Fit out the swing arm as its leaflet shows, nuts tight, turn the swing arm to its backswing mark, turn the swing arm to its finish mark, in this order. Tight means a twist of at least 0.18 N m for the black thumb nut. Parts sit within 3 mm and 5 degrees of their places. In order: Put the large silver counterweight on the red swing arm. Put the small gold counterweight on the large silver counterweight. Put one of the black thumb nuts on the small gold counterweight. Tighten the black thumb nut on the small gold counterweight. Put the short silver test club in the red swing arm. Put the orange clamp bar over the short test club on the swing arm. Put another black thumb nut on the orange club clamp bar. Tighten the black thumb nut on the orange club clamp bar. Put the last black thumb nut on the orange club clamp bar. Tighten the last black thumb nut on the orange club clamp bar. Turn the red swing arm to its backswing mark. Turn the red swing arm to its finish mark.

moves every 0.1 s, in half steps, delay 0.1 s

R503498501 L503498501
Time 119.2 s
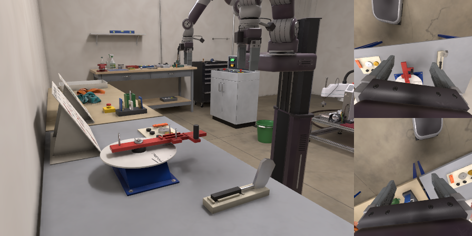C515 R514522655500600500516500401094e561414650 L560517480500600500516500401094e592412520

B502502501
B507507504
B513513507
B520520511
B526527515
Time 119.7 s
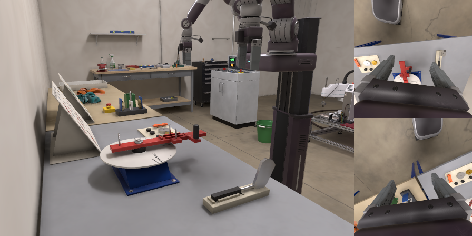C515 R510522648500600500518500402094e556414643 L559516474500600500518500402094e589412513

B532533519
B537538521
B541543523
B544547526
B546549528
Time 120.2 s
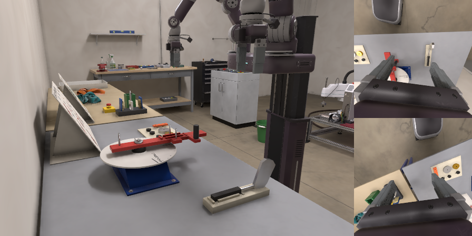C515 R490522614500600500526500403094e537414613 L553517444500600500526500403094e581412486

B547550528
B549552528
B549551528
B547550528
B545547526
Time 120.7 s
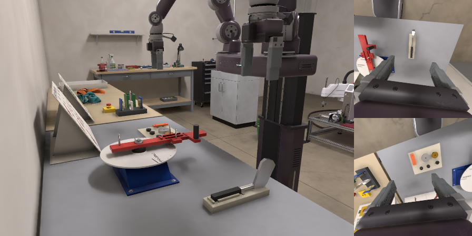C515 R469522568500600500536500407094e516414573 L549517406500600501536501407094e573412451

R504498505 B542544524
B538540522
B533535520
B528529516
B523523513
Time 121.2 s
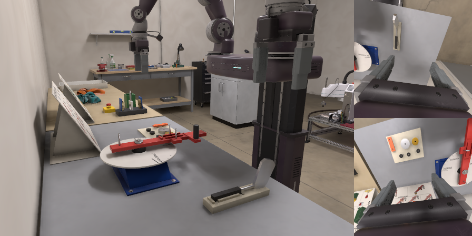C515 R457522532500600501543501410094e504413542 L550517377500600501543501410094e570412425

B516517509
B509510505
hold
hold
hold
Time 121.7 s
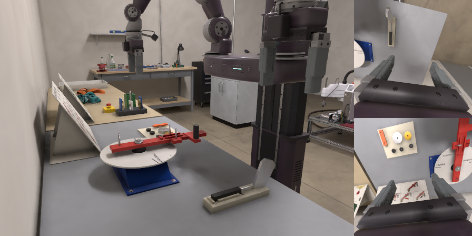C515 R455522525500600500545500410094e501413534 L550517371500600501544501410094e569412418

hold
hold
hold
hold
hold
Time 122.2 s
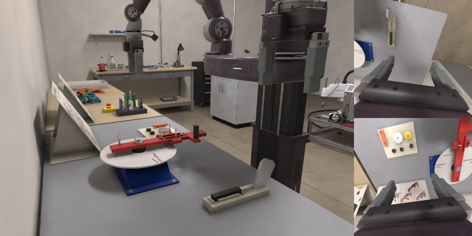C515 R454522524500600500545500410094e501414534 L550517371500600501544501410094e569412418

hold
hold
R508514510500500500486
R516532519500498500500
R526552532500490500500
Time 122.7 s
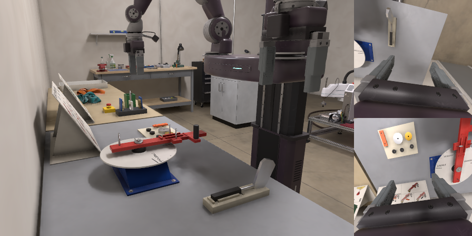C515 R456525526500600500545500411080e500415534 L550517371500600501544500410094e569412418

R534564540500482500500
R539574547500470500500
R540578551500458500500
R542582550500450500500
R541582548501446502500
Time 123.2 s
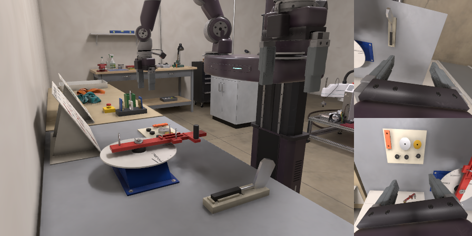C515 R465545538501600500570500429080e491423539 L550517371500600501544500410094e569412418

R542582550501444502500
R542580550500444500500
R541582548500444500500
R538584545498444501500e462578546
R534588540499448503500e462586546
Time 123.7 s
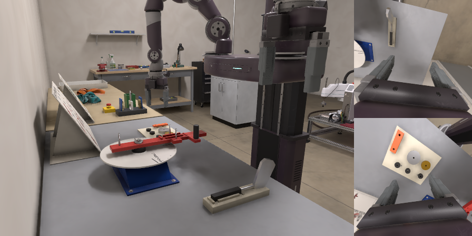C515 R476568550501600499596499472080e479441550 L550517371500600501544500410094e569412418

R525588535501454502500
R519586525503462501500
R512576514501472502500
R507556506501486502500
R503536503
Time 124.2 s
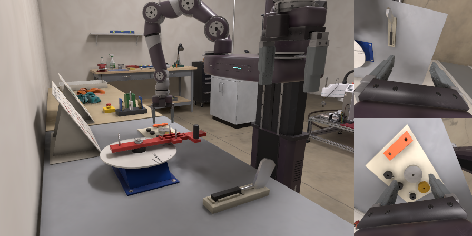C515 R480589556501600499600499502080e473462557 L550517371500600501544500410094e569412418

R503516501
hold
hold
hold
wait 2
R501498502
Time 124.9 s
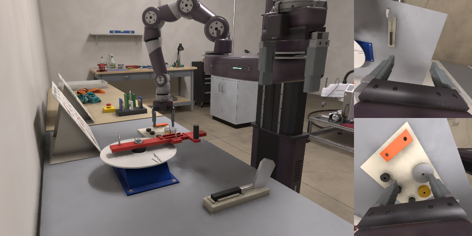C515 R480591556500600500600500502080e473465557 L550517371500600501544500410094e569412418

hold
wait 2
R503484501500500500514
R503470501
R501458502
R502454499
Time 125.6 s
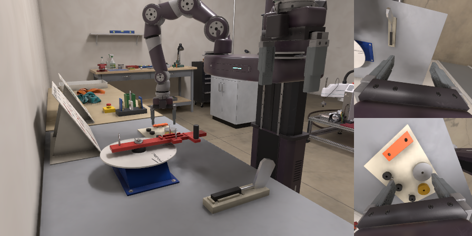C515 R480586556500600500600500502094e474459557 L550517371500600501544500410094e569412418

R502460499
R501474502
R501488502
R503496501
hold
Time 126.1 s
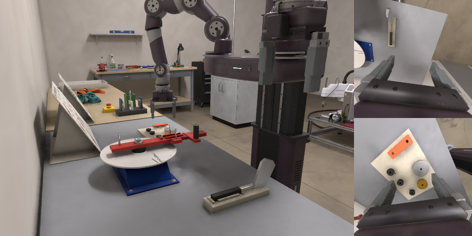C515 R480580556500600500600500502094e476453556 L550517371500600501544500410094e569412418

hold
R510512504500500500478
R520528507
R530542509
R532548511
R529540508
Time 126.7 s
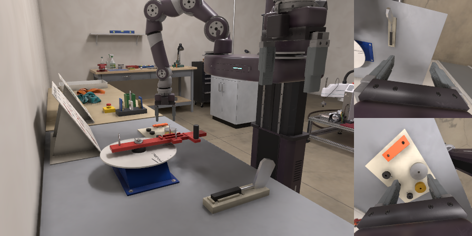C515 R484585557501600500600499502072e475459559 L550517371500600501544500410094e569412418

R519526505
R512512504
hold
hold
hold
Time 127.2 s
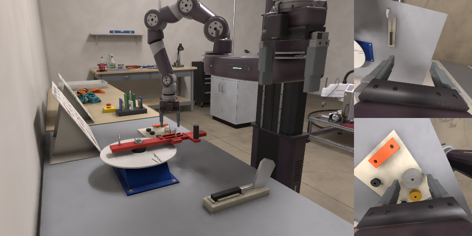C515 R488592558500600500600500502072e475467561 L550517371500600501544500410094e569412418

R500500500
R500506500
R501510502
R503510501
R503510501
R503510501
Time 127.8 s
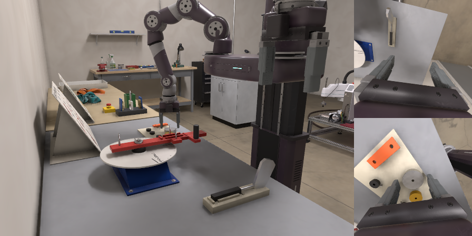C515 R488594558500600500600500502072e475469561 L550517371500600501544500410094e569412418

R501510502
R503510501
R502510499
R502510499
hold
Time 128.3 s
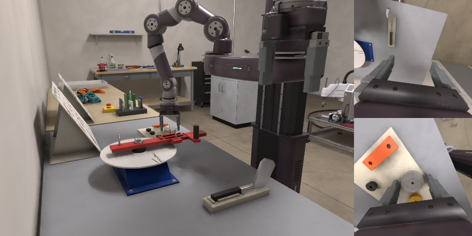C515 R488597558500600500600500502072e474472561 L550517371500600501544500410094e569412418

R503500501
hold
hold
R501498502501500502460
R501500502501500502460
R503500501500500500460
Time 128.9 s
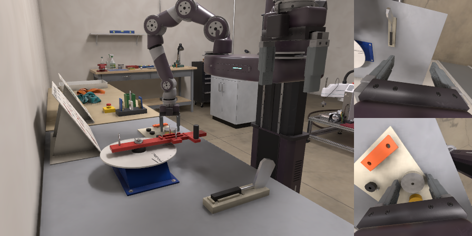C515 R488598558500600500600500502058e474472561 L550517371500600501544500410094e569412418

R504500500500500500490
R503494501500500500490
R503478501499500498490
R500454500
R500426500
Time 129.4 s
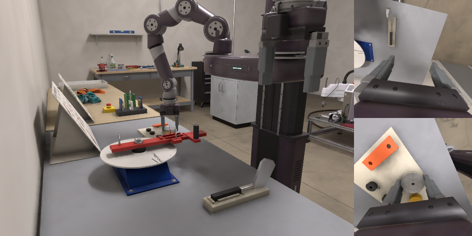C515 R488595558500600500600500502057e475468561 L550517371500600501544500410094e569412418

R501406497
R499396492500496500500
R495394483500492500500
R489400468500490500500
R483410449500490500500
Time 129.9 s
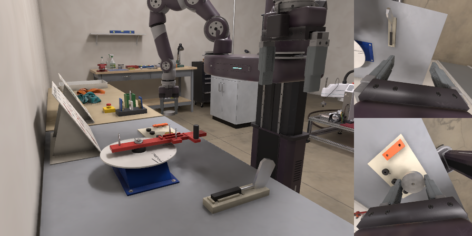C515 R487570555500600501600500506057e482440554 L550517371500600500544500410094e569412418

R476430430497490499500
R470448415497488499500
R467466408498486501500e506472415 Le500502500
R467482403498486501500e501488418
R466496401500486500500e509504421 Le501500502
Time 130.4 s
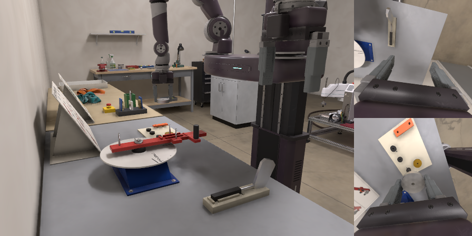C515 R480555534500600500599500516057e487429532 L550517371500600500544500410094e569412418

R465500398500484500500e511512426
R464500396499484503500e509512427
R466500395498486501500e503518434
R466500395498486501500e503522438
R464500396498486501500e503524443
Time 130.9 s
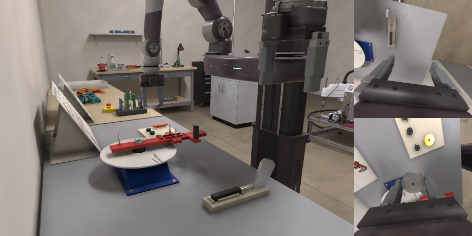C515 R470556507500600501596499529057e489432514 L550517371500600500544500410094e569412418

R464502396498486501500e501528445
R464502396498486501500e501530445
R466500395496488502500e500534448
R464500396496490502500e500538452
R464502396498490501500
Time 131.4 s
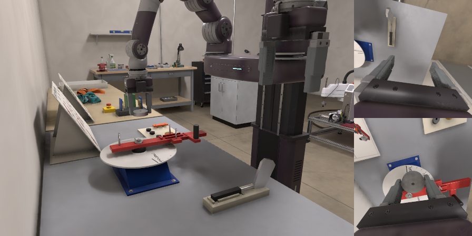C515 R461556479500600501592499540057e490441500 L550517371500600500544500410094e569412418

R465504398498492501500
R466506401
R470508411
R478510436
R486512460
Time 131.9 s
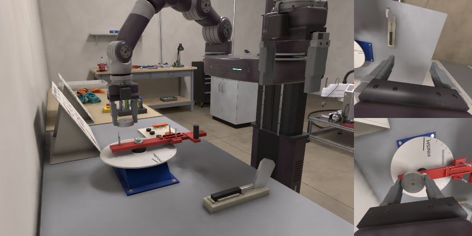C515 R452559454500600501590499544057e489456489 L550517371500600501544500410094e569412419

R492508481
hold
hold
hold
hold
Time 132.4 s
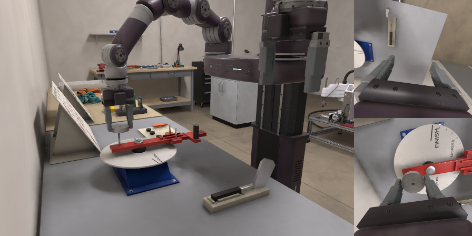C515 R451560450500600500590500544057e489459488 L550517371500600501544500410094e569412419

hold
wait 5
R496500502
R492502501
R492502501
hold
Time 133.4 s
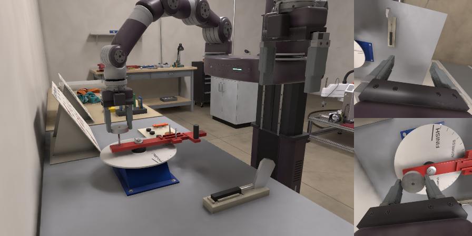C515 R449561450500600500590500544057e488460488 L550517371500600501544500410094e569412419

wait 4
R502496504
hold
hold
R502496504
hold
R502500504
R502504504
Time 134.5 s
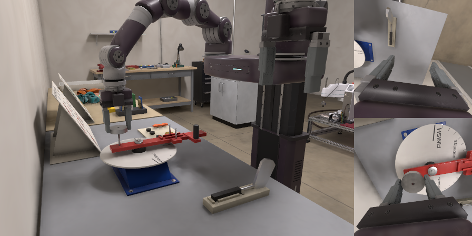C515 R449561450500600500590500544057e488460488 L550517371500600501544500410094e569412419

R502508504
R501508502
R502510504
R502508504
R502508504
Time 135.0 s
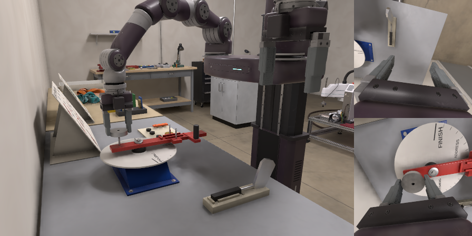C515 R449564450500600500590500544057e488463487 L550517371500600501544500410094e569412419

R502508504
R502508504
R502508504
R502508504
R502510504
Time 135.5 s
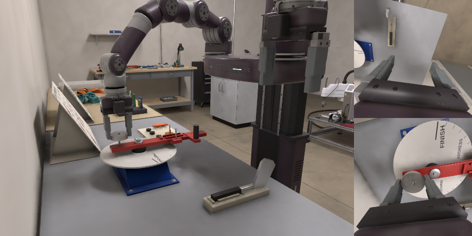C515 R449567450500600500590500544057e487465487 L550517371500600501544500410094e569412419

R502514504
R502520504
R501496502
R499482503
hold
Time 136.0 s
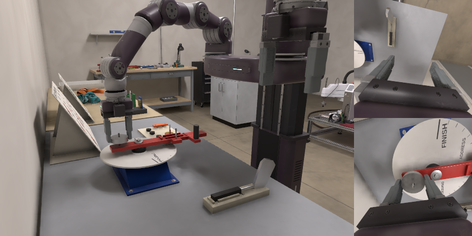C515 R449568450500600500590500544057e487465487 L549517370500600501544501410094e569412419

hold
hold
hold
R502498504
R503496503
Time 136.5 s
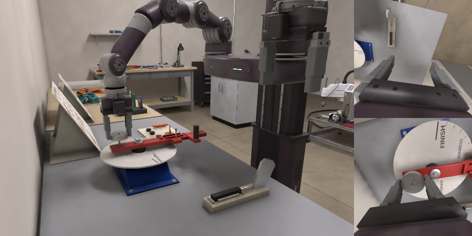C515 R449567450500600500590500544057e487465487 L550517371500600501544500410094e569412419

R503498503
R503504503
R502508504
R502508504
R502508504
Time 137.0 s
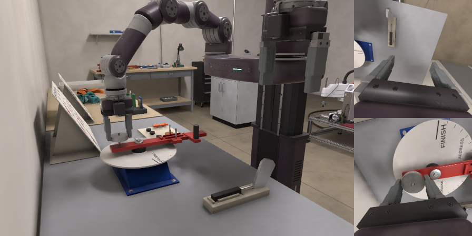C515 R449569450500600500590500544057e487466487 L550517371500600501544500410094e569412419

R502508504
R502508504
R502508504
R502508504
R502508504
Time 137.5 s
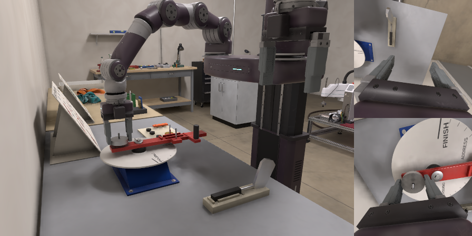C515 R449572450500600500590500544057e487469487 L550517371500600501544500410094e569412419

R502508504
R502504504
R502500504
hold
hold
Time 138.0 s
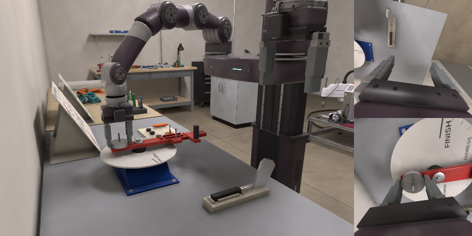C515 R449574450499600500590500544057e487470487 L550517371500600501544500410094e569412419

R503500503500500500514
R503500503500500500512
R501498502
hold
hold
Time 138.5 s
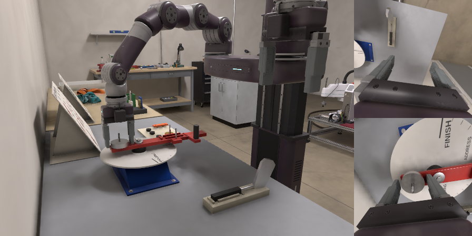C515 R449574450499600500590500544069e487471486 L550517371500600501544500410094e569412419

R502496504
R502492504
R502476504
R502454506
R504430516
R512420534
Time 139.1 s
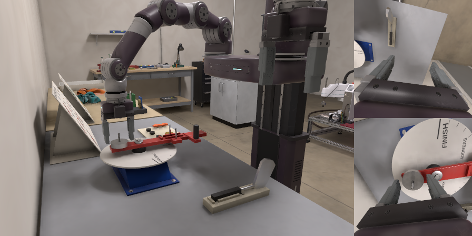C515 R449567451499600500590501544069e488462488 L550517371500600501544500410094e569412419

R522432564
R532458593
R535486607
R536502609501500497500
R536510609
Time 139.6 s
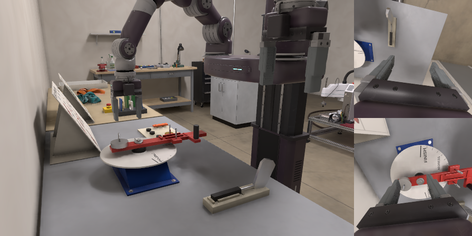C515 R456556470499600499590501544069e490443499 L550517371500600501544501410094e569412419

R538512610
R540516609
R539520607
R541528604
R543536601
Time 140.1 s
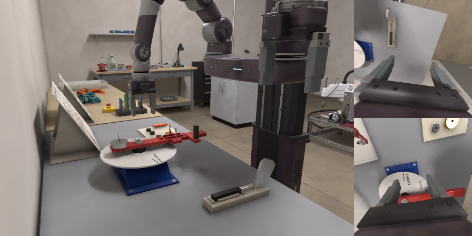C515 R466561498500600499590501544069e487438511 L550517371500600501544501410094e569412418

R544544597
R545548594
R547552593
R547554589
R545556588
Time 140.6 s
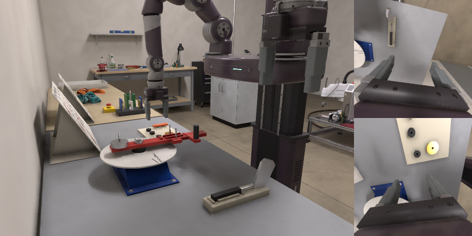C515 R478573522500600500590500544069e479448525 L550517371500600501544501410094e569412418

R546558585
R540560577
R531558561
R520548537
R511536517
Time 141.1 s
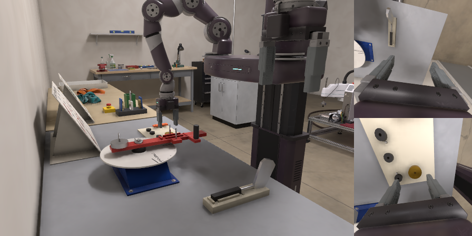C515 R487589541500600499590500544069e473464541 L550517371500600501544500410094e569412418

R505518507
hold
R503498501
hold
hold
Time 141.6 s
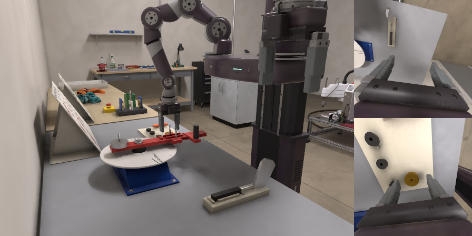C515 R488592542500600500590500544069e473467542 L550517371500600501544500410094e569412418

hold
R500500500
hold
hold
R503500501500504500487
R499500498500524500500
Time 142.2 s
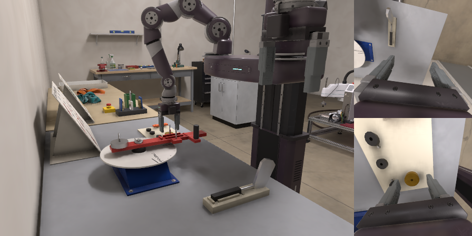C515 R488592542500600500590500543068e473467541 L550517371500600501544500410094e569412418

R497500497500546500500
R497498497500556500500
R497498499500554500500
R500498500500534500500
hold
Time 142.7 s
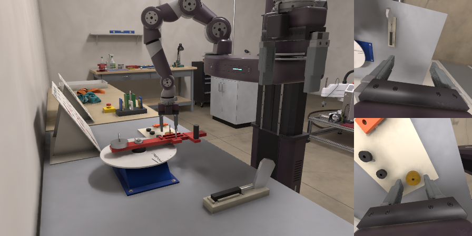C515 R487592541500600500600500503056e473467540 L550517371500600501544500410094e569412418

hold
hold
R501502502
R501506502
R501510502
R503510501
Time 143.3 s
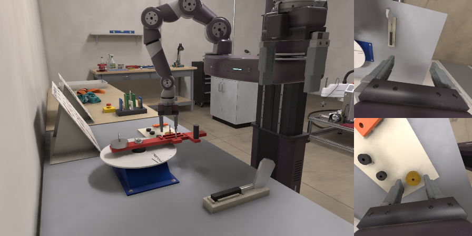C515 R487593541500600500600500503056e473468540 L550517371500600501544500410094e569412418

R503510501
R500510500
R501510502
R501510502
R503510501
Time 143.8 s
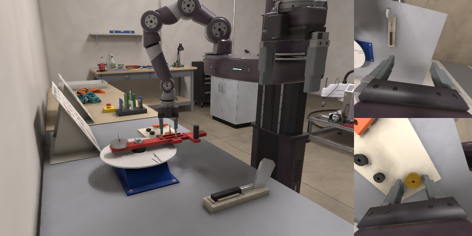C515 R487596541500600500600500503056e472471540 L550517371500600501544500410094e569412418

hold
hold
R501498502499500503460
R501500502498500501460
R501500502500502500460
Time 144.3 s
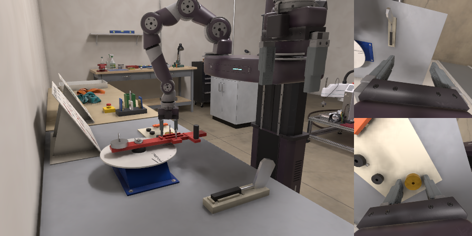C515 R487598541500600500600500503041e472472541 L550517371500600501544500410094e569412418

R500500500500500500490
R500500500500500500490
R501488502500500500490
R501468502
R503442501
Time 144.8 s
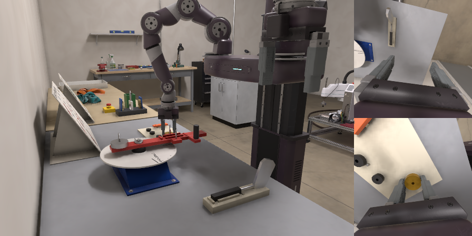C515 R487596541500600500600500502041e473469541 L550517371500600501544500410094e569412418

R503420501
R500406496500498500500
R497400488500494500500
R490400476499490498500
R484406461499488498500
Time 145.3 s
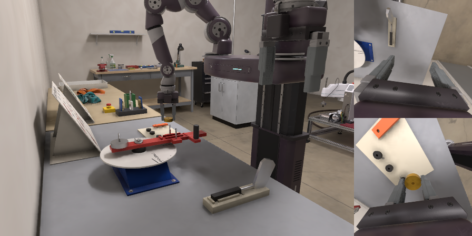C515 R486573539499600500600501505041e480444538 L550517371500600501544500410094e569412418

R477422443499488498500
R472438425500486500500
R465458415500484500500
R463476409500484500500
R461490404500484500500
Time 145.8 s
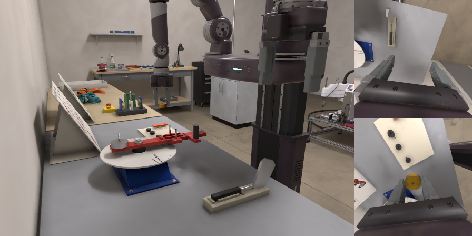C515 R479557521500600500598500518041e490431523 L550517371500600501544500410094e569412418

R462498401498486501500
R462500401498486501500
R460500402498484501500
R460502402498484501500
R462502401497486499500
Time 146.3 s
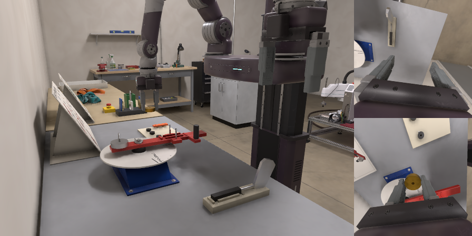C515 R468557495500600501595500531041e491436508 L550517371500600500544500410094e569412419

R462502401498486501500
R460502402496486502500
R460504402496488502500
R460504402498490501500
R461506406498492501500
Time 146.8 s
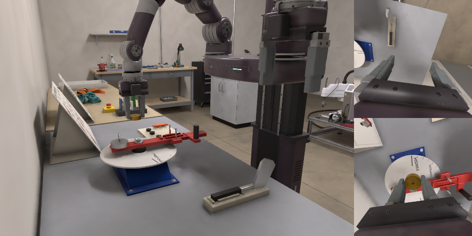C515 R457558469500600501591499542041e490447495 L550517371500600500544500410094e569412419

R464508411
R471510430
R482514451
R491512473
hold
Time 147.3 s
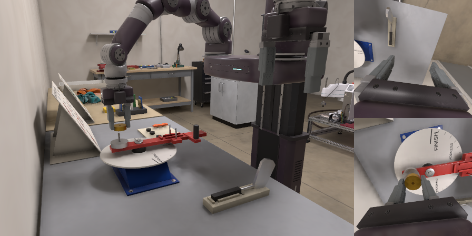C515 R450561451500600501590500544041e488460488 L550517371500600501544500410094e569412419

R500498500
hold
hold
hold
hold
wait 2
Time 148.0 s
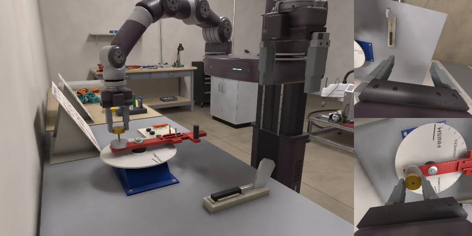C515 R449561450500600500590500544041e488461488 L550517371500600501544500410094e569412419

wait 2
R499496503
R499498503
R502504504
R502508504
R501508502
R501508502
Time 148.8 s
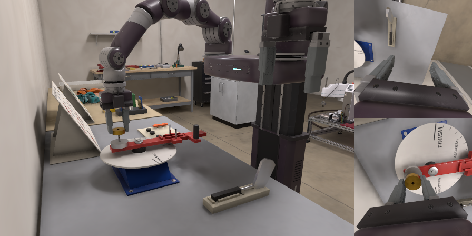C515 R449563450500600500590500544041e488462488 L550517371500600501544500410094e569412419

R502508504
R502510504
R502510504
R501508502
R501508502
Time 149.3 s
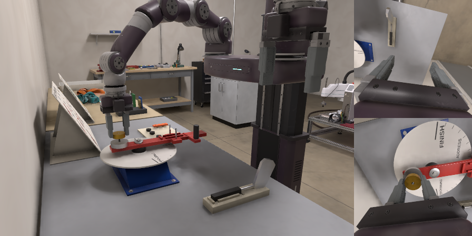C515 R449566450500600500590500544041e488465487 L550517371500600501544500410094e569412419

R502508504
R502508504
R502508504
R502508504
R502506504
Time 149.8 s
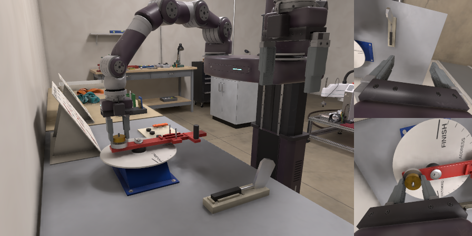C515 R449569450500600500590500544041e487467487 L550517371500600501544500410094e569412419

R502502504
hold
hold
R502500504500500500515
R502500504500500500512
hold
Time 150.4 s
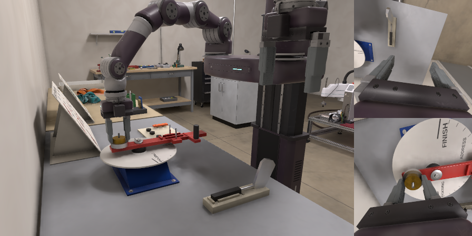C515 R449570450500600500590500544056e487468487 L550517371500600501544500410094e569412419

R501496502
hold
hold
R501490502
R501474502
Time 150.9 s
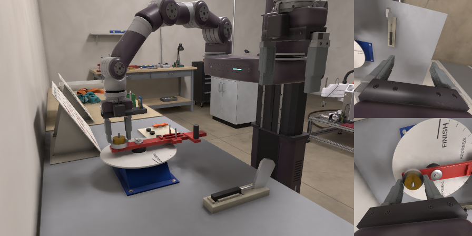C515 R449569450500600500590500544053e487467487 L550517371500600501544500410094e569412419

R500454511
R501436530
R505434554
R506456584
R508480605
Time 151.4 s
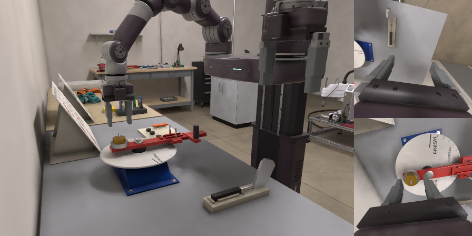C515 R450556460499600499590501544053e488451494 L550517371500600501544501410094e569412419

R507498612
R507506612
R509508611
R509508613
R509510613
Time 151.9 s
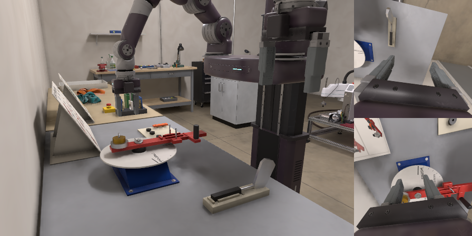C515 R452557489500600499590501544053e485442508 L550517371500600501544501410094e569412418

R509516611
R511522610
R512528608
R513534605
R514542602e466522559 Le498500501
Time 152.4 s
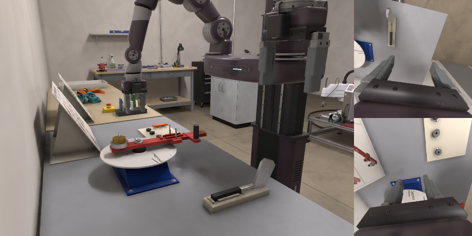C515 R454564517500600499590500544053e480442524 L550517371500600501544501410094e569412418

R515546600
R515550600
R517550599
R517550599
R518552596
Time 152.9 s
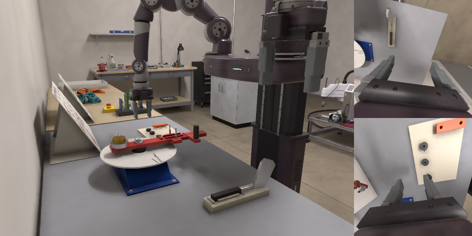C515 R458575540500600499590500544053e473449538 L550517371500600501544501410094e569412418

R516554591
R513556579
R510554561
R505544534e504544531 Le502500499
R502528514e505528513
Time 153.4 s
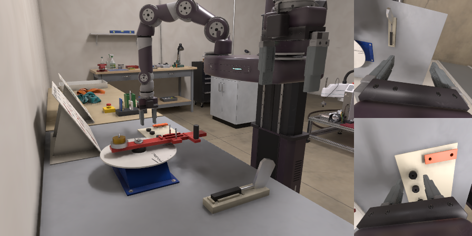C515 R461591560500600500590500544053e471464557 L550517371500600501544500410094e569412418

R502512504e502514506
Re501502502
hold
hold
R500500500500500500484
R499504498
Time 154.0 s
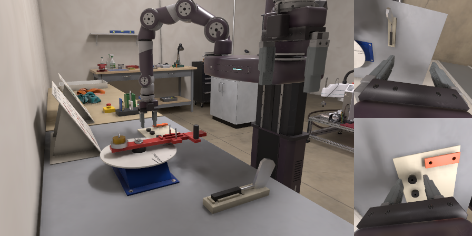C515 R461592560500600500590500544053e471466558 L550517371500600501544500410094e569413419

R498506496
R498508496
R502510499
R503510501
R503510501
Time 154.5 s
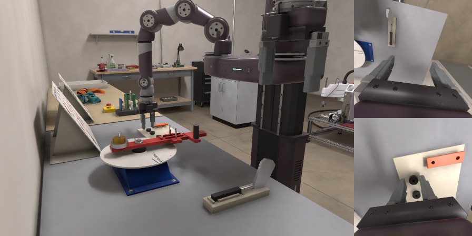C515 R461595559500600500590500544037e470469557 L550517371500600501544500410094e569413419

R500510500
R500510500
R503508501
hold
hold
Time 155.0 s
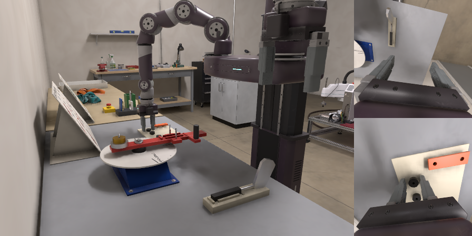C515 R461598559500600500590500544037e470471557 L550517371500600501544500410094e569413419

hold
R502498499500500500463
hold
hold
R501498502
R501488502
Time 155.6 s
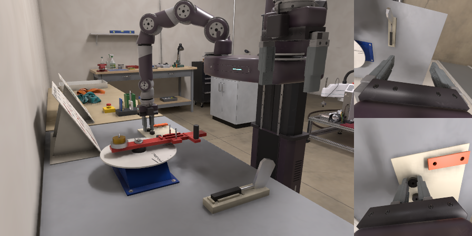C515 R461598559500600500590500544025e470471557 L550517371500600501544500410094e569413419

R501470502
R503446501
R502422499
R502406495500500500500
R502400488
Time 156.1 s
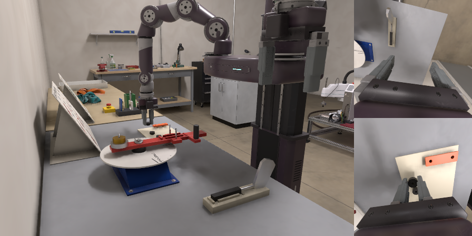C515 R460587560499600500590500544025e472461557 L550517371500600500544500410094e569413419

R499400477
R498406458
R495418440
R493436421
R493456408
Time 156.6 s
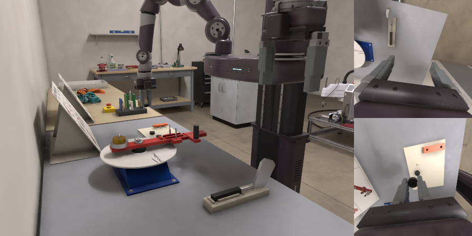C515 R459561549499600501590500544025e482436545 L550517371500600500544500410094e569413419

R493472399
R492486395
R492496395
R491502393
R491502393
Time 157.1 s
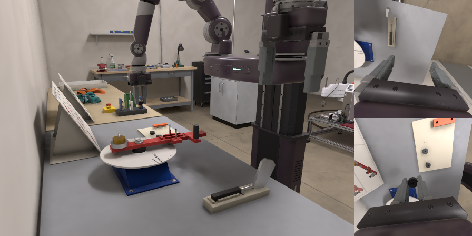C515 R457556522500600501590500544025e484435526 L550517371500600500544500410094e569413419

R491502393
R491502393
R491502393
R491502393
R491504393
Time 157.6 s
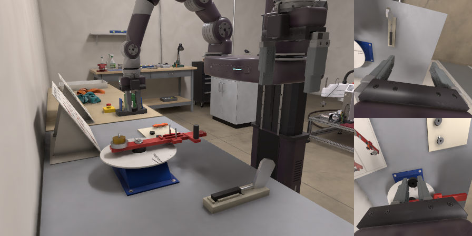C515 R454557494500600501590500544025e486441509 L550517371500600500544500410094e569412419

R492504395
R492504395
R491504393
R491506398
R491508404
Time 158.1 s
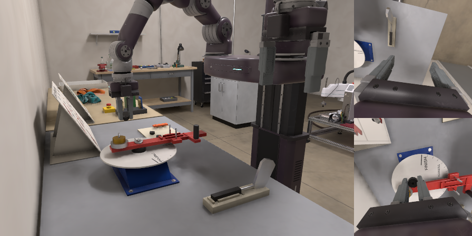C515 R451558466500600501590500544025e488451494 L550517371500600500544500410094e569412419

R494510422
R497514445
R498514468
hold
hold
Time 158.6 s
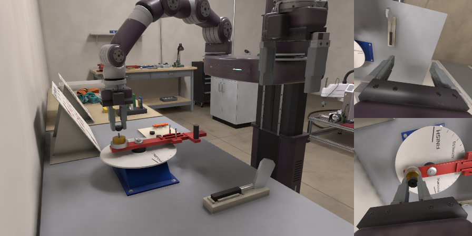C515 R449561450500600501590500544025e488461488 L550517371500600501544500410094e569412419

hold
hold
hold
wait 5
R503498501
hold
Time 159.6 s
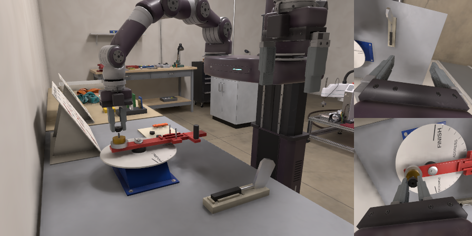C515 R449561450500600500590500544025e489461488 L550517371500600501544500410094e569412419

R503502501
R502506504
R502510504
R502510504
R502510504
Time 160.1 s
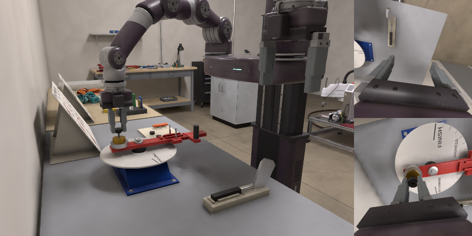C515 R449563450500600500590500544025e488463488 L550517371500600501544500410094e569412419

R501508502
R501508502
R501508502
R502504504
hold
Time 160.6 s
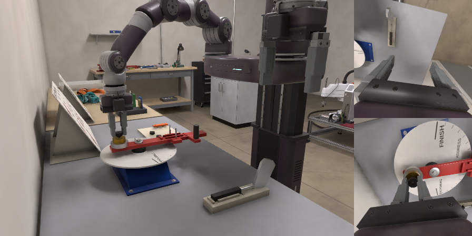C515 R449565450500600500590500544025e488464487 L550517371500600501544500410094e569412419

hold
R502500504500522500500
R502500504500550500500
R502500504500580500500
R502500504500604500500
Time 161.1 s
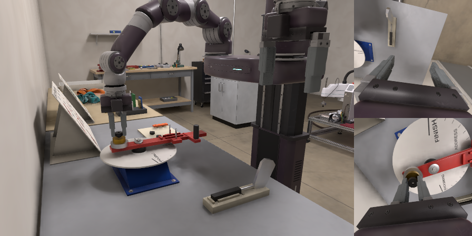C515 R449565450500600500599500512025e488465488 L550517371500600501544500410094e569412419

R502500504500618500500
R502500504500620500500
R502500504502620499500
R502500504502620499500
R502500504500618500500
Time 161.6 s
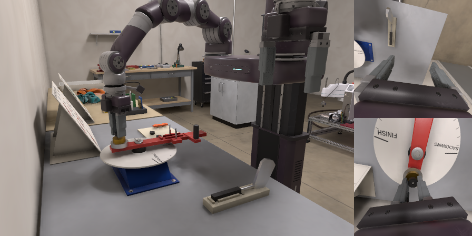C515 R449565450501600500557500418025e488465488 L550517371500600501544500410094e569412419

R502500504500620500500
R502500504500620500500
R502500504500620500500
R502500504500620500500
R502500504500618500500
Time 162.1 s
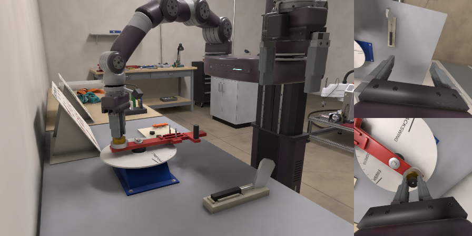C515 R449566450500600499452500412025e488465488 L550517371500600501544500410094e569412419

R502500504502618499500
R502498504502620499500
R502498504500620500500
R501498502500620500500
R501498502502620499500
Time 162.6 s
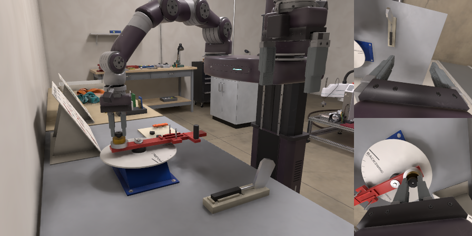C515 R449566450500600499400500503025e488464488 L550517371500600501544500410094e569412419

R501498502500610500500
R501498502500570500500
hold
R501498502500504500500
hold
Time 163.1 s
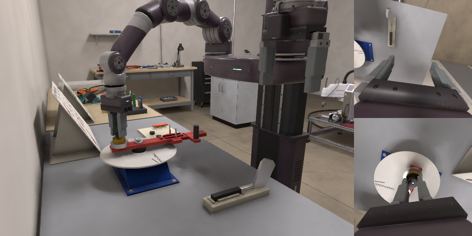C515 R449566450500600500416500554025e488465488 L550517371500600501544500410094e569412419

hold
R501498502500498500514
R501498502500488500509
R502498504500448500500
R502498504500406500500
R502498504498384501500
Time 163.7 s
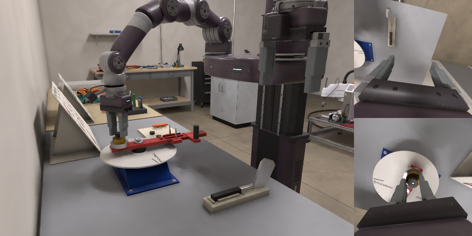C515 R449566450500600500405500530034e488465488 L550517371500600501544501410094e569412419

R502498504498380501500
R502498504500380500500
R501498502500380500500
R501498502499380498500
R502498504499380498500
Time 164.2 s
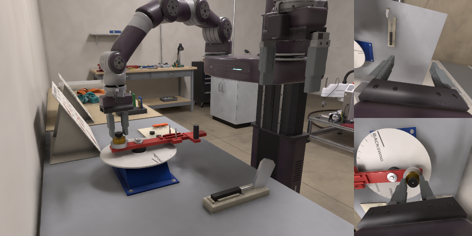C515 R449566450500600500430500429034e488465488 L550517371500600501544500410094e569412419

R502498504500380500500
R502498504500380500500
R502498504500380500500
R501498502499380498500
R501498502499382498500
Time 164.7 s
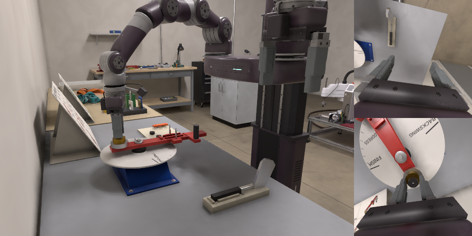C515 R449566450500600501533501406034e488465488 L550517371500600501544500410094e569412419

R502498504498382501500
R502500504498380501500
R501498502500380500500
R502498504500380500500
R502498504500380500500
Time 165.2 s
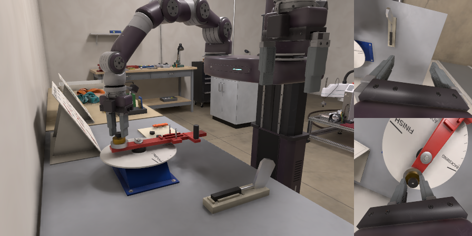C515 R449566450500600501599500486034e488465488 L550517371500600501544500410094e569412419

R502498504500380500500
R501498502500380500500
R501498502498380501500
R501498502498380501500
R502498504500382500500
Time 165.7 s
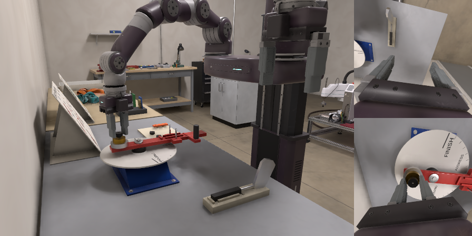C515 R449566450499600500557500583034e488465488 L550517371500600501544500410094e569412419

R502498504500382500500
R502498504500382500500
R501498502500388500500
R501498502500430500500
R501498502499474498500
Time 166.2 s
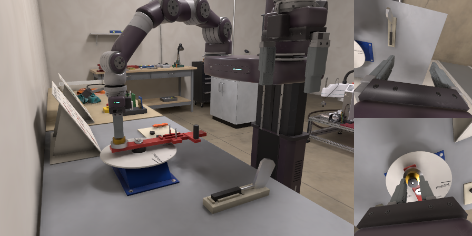C515 R449566450499600500458499591034e489465488 L550517371500600501544500410094e569412419

hold
R502498504498500501500
hold
hold
hold
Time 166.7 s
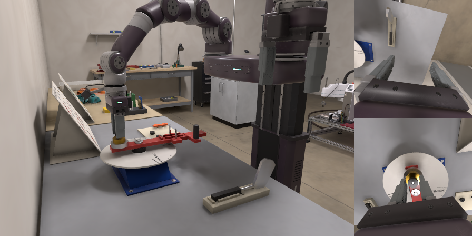C515 R449566450500600500453500588034e488465488 L550517371500600501544500410094e569412419

hold
R501500502500504500466
R501498502500516500500
R502498504500556500500
R502498504500596500500
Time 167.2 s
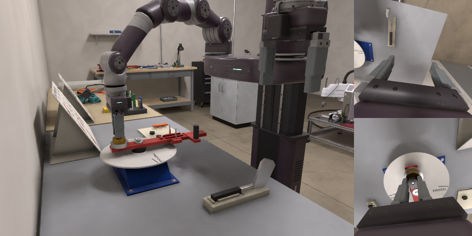C515 R449566450500600500470500595024e488465488 L550517371500600501544500410094e569412419

R502498504500616500500
R502498504500620500500
R502498504502620499500e496500495 Le497502499
R502498504502620499500
R502498504500618500500
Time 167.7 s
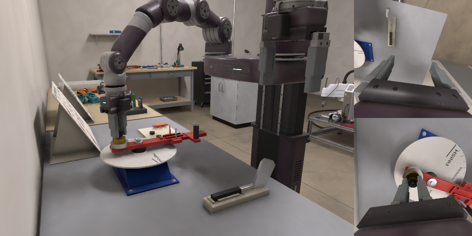C515 R449566450500600500571500571024e488464487 L550517371500600501544500410094e569412419

R502498504500618500500
R502498504500620500500
R502498504500620500500
R502498504502620499500
R502498504502620499500
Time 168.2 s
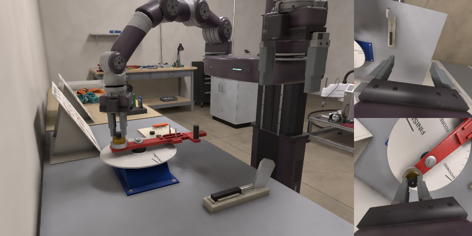C515 R449566450500600500595500469024e488465487 L550517371500600501544500410094e569412419

R502498504500618500500
R502498504500620500500
R502498504500620500500
R502498504500620500500
R502498504500620500500
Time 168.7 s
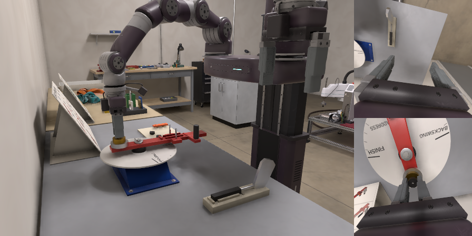C515 R449566450501600500515500401024e488465488 L550517371500600501544500410094e569412419

R502498504500618500500
R502498504502618499500
R502498504502620499500
R502498504500620500500
R502498504500620500500
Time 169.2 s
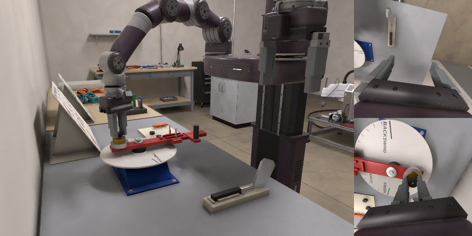C515 R449566450500600499419500441024e488465488 L550517371500600501544500410094e569412419

R501498502500620500500
R501498502501618502500
R501498502502620499500
R501498502500612500500
R501498502500570500500
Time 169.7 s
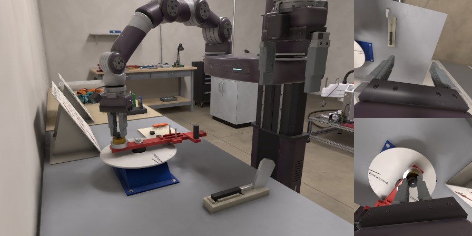C515 R449566450500600500410500544024e488465488 L550517371500600501544500410094e569413419

R501498502500526500500
hold
hold
R501498502500498500515
R501498502500488500510
R502498504498448501500
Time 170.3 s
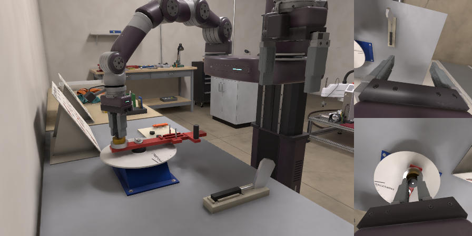C515 R449566450500600500415500553032e488465488 L550517371500600501544500410094e569413419

R502498504498406501500
R502498504500384500500
R502498504500380500500
R502498504500380500500
R502498504500380500500
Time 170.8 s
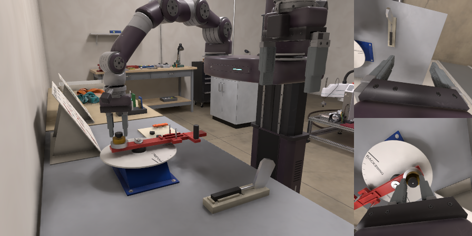C515 R449566450500600500406500466034e488465488 L550517371500600501544500410094e569412419

R501498502499380498500
R501498502499380498500
R502500504497382499500
R502500504498382501500
R502498504500382500500
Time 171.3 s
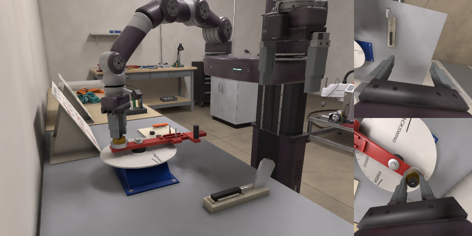C515 R449566450501600500488500401034e488465488 L550517371500600501544500410094e569413419

R502496504500380500500
R501498502500380500500
R501498502500380500500
R502498504500380500500
R502498504500380500500
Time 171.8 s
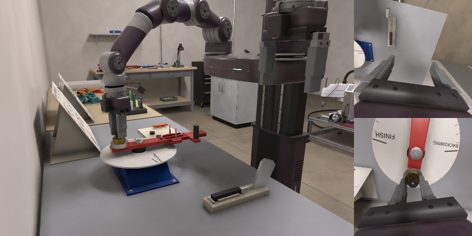C515 R449566450500600500577500436034e488465488 L550517371500600501544500410094e569413419

R502498504500380500500
R501498502500380500500
R501498502500380500500
R501498502500382500500
R502498504499380498500
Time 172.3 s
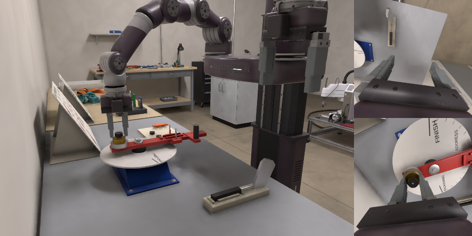C515 R449566450500600501587500549034e488465487 L550517371500600501544500410094e569413419

R502498504497380499500
R501498502498382501500
R501498502498380501500
R501498502500380500500
R502498504500388500500
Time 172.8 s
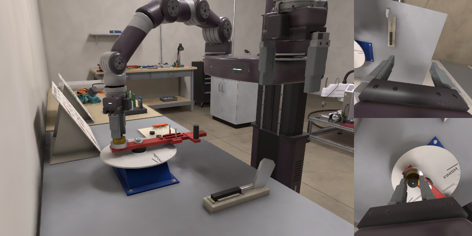C515 R449566450500600500495500600034e488465488 L550517371500600501544500410094e569412419

R502498504500430500500
R502498504498474501500
hold
R501498502500500500500
hold
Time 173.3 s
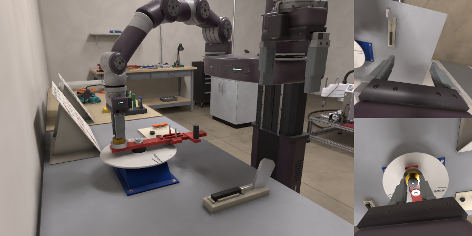C515 R449566450499600500454500589034e488465488 L550517371500600501544500410094e569412419

hold
R502498504
hold
R502498504500502500466
R502498504500506500500
R501498502500534500500
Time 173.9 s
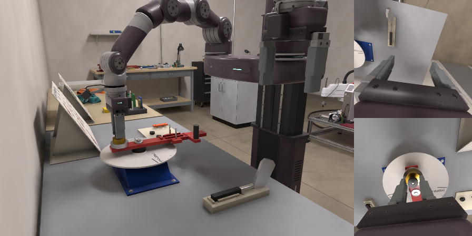C515 R449566450500600500455500589024e488465488 L550517371500600501544500410094e569412419

R501498502500578500500
R501498502500608500500
R501498502500618500500
R502498504500620500500
R502498504500618500500
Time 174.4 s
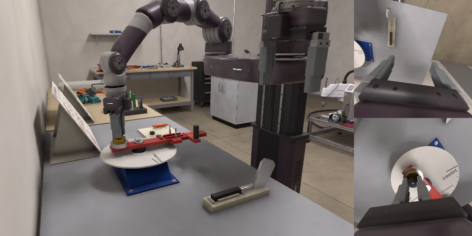C515 R449566450500600500534500594023e488465488 L550517371500600501544500410094e569413419

R502498504500620500500
R502498504501620502500
R502498504501618502500
R502498504500618500500
R502498504500618500500
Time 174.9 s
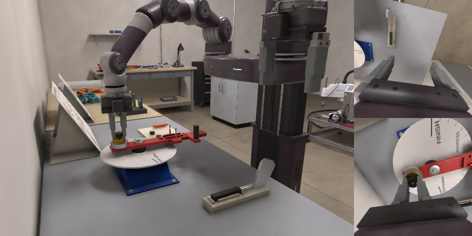C515 R449566450500600500599500513023e488465488 L550517371500600501544500410094e569412419

R502498504500620500500
R502498504500620500500
R502498504500620500500
R502498504500618500500e494498496 Le500502500
R502498504500618500500
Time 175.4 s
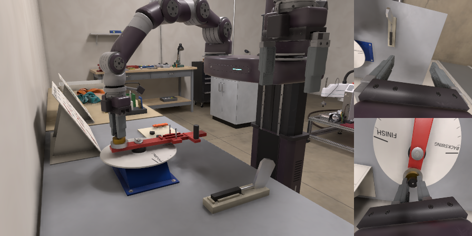C515 R449566450500600500556500417023e488465488 L550517371500600501544500410094e569413419

R502498504500620500500
R502498504500620500500
R502498504500620500500
R502498504500618500500
R502498504500618500500
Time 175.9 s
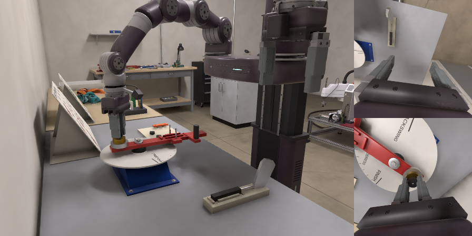C515 R449566450500600500452500412023e488465488 L550517371500600501544500410094e569413419

R502498504502620499500
R501498502502618499500
R501498502500618500500
R501498502500620500500
R501498502500620500500
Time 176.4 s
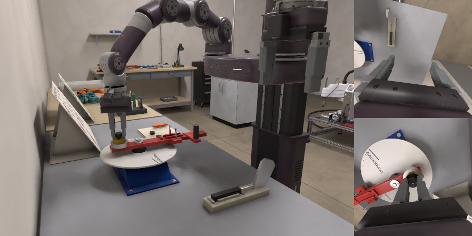C515 R449566450500600499400500503023e488465488 L550517371500600501544500410094e569413419

R501498502500594500500
R501498502500546500500
R501498502500512500500
hold
hold
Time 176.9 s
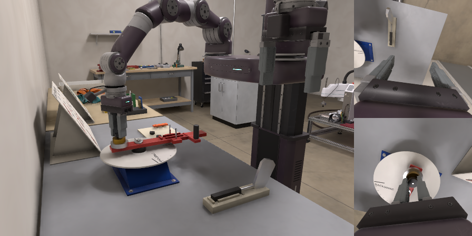C515 R449566450500600500415500553023e488465488 L550517371500600501544500410094e569413419

R501498502500498500515
R501498502500488500511
R502498504500448500500
R502498504500406500500
R502498504499384498500
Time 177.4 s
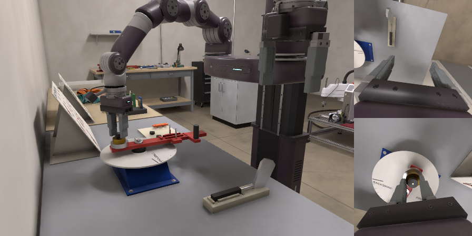C515 R449566450500600500405500530034e488465487 L550517371500600501544500410094e569413419

R503498503499380498500
R502498504500380500500
R502498504500380500500
R502498504499380498500
R502498504499382498500
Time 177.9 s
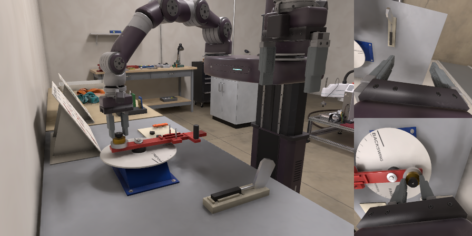C515 R449566450500600500430500428034e488465488 L550517371500600501544500410094e569413419

R501498502500382500500
R501498502498380501500
R502498504499380498500
R502498504500380500500
R502498504500382500500
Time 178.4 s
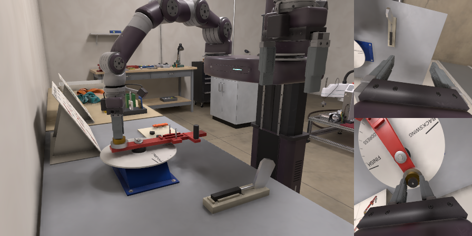C515 R449566450501600500533500405034e488465488 L550517371500600501544500410094e569413419

R501498502500382500500
R501498502500380500500
R502498504500380500500
R502498504499380498500
R502500504499380498500
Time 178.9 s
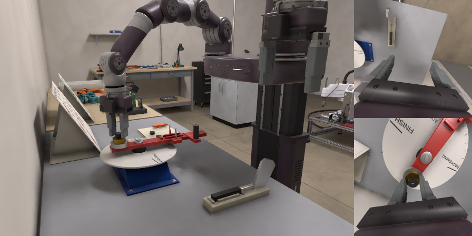C515 R449566450500600501599500486034e488465487 L550517371500600501544500410094e569413419

R501500502498380501500
R501498502498380501500
R502498504500380500500
R502498504500382500500
R502498504500380500500
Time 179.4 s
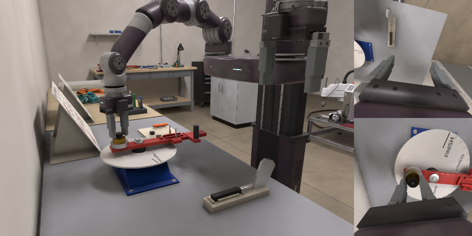C515 R449566450500600500557500582034e488465488 L550517371500600501544500410094e569413419

R501498502498380501500
R501498502498380501500
R501498502500390500500
R501496502500430500500
hold
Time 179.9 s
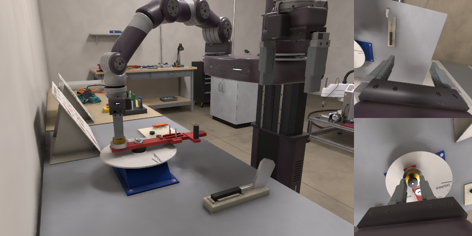C515 R449566450500600500458499591034e488465488 L550517371500600501544500410094e569413419

hold
hold
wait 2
R500498504
hold
hold
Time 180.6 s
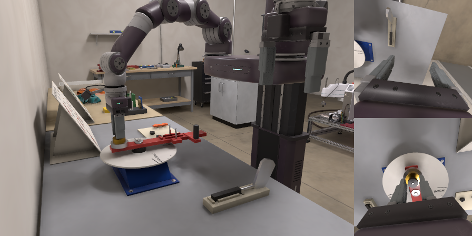C515 R449566450500600500454500589034e488465488 L550517371500600501544500410094e569413419

hold
R502498504500504500466
R502498504500514500500
R502498504500554500500
R502498504500596500500
R502498504500616500500
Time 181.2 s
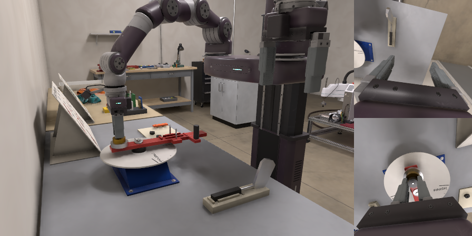C515 R449566450500600500479500598025e488465488 L550517371500600501544501410094e569413419

R502498504500620500500
R502498504500618500500
R502498504500620500500
R502498504500620500500
R502498504500620500500
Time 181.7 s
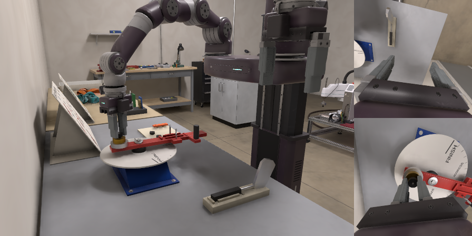C515 R449566450500600500578500563025e488465488 L550517371500600501544500410094e569413419

R502498504500618500500
R502498504502618499500
R502498504502620499500
R502498504500620500500
R502498504500620500500
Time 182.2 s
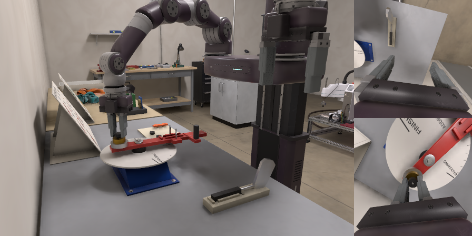C515 R449566450500600500591500459025e488465488 L550517371500600501544500410094e569413419

R502498504500618500500
R502498504500620500500
R502498504500620500500
R502498504500620500500
R502498504502620499500
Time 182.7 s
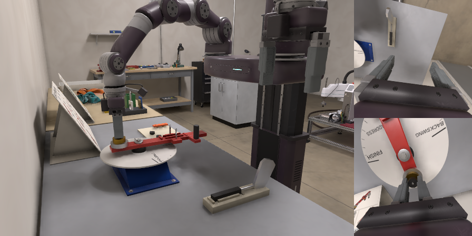C515 R449566450500600500505500400025e488465488 L550517371500600501544500410094e569413419

R502498504502618499500
R502498504501618502500
R502498504501618502500
R502498504500620500500
R502498504500620500500
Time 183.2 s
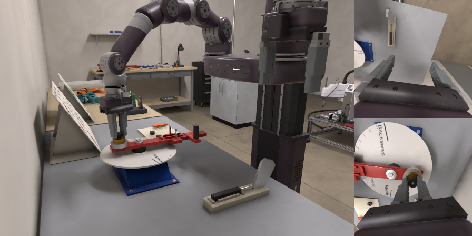C515 R449566450500600500414500449025e488465488 L550517371500600501544501410094e569413419

R502498504500620500500
R502498504500618500500
R502498504500610500500e496496495 Le497502499
R502498504500570500500
R502498504500526500500
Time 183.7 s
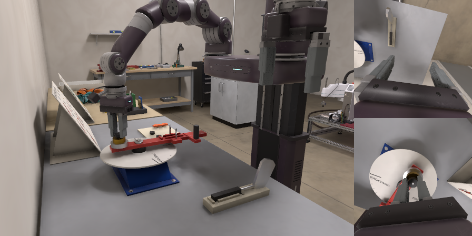C515 R449566450500600499413500548025e488464487 L550517371500600501544501410094e569413419

hold
hold
R502498504500498500515
R502498504500488500509
R502496504500448500500
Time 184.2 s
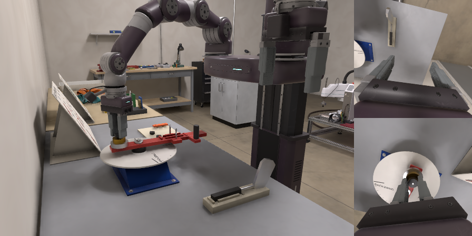C515 R449566450500600500414500551039e488464488 L550517371500600501544500410094e569413419

R501496502500408500500
R501498502499388498500
R501500502499382498500
R501498502500382500500
R502498504498382501500
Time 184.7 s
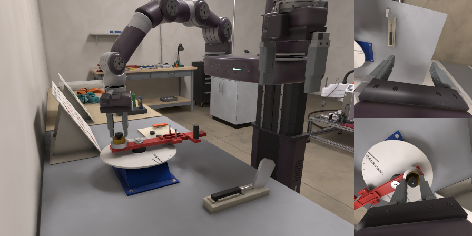C515 R449566450500600500406500466034e488465487 L550517371500600501544500410094e569413419

R502498504498382501500
R502498504500382500500
R501498502500382500500
R501498502499382498500
R502498504499384498500
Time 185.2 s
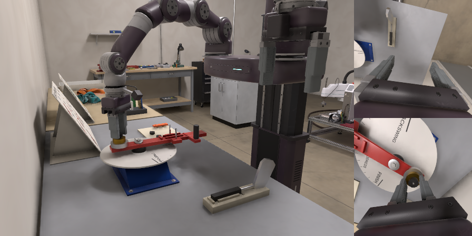C515 R449566450500600500476500403034e488465488 L550517371500600501544500410094e569413419

R502498504500384500500
R502498504500384500500
R502498504500382500500
R502498504500380500500
R501498502500382500500
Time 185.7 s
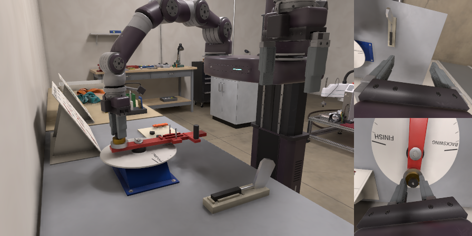C515 R449566450500600500581500442034e488465487 L550517371500600501544500410094e569413419

R501498502500384500500
R502498504500384500500
R502498504498382501500
R501498502498382501500
R501498502500382500500
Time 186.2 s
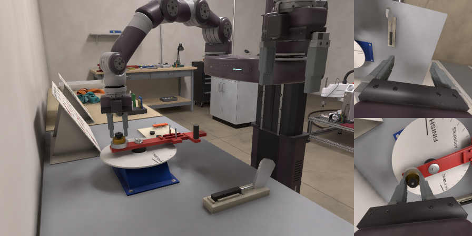C515 R449566450500600500589500545034e488465488 L550517371500600501544500410094e569413419

R501498502500382500500
R502498504500382500500
R502498504500390500500
R502498504500430500500
hold
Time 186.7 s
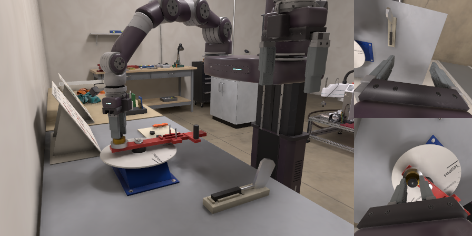C515 R449566450499600500508500600034e488465487 L550517371500600501544500410094e569413419

hold
hold
R501498502500506500466
R501498502500516500500
R502498504500554500500
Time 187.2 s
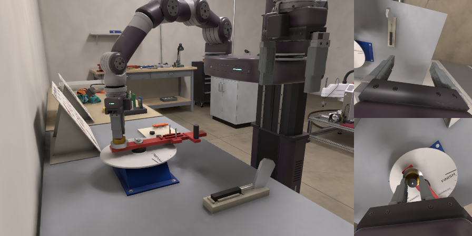C515 R449566450499600500505500600023e488465487 L550517371500600501544500410094e569413419

R502500504500594500500
R502500504500614500500
R502498504500616500500
R502498504500618500500
R502498504500618500500
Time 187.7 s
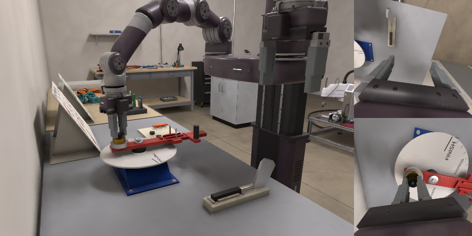C515 R449566450500600500575500566023e488465488 L550517371500600501544500410094e569413419

R502500504501616502500
R502500504501616502500
R502500504500616500500
R502500504500616500500
R502500504500618500500
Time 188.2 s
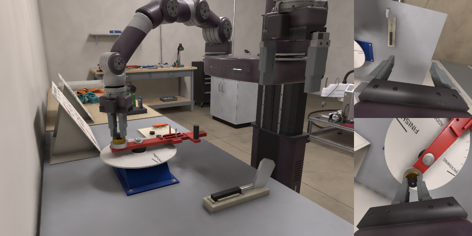C515 R449566450500600500590500456023e488465488 L550517371500600501544500410094e569413419

R502498506500618500500
R502498506500618500500
R502500504502618499500
R502500504502618499500
R502500504500610500500
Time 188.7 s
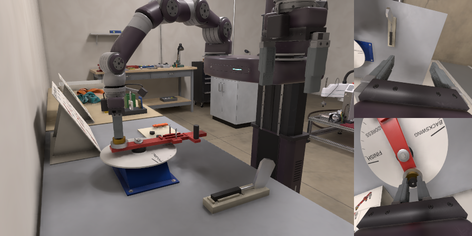C515 R449566450501600500502500400023e488466488 L550517371500600501544500410094e569413419

R502498504500568500500
R502498504500524500500
R502498504500504500500
hold
R502498504500502500500
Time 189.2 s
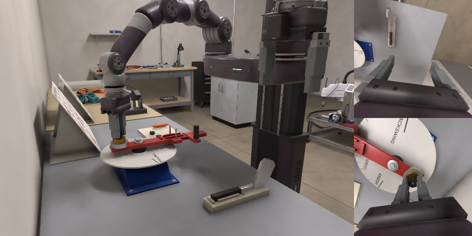C515 R449566450501600500462500408023e488465488 L550517371500600501544500410094e569413419

R502498504500516500500
R502498504500532500500
R502498504500538500500
R502498504500540500500
R502498504500540500500
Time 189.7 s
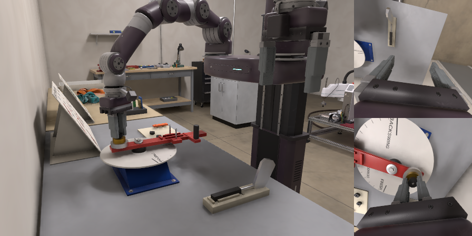C515 R449566450500600500443500418023e488465488 L550517371500600501544500410094e569413419

R502498504500540500500
R502498504500540500500
R502498504500540500500
R502498504500540500500
R502498504502538499500
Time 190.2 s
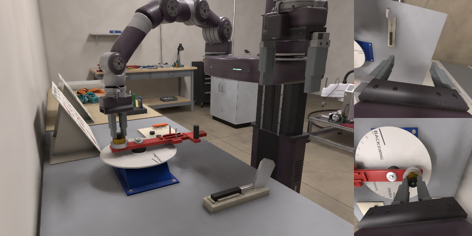C515 R449566450500600499415500447023e488465488 L550517371500600501544500410094e569413419

R502498504502530499500
R502498504500520500500
R502498504500516500500
R502498504500514500500
R502498504500514500500
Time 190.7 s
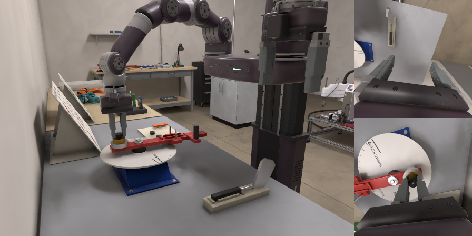C515 R449566450500600500407500464023e488465488 L550517371500600501544500410094e569413419

R502498504500498500500
hold
hold
hold
hold
R502498504500498500514 L498508512500500500460
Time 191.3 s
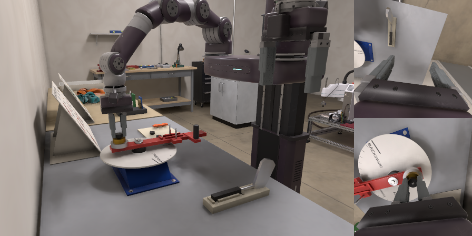C515 R449566450500600500407500464023e488465488 L550517371500600501544501410094e569413419

R502496504 L497518519500500500460
L494530526500500500460
R499492503 L492540533500500500480
R501478502 L488550539
R501462508 L488556544
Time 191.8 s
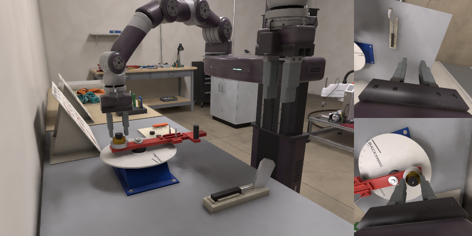C515 R449564450500600500407500463037e488464488 L548527377501600501544501410034e566415418

R505452533 L487560548
R511450563500498500500 L488560550
R514466587500488500500 L488560550
R516486603500476500500 L487560548
R517500610502468499500 L487560547
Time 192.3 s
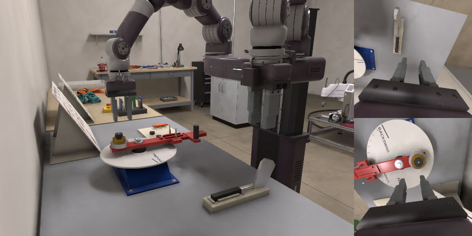C515 R452555466500600499411499455037e489447497 L544543390501600501544501410034e559422414

R516506608502462499500 L485560547
R516508608502456499500 L485560547499500503500
R517508610502452499500 L487560547
R517506610502450499500 L488560546
R517508610502448499500 L488562546
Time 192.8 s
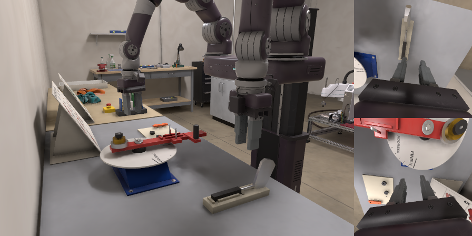C515 R456557494500600499435499424037e487440511 L541560401500600501544500410034e548433411

R517508610502446499500 L489564541
R519510609500446500500 L488566535
R521510608500446500500 L491566525
R522512608502446499500 L494564518
R524512607503444501500 L499558509
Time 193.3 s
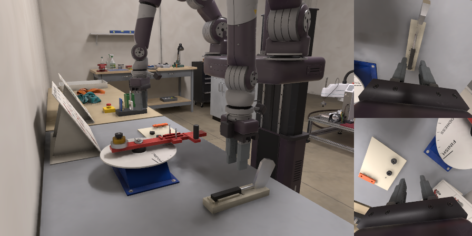C515 R461560523500600499479499402037e484437528 L538578410500600501544500410034e539451410

R526514606503446501500 L502548504498500501500
R526514606502448499500 L501534502
R526514606502452499500 L501520502
R527516608502456499500 L501508502
R528516605500458500500
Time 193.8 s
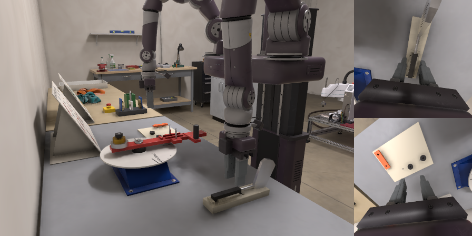C515 R467564550500600499525499403037e483439549 L538587410500600500544500410034e537459408

R527516603501464502500
R526518602503470501500
R526526591502482499500e507512543 Le484502483
R520532576
R512534549
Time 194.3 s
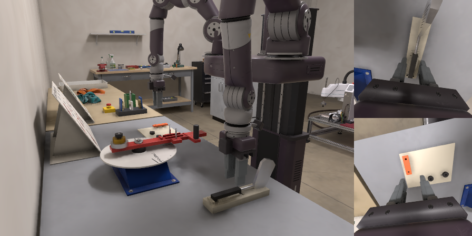C515 R474570574501600500545499411037e485445569 L538586410500600500544500410034e535459406

R506530526 L502500499
R504516509
R503504503
hold
hold
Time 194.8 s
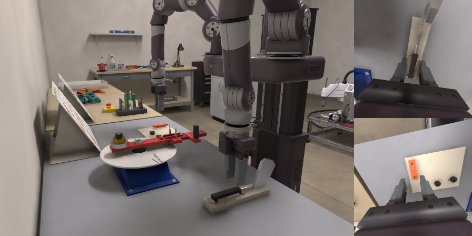C515 R474575578501600500545500411037e485449572 L538586410500600500544500410034e535459406

hold
hold
R502498499
hold
L504498500
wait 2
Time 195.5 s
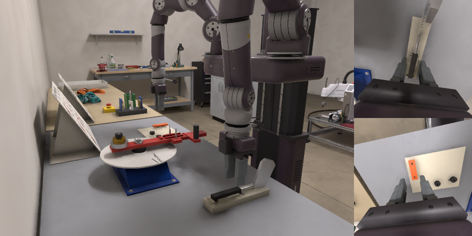C515 R474575577500600500545500411037e485449572 L538586410500600500544500410034e535459406

hold
R502500499
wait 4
L502500499
L502506499
L501510497500502500500
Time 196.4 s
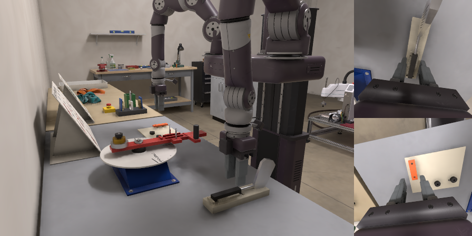C515 R474575577500600500545500411037e485449572 L538587410500600500544500410034e535460406

L501510497
L501510497
L504510498
L504510498
L503510497
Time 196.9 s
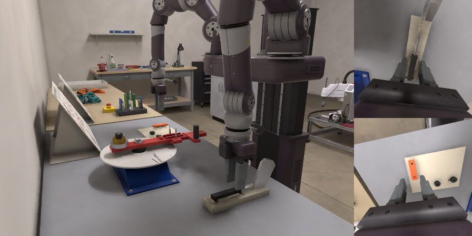C515 R474575577500600500545500411037e485449572 L538590410500600500544500410034e535463405

L501510497
L502510499
L503510501
L503510501
L502510499
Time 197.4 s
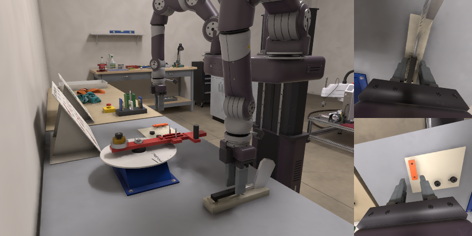C515 R474575577500600500545500411037e485449572 L538593409500600500544500410034e535466405

hold
hold
hold
L503498501500500500466
hold
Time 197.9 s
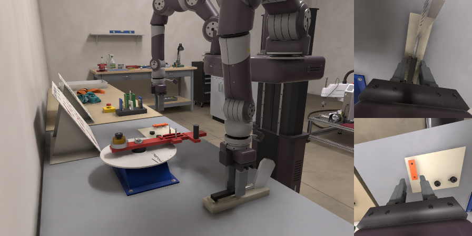C515 R474575577500600500545500411037e485449572 L538594409500600500544500410026e535467404

hold
hold
L500494500
L500482500
L503466501
L503450501
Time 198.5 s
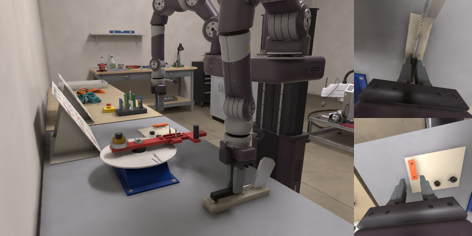C515 R474575577500600500545500411037e485449572 L538591409499600499544500410016e535463405

R503498501 L503434501
L503420501
L503412501
L503402501
L499398507
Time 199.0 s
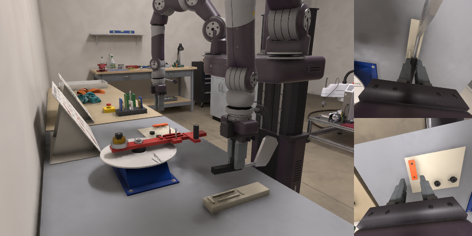C515 R474575577501600500545500411037e485449572 L538570409499600499544499410015e540442410

L491398521
L480410541
L465432562
L453456580e479468580
L448478588
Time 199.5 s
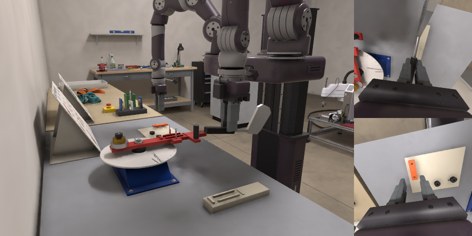C515 R474575577500600500545500411037e485449571 L531550422499600500544500410016e541424428

L446490591502502499500
L445496594
L446498595
L447496593
L447494593
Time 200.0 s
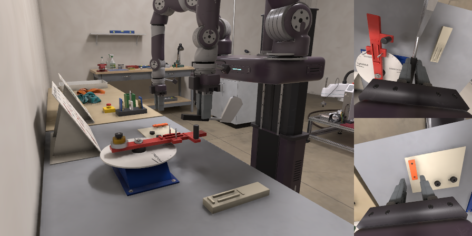C515 R474575577500600500545500411037e485449571 L517550446500600499544500410016e532424448

L447496593
L445502592
L448514588
L453528580
L467548561
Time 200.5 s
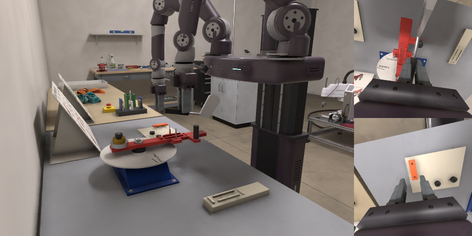C515 R474575578500600500545500411037e485449571 L503553469500600499544499410016e526429465

L480560541
L489558522
L496550510
L500538504
L503526501
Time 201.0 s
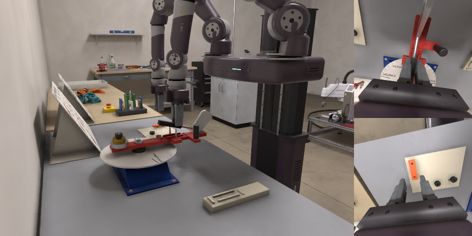C515 R474575577500600500545500411037e485449571 L499567475500600500544500410016e518442470

L504516498
hold
hold
hold
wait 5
L514504497
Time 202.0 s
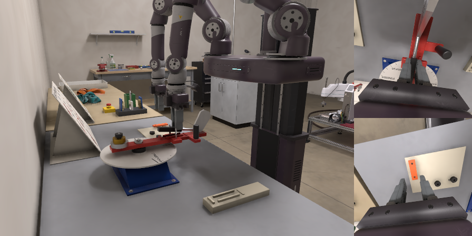C515 R474575577501600500545500411037e485449571 L499569475501600500544500410016e517444470

L522508495
L517506495
hold
L504500498
hold
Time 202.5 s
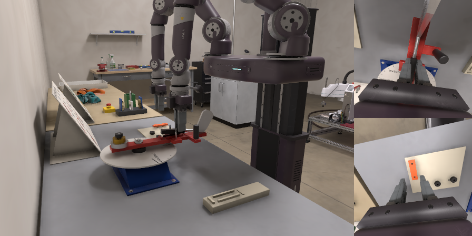C515 R474575577500600500545500411037e485449571 L502571474500600500544500410016e517445470

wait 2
L502500499
L502506499
L502510499
L504510498
L501510497
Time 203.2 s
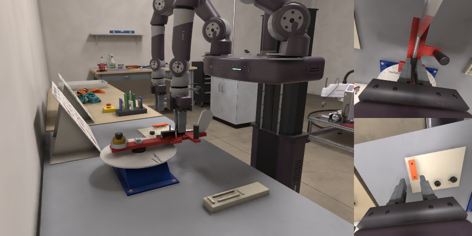C515 R474575577500600500545500411037e485449571 L502572474501600500544500410016e516446471

L504508498
hold
hold
L502496499
hold
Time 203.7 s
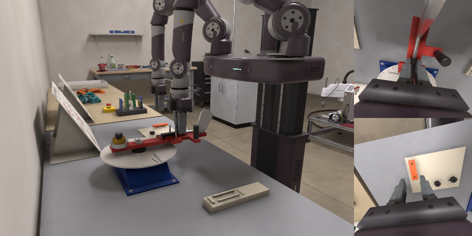C515 R474575577500600500545500411037e485449571 L502573474500600500544500410016e516447471

hold
hold
hold
hold
hold
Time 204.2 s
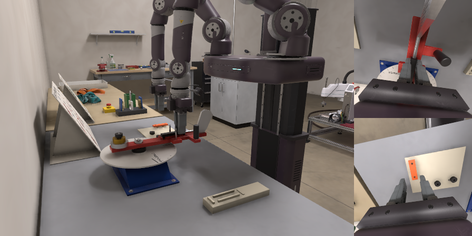C515 R474575577500600500545500411037e485449571 L502573474500600500544500410016e516447471

hold
R504502498500500500503 L504500498500500500515
R504508498 L504506498500500500511
R504512498501500502496
R502514499 L502498499
R502518499e501520502 L504480498e502498499
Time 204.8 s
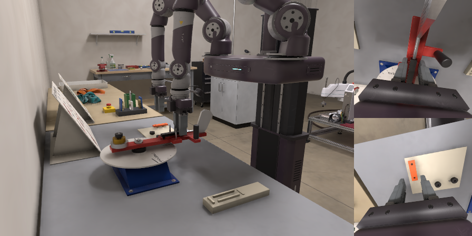C515 R474577577500600500545500411036e484451572 L502574474500600500544500410031e516447471

R504522498e502526499 L504460498e514464497
R506524498e504528500 L505434496e527442493
R504526500e503530501 L510418487e539428484
R504526500e506530500 L522418465e544426469
R504526498e507530497 L537430442e545434456
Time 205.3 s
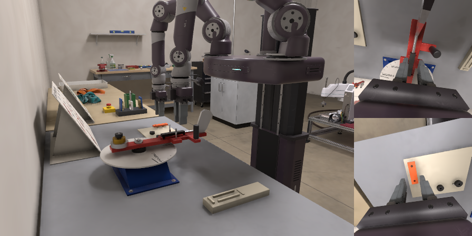C515 R474584578500600500545500411036e485459571 L503559472499600500544500410027e524432467

R503522497e506528498 L546454423e536452446
R504520498e502524499 L552476410e525472436
R502518499e503520501 L555488406e521482431
R502514499e503516501 L556492406e523486430
R504510498e502514499 L556494406
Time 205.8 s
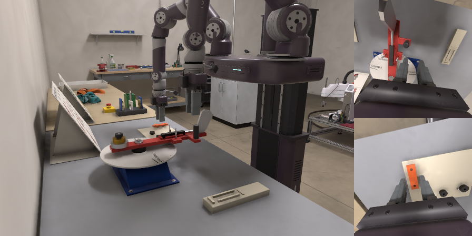C515 R475590577500600500545500411036e486465571 L515550451499600501544501410027e532424450

R503508501 L558494405
L555494408
L550496417
L540496434
L530496453
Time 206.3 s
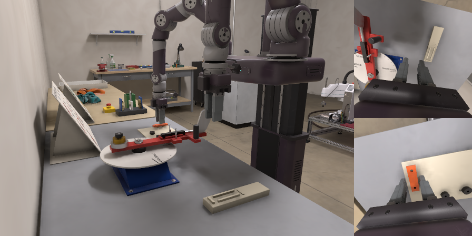C515 R475592577500600500545500411036e486466571 L527549429500600500544501410027e540422433

R502498499 L518498475
hold
hold
hold
hold
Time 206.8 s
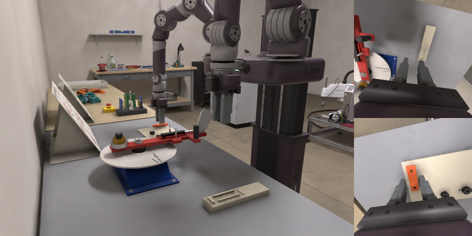C515 R475592577500600500545500411036e486466571 L530548424500600500544500410027e541422431

hold
L506500498
hold
hold
hold
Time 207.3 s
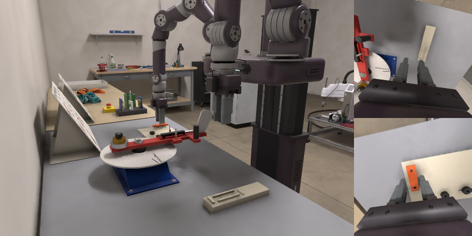C515 R475592577500600500545500411036e486466571 L530548424500600500544500410027e542422430

R502500499
R502506499
R499508498
R499510498
R502510499
R502510499
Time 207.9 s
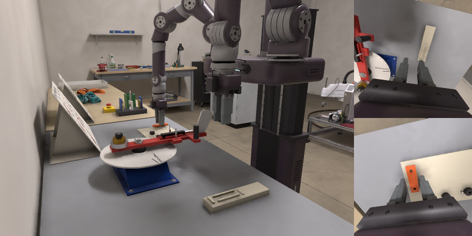C515 R474595577500600500545500411036e485469571 L530548424500600500544500410027e542422430

R502508499
R502508499
R502506499
R503502501
hold
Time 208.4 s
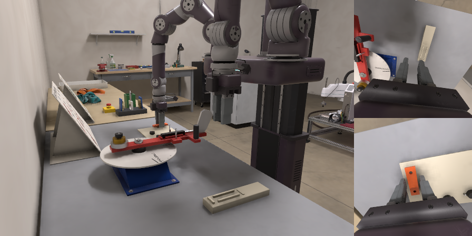C515 R474597577500600500545500411036e485471571 L530548424500600500544500410027e542422430

hold
R502498499500500500464
hold
hold
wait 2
R502484499
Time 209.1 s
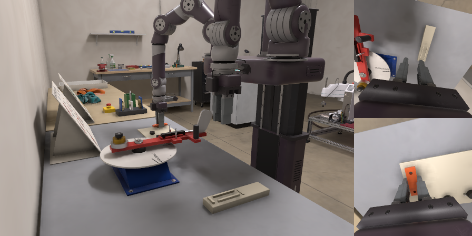C515 R474597577500600500545500411023e485471571 L530548424500600500544500410027e542422430

R502464499
R502438499
R504416498
R504402490499490498500
R507396480499478498500e535406469
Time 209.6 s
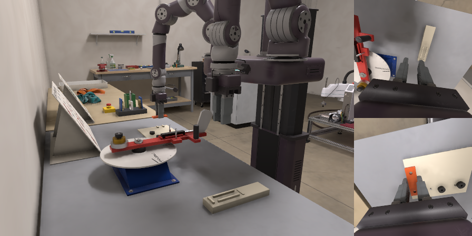C515 R474580576499600500547501412023e489454569 L530548424500600500544500410027e541422430

R510400461499466498500e540412455
R514412440497460499500 Le501500502
R519434419497456499500
R521452403499450498500
R522470396499446498500
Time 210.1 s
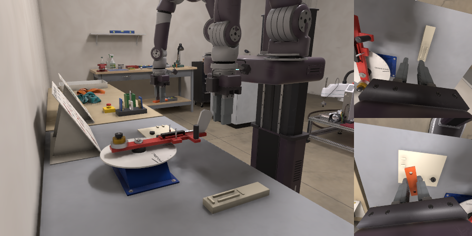C515 R477559559500600501576501435023e498436553 L530548424500600500544500410027e541422430

R523488391497446499500
R523498391497446499500
R523500391497444499500
R524502389497444499500
R524504389497444499500
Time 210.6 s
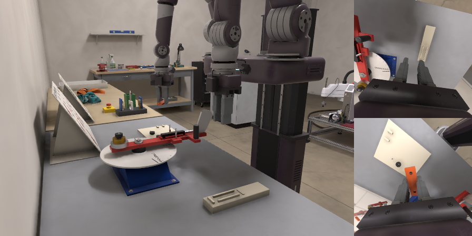C515 R482558531500600501598501479023e500433533 L530549424500600500544500410027e541422430

R524504391497446499500
R524502391497446499500
R524502391497450499500
R524502389497454497500
R524504389497458497500
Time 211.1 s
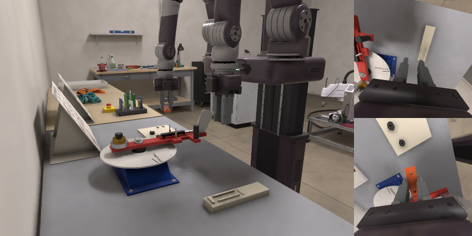C515 R487559505499600502598500521023e504435517 L530549424500600500544500410027e541422430

R522504390496462500500
R521506394497472499500
R521508398497486499500
R519512419
R513516443
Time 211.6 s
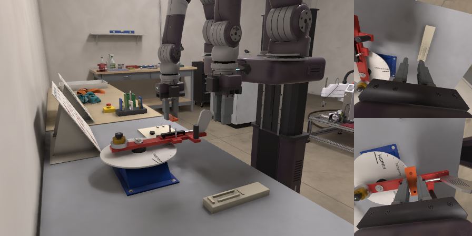C515 R492561475500600501590500543023e510441499 L530549424500600500544500410027e541422430

R507512469
R503506490
R502500499
hold
hold
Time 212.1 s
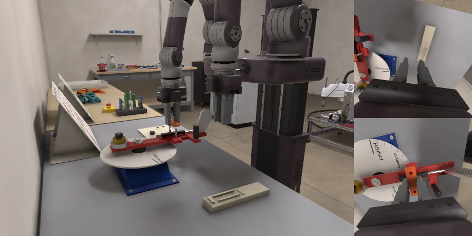C515 R493563471500600500590500543023e511443496 L530549424500600500544500410027e541422430

hold
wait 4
R501500502
R502506499500498500500
R502510499
R503510501
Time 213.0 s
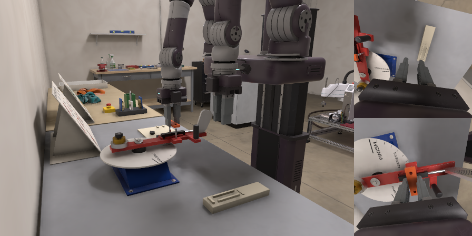C515 R493564470500600500590500544023e511444495 L530549424500600500544500410027e541422430

R503510501
R501510502
R501510502
R502510504
R502510504
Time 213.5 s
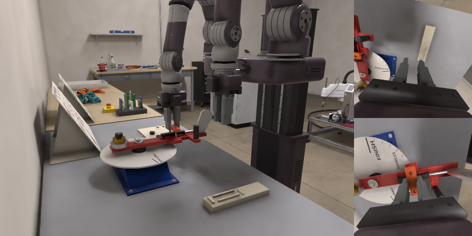C515 R493567470500600500590500544023e510447494 L530549424500600500544500410027e541422430

R502508504
R501508502
R503510501
R503510501
R501508502
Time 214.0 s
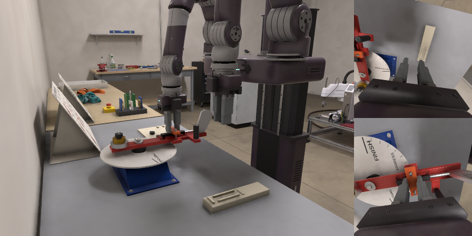C515 R493570470500600500590500544023e509449493 L530549424500600500544500410027e541422430

R501504502
hold
hold
R501498502500500500500
hold
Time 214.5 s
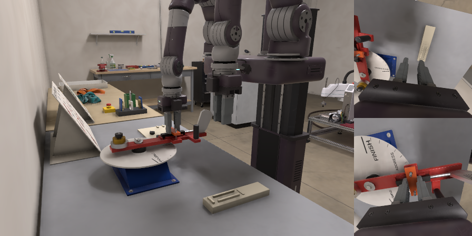C515 R493571470500600500590500544023e509449493 L530549424500600500544500410027e541422430

hold
hold
R501500502500500500515
R501500502500500500514
R501502502
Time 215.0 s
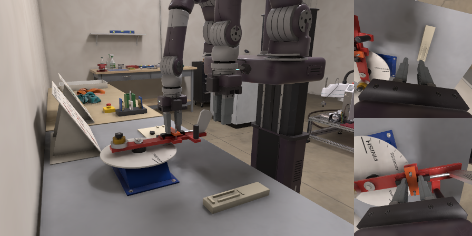C515 R493570470500600500590500544037e509449493 L531548424500600500544500410027e541422430

R499504503
hold
hold
R499498503
R499484503
R500464504
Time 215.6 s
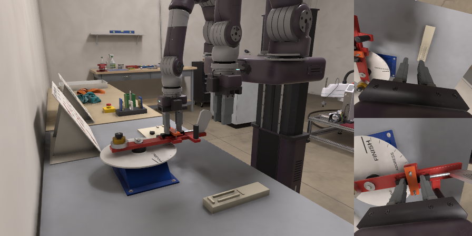C515 R493570470500600500590500544037e509448493 L530549424500600500544500410027e541422430

R498442516
R494430533
R484446561500498500500
R477470585502496499500
R471494598502496499500
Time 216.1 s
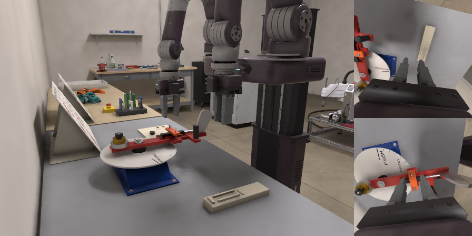C515 R490556482500600499589500545037e510436504 L531549424500600500544500410027e541422430

R470508601502496499500
R472520600502496499500
R475528597500496500500
R478540593501496502500
R479550591503496501500
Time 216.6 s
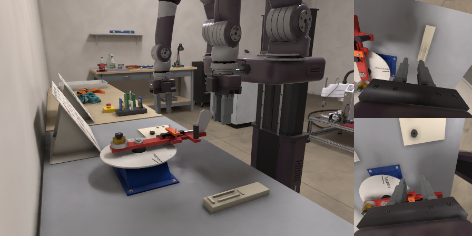C515 R483561505501600499588500548037e502437515 L530549424500600500544500410027e541422430

R481558586503496501500
R482566579501496502500
R485572575501496502500e471570551 Le499500498
R488574570e490576554 Le498500496
R491570558501498502500e497574546 Le497500497
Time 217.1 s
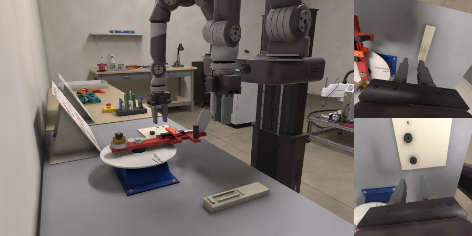C515 R477581527501600500586499551037e490455530 L530548424500600500544500410027e541422430

R495564545e495566535 Le497500497
R498550527
R499536513e506538510 Le497500497
R500518504
hold
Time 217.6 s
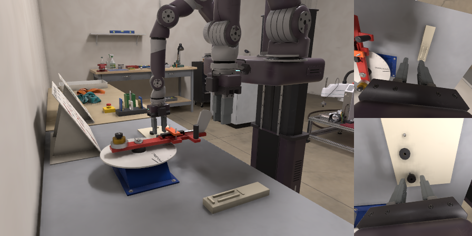C515 R476593534501600500586499552037e490467535 L530548424500600500544500410027e541422430

hold
hold
hold
R499502498
R497506497
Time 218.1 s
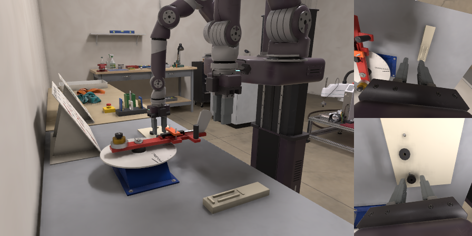C515 R476593533500600500586500552037e490467535 L530548424500600500544500410027e541422430

R497510499
R500510500
R502510499
R502510499
R500510500
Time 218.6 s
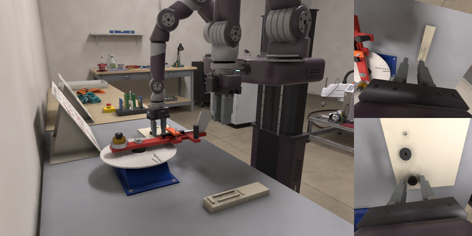C515 R475596533500600500586500552037e489470534 L530548424500600500544500410027e541422430

R503510501
R501508502
hold
hold
hold
R502498499500500500463
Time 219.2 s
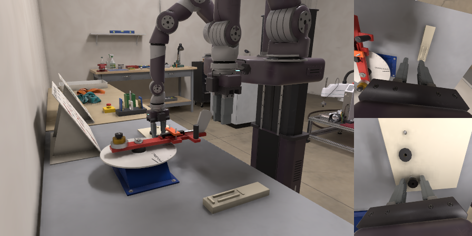C515 R475598533500600500586500552037e489472535 L530548424500600500544500410027e541422430

hold
hold
hold
R503492501
R503474501
R503450501
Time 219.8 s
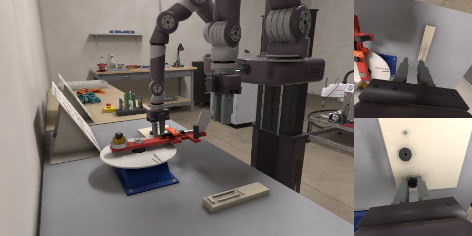C515 R475597533500600500586500552024e489470535 L530549424500600500544500410027e541422430

R502424499
R503406497
R507396486499502498500
R511396474
R516406455499504498500
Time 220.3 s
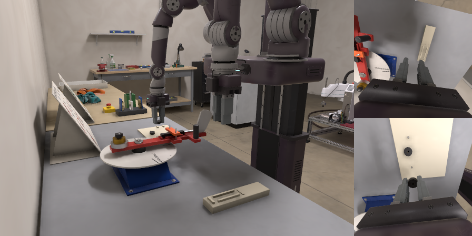C515 R476574531499600500586501551024e498448534 L530549424500600500544500410027e541422430

R521420435
R528440415499504498500
R532460403499504498500
R533480396499504498500e532492446
R535494395e526504446
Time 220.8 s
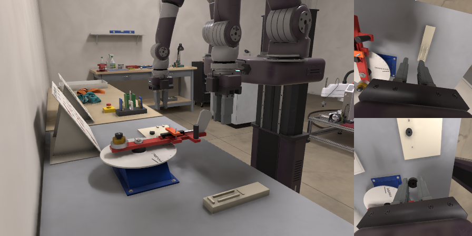C515 R482558511499600501588500548024e509437522 L530549424500600500544500410027e541422430

R537500394497504499500e521512446 Le502500499
R536502392
R536506392497504499500
R535508395
R535508399
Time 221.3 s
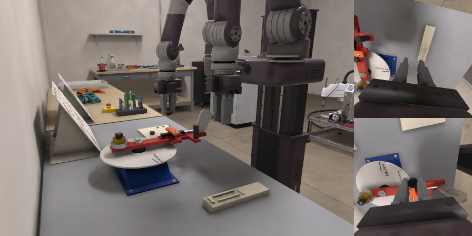C515 R490559483499600501589500545024e514442506 L530549424500600500544500410027e541422430

R531510412
R523514434497502499500
R516516459
R508510482
R503502497
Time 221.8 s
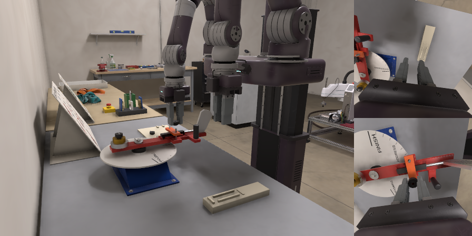C515 R496562465500600501590500544024e516447497 L531549424500600500544500410027e541422430

hold
hold
hold
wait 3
R500498504
hold
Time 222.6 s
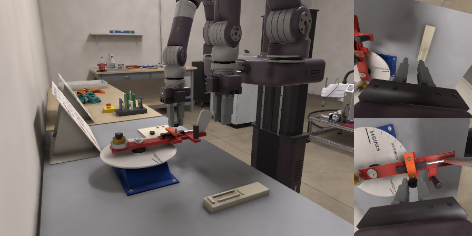C515 R496562464500600500590500544024e516447497 L530549424500600500544500410027e541422430

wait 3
R503500501
R503504501
R503506501
R501508502
R501510502
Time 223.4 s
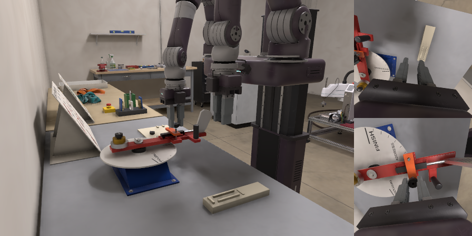C515 R496563464500600500590500544024e516448497 L530549424500600500544500410027e541422430

R502510504
R502510504
R501510502
R501510502
hold
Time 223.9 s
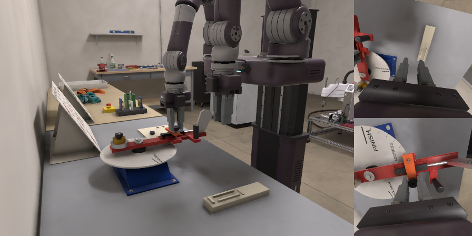C515 R496567465500600500590500544024e515450496 L530549424500600500544500410027e541422430

hold
hold
R501502502500522500500
R501502502500548500500
R502502504500578500500
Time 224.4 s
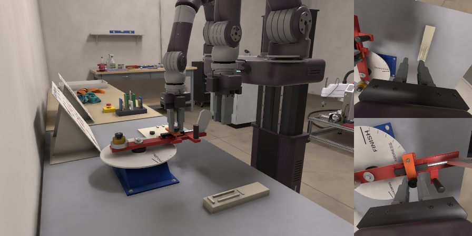C515 R496567464500600500594500535024e515450496 L531549424500600500544500410027e541422430

R502502504500600500500
R502502504500610500500
R501502502500612500500e502506504 Le499500498
R501502502500612500500
R502502504500614500500
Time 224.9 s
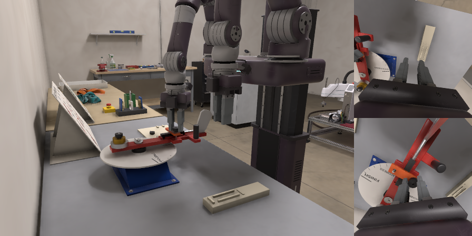C515 R496567464500600500584500446024e515451496 L531549424500600500544500410027e541422430

R502502504500612500500
R502502504500612500500
R502502504501614502500
R502502504500614500500
R501500502500612500500
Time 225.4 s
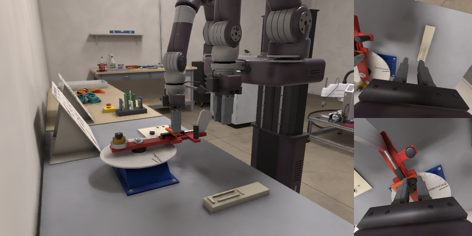C515 R496567464500600500507500400023e515450496 L531549424500600500544500410027e541422430

R501500502500612500500
R501500502500612500500e502506504 Le499500498
R502500504500612500500
R502500504500612500500
R502500504500612500500
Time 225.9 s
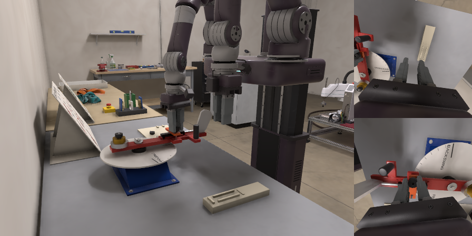C515 R496567464500600500413500451023e515450496 L530549424500600500544500410027e541422430

R501500502500612500500
R501500502500606500500
R501500502500566500500
R501500502500524500500
hold
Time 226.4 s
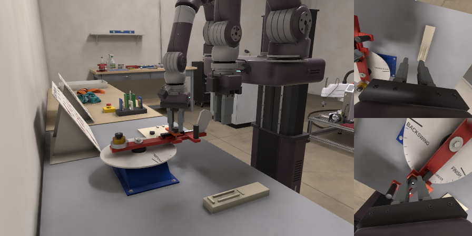C515 R496567464500600500404500529023e515450496 L530548424500600500544500410027e541422430

hold
R501500502500496500515
R501500502500486500511
R501500502500448500500
R502498504500406500500
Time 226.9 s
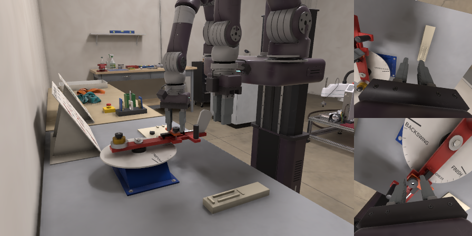C515 R496567464500600500402500522034e515450496 L530549424500600500544500410027e541422430

R502498504500384500500
R501498502500380500500
R501498502500382500500e502504506 Le499500498
R501498502500380500500
R502498504499380498500
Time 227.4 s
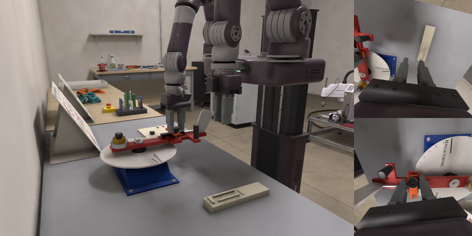C515 R496567464500600500433500426034e516451496 L530548424500600500544500410027e540422430

R502498504499380498500
R501498502500382500500
R503500501500380500500
R503500501500380500500
R501498502500380500500
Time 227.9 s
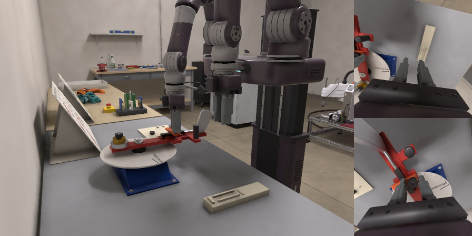C515 R496567464500600500526500403034e515450496 L530549424500600500544500410027e540422430

R501498502500380500500
R501498502499380498500e501502502
R501498502499380498500
R502498504500382500500
R502498504500380500500
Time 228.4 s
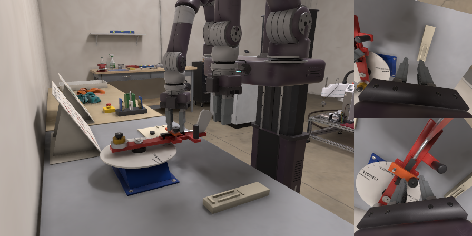C515 R496567464500600500600500490034e515450496 L530549424500600500544500410027e541422430

R501500502500380500500
R501500502500382500500
R501498502498380501500
R501498502498380501500
R501498502500380500500e502504506 Le499500498
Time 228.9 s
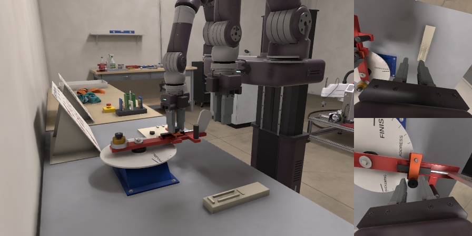C515 R496567464500600500554500584034e515450495 L530549424500600500544500410027e541422430

R502498504500380500500
R501498502500382500500
R501498502499382498500
R501500502499388498500
R501500502498428501500
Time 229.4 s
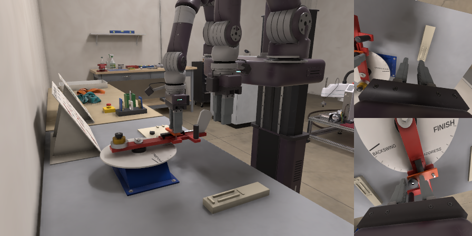C515 R496567464501600500449500586034e515451496 L530548424500600500544500410027e541422430

hold
hold
hold
R502498504500504500466
R501498502500516500500
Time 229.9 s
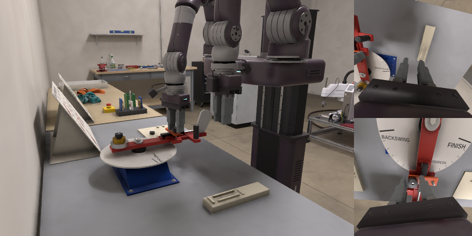C515 R496567464500600500432500574034e515450496 L530549424500600500544500410027e541422430

R501498502500556500500
R501498502500596500500
R501498502500616500500
R501498502500620500500
R501498502500620500500
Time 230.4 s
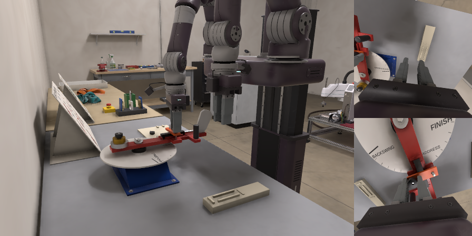C515 R496567464500600500497500600025e515450495 L530549424500600500544500410027e541422430

R501498502500620500500e502504504 Le499500498
R501498502500620500500
R501498502500618500500
R501498502500618500500
R502498504500620500500
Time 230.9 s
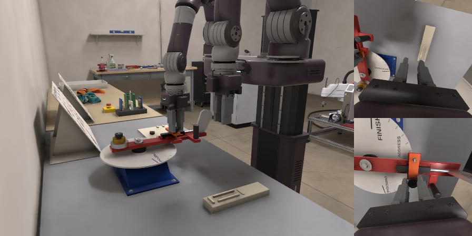C515 R496567464500600500588500548025e515451496 L530549424500600500544500410027e541422430

R502498504500620500500
R502498504502620499500
R501498502502618499500
R501498502500620500500e502504504 Le499500498
R501498502500620500500
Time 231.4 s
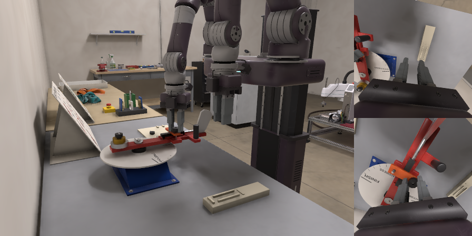C515 R496567464500600500583500444025e515451496 L530549424500600500544500410027e541422430

R501498502501620502500
R501498502501620502500
R501498502500620500500
R502498504500620500500
R502498504501620502500
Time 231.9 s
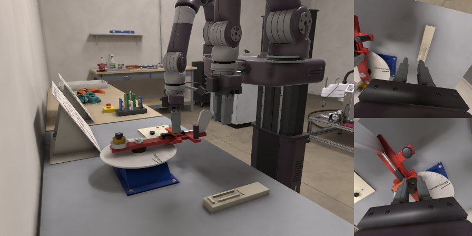C515 R496567464500600500486500401025e515451496 L530549424500600500544500410027e540422430

R502498504501618502500
R501498502500620500500e502504504 Le499500498
R501498502500620500500
R501498502500620500500
R501498502500620500500
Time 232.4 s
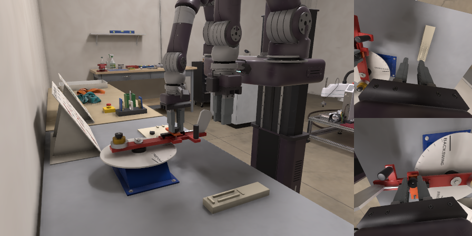C515 R496567464500600500406500467025e515451496 L530548424500600500544500410027e540422430

R501498502501612502500
R501498502501570502500
R501498502500526500500
hold
hold
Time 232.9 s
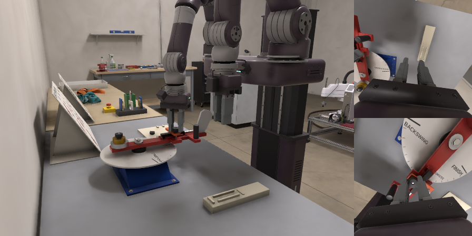C515 R496567464500600500405500531024e515451495 L530549424500600500544500410027e540422430

R502498504500498500515
R502498504500488500510
R501498502500448500500
R501498502500406500500
R502498504500384500500
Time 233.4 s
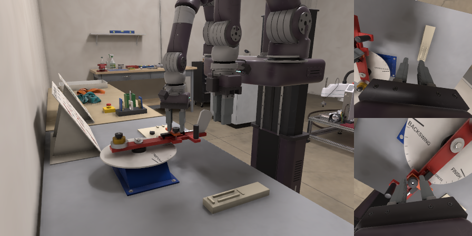C515 R496567464500600500400500505034e515450495 L530549424500600500544500410027e540422430

R501500502499380498500e502504506 Le499500498
R501498502499380498500
R502498504500380500500
R501498502498380501500
R501500502499380498500
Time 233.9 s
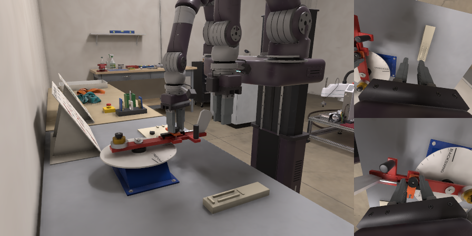C515 R496567465500600500450500413034e515451496 L530548424500600500544500410027e540422429

R501500502499382498500
R501498502500382500500
R501498502500380500500
R503498501500380500500
R503498503500380500500
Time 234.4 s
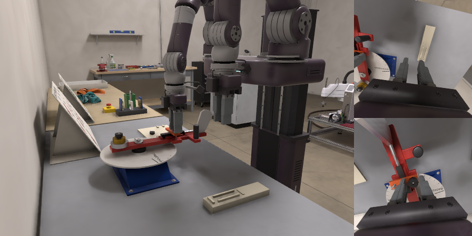C515 R496567464500600500555500416034e515451495 L530549424500600500544500410027e540422429

R502498504500380500500
R501498502500380500500e502504504 Le499500498
R501500502500380500500
R501498502499380498500
R501498502499380498500
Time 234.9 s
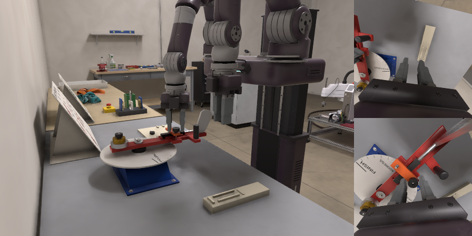C515 R496567464500600500599500512034e515451496 L530548424500600500544500410027e540422429

R501498502500380500500
R502500504498380501500
R502498504498380501500
R501498502500382500500
R501498502500382500500
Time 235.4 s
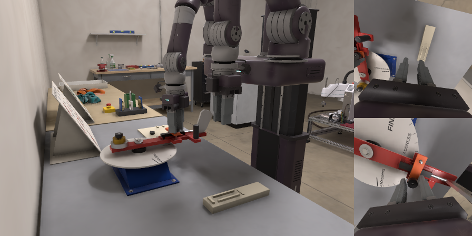C515 R496567465500600500544500590034e515450496 L530549424500600500544500410027e540422429

R501500502500380500500e502502504
R501498502498380501500
R501498502500388500500
R501498502500430500500
R501500502499474498500
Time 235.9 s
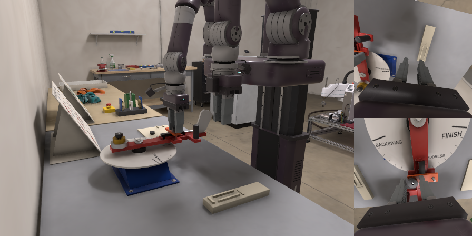C515 R496567464500600500442500581034e515451496 L530548424500600500544500410027e541422430

hold
hold
R502498504500506500466
R503498503500516500500
R503498501501556502500
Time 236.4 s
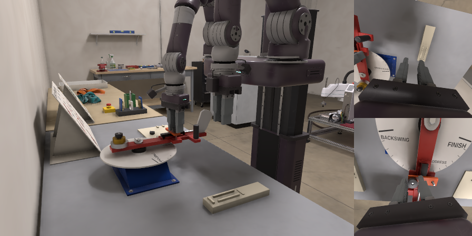C515 R496567464501600500435500576025e515451496 L530549424500600500544500410027e541422430

R502498504501596502500
R502498504500616500500
R502498504500620500500
R503498501500620500500
R503498501500620500500
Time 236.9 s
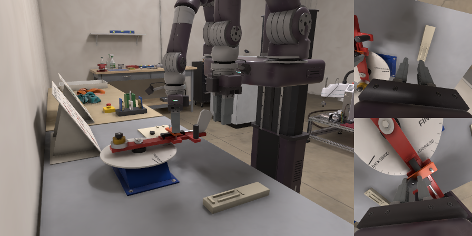C515 R496567464500600500520500598025e515450495 L530549424500600500544500410027e541422430

R503498501500620500500
R502498504501620502500
R501498502501620502500e503502501
R501498502500620500500
R501498502500620500500
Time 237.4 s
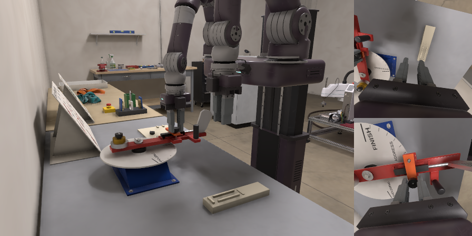C515 R496567464500600500597500526025e515450495 L530549424500600500544500410027e541422430

R501498502500620500500
R501498502500620500500
R501498502500618500500
R501498502500618500500
R501498502501620502500e504504505 Le499500498
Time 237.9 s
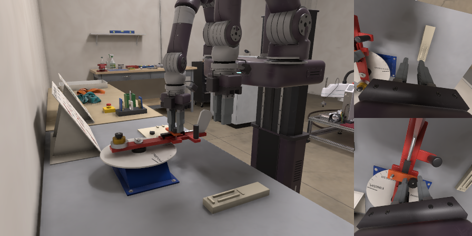C515 R496567464500600500567500426025e515450495 L530549424500600500544500410027e541422430

R501498502501620502500
R501498502500620500500
R501498502500618500500
R501498502500620500500
R499498503500620500500
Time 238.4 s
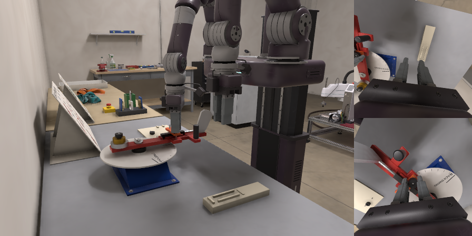C515 R496568464500600500464500407025e515451495 L530549424500600500544500410027e541422430

R500498504501620502500
R502498504501620502500
R501498502500620500500
R501498502500620500500
R502498504500612500500
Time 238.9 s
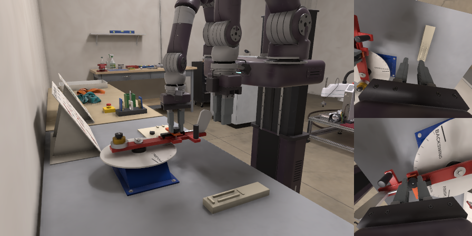C515 R496568464500600500400500490025e515450495 L530549424500600500544500410027e541422430

R502498504500570500500
R502498504500526500500
hold
hold
hold
R502498504500498500514e504504505 Le499500498
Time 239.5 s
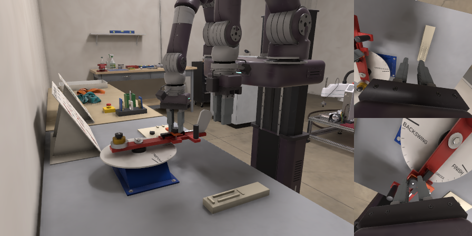C515 R496568464500600500405500532025e515450495 L530549424500600500544500410027e541422430

R502498504500488500509
R502498504500448500500
R501498502500406500500
R501498502500384500500
R501498502500380500500
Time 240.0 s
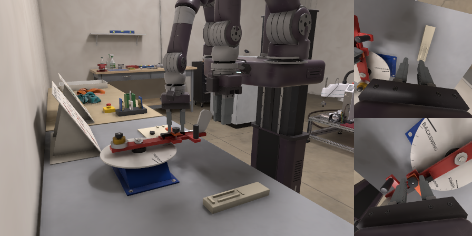C515 R496567465500600500403500474034e515451495 L530549424500600500544500410027e541422430

R501498502500380500500
R501498502499380498500
R501498502499380498500
R501500502500380500500
R503500501500380500500
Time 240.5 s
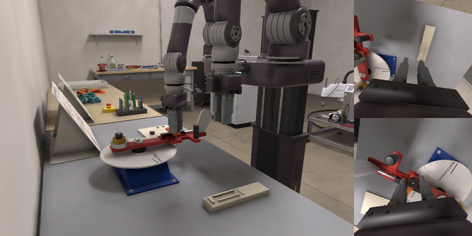C515 R496568465500600500479500402034e515450495 L530549424500600500544500410027e541422430

R503498501500380500500e502504506 Le499500498
R501498502499382498500
R501498502499382498500
R502498504500382500500
R501498502498380501500
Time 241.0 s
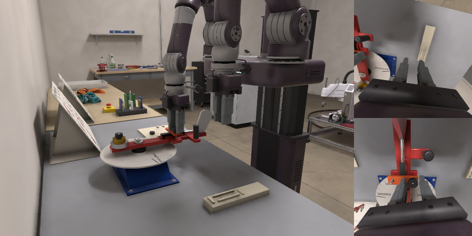C515 R496567465500600500578500437034e515451495 L530549424500600500544500410027e541422430

R501498502500380500500
R501498502500380500500
R501498502500380500500
R501500502500380500500
R501500502500380500500
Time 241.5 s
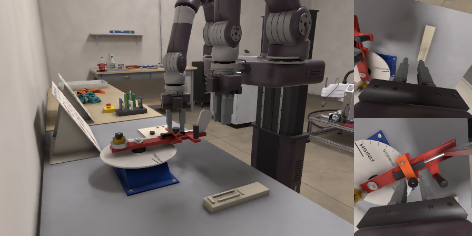C515 R496567464500600500591500542034e515450495 L530549424500600500544500410027e541422430

R501498502500380500500
R502498504500380500500e502500504
R502498504499380498500
R501498502497380499500
R501498502498380501500
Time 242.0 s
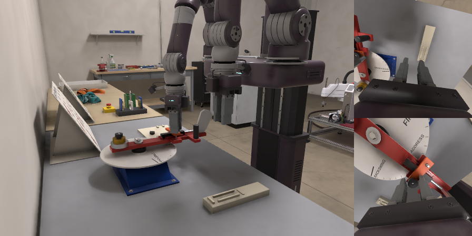C515 R496567465501600500504500600034e515450495 L530548424500600500544500410027e541422430

R501498502500380500500
R501498502500388500500
R501498502500430500500
hold
hold
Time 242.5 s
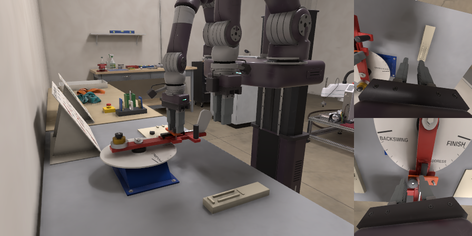C515 R496567464500600501434500575034e515450495 L530549424500600500544500410027e541422430

hold
R501500502498504501466
R501500502498516501500
R501498502500556500500
R503498503500596500500e502504506 Le499500498
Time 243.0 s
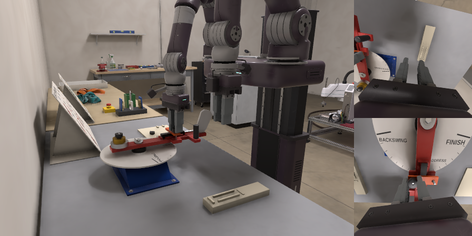C515 R496567464500600500449500586023e515450495 L530549424500600500544500410027e541422430

R503498503500616500500
R503498503500618500500
R503498503500618500500
R503498501500618500500
R503498501500620500500
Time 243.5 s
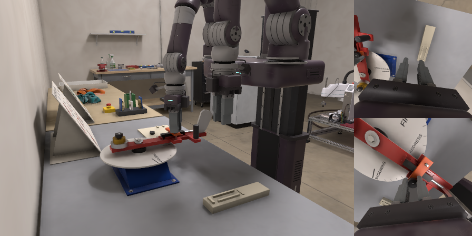C515 R496568464500600500551500586023e515450495 L530549424500600500544500410027e541422430

R501498502500620500500
R502498504500618500500
R501498502500618500500
R501498502500620500500
R501498502500620500500e503504503 Le499500498
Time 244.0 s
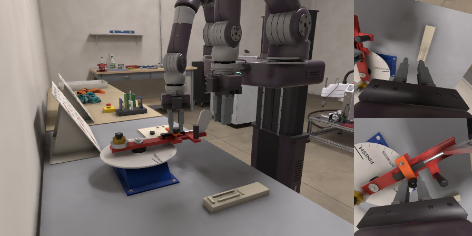C515 R496568464500600500600500493023e515450495 L530548424500600500544500410027e541422430

R501498502500618500500
R501498502500618500500
R501498502502620499500
R501498502502618499500
R501498502500618500500
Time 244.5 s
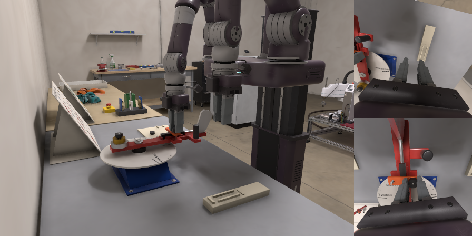C515 R496568464500600500540500408023e515451495 L530549424500600500544500410027e541422430

R499498503501618502500
R499498503501620502500
R499498503501620502500
R501498502500618500500e503504503 Le499500498
R501498502500618500500
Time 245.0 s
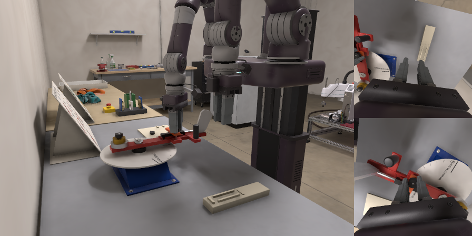C515 R496568464500600500437500423023e515451495 L530549424500600500544500410027e541422430

R501498502500618500500
R502498504500620500500
R502498504502620499500
R502498504502612499500
R502498504500570500500
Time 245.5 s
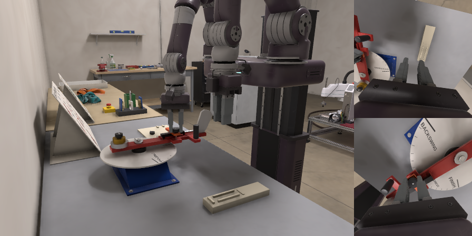C515 R496568464500600500402500519023e515451495 L530549424500600500544500410027e540422430

R502498504500526500500
hold
hold
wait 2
R502498504500498500515
R502498504500488500511
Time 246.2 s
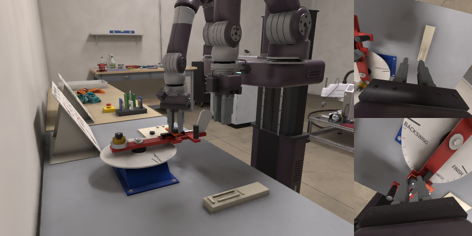C515 R496568464500600500404500530028e515450495 L530549424500600500544500410027e541422430

R501498502500450500500
R501498502500408500500
R501498502500388500500e503504503 Le499500498
R501500502500386500500
R501498502500386500500
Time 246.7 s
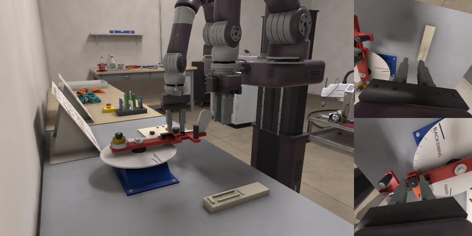C515 R496568464500600500411500454034e515451495 L530548424500600500544500410027e540422430

R501498502499384498500
R501498502499382498500
R502500504500384500500
R503498501500386500500
R503498501499386498500
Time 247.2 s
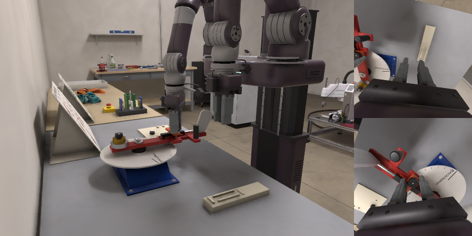C515 R496568464500600500497500400034e515451495 L530549424500600500544500410027e540422430

R501498502499384498500
R501498502500384500500
R501498502498384501500e502502504
R501500502500384500500
R501498502500384500500
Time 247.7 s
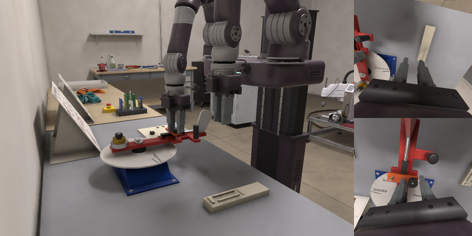C515 R496568464500600500586500449034e515451495 L530549424500600500544500410027e541422430

R501498502500384500500
R501498502500386500500
R502500504500386500500
R502498504500384500500
R502498504500384500500e502504506 Le499500498
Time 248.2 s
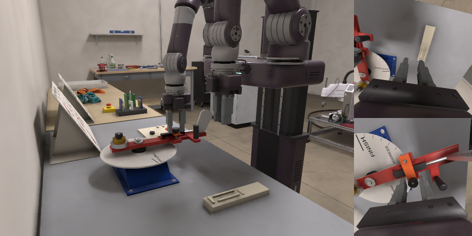C515 R496568464500600500591500541034e515450495 L530549424500600500544500410027e541422430

R501498502500384500500
R501498502499392498500
R501500502500432500500
R501500502500474500500
hold
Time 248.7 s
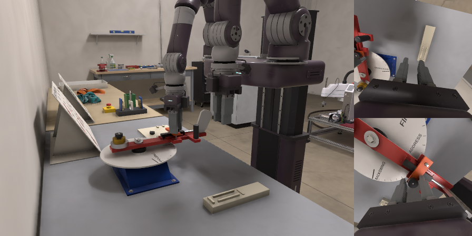C515 R496568464500600500530500595034e515451495 L530549424500600500544500410027e541422430

hold
R502498504498506501466
R502498504498516501500
R501498502500552500500
R501498502500590500500
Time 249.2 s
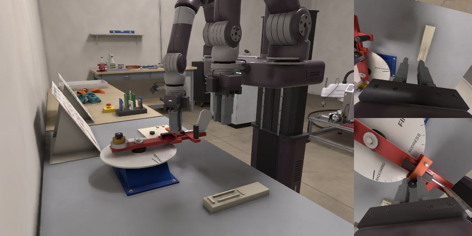C515 R496568464500600500546500589023e515451495 L530549424500600500544500410027e541422430

R501498502500610500500
R501498502500614500500
R501498502500614500500
R501498502500614500500
R501498502502614499500
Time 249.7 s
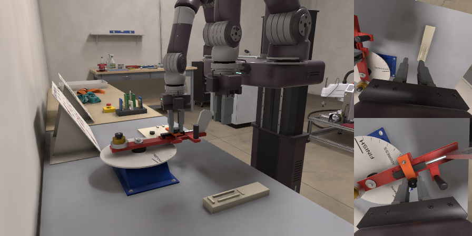C515 R496568464500600499600500506023e515451495 L530548424500600500544500410027e541422430

R501498502502614499500e503504503 Le499500498
R501498502500612500500
R501498502501612502500
R501498502501614502500
R501498502501614502500
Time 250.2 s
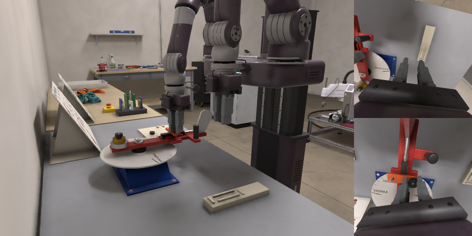C515 R496568464500600500555500417023e515451495 L530548424500600500544500410027e541422430

R502498504500612500500
R502498504500612500500
R502498504500614500500
R501498502500614500500
R501498502500614500500
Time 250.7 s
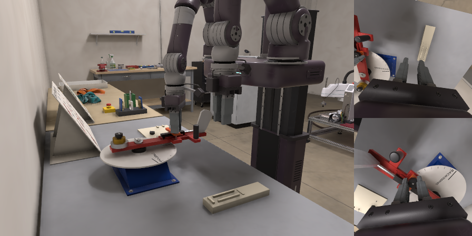C515 R496568464500600500465500406023e515451495 L530549424500600500544500410027e541422430

R501498502502614499500
R501498502502612499500e502504504 Le499500498
R501498502500614500500
R502498504500614500500
R502498504500606500500
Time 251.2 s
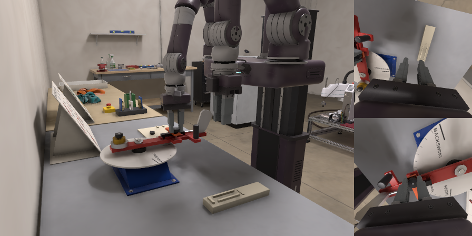C515 R496568464500600500400500494023e515451495 L530549424500600500544500410027e540422430

R502498504500566500500
R501498502500526500500
hold
hold
R502498504501498502515
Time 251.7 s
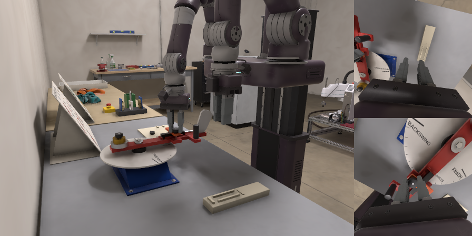C515 R496568464501600500403501524023e515451495 L530548424500600500544500410027e540422430

R502498504501498502514
R501496502500500500500
hold
R501498502
hold
R502496504
R501486502
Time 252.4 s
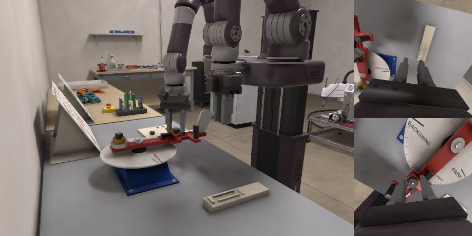C515 R496568464500600500403500523037e515451495 L530549424500600500544500410027e540422430

R501476502
R500464506
R497456514500498500500
R489456532500484500500
R482464551502468499500
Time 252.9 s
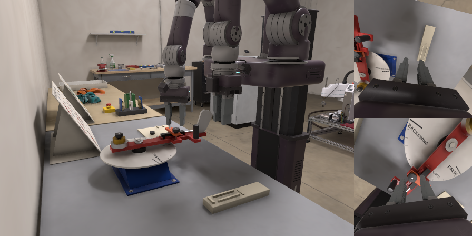C515 R495559466500600499402500521037e516443500 L530549424500600500544500410027e540422430

R476478564502450499500
R475492571500432500500
R476500573500420500500
R474504573502412499500
R473508572503406501500
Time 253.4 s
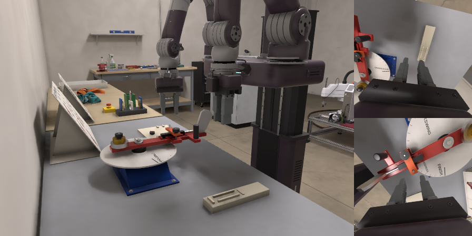C515 R490556481500600499404500473037e513439508 L530548424500600500544500410027e540422430

R475508571501400502500e485502537 Le499500498
R475508571500396500500e485502537
R476510573500394500500e479502534
R476514573501390502500e474508532
R475516571501390502500e474512532
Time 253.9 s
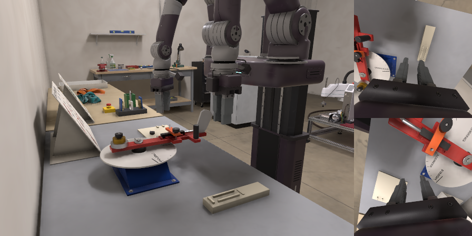C515 R483558500500600499463499407037e508439518 L530548424500600500544500410027e540422429

R476522568503388501500e473516530
R478526567503388501500e471522529
R477530566501390502500e472524531 Le500500500
R479534565501392502500e468528533
R480538562501394502500e470534532 Le499500498
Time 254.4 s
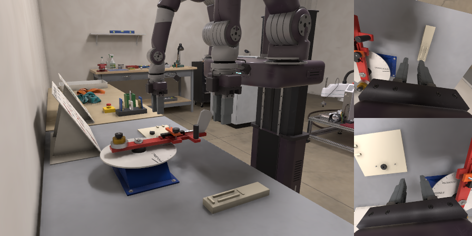C515 R476565519500600499566499425037e499444529 L530548424500600500544500410027e541422430

R482542561503398501500
R481544560501402502500
R483544559501408502500
R483544559501416502500
R482546557501424502500
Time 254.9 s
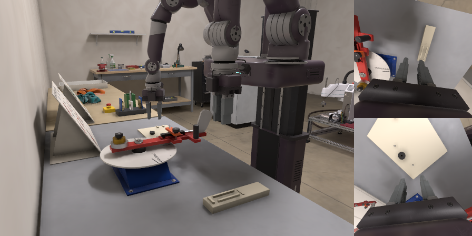C515 R471577535501600499600499505037e491454538 L530548424500600500544500410027e540422430

R484548552501440502500
R486546545501456502500
R490542534501476502500
R494538522
R498530512
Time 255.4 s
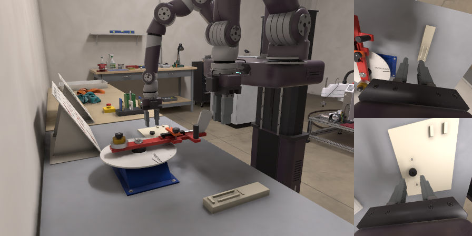C515 R467589546501600499590500544037e486466545 L530548424500600500544500410027e540422430

R502518506
R503508501
hold
hold
hold
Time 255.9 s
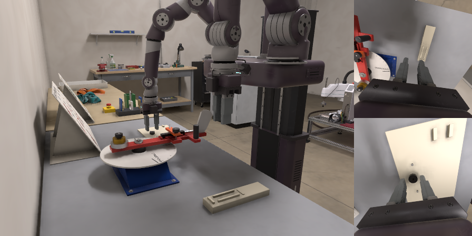C515 R466593547500600499590500544037e485468546 L530548424500600500544500410027e540422430

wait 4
R502500499
R503506501
R503510501
R501510502
R500508500
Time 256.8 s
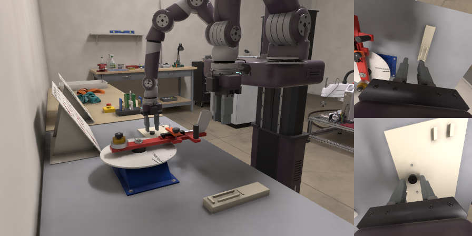C515 R466594547500600499590500544037e484470546 L530548424500600500544500410027e540422430

R503510501
R503510501
R502510499
R502508499
hold
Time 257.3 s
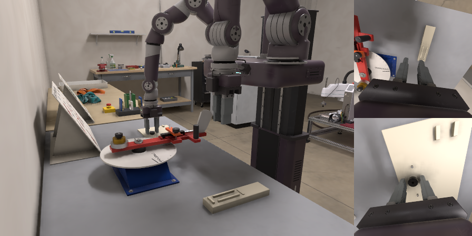C515 R466597547500600499590500544037e484473546 L530548424500600500544500410027e540422430

hold
R502498499501500502463
hold
hold
hold
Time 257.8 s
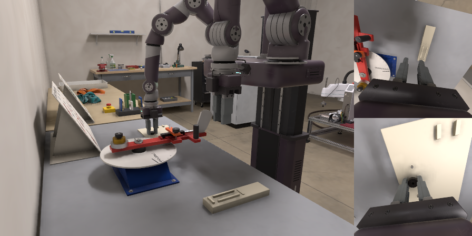C515 R466598547500600500590500544025e484473546 L530548424500600500544500410027e540422430

hold
R503488501e506492500
R503468501e513476499
R503444501
R502424499
R502410495
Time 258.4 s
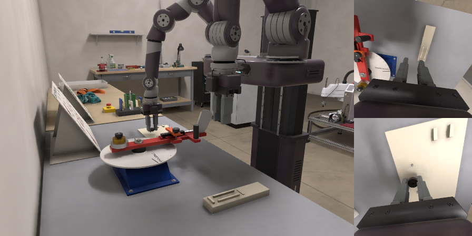C515 R466589547499600500590501544025e488463546 L530548424500600500544500410027e540422429

R506400489
R511402474
R516408459
R521424442
R527440424
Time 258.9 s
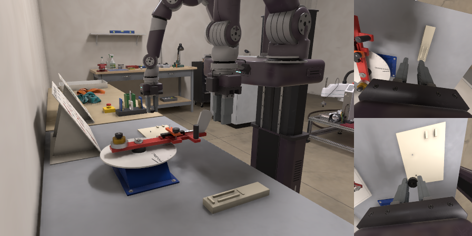C515 R469565541498600500590501544025e498442540 L530548424500600500544500410027e540422429

R532460414
R533476407
R536490403
R537498401e520504444
R535502401e519510447
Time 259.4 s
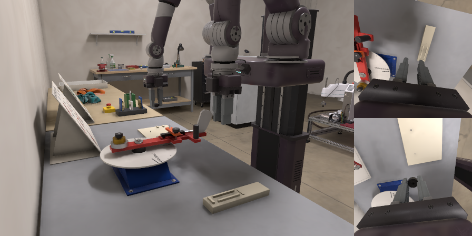C515 R477557517499600501590500544025e506437526 L530549424500600500544500410027e540422429

R537504401e520510444
R537504401e518510443
R537506401e518514443
R535506406e517518447 Le502500499
R533510413499500498500e516520448
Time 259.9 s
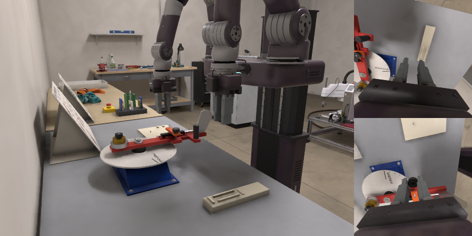C515 R485559491499600501590501544025e511441511 L530549424500600500544500410027e541422430

R527512428e511522459 Le499500498
R518516449497500499500
R511512474
R505504491
R502500499
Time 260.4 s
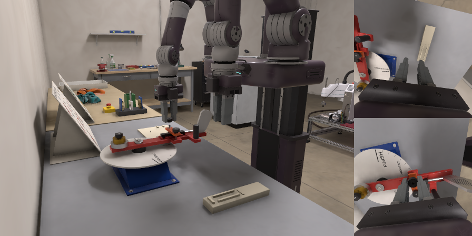C515 R490562476500600501590500544025e513445504 L530549424500600500544500410027e540422430

hold
hold
hold
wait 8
R502500504
R502502504
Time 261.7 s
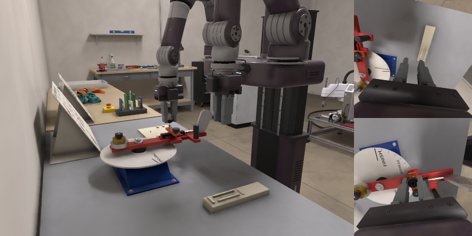C515 R490562476500600500590500544025e513445504 L530548424500600500544500410027e540422430

R502506504
R502510504
R501510502
R503510501
R503512501
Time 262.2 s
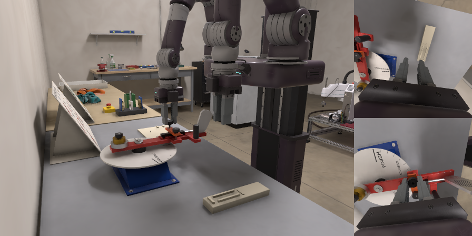C515 R490564477500600500590500544025e512447503 L530548424500600500544500410027e540422430

R501512502
R501510502
hold
hold
hold
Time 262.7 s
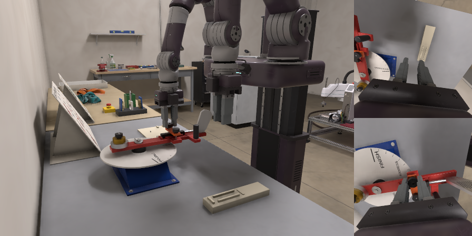C515 R490567477500600500590500544025e511448502 L530548424500600500544500410027e540422430

R502502504500522500500
R501502502500548500500
R501502502500578500500
R501502502500602500500
R502502504500614500500
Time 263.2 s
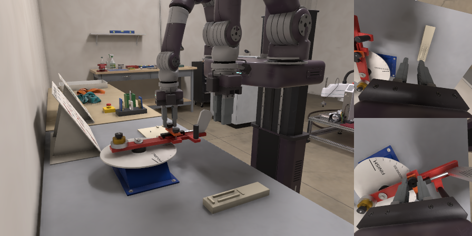C515 R490567476500600500600500503025e511448502 L530548424500600500544500410027e540422430

R502502504500616500500
R502502504500616500500
R502502504501618502500
R502502504500618500500e503504503 Le499500498
R502500504500618500500
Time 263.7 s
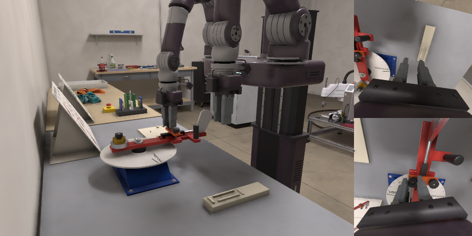C515 R490567477500600500551500414025e511448502 L530549424500600500544500410027e540422430

R502500504500616500500
R502500504500616500500
R502500504500616500500
R502500504500616500500
R502500504500614500500
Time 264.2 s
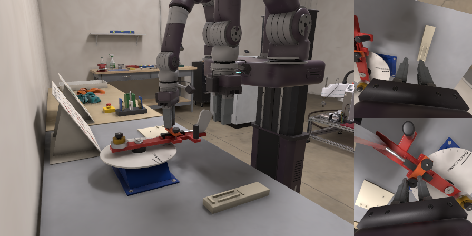C515 R490567477500600500449500414025e511448502 L530548424500600500544500410027e540422429

R502500504500616500500
R502500504500616500500e503504503 Le499500498
R502500504500616500500
R501500502500616500500
R501500502502608499500
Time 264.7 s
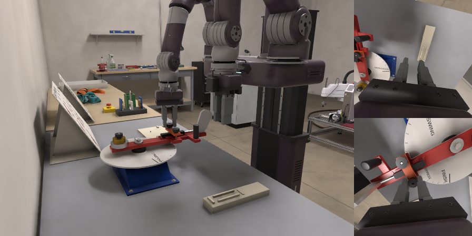C515 R490567477500600499400500502025e511448503 L530548424500600500544500410027e540422429

R501500502500568500500
R501498502500526500500
hold
hold
R501498502500498500515
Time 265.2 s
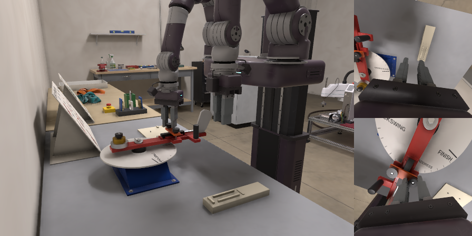C515 R490567477500600500410500543025e511448502 L530548424500600500544500410027e540422429

R501498502500488500509
R501500502500446500500
R502500504500404500500
R503498501500384500500
R503498501499380498500
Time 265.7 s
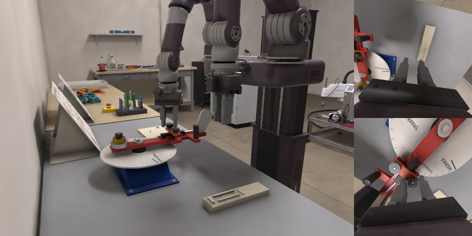C515 R490567477500600500400500496034e511448502 L530548424500600500544500410027e540422429

R501498502499382498500
R501498502498380501500
R501498502498380501500
R501498502500380500500
R501500502500380500500e501502502
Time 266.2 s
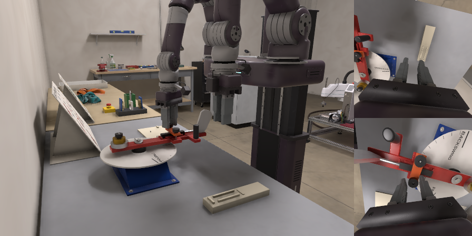C515 R490567477500600500458500409034e511448502 L530548424500600500544500410027e540422429

R503500501499380498500
R501498502500382500500
R501498502500380500500
R501498502500380500500
R501498502500380500500
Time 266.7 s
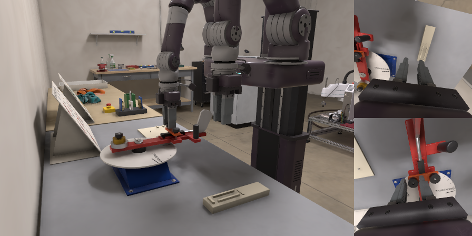C515 R490567477500600500563500422034e511448502 L530548424500600500544500410027e540422430

R501500502500380500500e503502501
R503500501500380500500
R503498503500382500500
R501498502500380500500
R501498502500380500500
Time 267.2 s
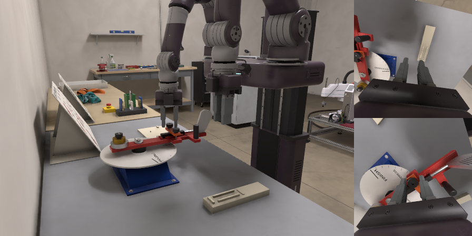C515 R490567477500600500598500521034e511448502 L530548424500600500544500410027e541422430

R501498502500382500500
R501498502500382500500e502502504 Le499500498
R501500502500380500500
R501498502498380501500
R501498502497380499500
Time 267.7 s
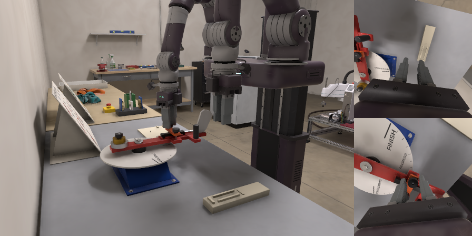C515 R490567477500600500525500597034e511448502 L530548424500600500544500410027e541422430

R501498502500380500500
R501500502500388500500
R503500501500430500500
R501498502500474500500
hold
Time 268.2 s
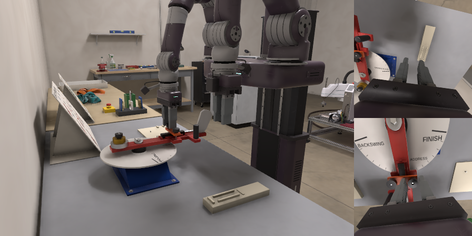C515 R490567477500600500443500582034e511448501 L530548424500600500544500410027e541422430

R501498502
R503498501498502501466
R503498501498506501500
R501498502500516500500
R501498502500554500500
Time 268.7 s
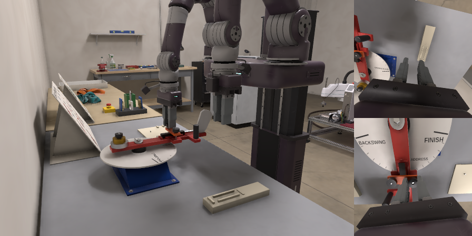C515 R490567477500600500445500584023e511448502 L530548424500600500544500410027e541422430

R501500502500596500500
R501500502500616500500e502504506 Le499500498
R501498502500618500500
R501500502500620500500
R501500502500620500500
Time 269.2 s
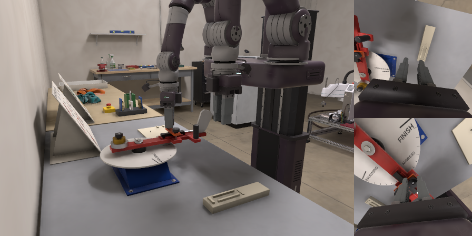C515 R490567477500600500532500595023e511448502 L530548424500600500544500410027e541422430

R501500502500620500500
R502500504500620500500
R502500504500618500500
R502500504502620499500
R502500504502620499500e503504501 Le499500498
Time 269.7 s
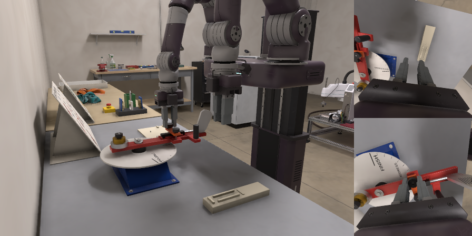C515 R490567477500600500599500514023e510448502 L530549424500600500544500410027e541422430

R502500504500620500500
R501500502500620500500
R501500502502618499500
R501500502500620500500
R501500502500620500500
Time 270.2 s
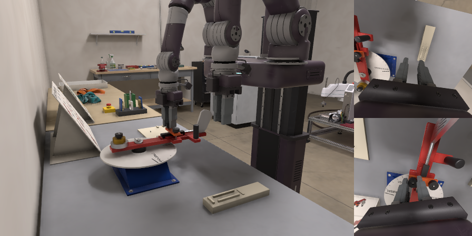C515 R490567477500600500557500418023e510448502 L530548424500600500544500410027e540422430

R502500504500620500500
R502498504501620502500e503504503 Le499500498
R501498502502618499500
R501500502500620500500
R501500502500620500500
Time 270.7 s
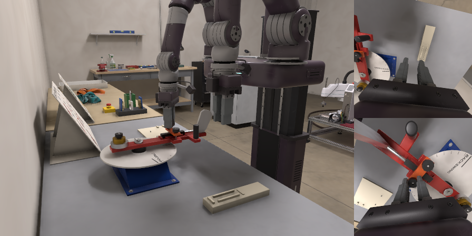C515 R490567477500600500453500412023e511448502 L530548424500600500544500410027e540422430

R501500502500618500500
R501500502500618500500
R501498502500620500500
R501498502502620499500e503502501
R501498502502612499500
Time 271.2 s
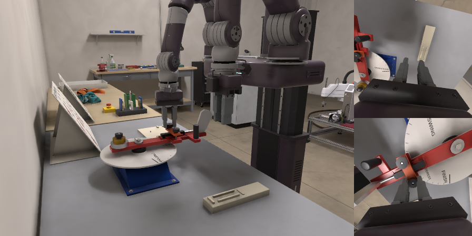C515 R490567477500600500400500502023e510448502 L530548424500600500544500410027e541422430

R501498502500570500500
R501498502500526500500
hold
hold
R501498502501498502514
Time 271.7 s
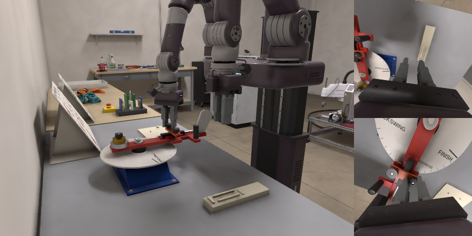C515 R490567477501600500410501543023e510448502 L530548424500600500544500410027e541422430

R501498502501488502511
R502500504500448500500
R502500504499406498500
R503498501499384498500
R503498501498380501500
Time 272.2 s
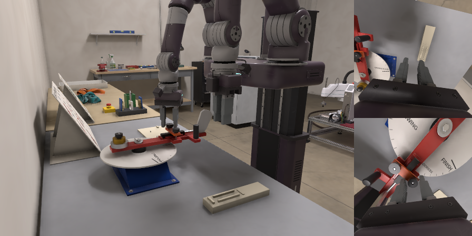C515 R490567477500600500400500497034e510448502 L530548424500600500544500410027e541422430

R501498502498380501500
R501498502500380500500
R501500502500382500500
R501500502500380500500
R501498502499380498500
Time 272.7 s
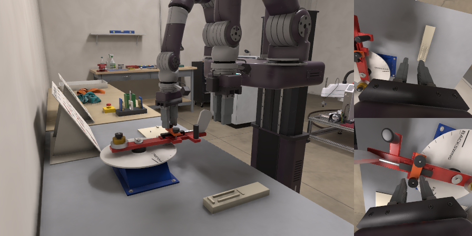C515 R490567477500600500448500415034e510448501 L530548424500600500544500410027e541422430

R503498501499382498500e501502502
R502498504500380500500
R502498504500378500500
R501498502500380500500
R501500502500382500500
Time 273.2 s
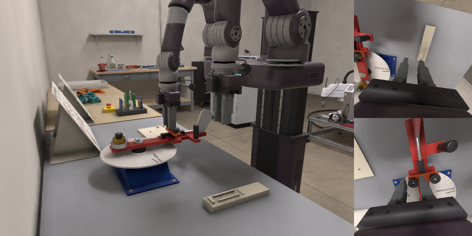C515 R490567477500600500562500422034e510448501 L530548424500600500544500410027e541422430

R501500502500380500500
R503498501500380500500
R503498501500380500500
R501498502500382500500
R501498502500380500500
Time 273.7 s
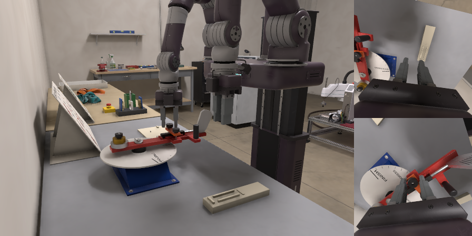C515 R490567477500600500600500509034e510448501 L530548424500600500544500410027e541422430

R501498502500380500500
R501500502499380498500
R501500502499380498500
R501498502498382501500
R502498504498380501500
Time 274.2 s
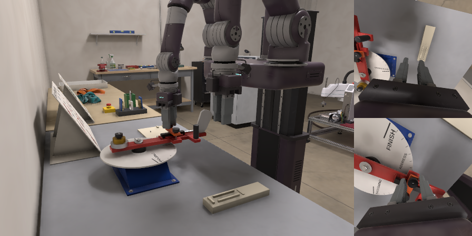C515 R490567477500600500526500596034e510447501 L530548424500600500544500410027e541422430

R503498503500380500500
R501498502500388500500
R500498500498430501500
R501500502498474501500
R501500502500496500500
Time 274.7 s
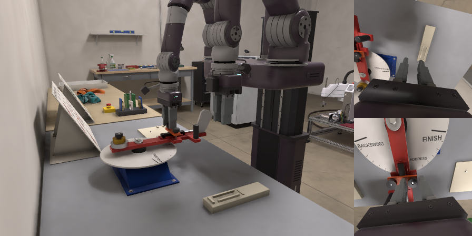C515 R490567477500600500444500583034e510447500 L530548424500600500544500410027e541422430

hold
hold
R503498501500506500466
R503498501500516500500
R501498502500556500500
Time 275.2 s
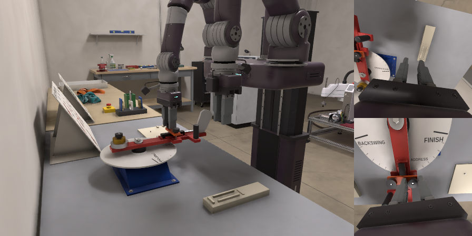C515 R490567477500600500446500584025e510447500 L530548424500600500544500410027e541422430

R502498504500596500500
R502498504500616500500
R502498504500618500500
R502498504500620500500
R501498502500620500500
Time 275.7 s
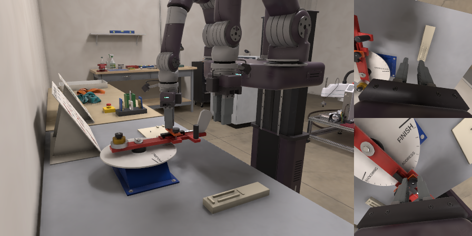C515 R490567477500600500533500594025e509447500 L530549424500600500544500410027e541422430

R501498502501618502500
R501498502501618502500
R501498502500620500500
R501498502500620500500
R501498502500620500500
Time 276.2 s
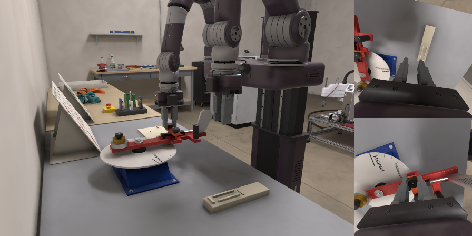C515 R490567477500600500599500514025e509447500 L530548424500600500544500410027e541422430

R501498502500620500500
R501498502500620500500
R501498502500620500500
R501498502500620500500
R501498502500620500500
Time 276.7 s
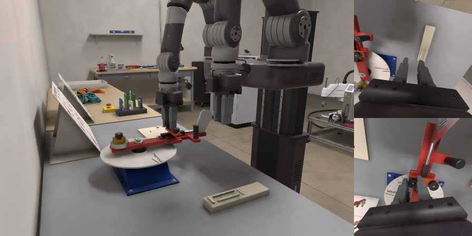C515 R490567477500600500557500418025e509447499 L530548424500600500544500410027e541422430

R501498502501618502500
R501498502501618502500
R501498502500620500500
R501498502500620500500
R501498502501620502500
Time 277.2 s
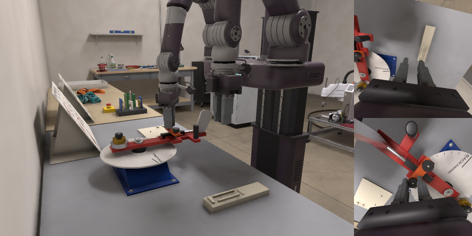C515 R490567477501600500453500412024e508447499 L530548424500600500544500410027e541422430

R501498502501620502500
R501498502500618500500
R501498502500620500500
R502498504500620500500
R502498504501610502500
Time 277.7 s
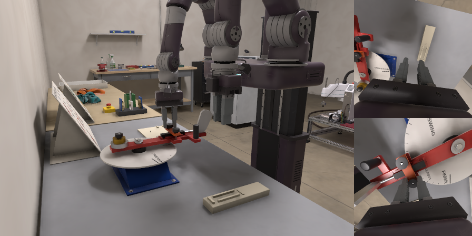C515 R490567477500600500400500503024e508447499 L530548424500600500544500410027e541422430

R502498504500570500500
R501498502500526500500
hold
hold
R501498502500498500515
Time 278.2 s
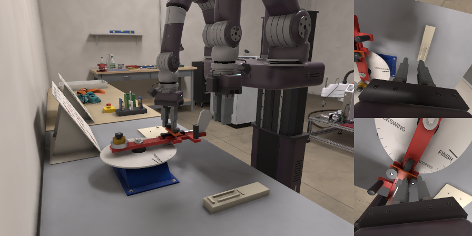C515 R490567477500600500410500543024e508446499 L530548424500600500544500410027e541422430

R501498502500488500510
R502498504500448500500
R502498504500404500500
R503498501500384500500
R503500501500382500500
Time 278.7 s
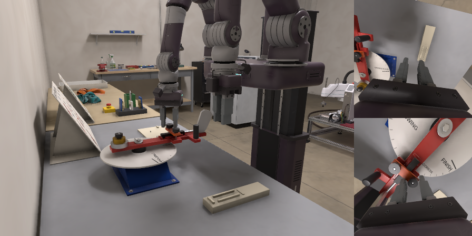C515 R490567477500600500400500497034e508446499 L530548424500600500544500410027e541422430

R501500502500380500500
R501498502499380498500
R501498502499380498500
R501498502500382500500
R501498502498380501500
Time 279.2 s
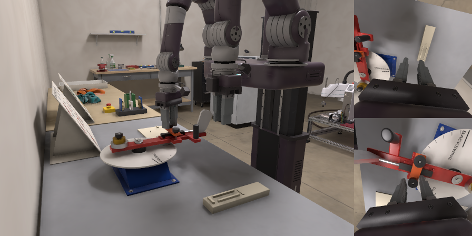C515 R490567477500600500458500409034e508446498 L530548424500600500544500410027e541422430

R501498502499380498500
R501498502500380500500
R501498502500382500500
R503498501500380500500
R503500503500380500500
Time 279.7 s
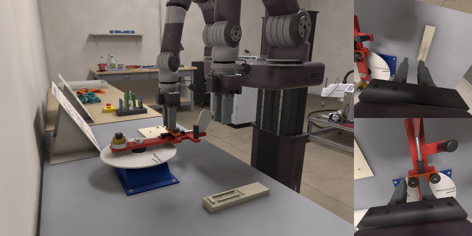C515 R490567477500600500562500421034e508446498 L530548424500600500544500410027e541422430

R502500504500380500500
R501498502500380500500
R501498502500380500500
R501498502500382500500
R501498502500380500500
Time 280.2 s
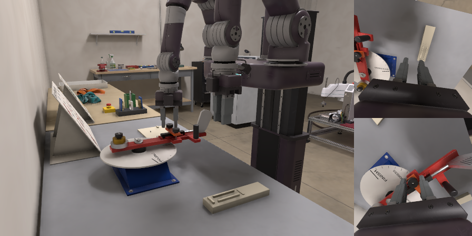C515 R490567477500600500598500520034e508446498 L530548424500600500544500410027e541422430

R501498502500380500500
R501500502500380500500
R501500502500382500500
R501498502500380500500
R501498502499380498500
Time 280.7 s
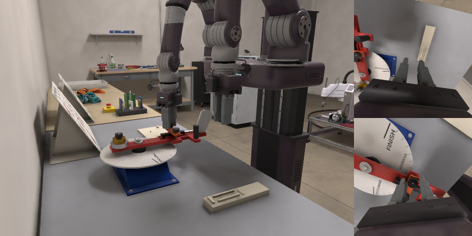C515 R490568477500600500527500596034e507446497 L530548424500600500544500410027e541422430

R503498501499380498500
R503498501498390501500
R502498504498430501500
R502498504500472500500
R501498502500496500500
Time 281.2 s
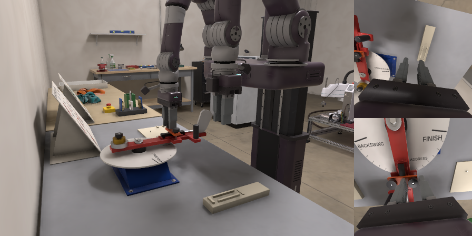C515 R490567477500600500444500583034e507446497 L530548424500600500544500410027e541422430

hold
R501500502500502500466
R501500502500504500500
R501498502500516500500
R501498502500556500500
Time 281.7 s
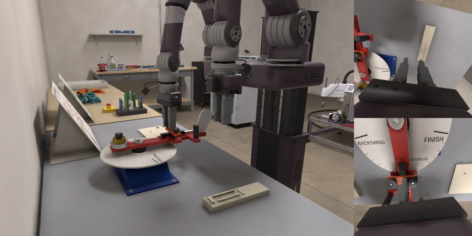C515 R490567477500600500445500584025e507446497 L530548424500600500544500410027e541422430

R501498502500596500500
R501498502500616500500
R501498502501620502500
R501498502501620502500
R501498502500618500500
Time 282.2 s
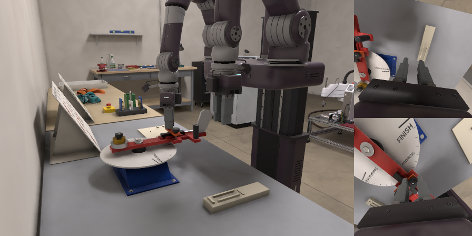C515 R490567477500600500533500594025e507446497 L530548424500600500544500410027e541422430

R501498502500618500500
R501498502500620500500
R501498502500620500500
R501498502500618500500
R501498502500618500500
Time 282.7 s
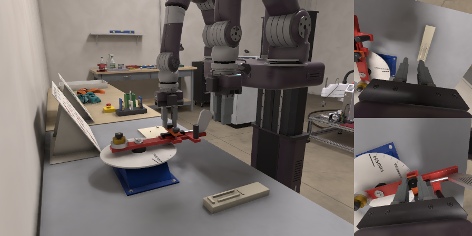C515 R490567477500600500599500513025e507446497 L530548424500600500544500410027e541422430

R501498502502620499500
R501498502502620499500
R501498502501620502500
R501498502501620502500
R501498502501618502500
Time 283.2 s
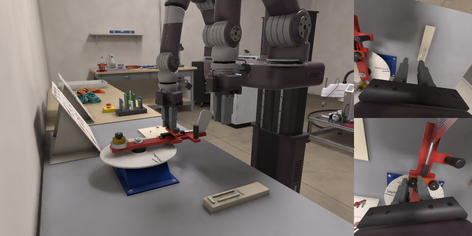C515 R490568477500600500557500418025e507446496 L530548424500600500544500410027e541422430

R501498502500620500500
R501498502500620500500
R502498504500620500500
R502498504501620502500
R501498502501618502500
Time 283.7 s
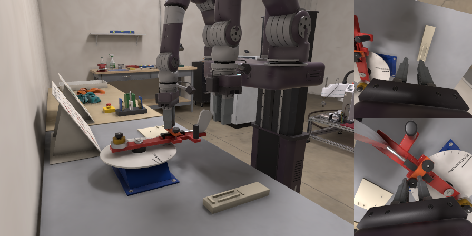C515 R490568477500600500452500412025e506445496 L530549424500600500544500410027e541422430

R501498502500620500500
R501498502500620500500
R501498502500620500500
R501498502500620500500
R501498502500612500500
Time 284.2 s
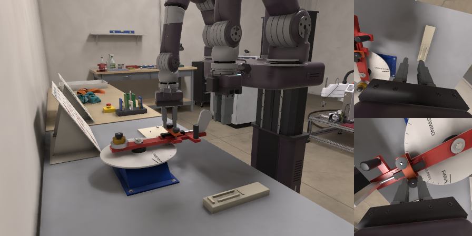C515 R490568477500600500400500503025e506445496 L530548424500600500544500410027e541422430

R501498502500570500500
R501498502500526500500
hold
hold
R501498502500498500514
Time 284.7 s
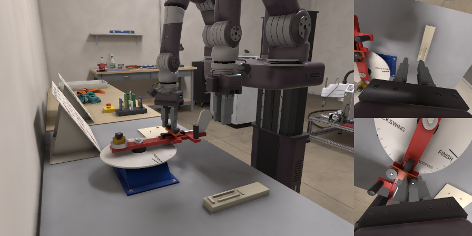C515 R490568477500600499410500544025e506445496 L530548424500600500544500410027e541422430

R501498502500488500509
R502498504500448500500
R502500504500406500500
R502500504500386500500
R503498501500382500500
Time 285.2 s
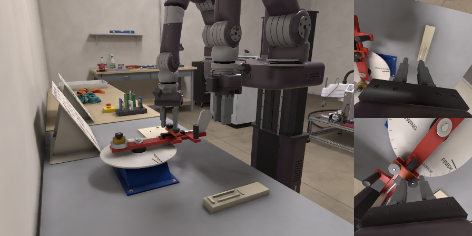C515 R490568477500600500400500499034e506445496 L530548424500600500544500410027e541422430

R503498501500382500500
R501498502500382500500
R501498502500382500500
R501498502499382498500
R502500504499382498500
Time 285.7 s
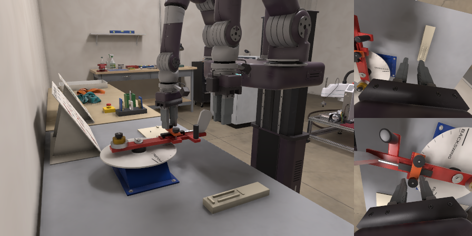C515 R490568477500600500446500416034e506445496 L530548424500600500544500410027e541422430

R502500504500382500500
R501498502500384500500
R503498501500384500500
R501498502500382500500
R501498502500382500500
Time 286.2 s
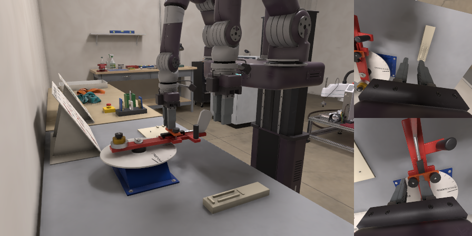C515 R490568477500600500558500419034e506445496 L530548424500600500544500410027e541422430

R501498502500382500500
R501500502500382500500
R501500502500382500500
R501498502500384500500
R501498502500382500500
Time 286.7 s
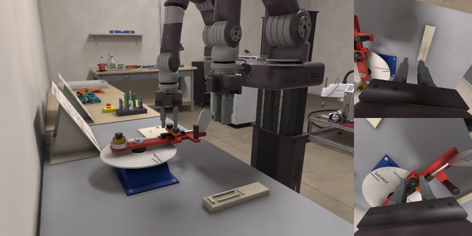C515 R490568477500600500599500513034e506445495 L530548424500600500544500410027e541422430

R501498502499382498500
R503498501499382498500
R503498503498382501500
R502500504498382501500
R501500502500390500500
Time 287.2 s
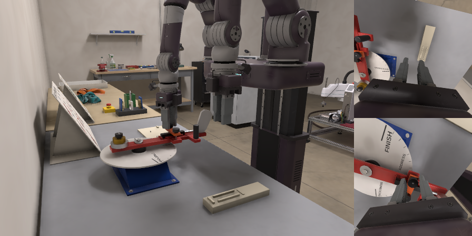C515 R490568477500600500534500594034e506445495 L530548424500600500544500410027e541422430

R501498502500432500500
R501498502500474500500
hold
hold
R503498501500506500466
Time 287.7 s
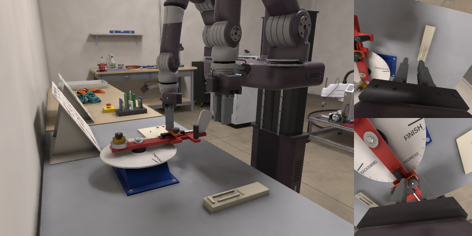C515 R490568477500600500493500600034e505445495 L530548424500600500544500410027e541422430

R503498501500516500500
R501498502500550500500
R501498502500586500500
R501498502500604500500
R502498504501608502500
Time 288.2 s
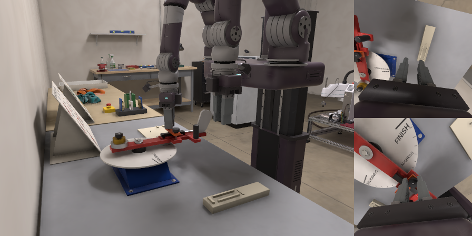C515 R490568477500600500537500593024e505445495 L530548424500600500544500410027e541422430

R502498504501608502500
R501498502501608502500
R501498502500608500500
R501498502500608500500
R501498502500608500500
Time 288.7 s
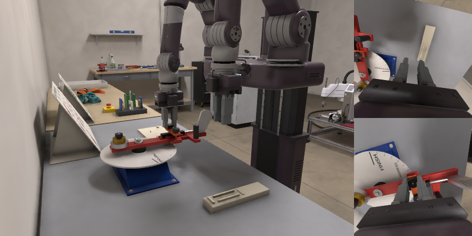C515 R490568477500600500598500519023e505445495 L530548424500600500544500410027e541422430

R501498502500608500500
R501498502500608500500
R501498502500608500500
R501498502500608500500
R501498502500608500500
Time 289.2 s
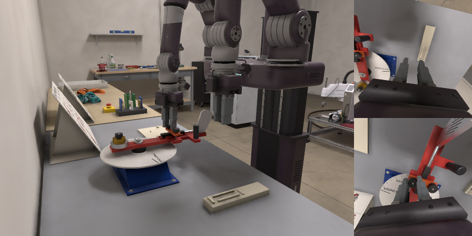C515 R490568477500600500569500428023e505445495 L530548424500600500544500410027e541422430

R501498502500608500500
R502498504500608500500
R502498504500608500500
R502498504502602499500
R502498504502564499500
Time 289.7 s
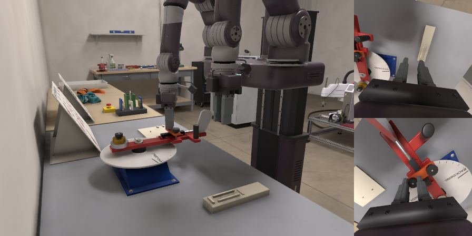C515 R490568477500600500478500402023e505445495 L530549424500600500544500410027e541422430

R502498504500524500500
hold
hold
hold
hold
R502498504500518500500
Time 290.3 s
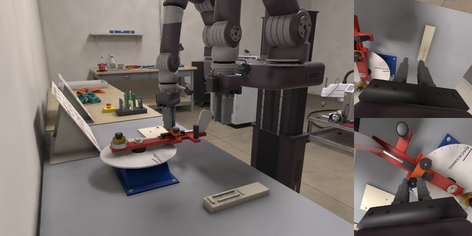C515 R490568477500600500460500408023e505445495 L530549424500600500544500410027e541422430

R502498504501534502500
R502498504501540502500
R502498504500540500500
R502498504500542500500
R502498504500540500500
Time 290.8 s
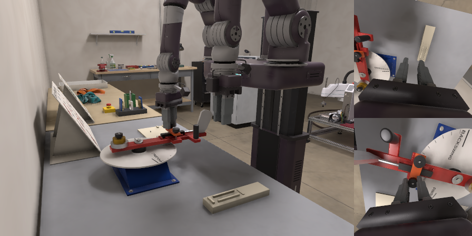C515 R490568477500600500432500427023e505445495 L530549424500600500544500410027e541422430

R502498504500530500500
R502498504500520500500
R502498504500516500500
R502498504500516500500
R502498504500516500500
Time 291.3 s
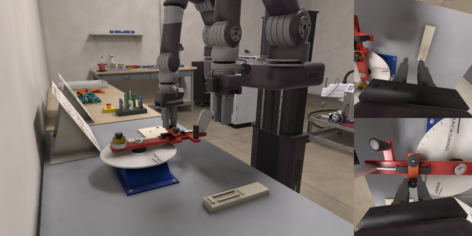C515 R490568477500600500419500441023e505445495 L530549424500600500544500410027e541422430

R502498504500516500500
R502498504500514500500
R502498504500514500500
R502498504500516500500
R502498504500516500500
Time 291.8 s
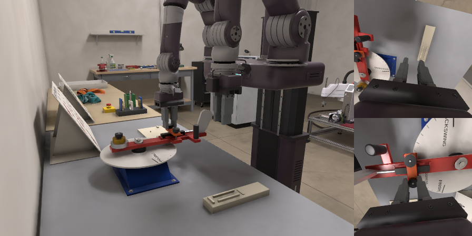C515 R490568477500600500413500451023e505445495 L530549424500600500544500410027e541422430

R500498504502516499500
R500498504502514499500
R502498504500514500500
R502498504500516500500
R502498504500516500500
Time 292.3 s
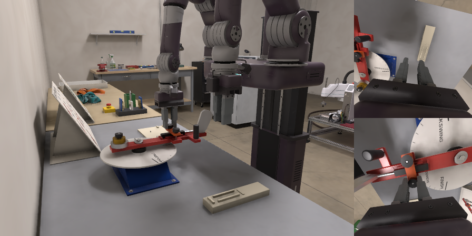C515 R490568476500600500407500462023e505445495 L530548424500600500544500410027e541422430

R500498504500516500500
R501498502500496500500
hold
hold
hold
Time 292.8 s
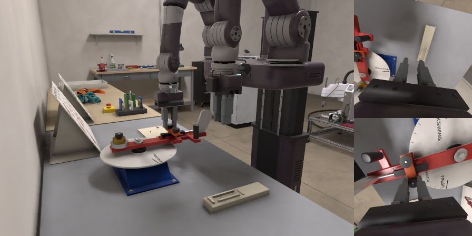C515 R490568477500600500407500464023e505445494 L530548424500600500544500410027e541422430

hold
R503498501500500500514
hold
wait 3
R501496502
R501492502500498500500
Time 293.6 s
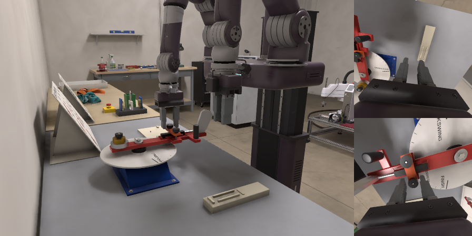C515 R490568476500600500407500464037e505445494 L530548424500600500544500410027e541422430

R501482502500494500500
R504472498500482500500
R509470485498458501500
R516476472500434500500
R523486460500420500500
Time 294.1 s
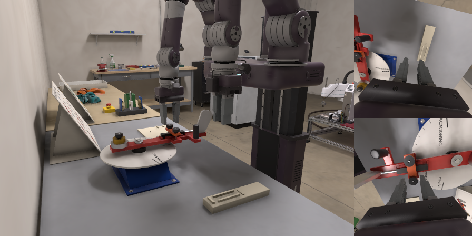C515 R492562474500600500417500444037e508440495 L530548424500600500544500410027e541422430

R523500456500416500500
R519514462499420498500
R515524472499434498500
R509528485498458501500
R504526498498478501500
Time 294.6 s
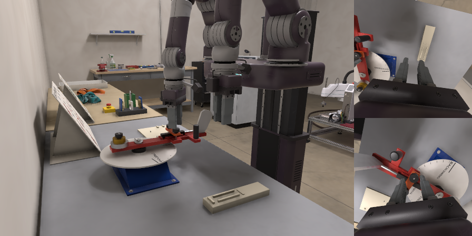C515 R496565464500600500471500404037e511445489 L530549423500600500544500410027e541422430

R502514504
hold
hold
R501500502500500500463
hold
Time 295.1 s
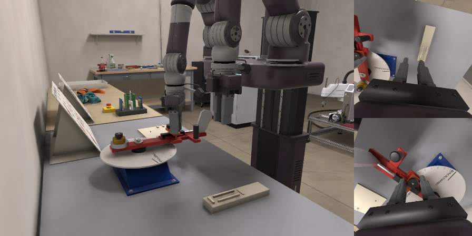C515 R496568464500600500477500403036e511447488 L530548424500600500544500410027e541422430

hold
R501498502
hold
R501498502500508500500
R501498502500520500500
R502498504500528500500
R502498504500496500500
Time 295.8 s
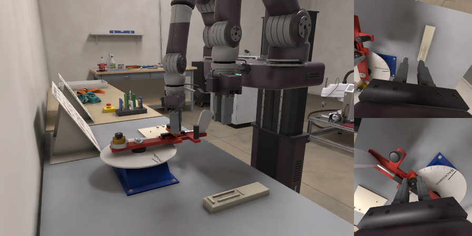C515 R496568464500600500469500405024e511447488 L530549423500600500544500410027e541422430

hold
hold
hold
hold
R501498502500512500500
R501498502500524500500
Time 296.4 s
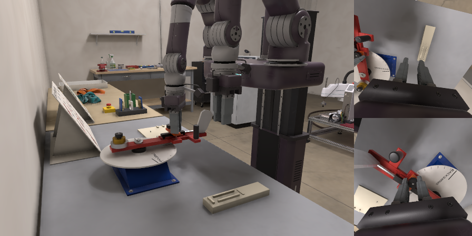C515 R496568464500600500473500404023e511447488 L530548424500600500544500410027e541422430

R501498502500530500500
R501498502500492500500
hold
hold
hold
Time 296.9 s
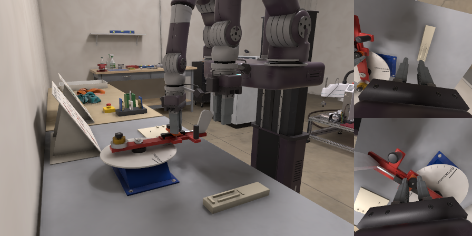C515 R496568464500600500470500405024e511447488 L530548424500600500544500410027e541422430

hold
R501498502500502500515 L501498502500500500515
R501498502500502500513
hold
hold
hold
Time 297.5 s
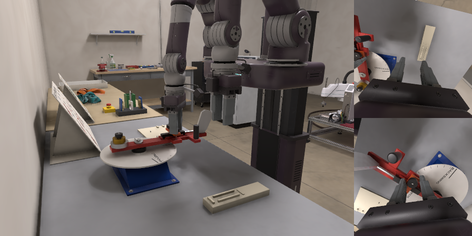C515 R496568464500600500470500405037e511447488 L530548424500600500544500410042e541422430

R502496504
R501490502
R501476502
R500456506
R498432516500498500500
R495424535500494500500
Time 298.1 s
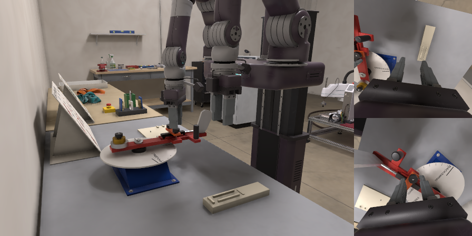C515 R496559465500600500470500405037e513440492 L530548423500600500544500410042e541422430

R490436565500488500500
R485460590500484500500 L500498506
R480478603500480500500 L496500517
R479488608502476499500 L492502529
R480494610502474499500 L487504542
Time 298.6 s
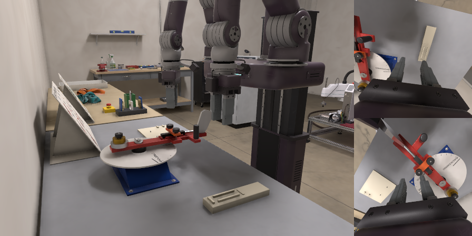C515 R492549484500600499483499401037e512429505 L530549426500600500544500410042e541422431

R480494610503472501500 L483504553
R481494612503472501500 L478506563
R482492609503472501500 L474506569
R482494609503472501500 L473504572
R482494609502470499500 L471502572
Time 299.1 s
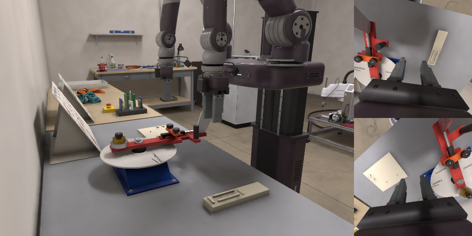C515 R486547515500600499511499401037e506424525 L524552443500600500544500410042e532425444

R482494609502470499500 L471502572
R481492607503472501500 L471502572
R481492607503474501500 L471504572
R482492609503476501500 L471512566
R482494609503478501500 L477528550
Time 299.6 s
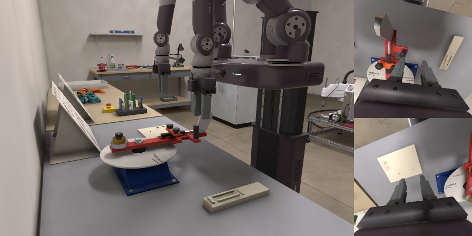C515 R481546543500600498535498407037e504423543 L518555461500600500544500410042e527428460

R481494607503482501500 L483542533
R483494600504490500500 L489546515
R486494588504496500500 L495542504
R491494568 L499530498
R495496545 L503518497
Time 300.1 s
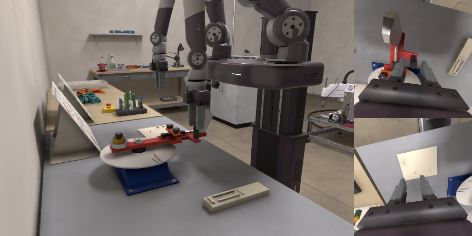C515 R476544568500600498543499410037e504424557 L516566466500600500544499410042e520439465

R498498522 L504508498
R501498508
hold
hold
hold
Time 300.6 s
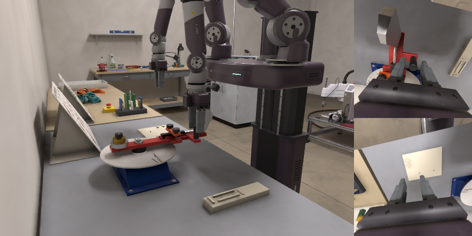C515 R476544571500600500543499410037e503424559 L516568466500600500544500410042e519440465

hold
R503498497
hold
hold
L502498499500500500460
L502498499500500500460
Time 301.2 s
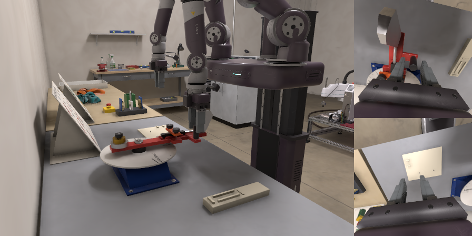C515 R476544570500600500543500410037e503424559 L516568466500600500544500410042e519440465

L501500497500500500469
hold
hold
hold
hold
L503500486501506502500
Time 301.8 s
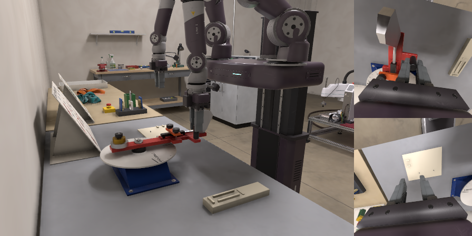C515 R476544571500600500543500410037e503424559 L516568465500600500544500410020e519440464

L504500468501516502500
L506500446500528500500
L503500428500538500500
L496500411500548500500
L488500401500554500500
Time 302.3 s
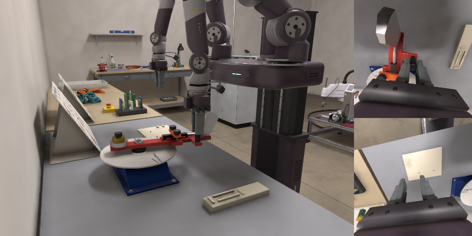C515 R476544570500600500543500410037e503424559 L516568453500600500521500402020e519440450

L480498402500554500500
L472498410498552501500
L465498415500552500500
L454498415499554498500
L440498412500558500500
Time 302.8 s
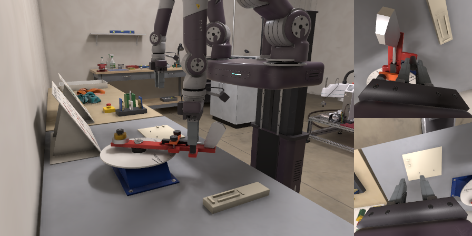C515 R476545571500600500543499410037e503424559 L509568430502600500472501404020e521442432

L435498421501558502500
L434498434501554502500
L438498448501548502500
L447496459500538500500
L460496471498528501500
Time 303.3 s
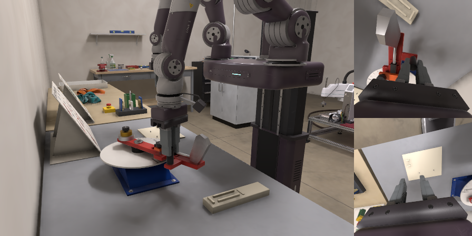C515 R476544570500600500543500410037e504424559 L491568413500600501430501429020e520449426

L470496480498522501500
L478496483498516501500
L487496488498510501500
L494496492498506501500
hold
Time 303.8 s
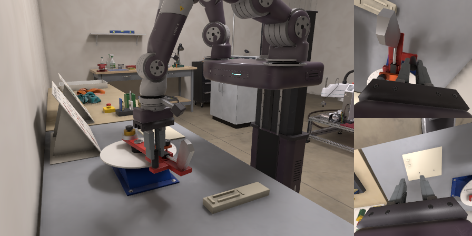C515 R476544571500600500543500410037e504424559 L484568409500600501420501441020e518452425

hold
L520498502500490500500
L537498511500480500500
L557498522500468500500
L567498533500460500500
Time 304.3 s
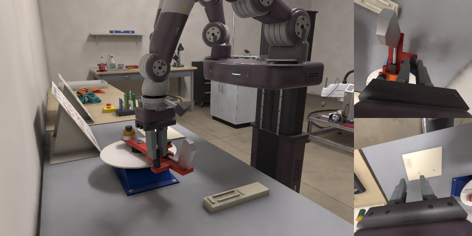C515 R476544570500600500543500410037e504424559 L488568411500600500425500434020e520448426

L575498547499452498500
L576498560499446498500
L572500570500444500500
L564500577500446500500
L556500585501446497500
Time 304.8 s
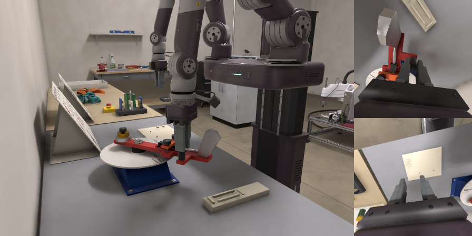C515 R476544570500600500543500410037e503424559 L506568426499600500464500407020e522442433

L548500591501444497500
L536500593500444500500e480496568
Re502500499 L527500597500444500500
L516500602502446499500e484500589
Re507504497 L505500602502446499500
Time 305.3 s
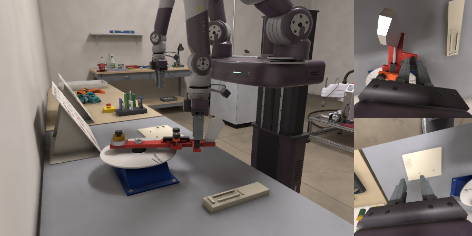C515 R476545570500600500543500410037e503424559 L516567450499600500515500401020e519440452

L491500601502444499500
L482500598502444499500
L471500594501444502500
L462500591501444502500
L451500587501444502500
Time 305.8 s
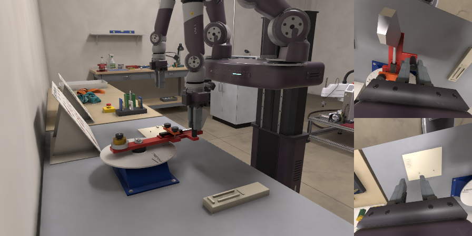C515 R476544571500600500543500410037e504424558 L513568476500600500562499422020e520441475

L443500582501446502500
L434500577501444502500
L427498569501444502500
L420498559501444502500
L415498550501444502500
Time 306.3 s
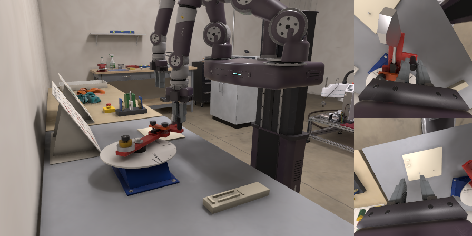C515 R476544571500600500543500410037e504424558 L497568496501600500593499463020e520446486

L409498542501444502500
L409498531501448502500
L415496520501452502500
L428496510501460502500
L445496503501468502500
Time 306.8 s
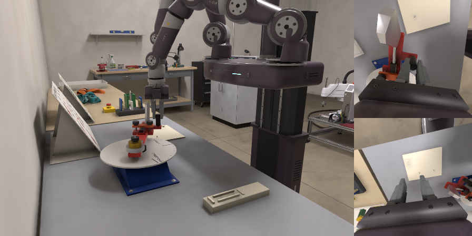C515 R476544571500600500543500410037e504424558 L475568507501600500600499510020e515457488

L461496499501478502500
L472496494499484503500
L478496494499488503500
L489496494498492501500
hold
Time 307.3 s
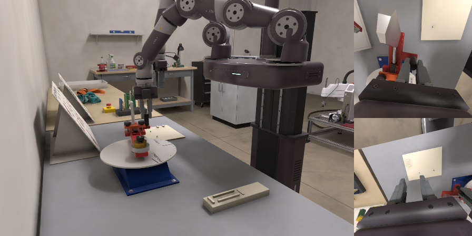C515 R476544571500600500543500410037e504424558 L466568507500600500596500527020e512462487

hold
L504498498500500500500
hold
hold
hold
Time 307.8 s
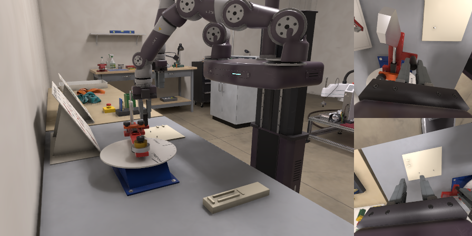C515 R476544570500600500543500410037e504424558 L466568507500600500596500528020e512463487

hold
L502498499
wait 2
L504498498500500500524
hold
L502496495
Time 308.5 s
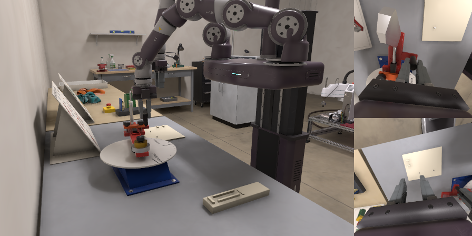C515 R476544570500600500543500410037e504424558 L466568507500600500596500528037e512463487

L500494496
hold
hold
L504498498
L504486498
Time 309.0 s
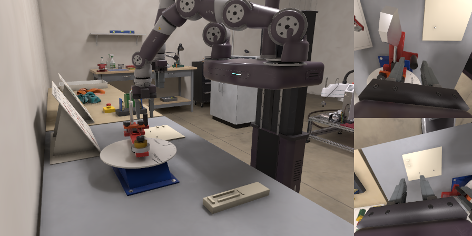C515 R476544570500600500543500410037e504424558 L465568507500600500596499528044e512462487

L504468498
L510446503
L523428508
L539426516
L556438527498500501500
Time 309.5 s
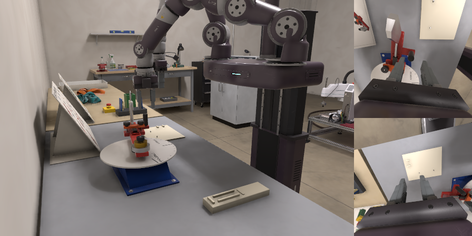C515 R476544570500600500543500410037e504424558 L469554509500600500596500528044e517450487

L559454528
L548468522
L531482511
L514492503
hold
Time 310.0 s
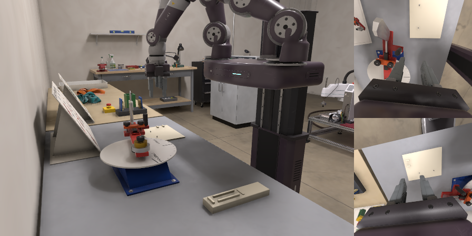C515 R476544571500600500543500410037e504424558 L479546514499600499596501528044e524441489

hold
hold
hold
hold
hold
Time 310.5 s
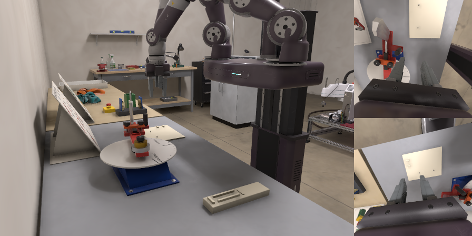C515 R476544570500600500543500410037e504424558 L479547513500600499596500528044e524441489

hold
hold
hold
hold
hold
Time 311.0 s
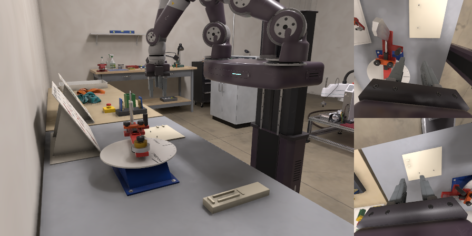C515 R476544570500600500543500410037e504424558 L479547513500600499596500528044e524441489

done
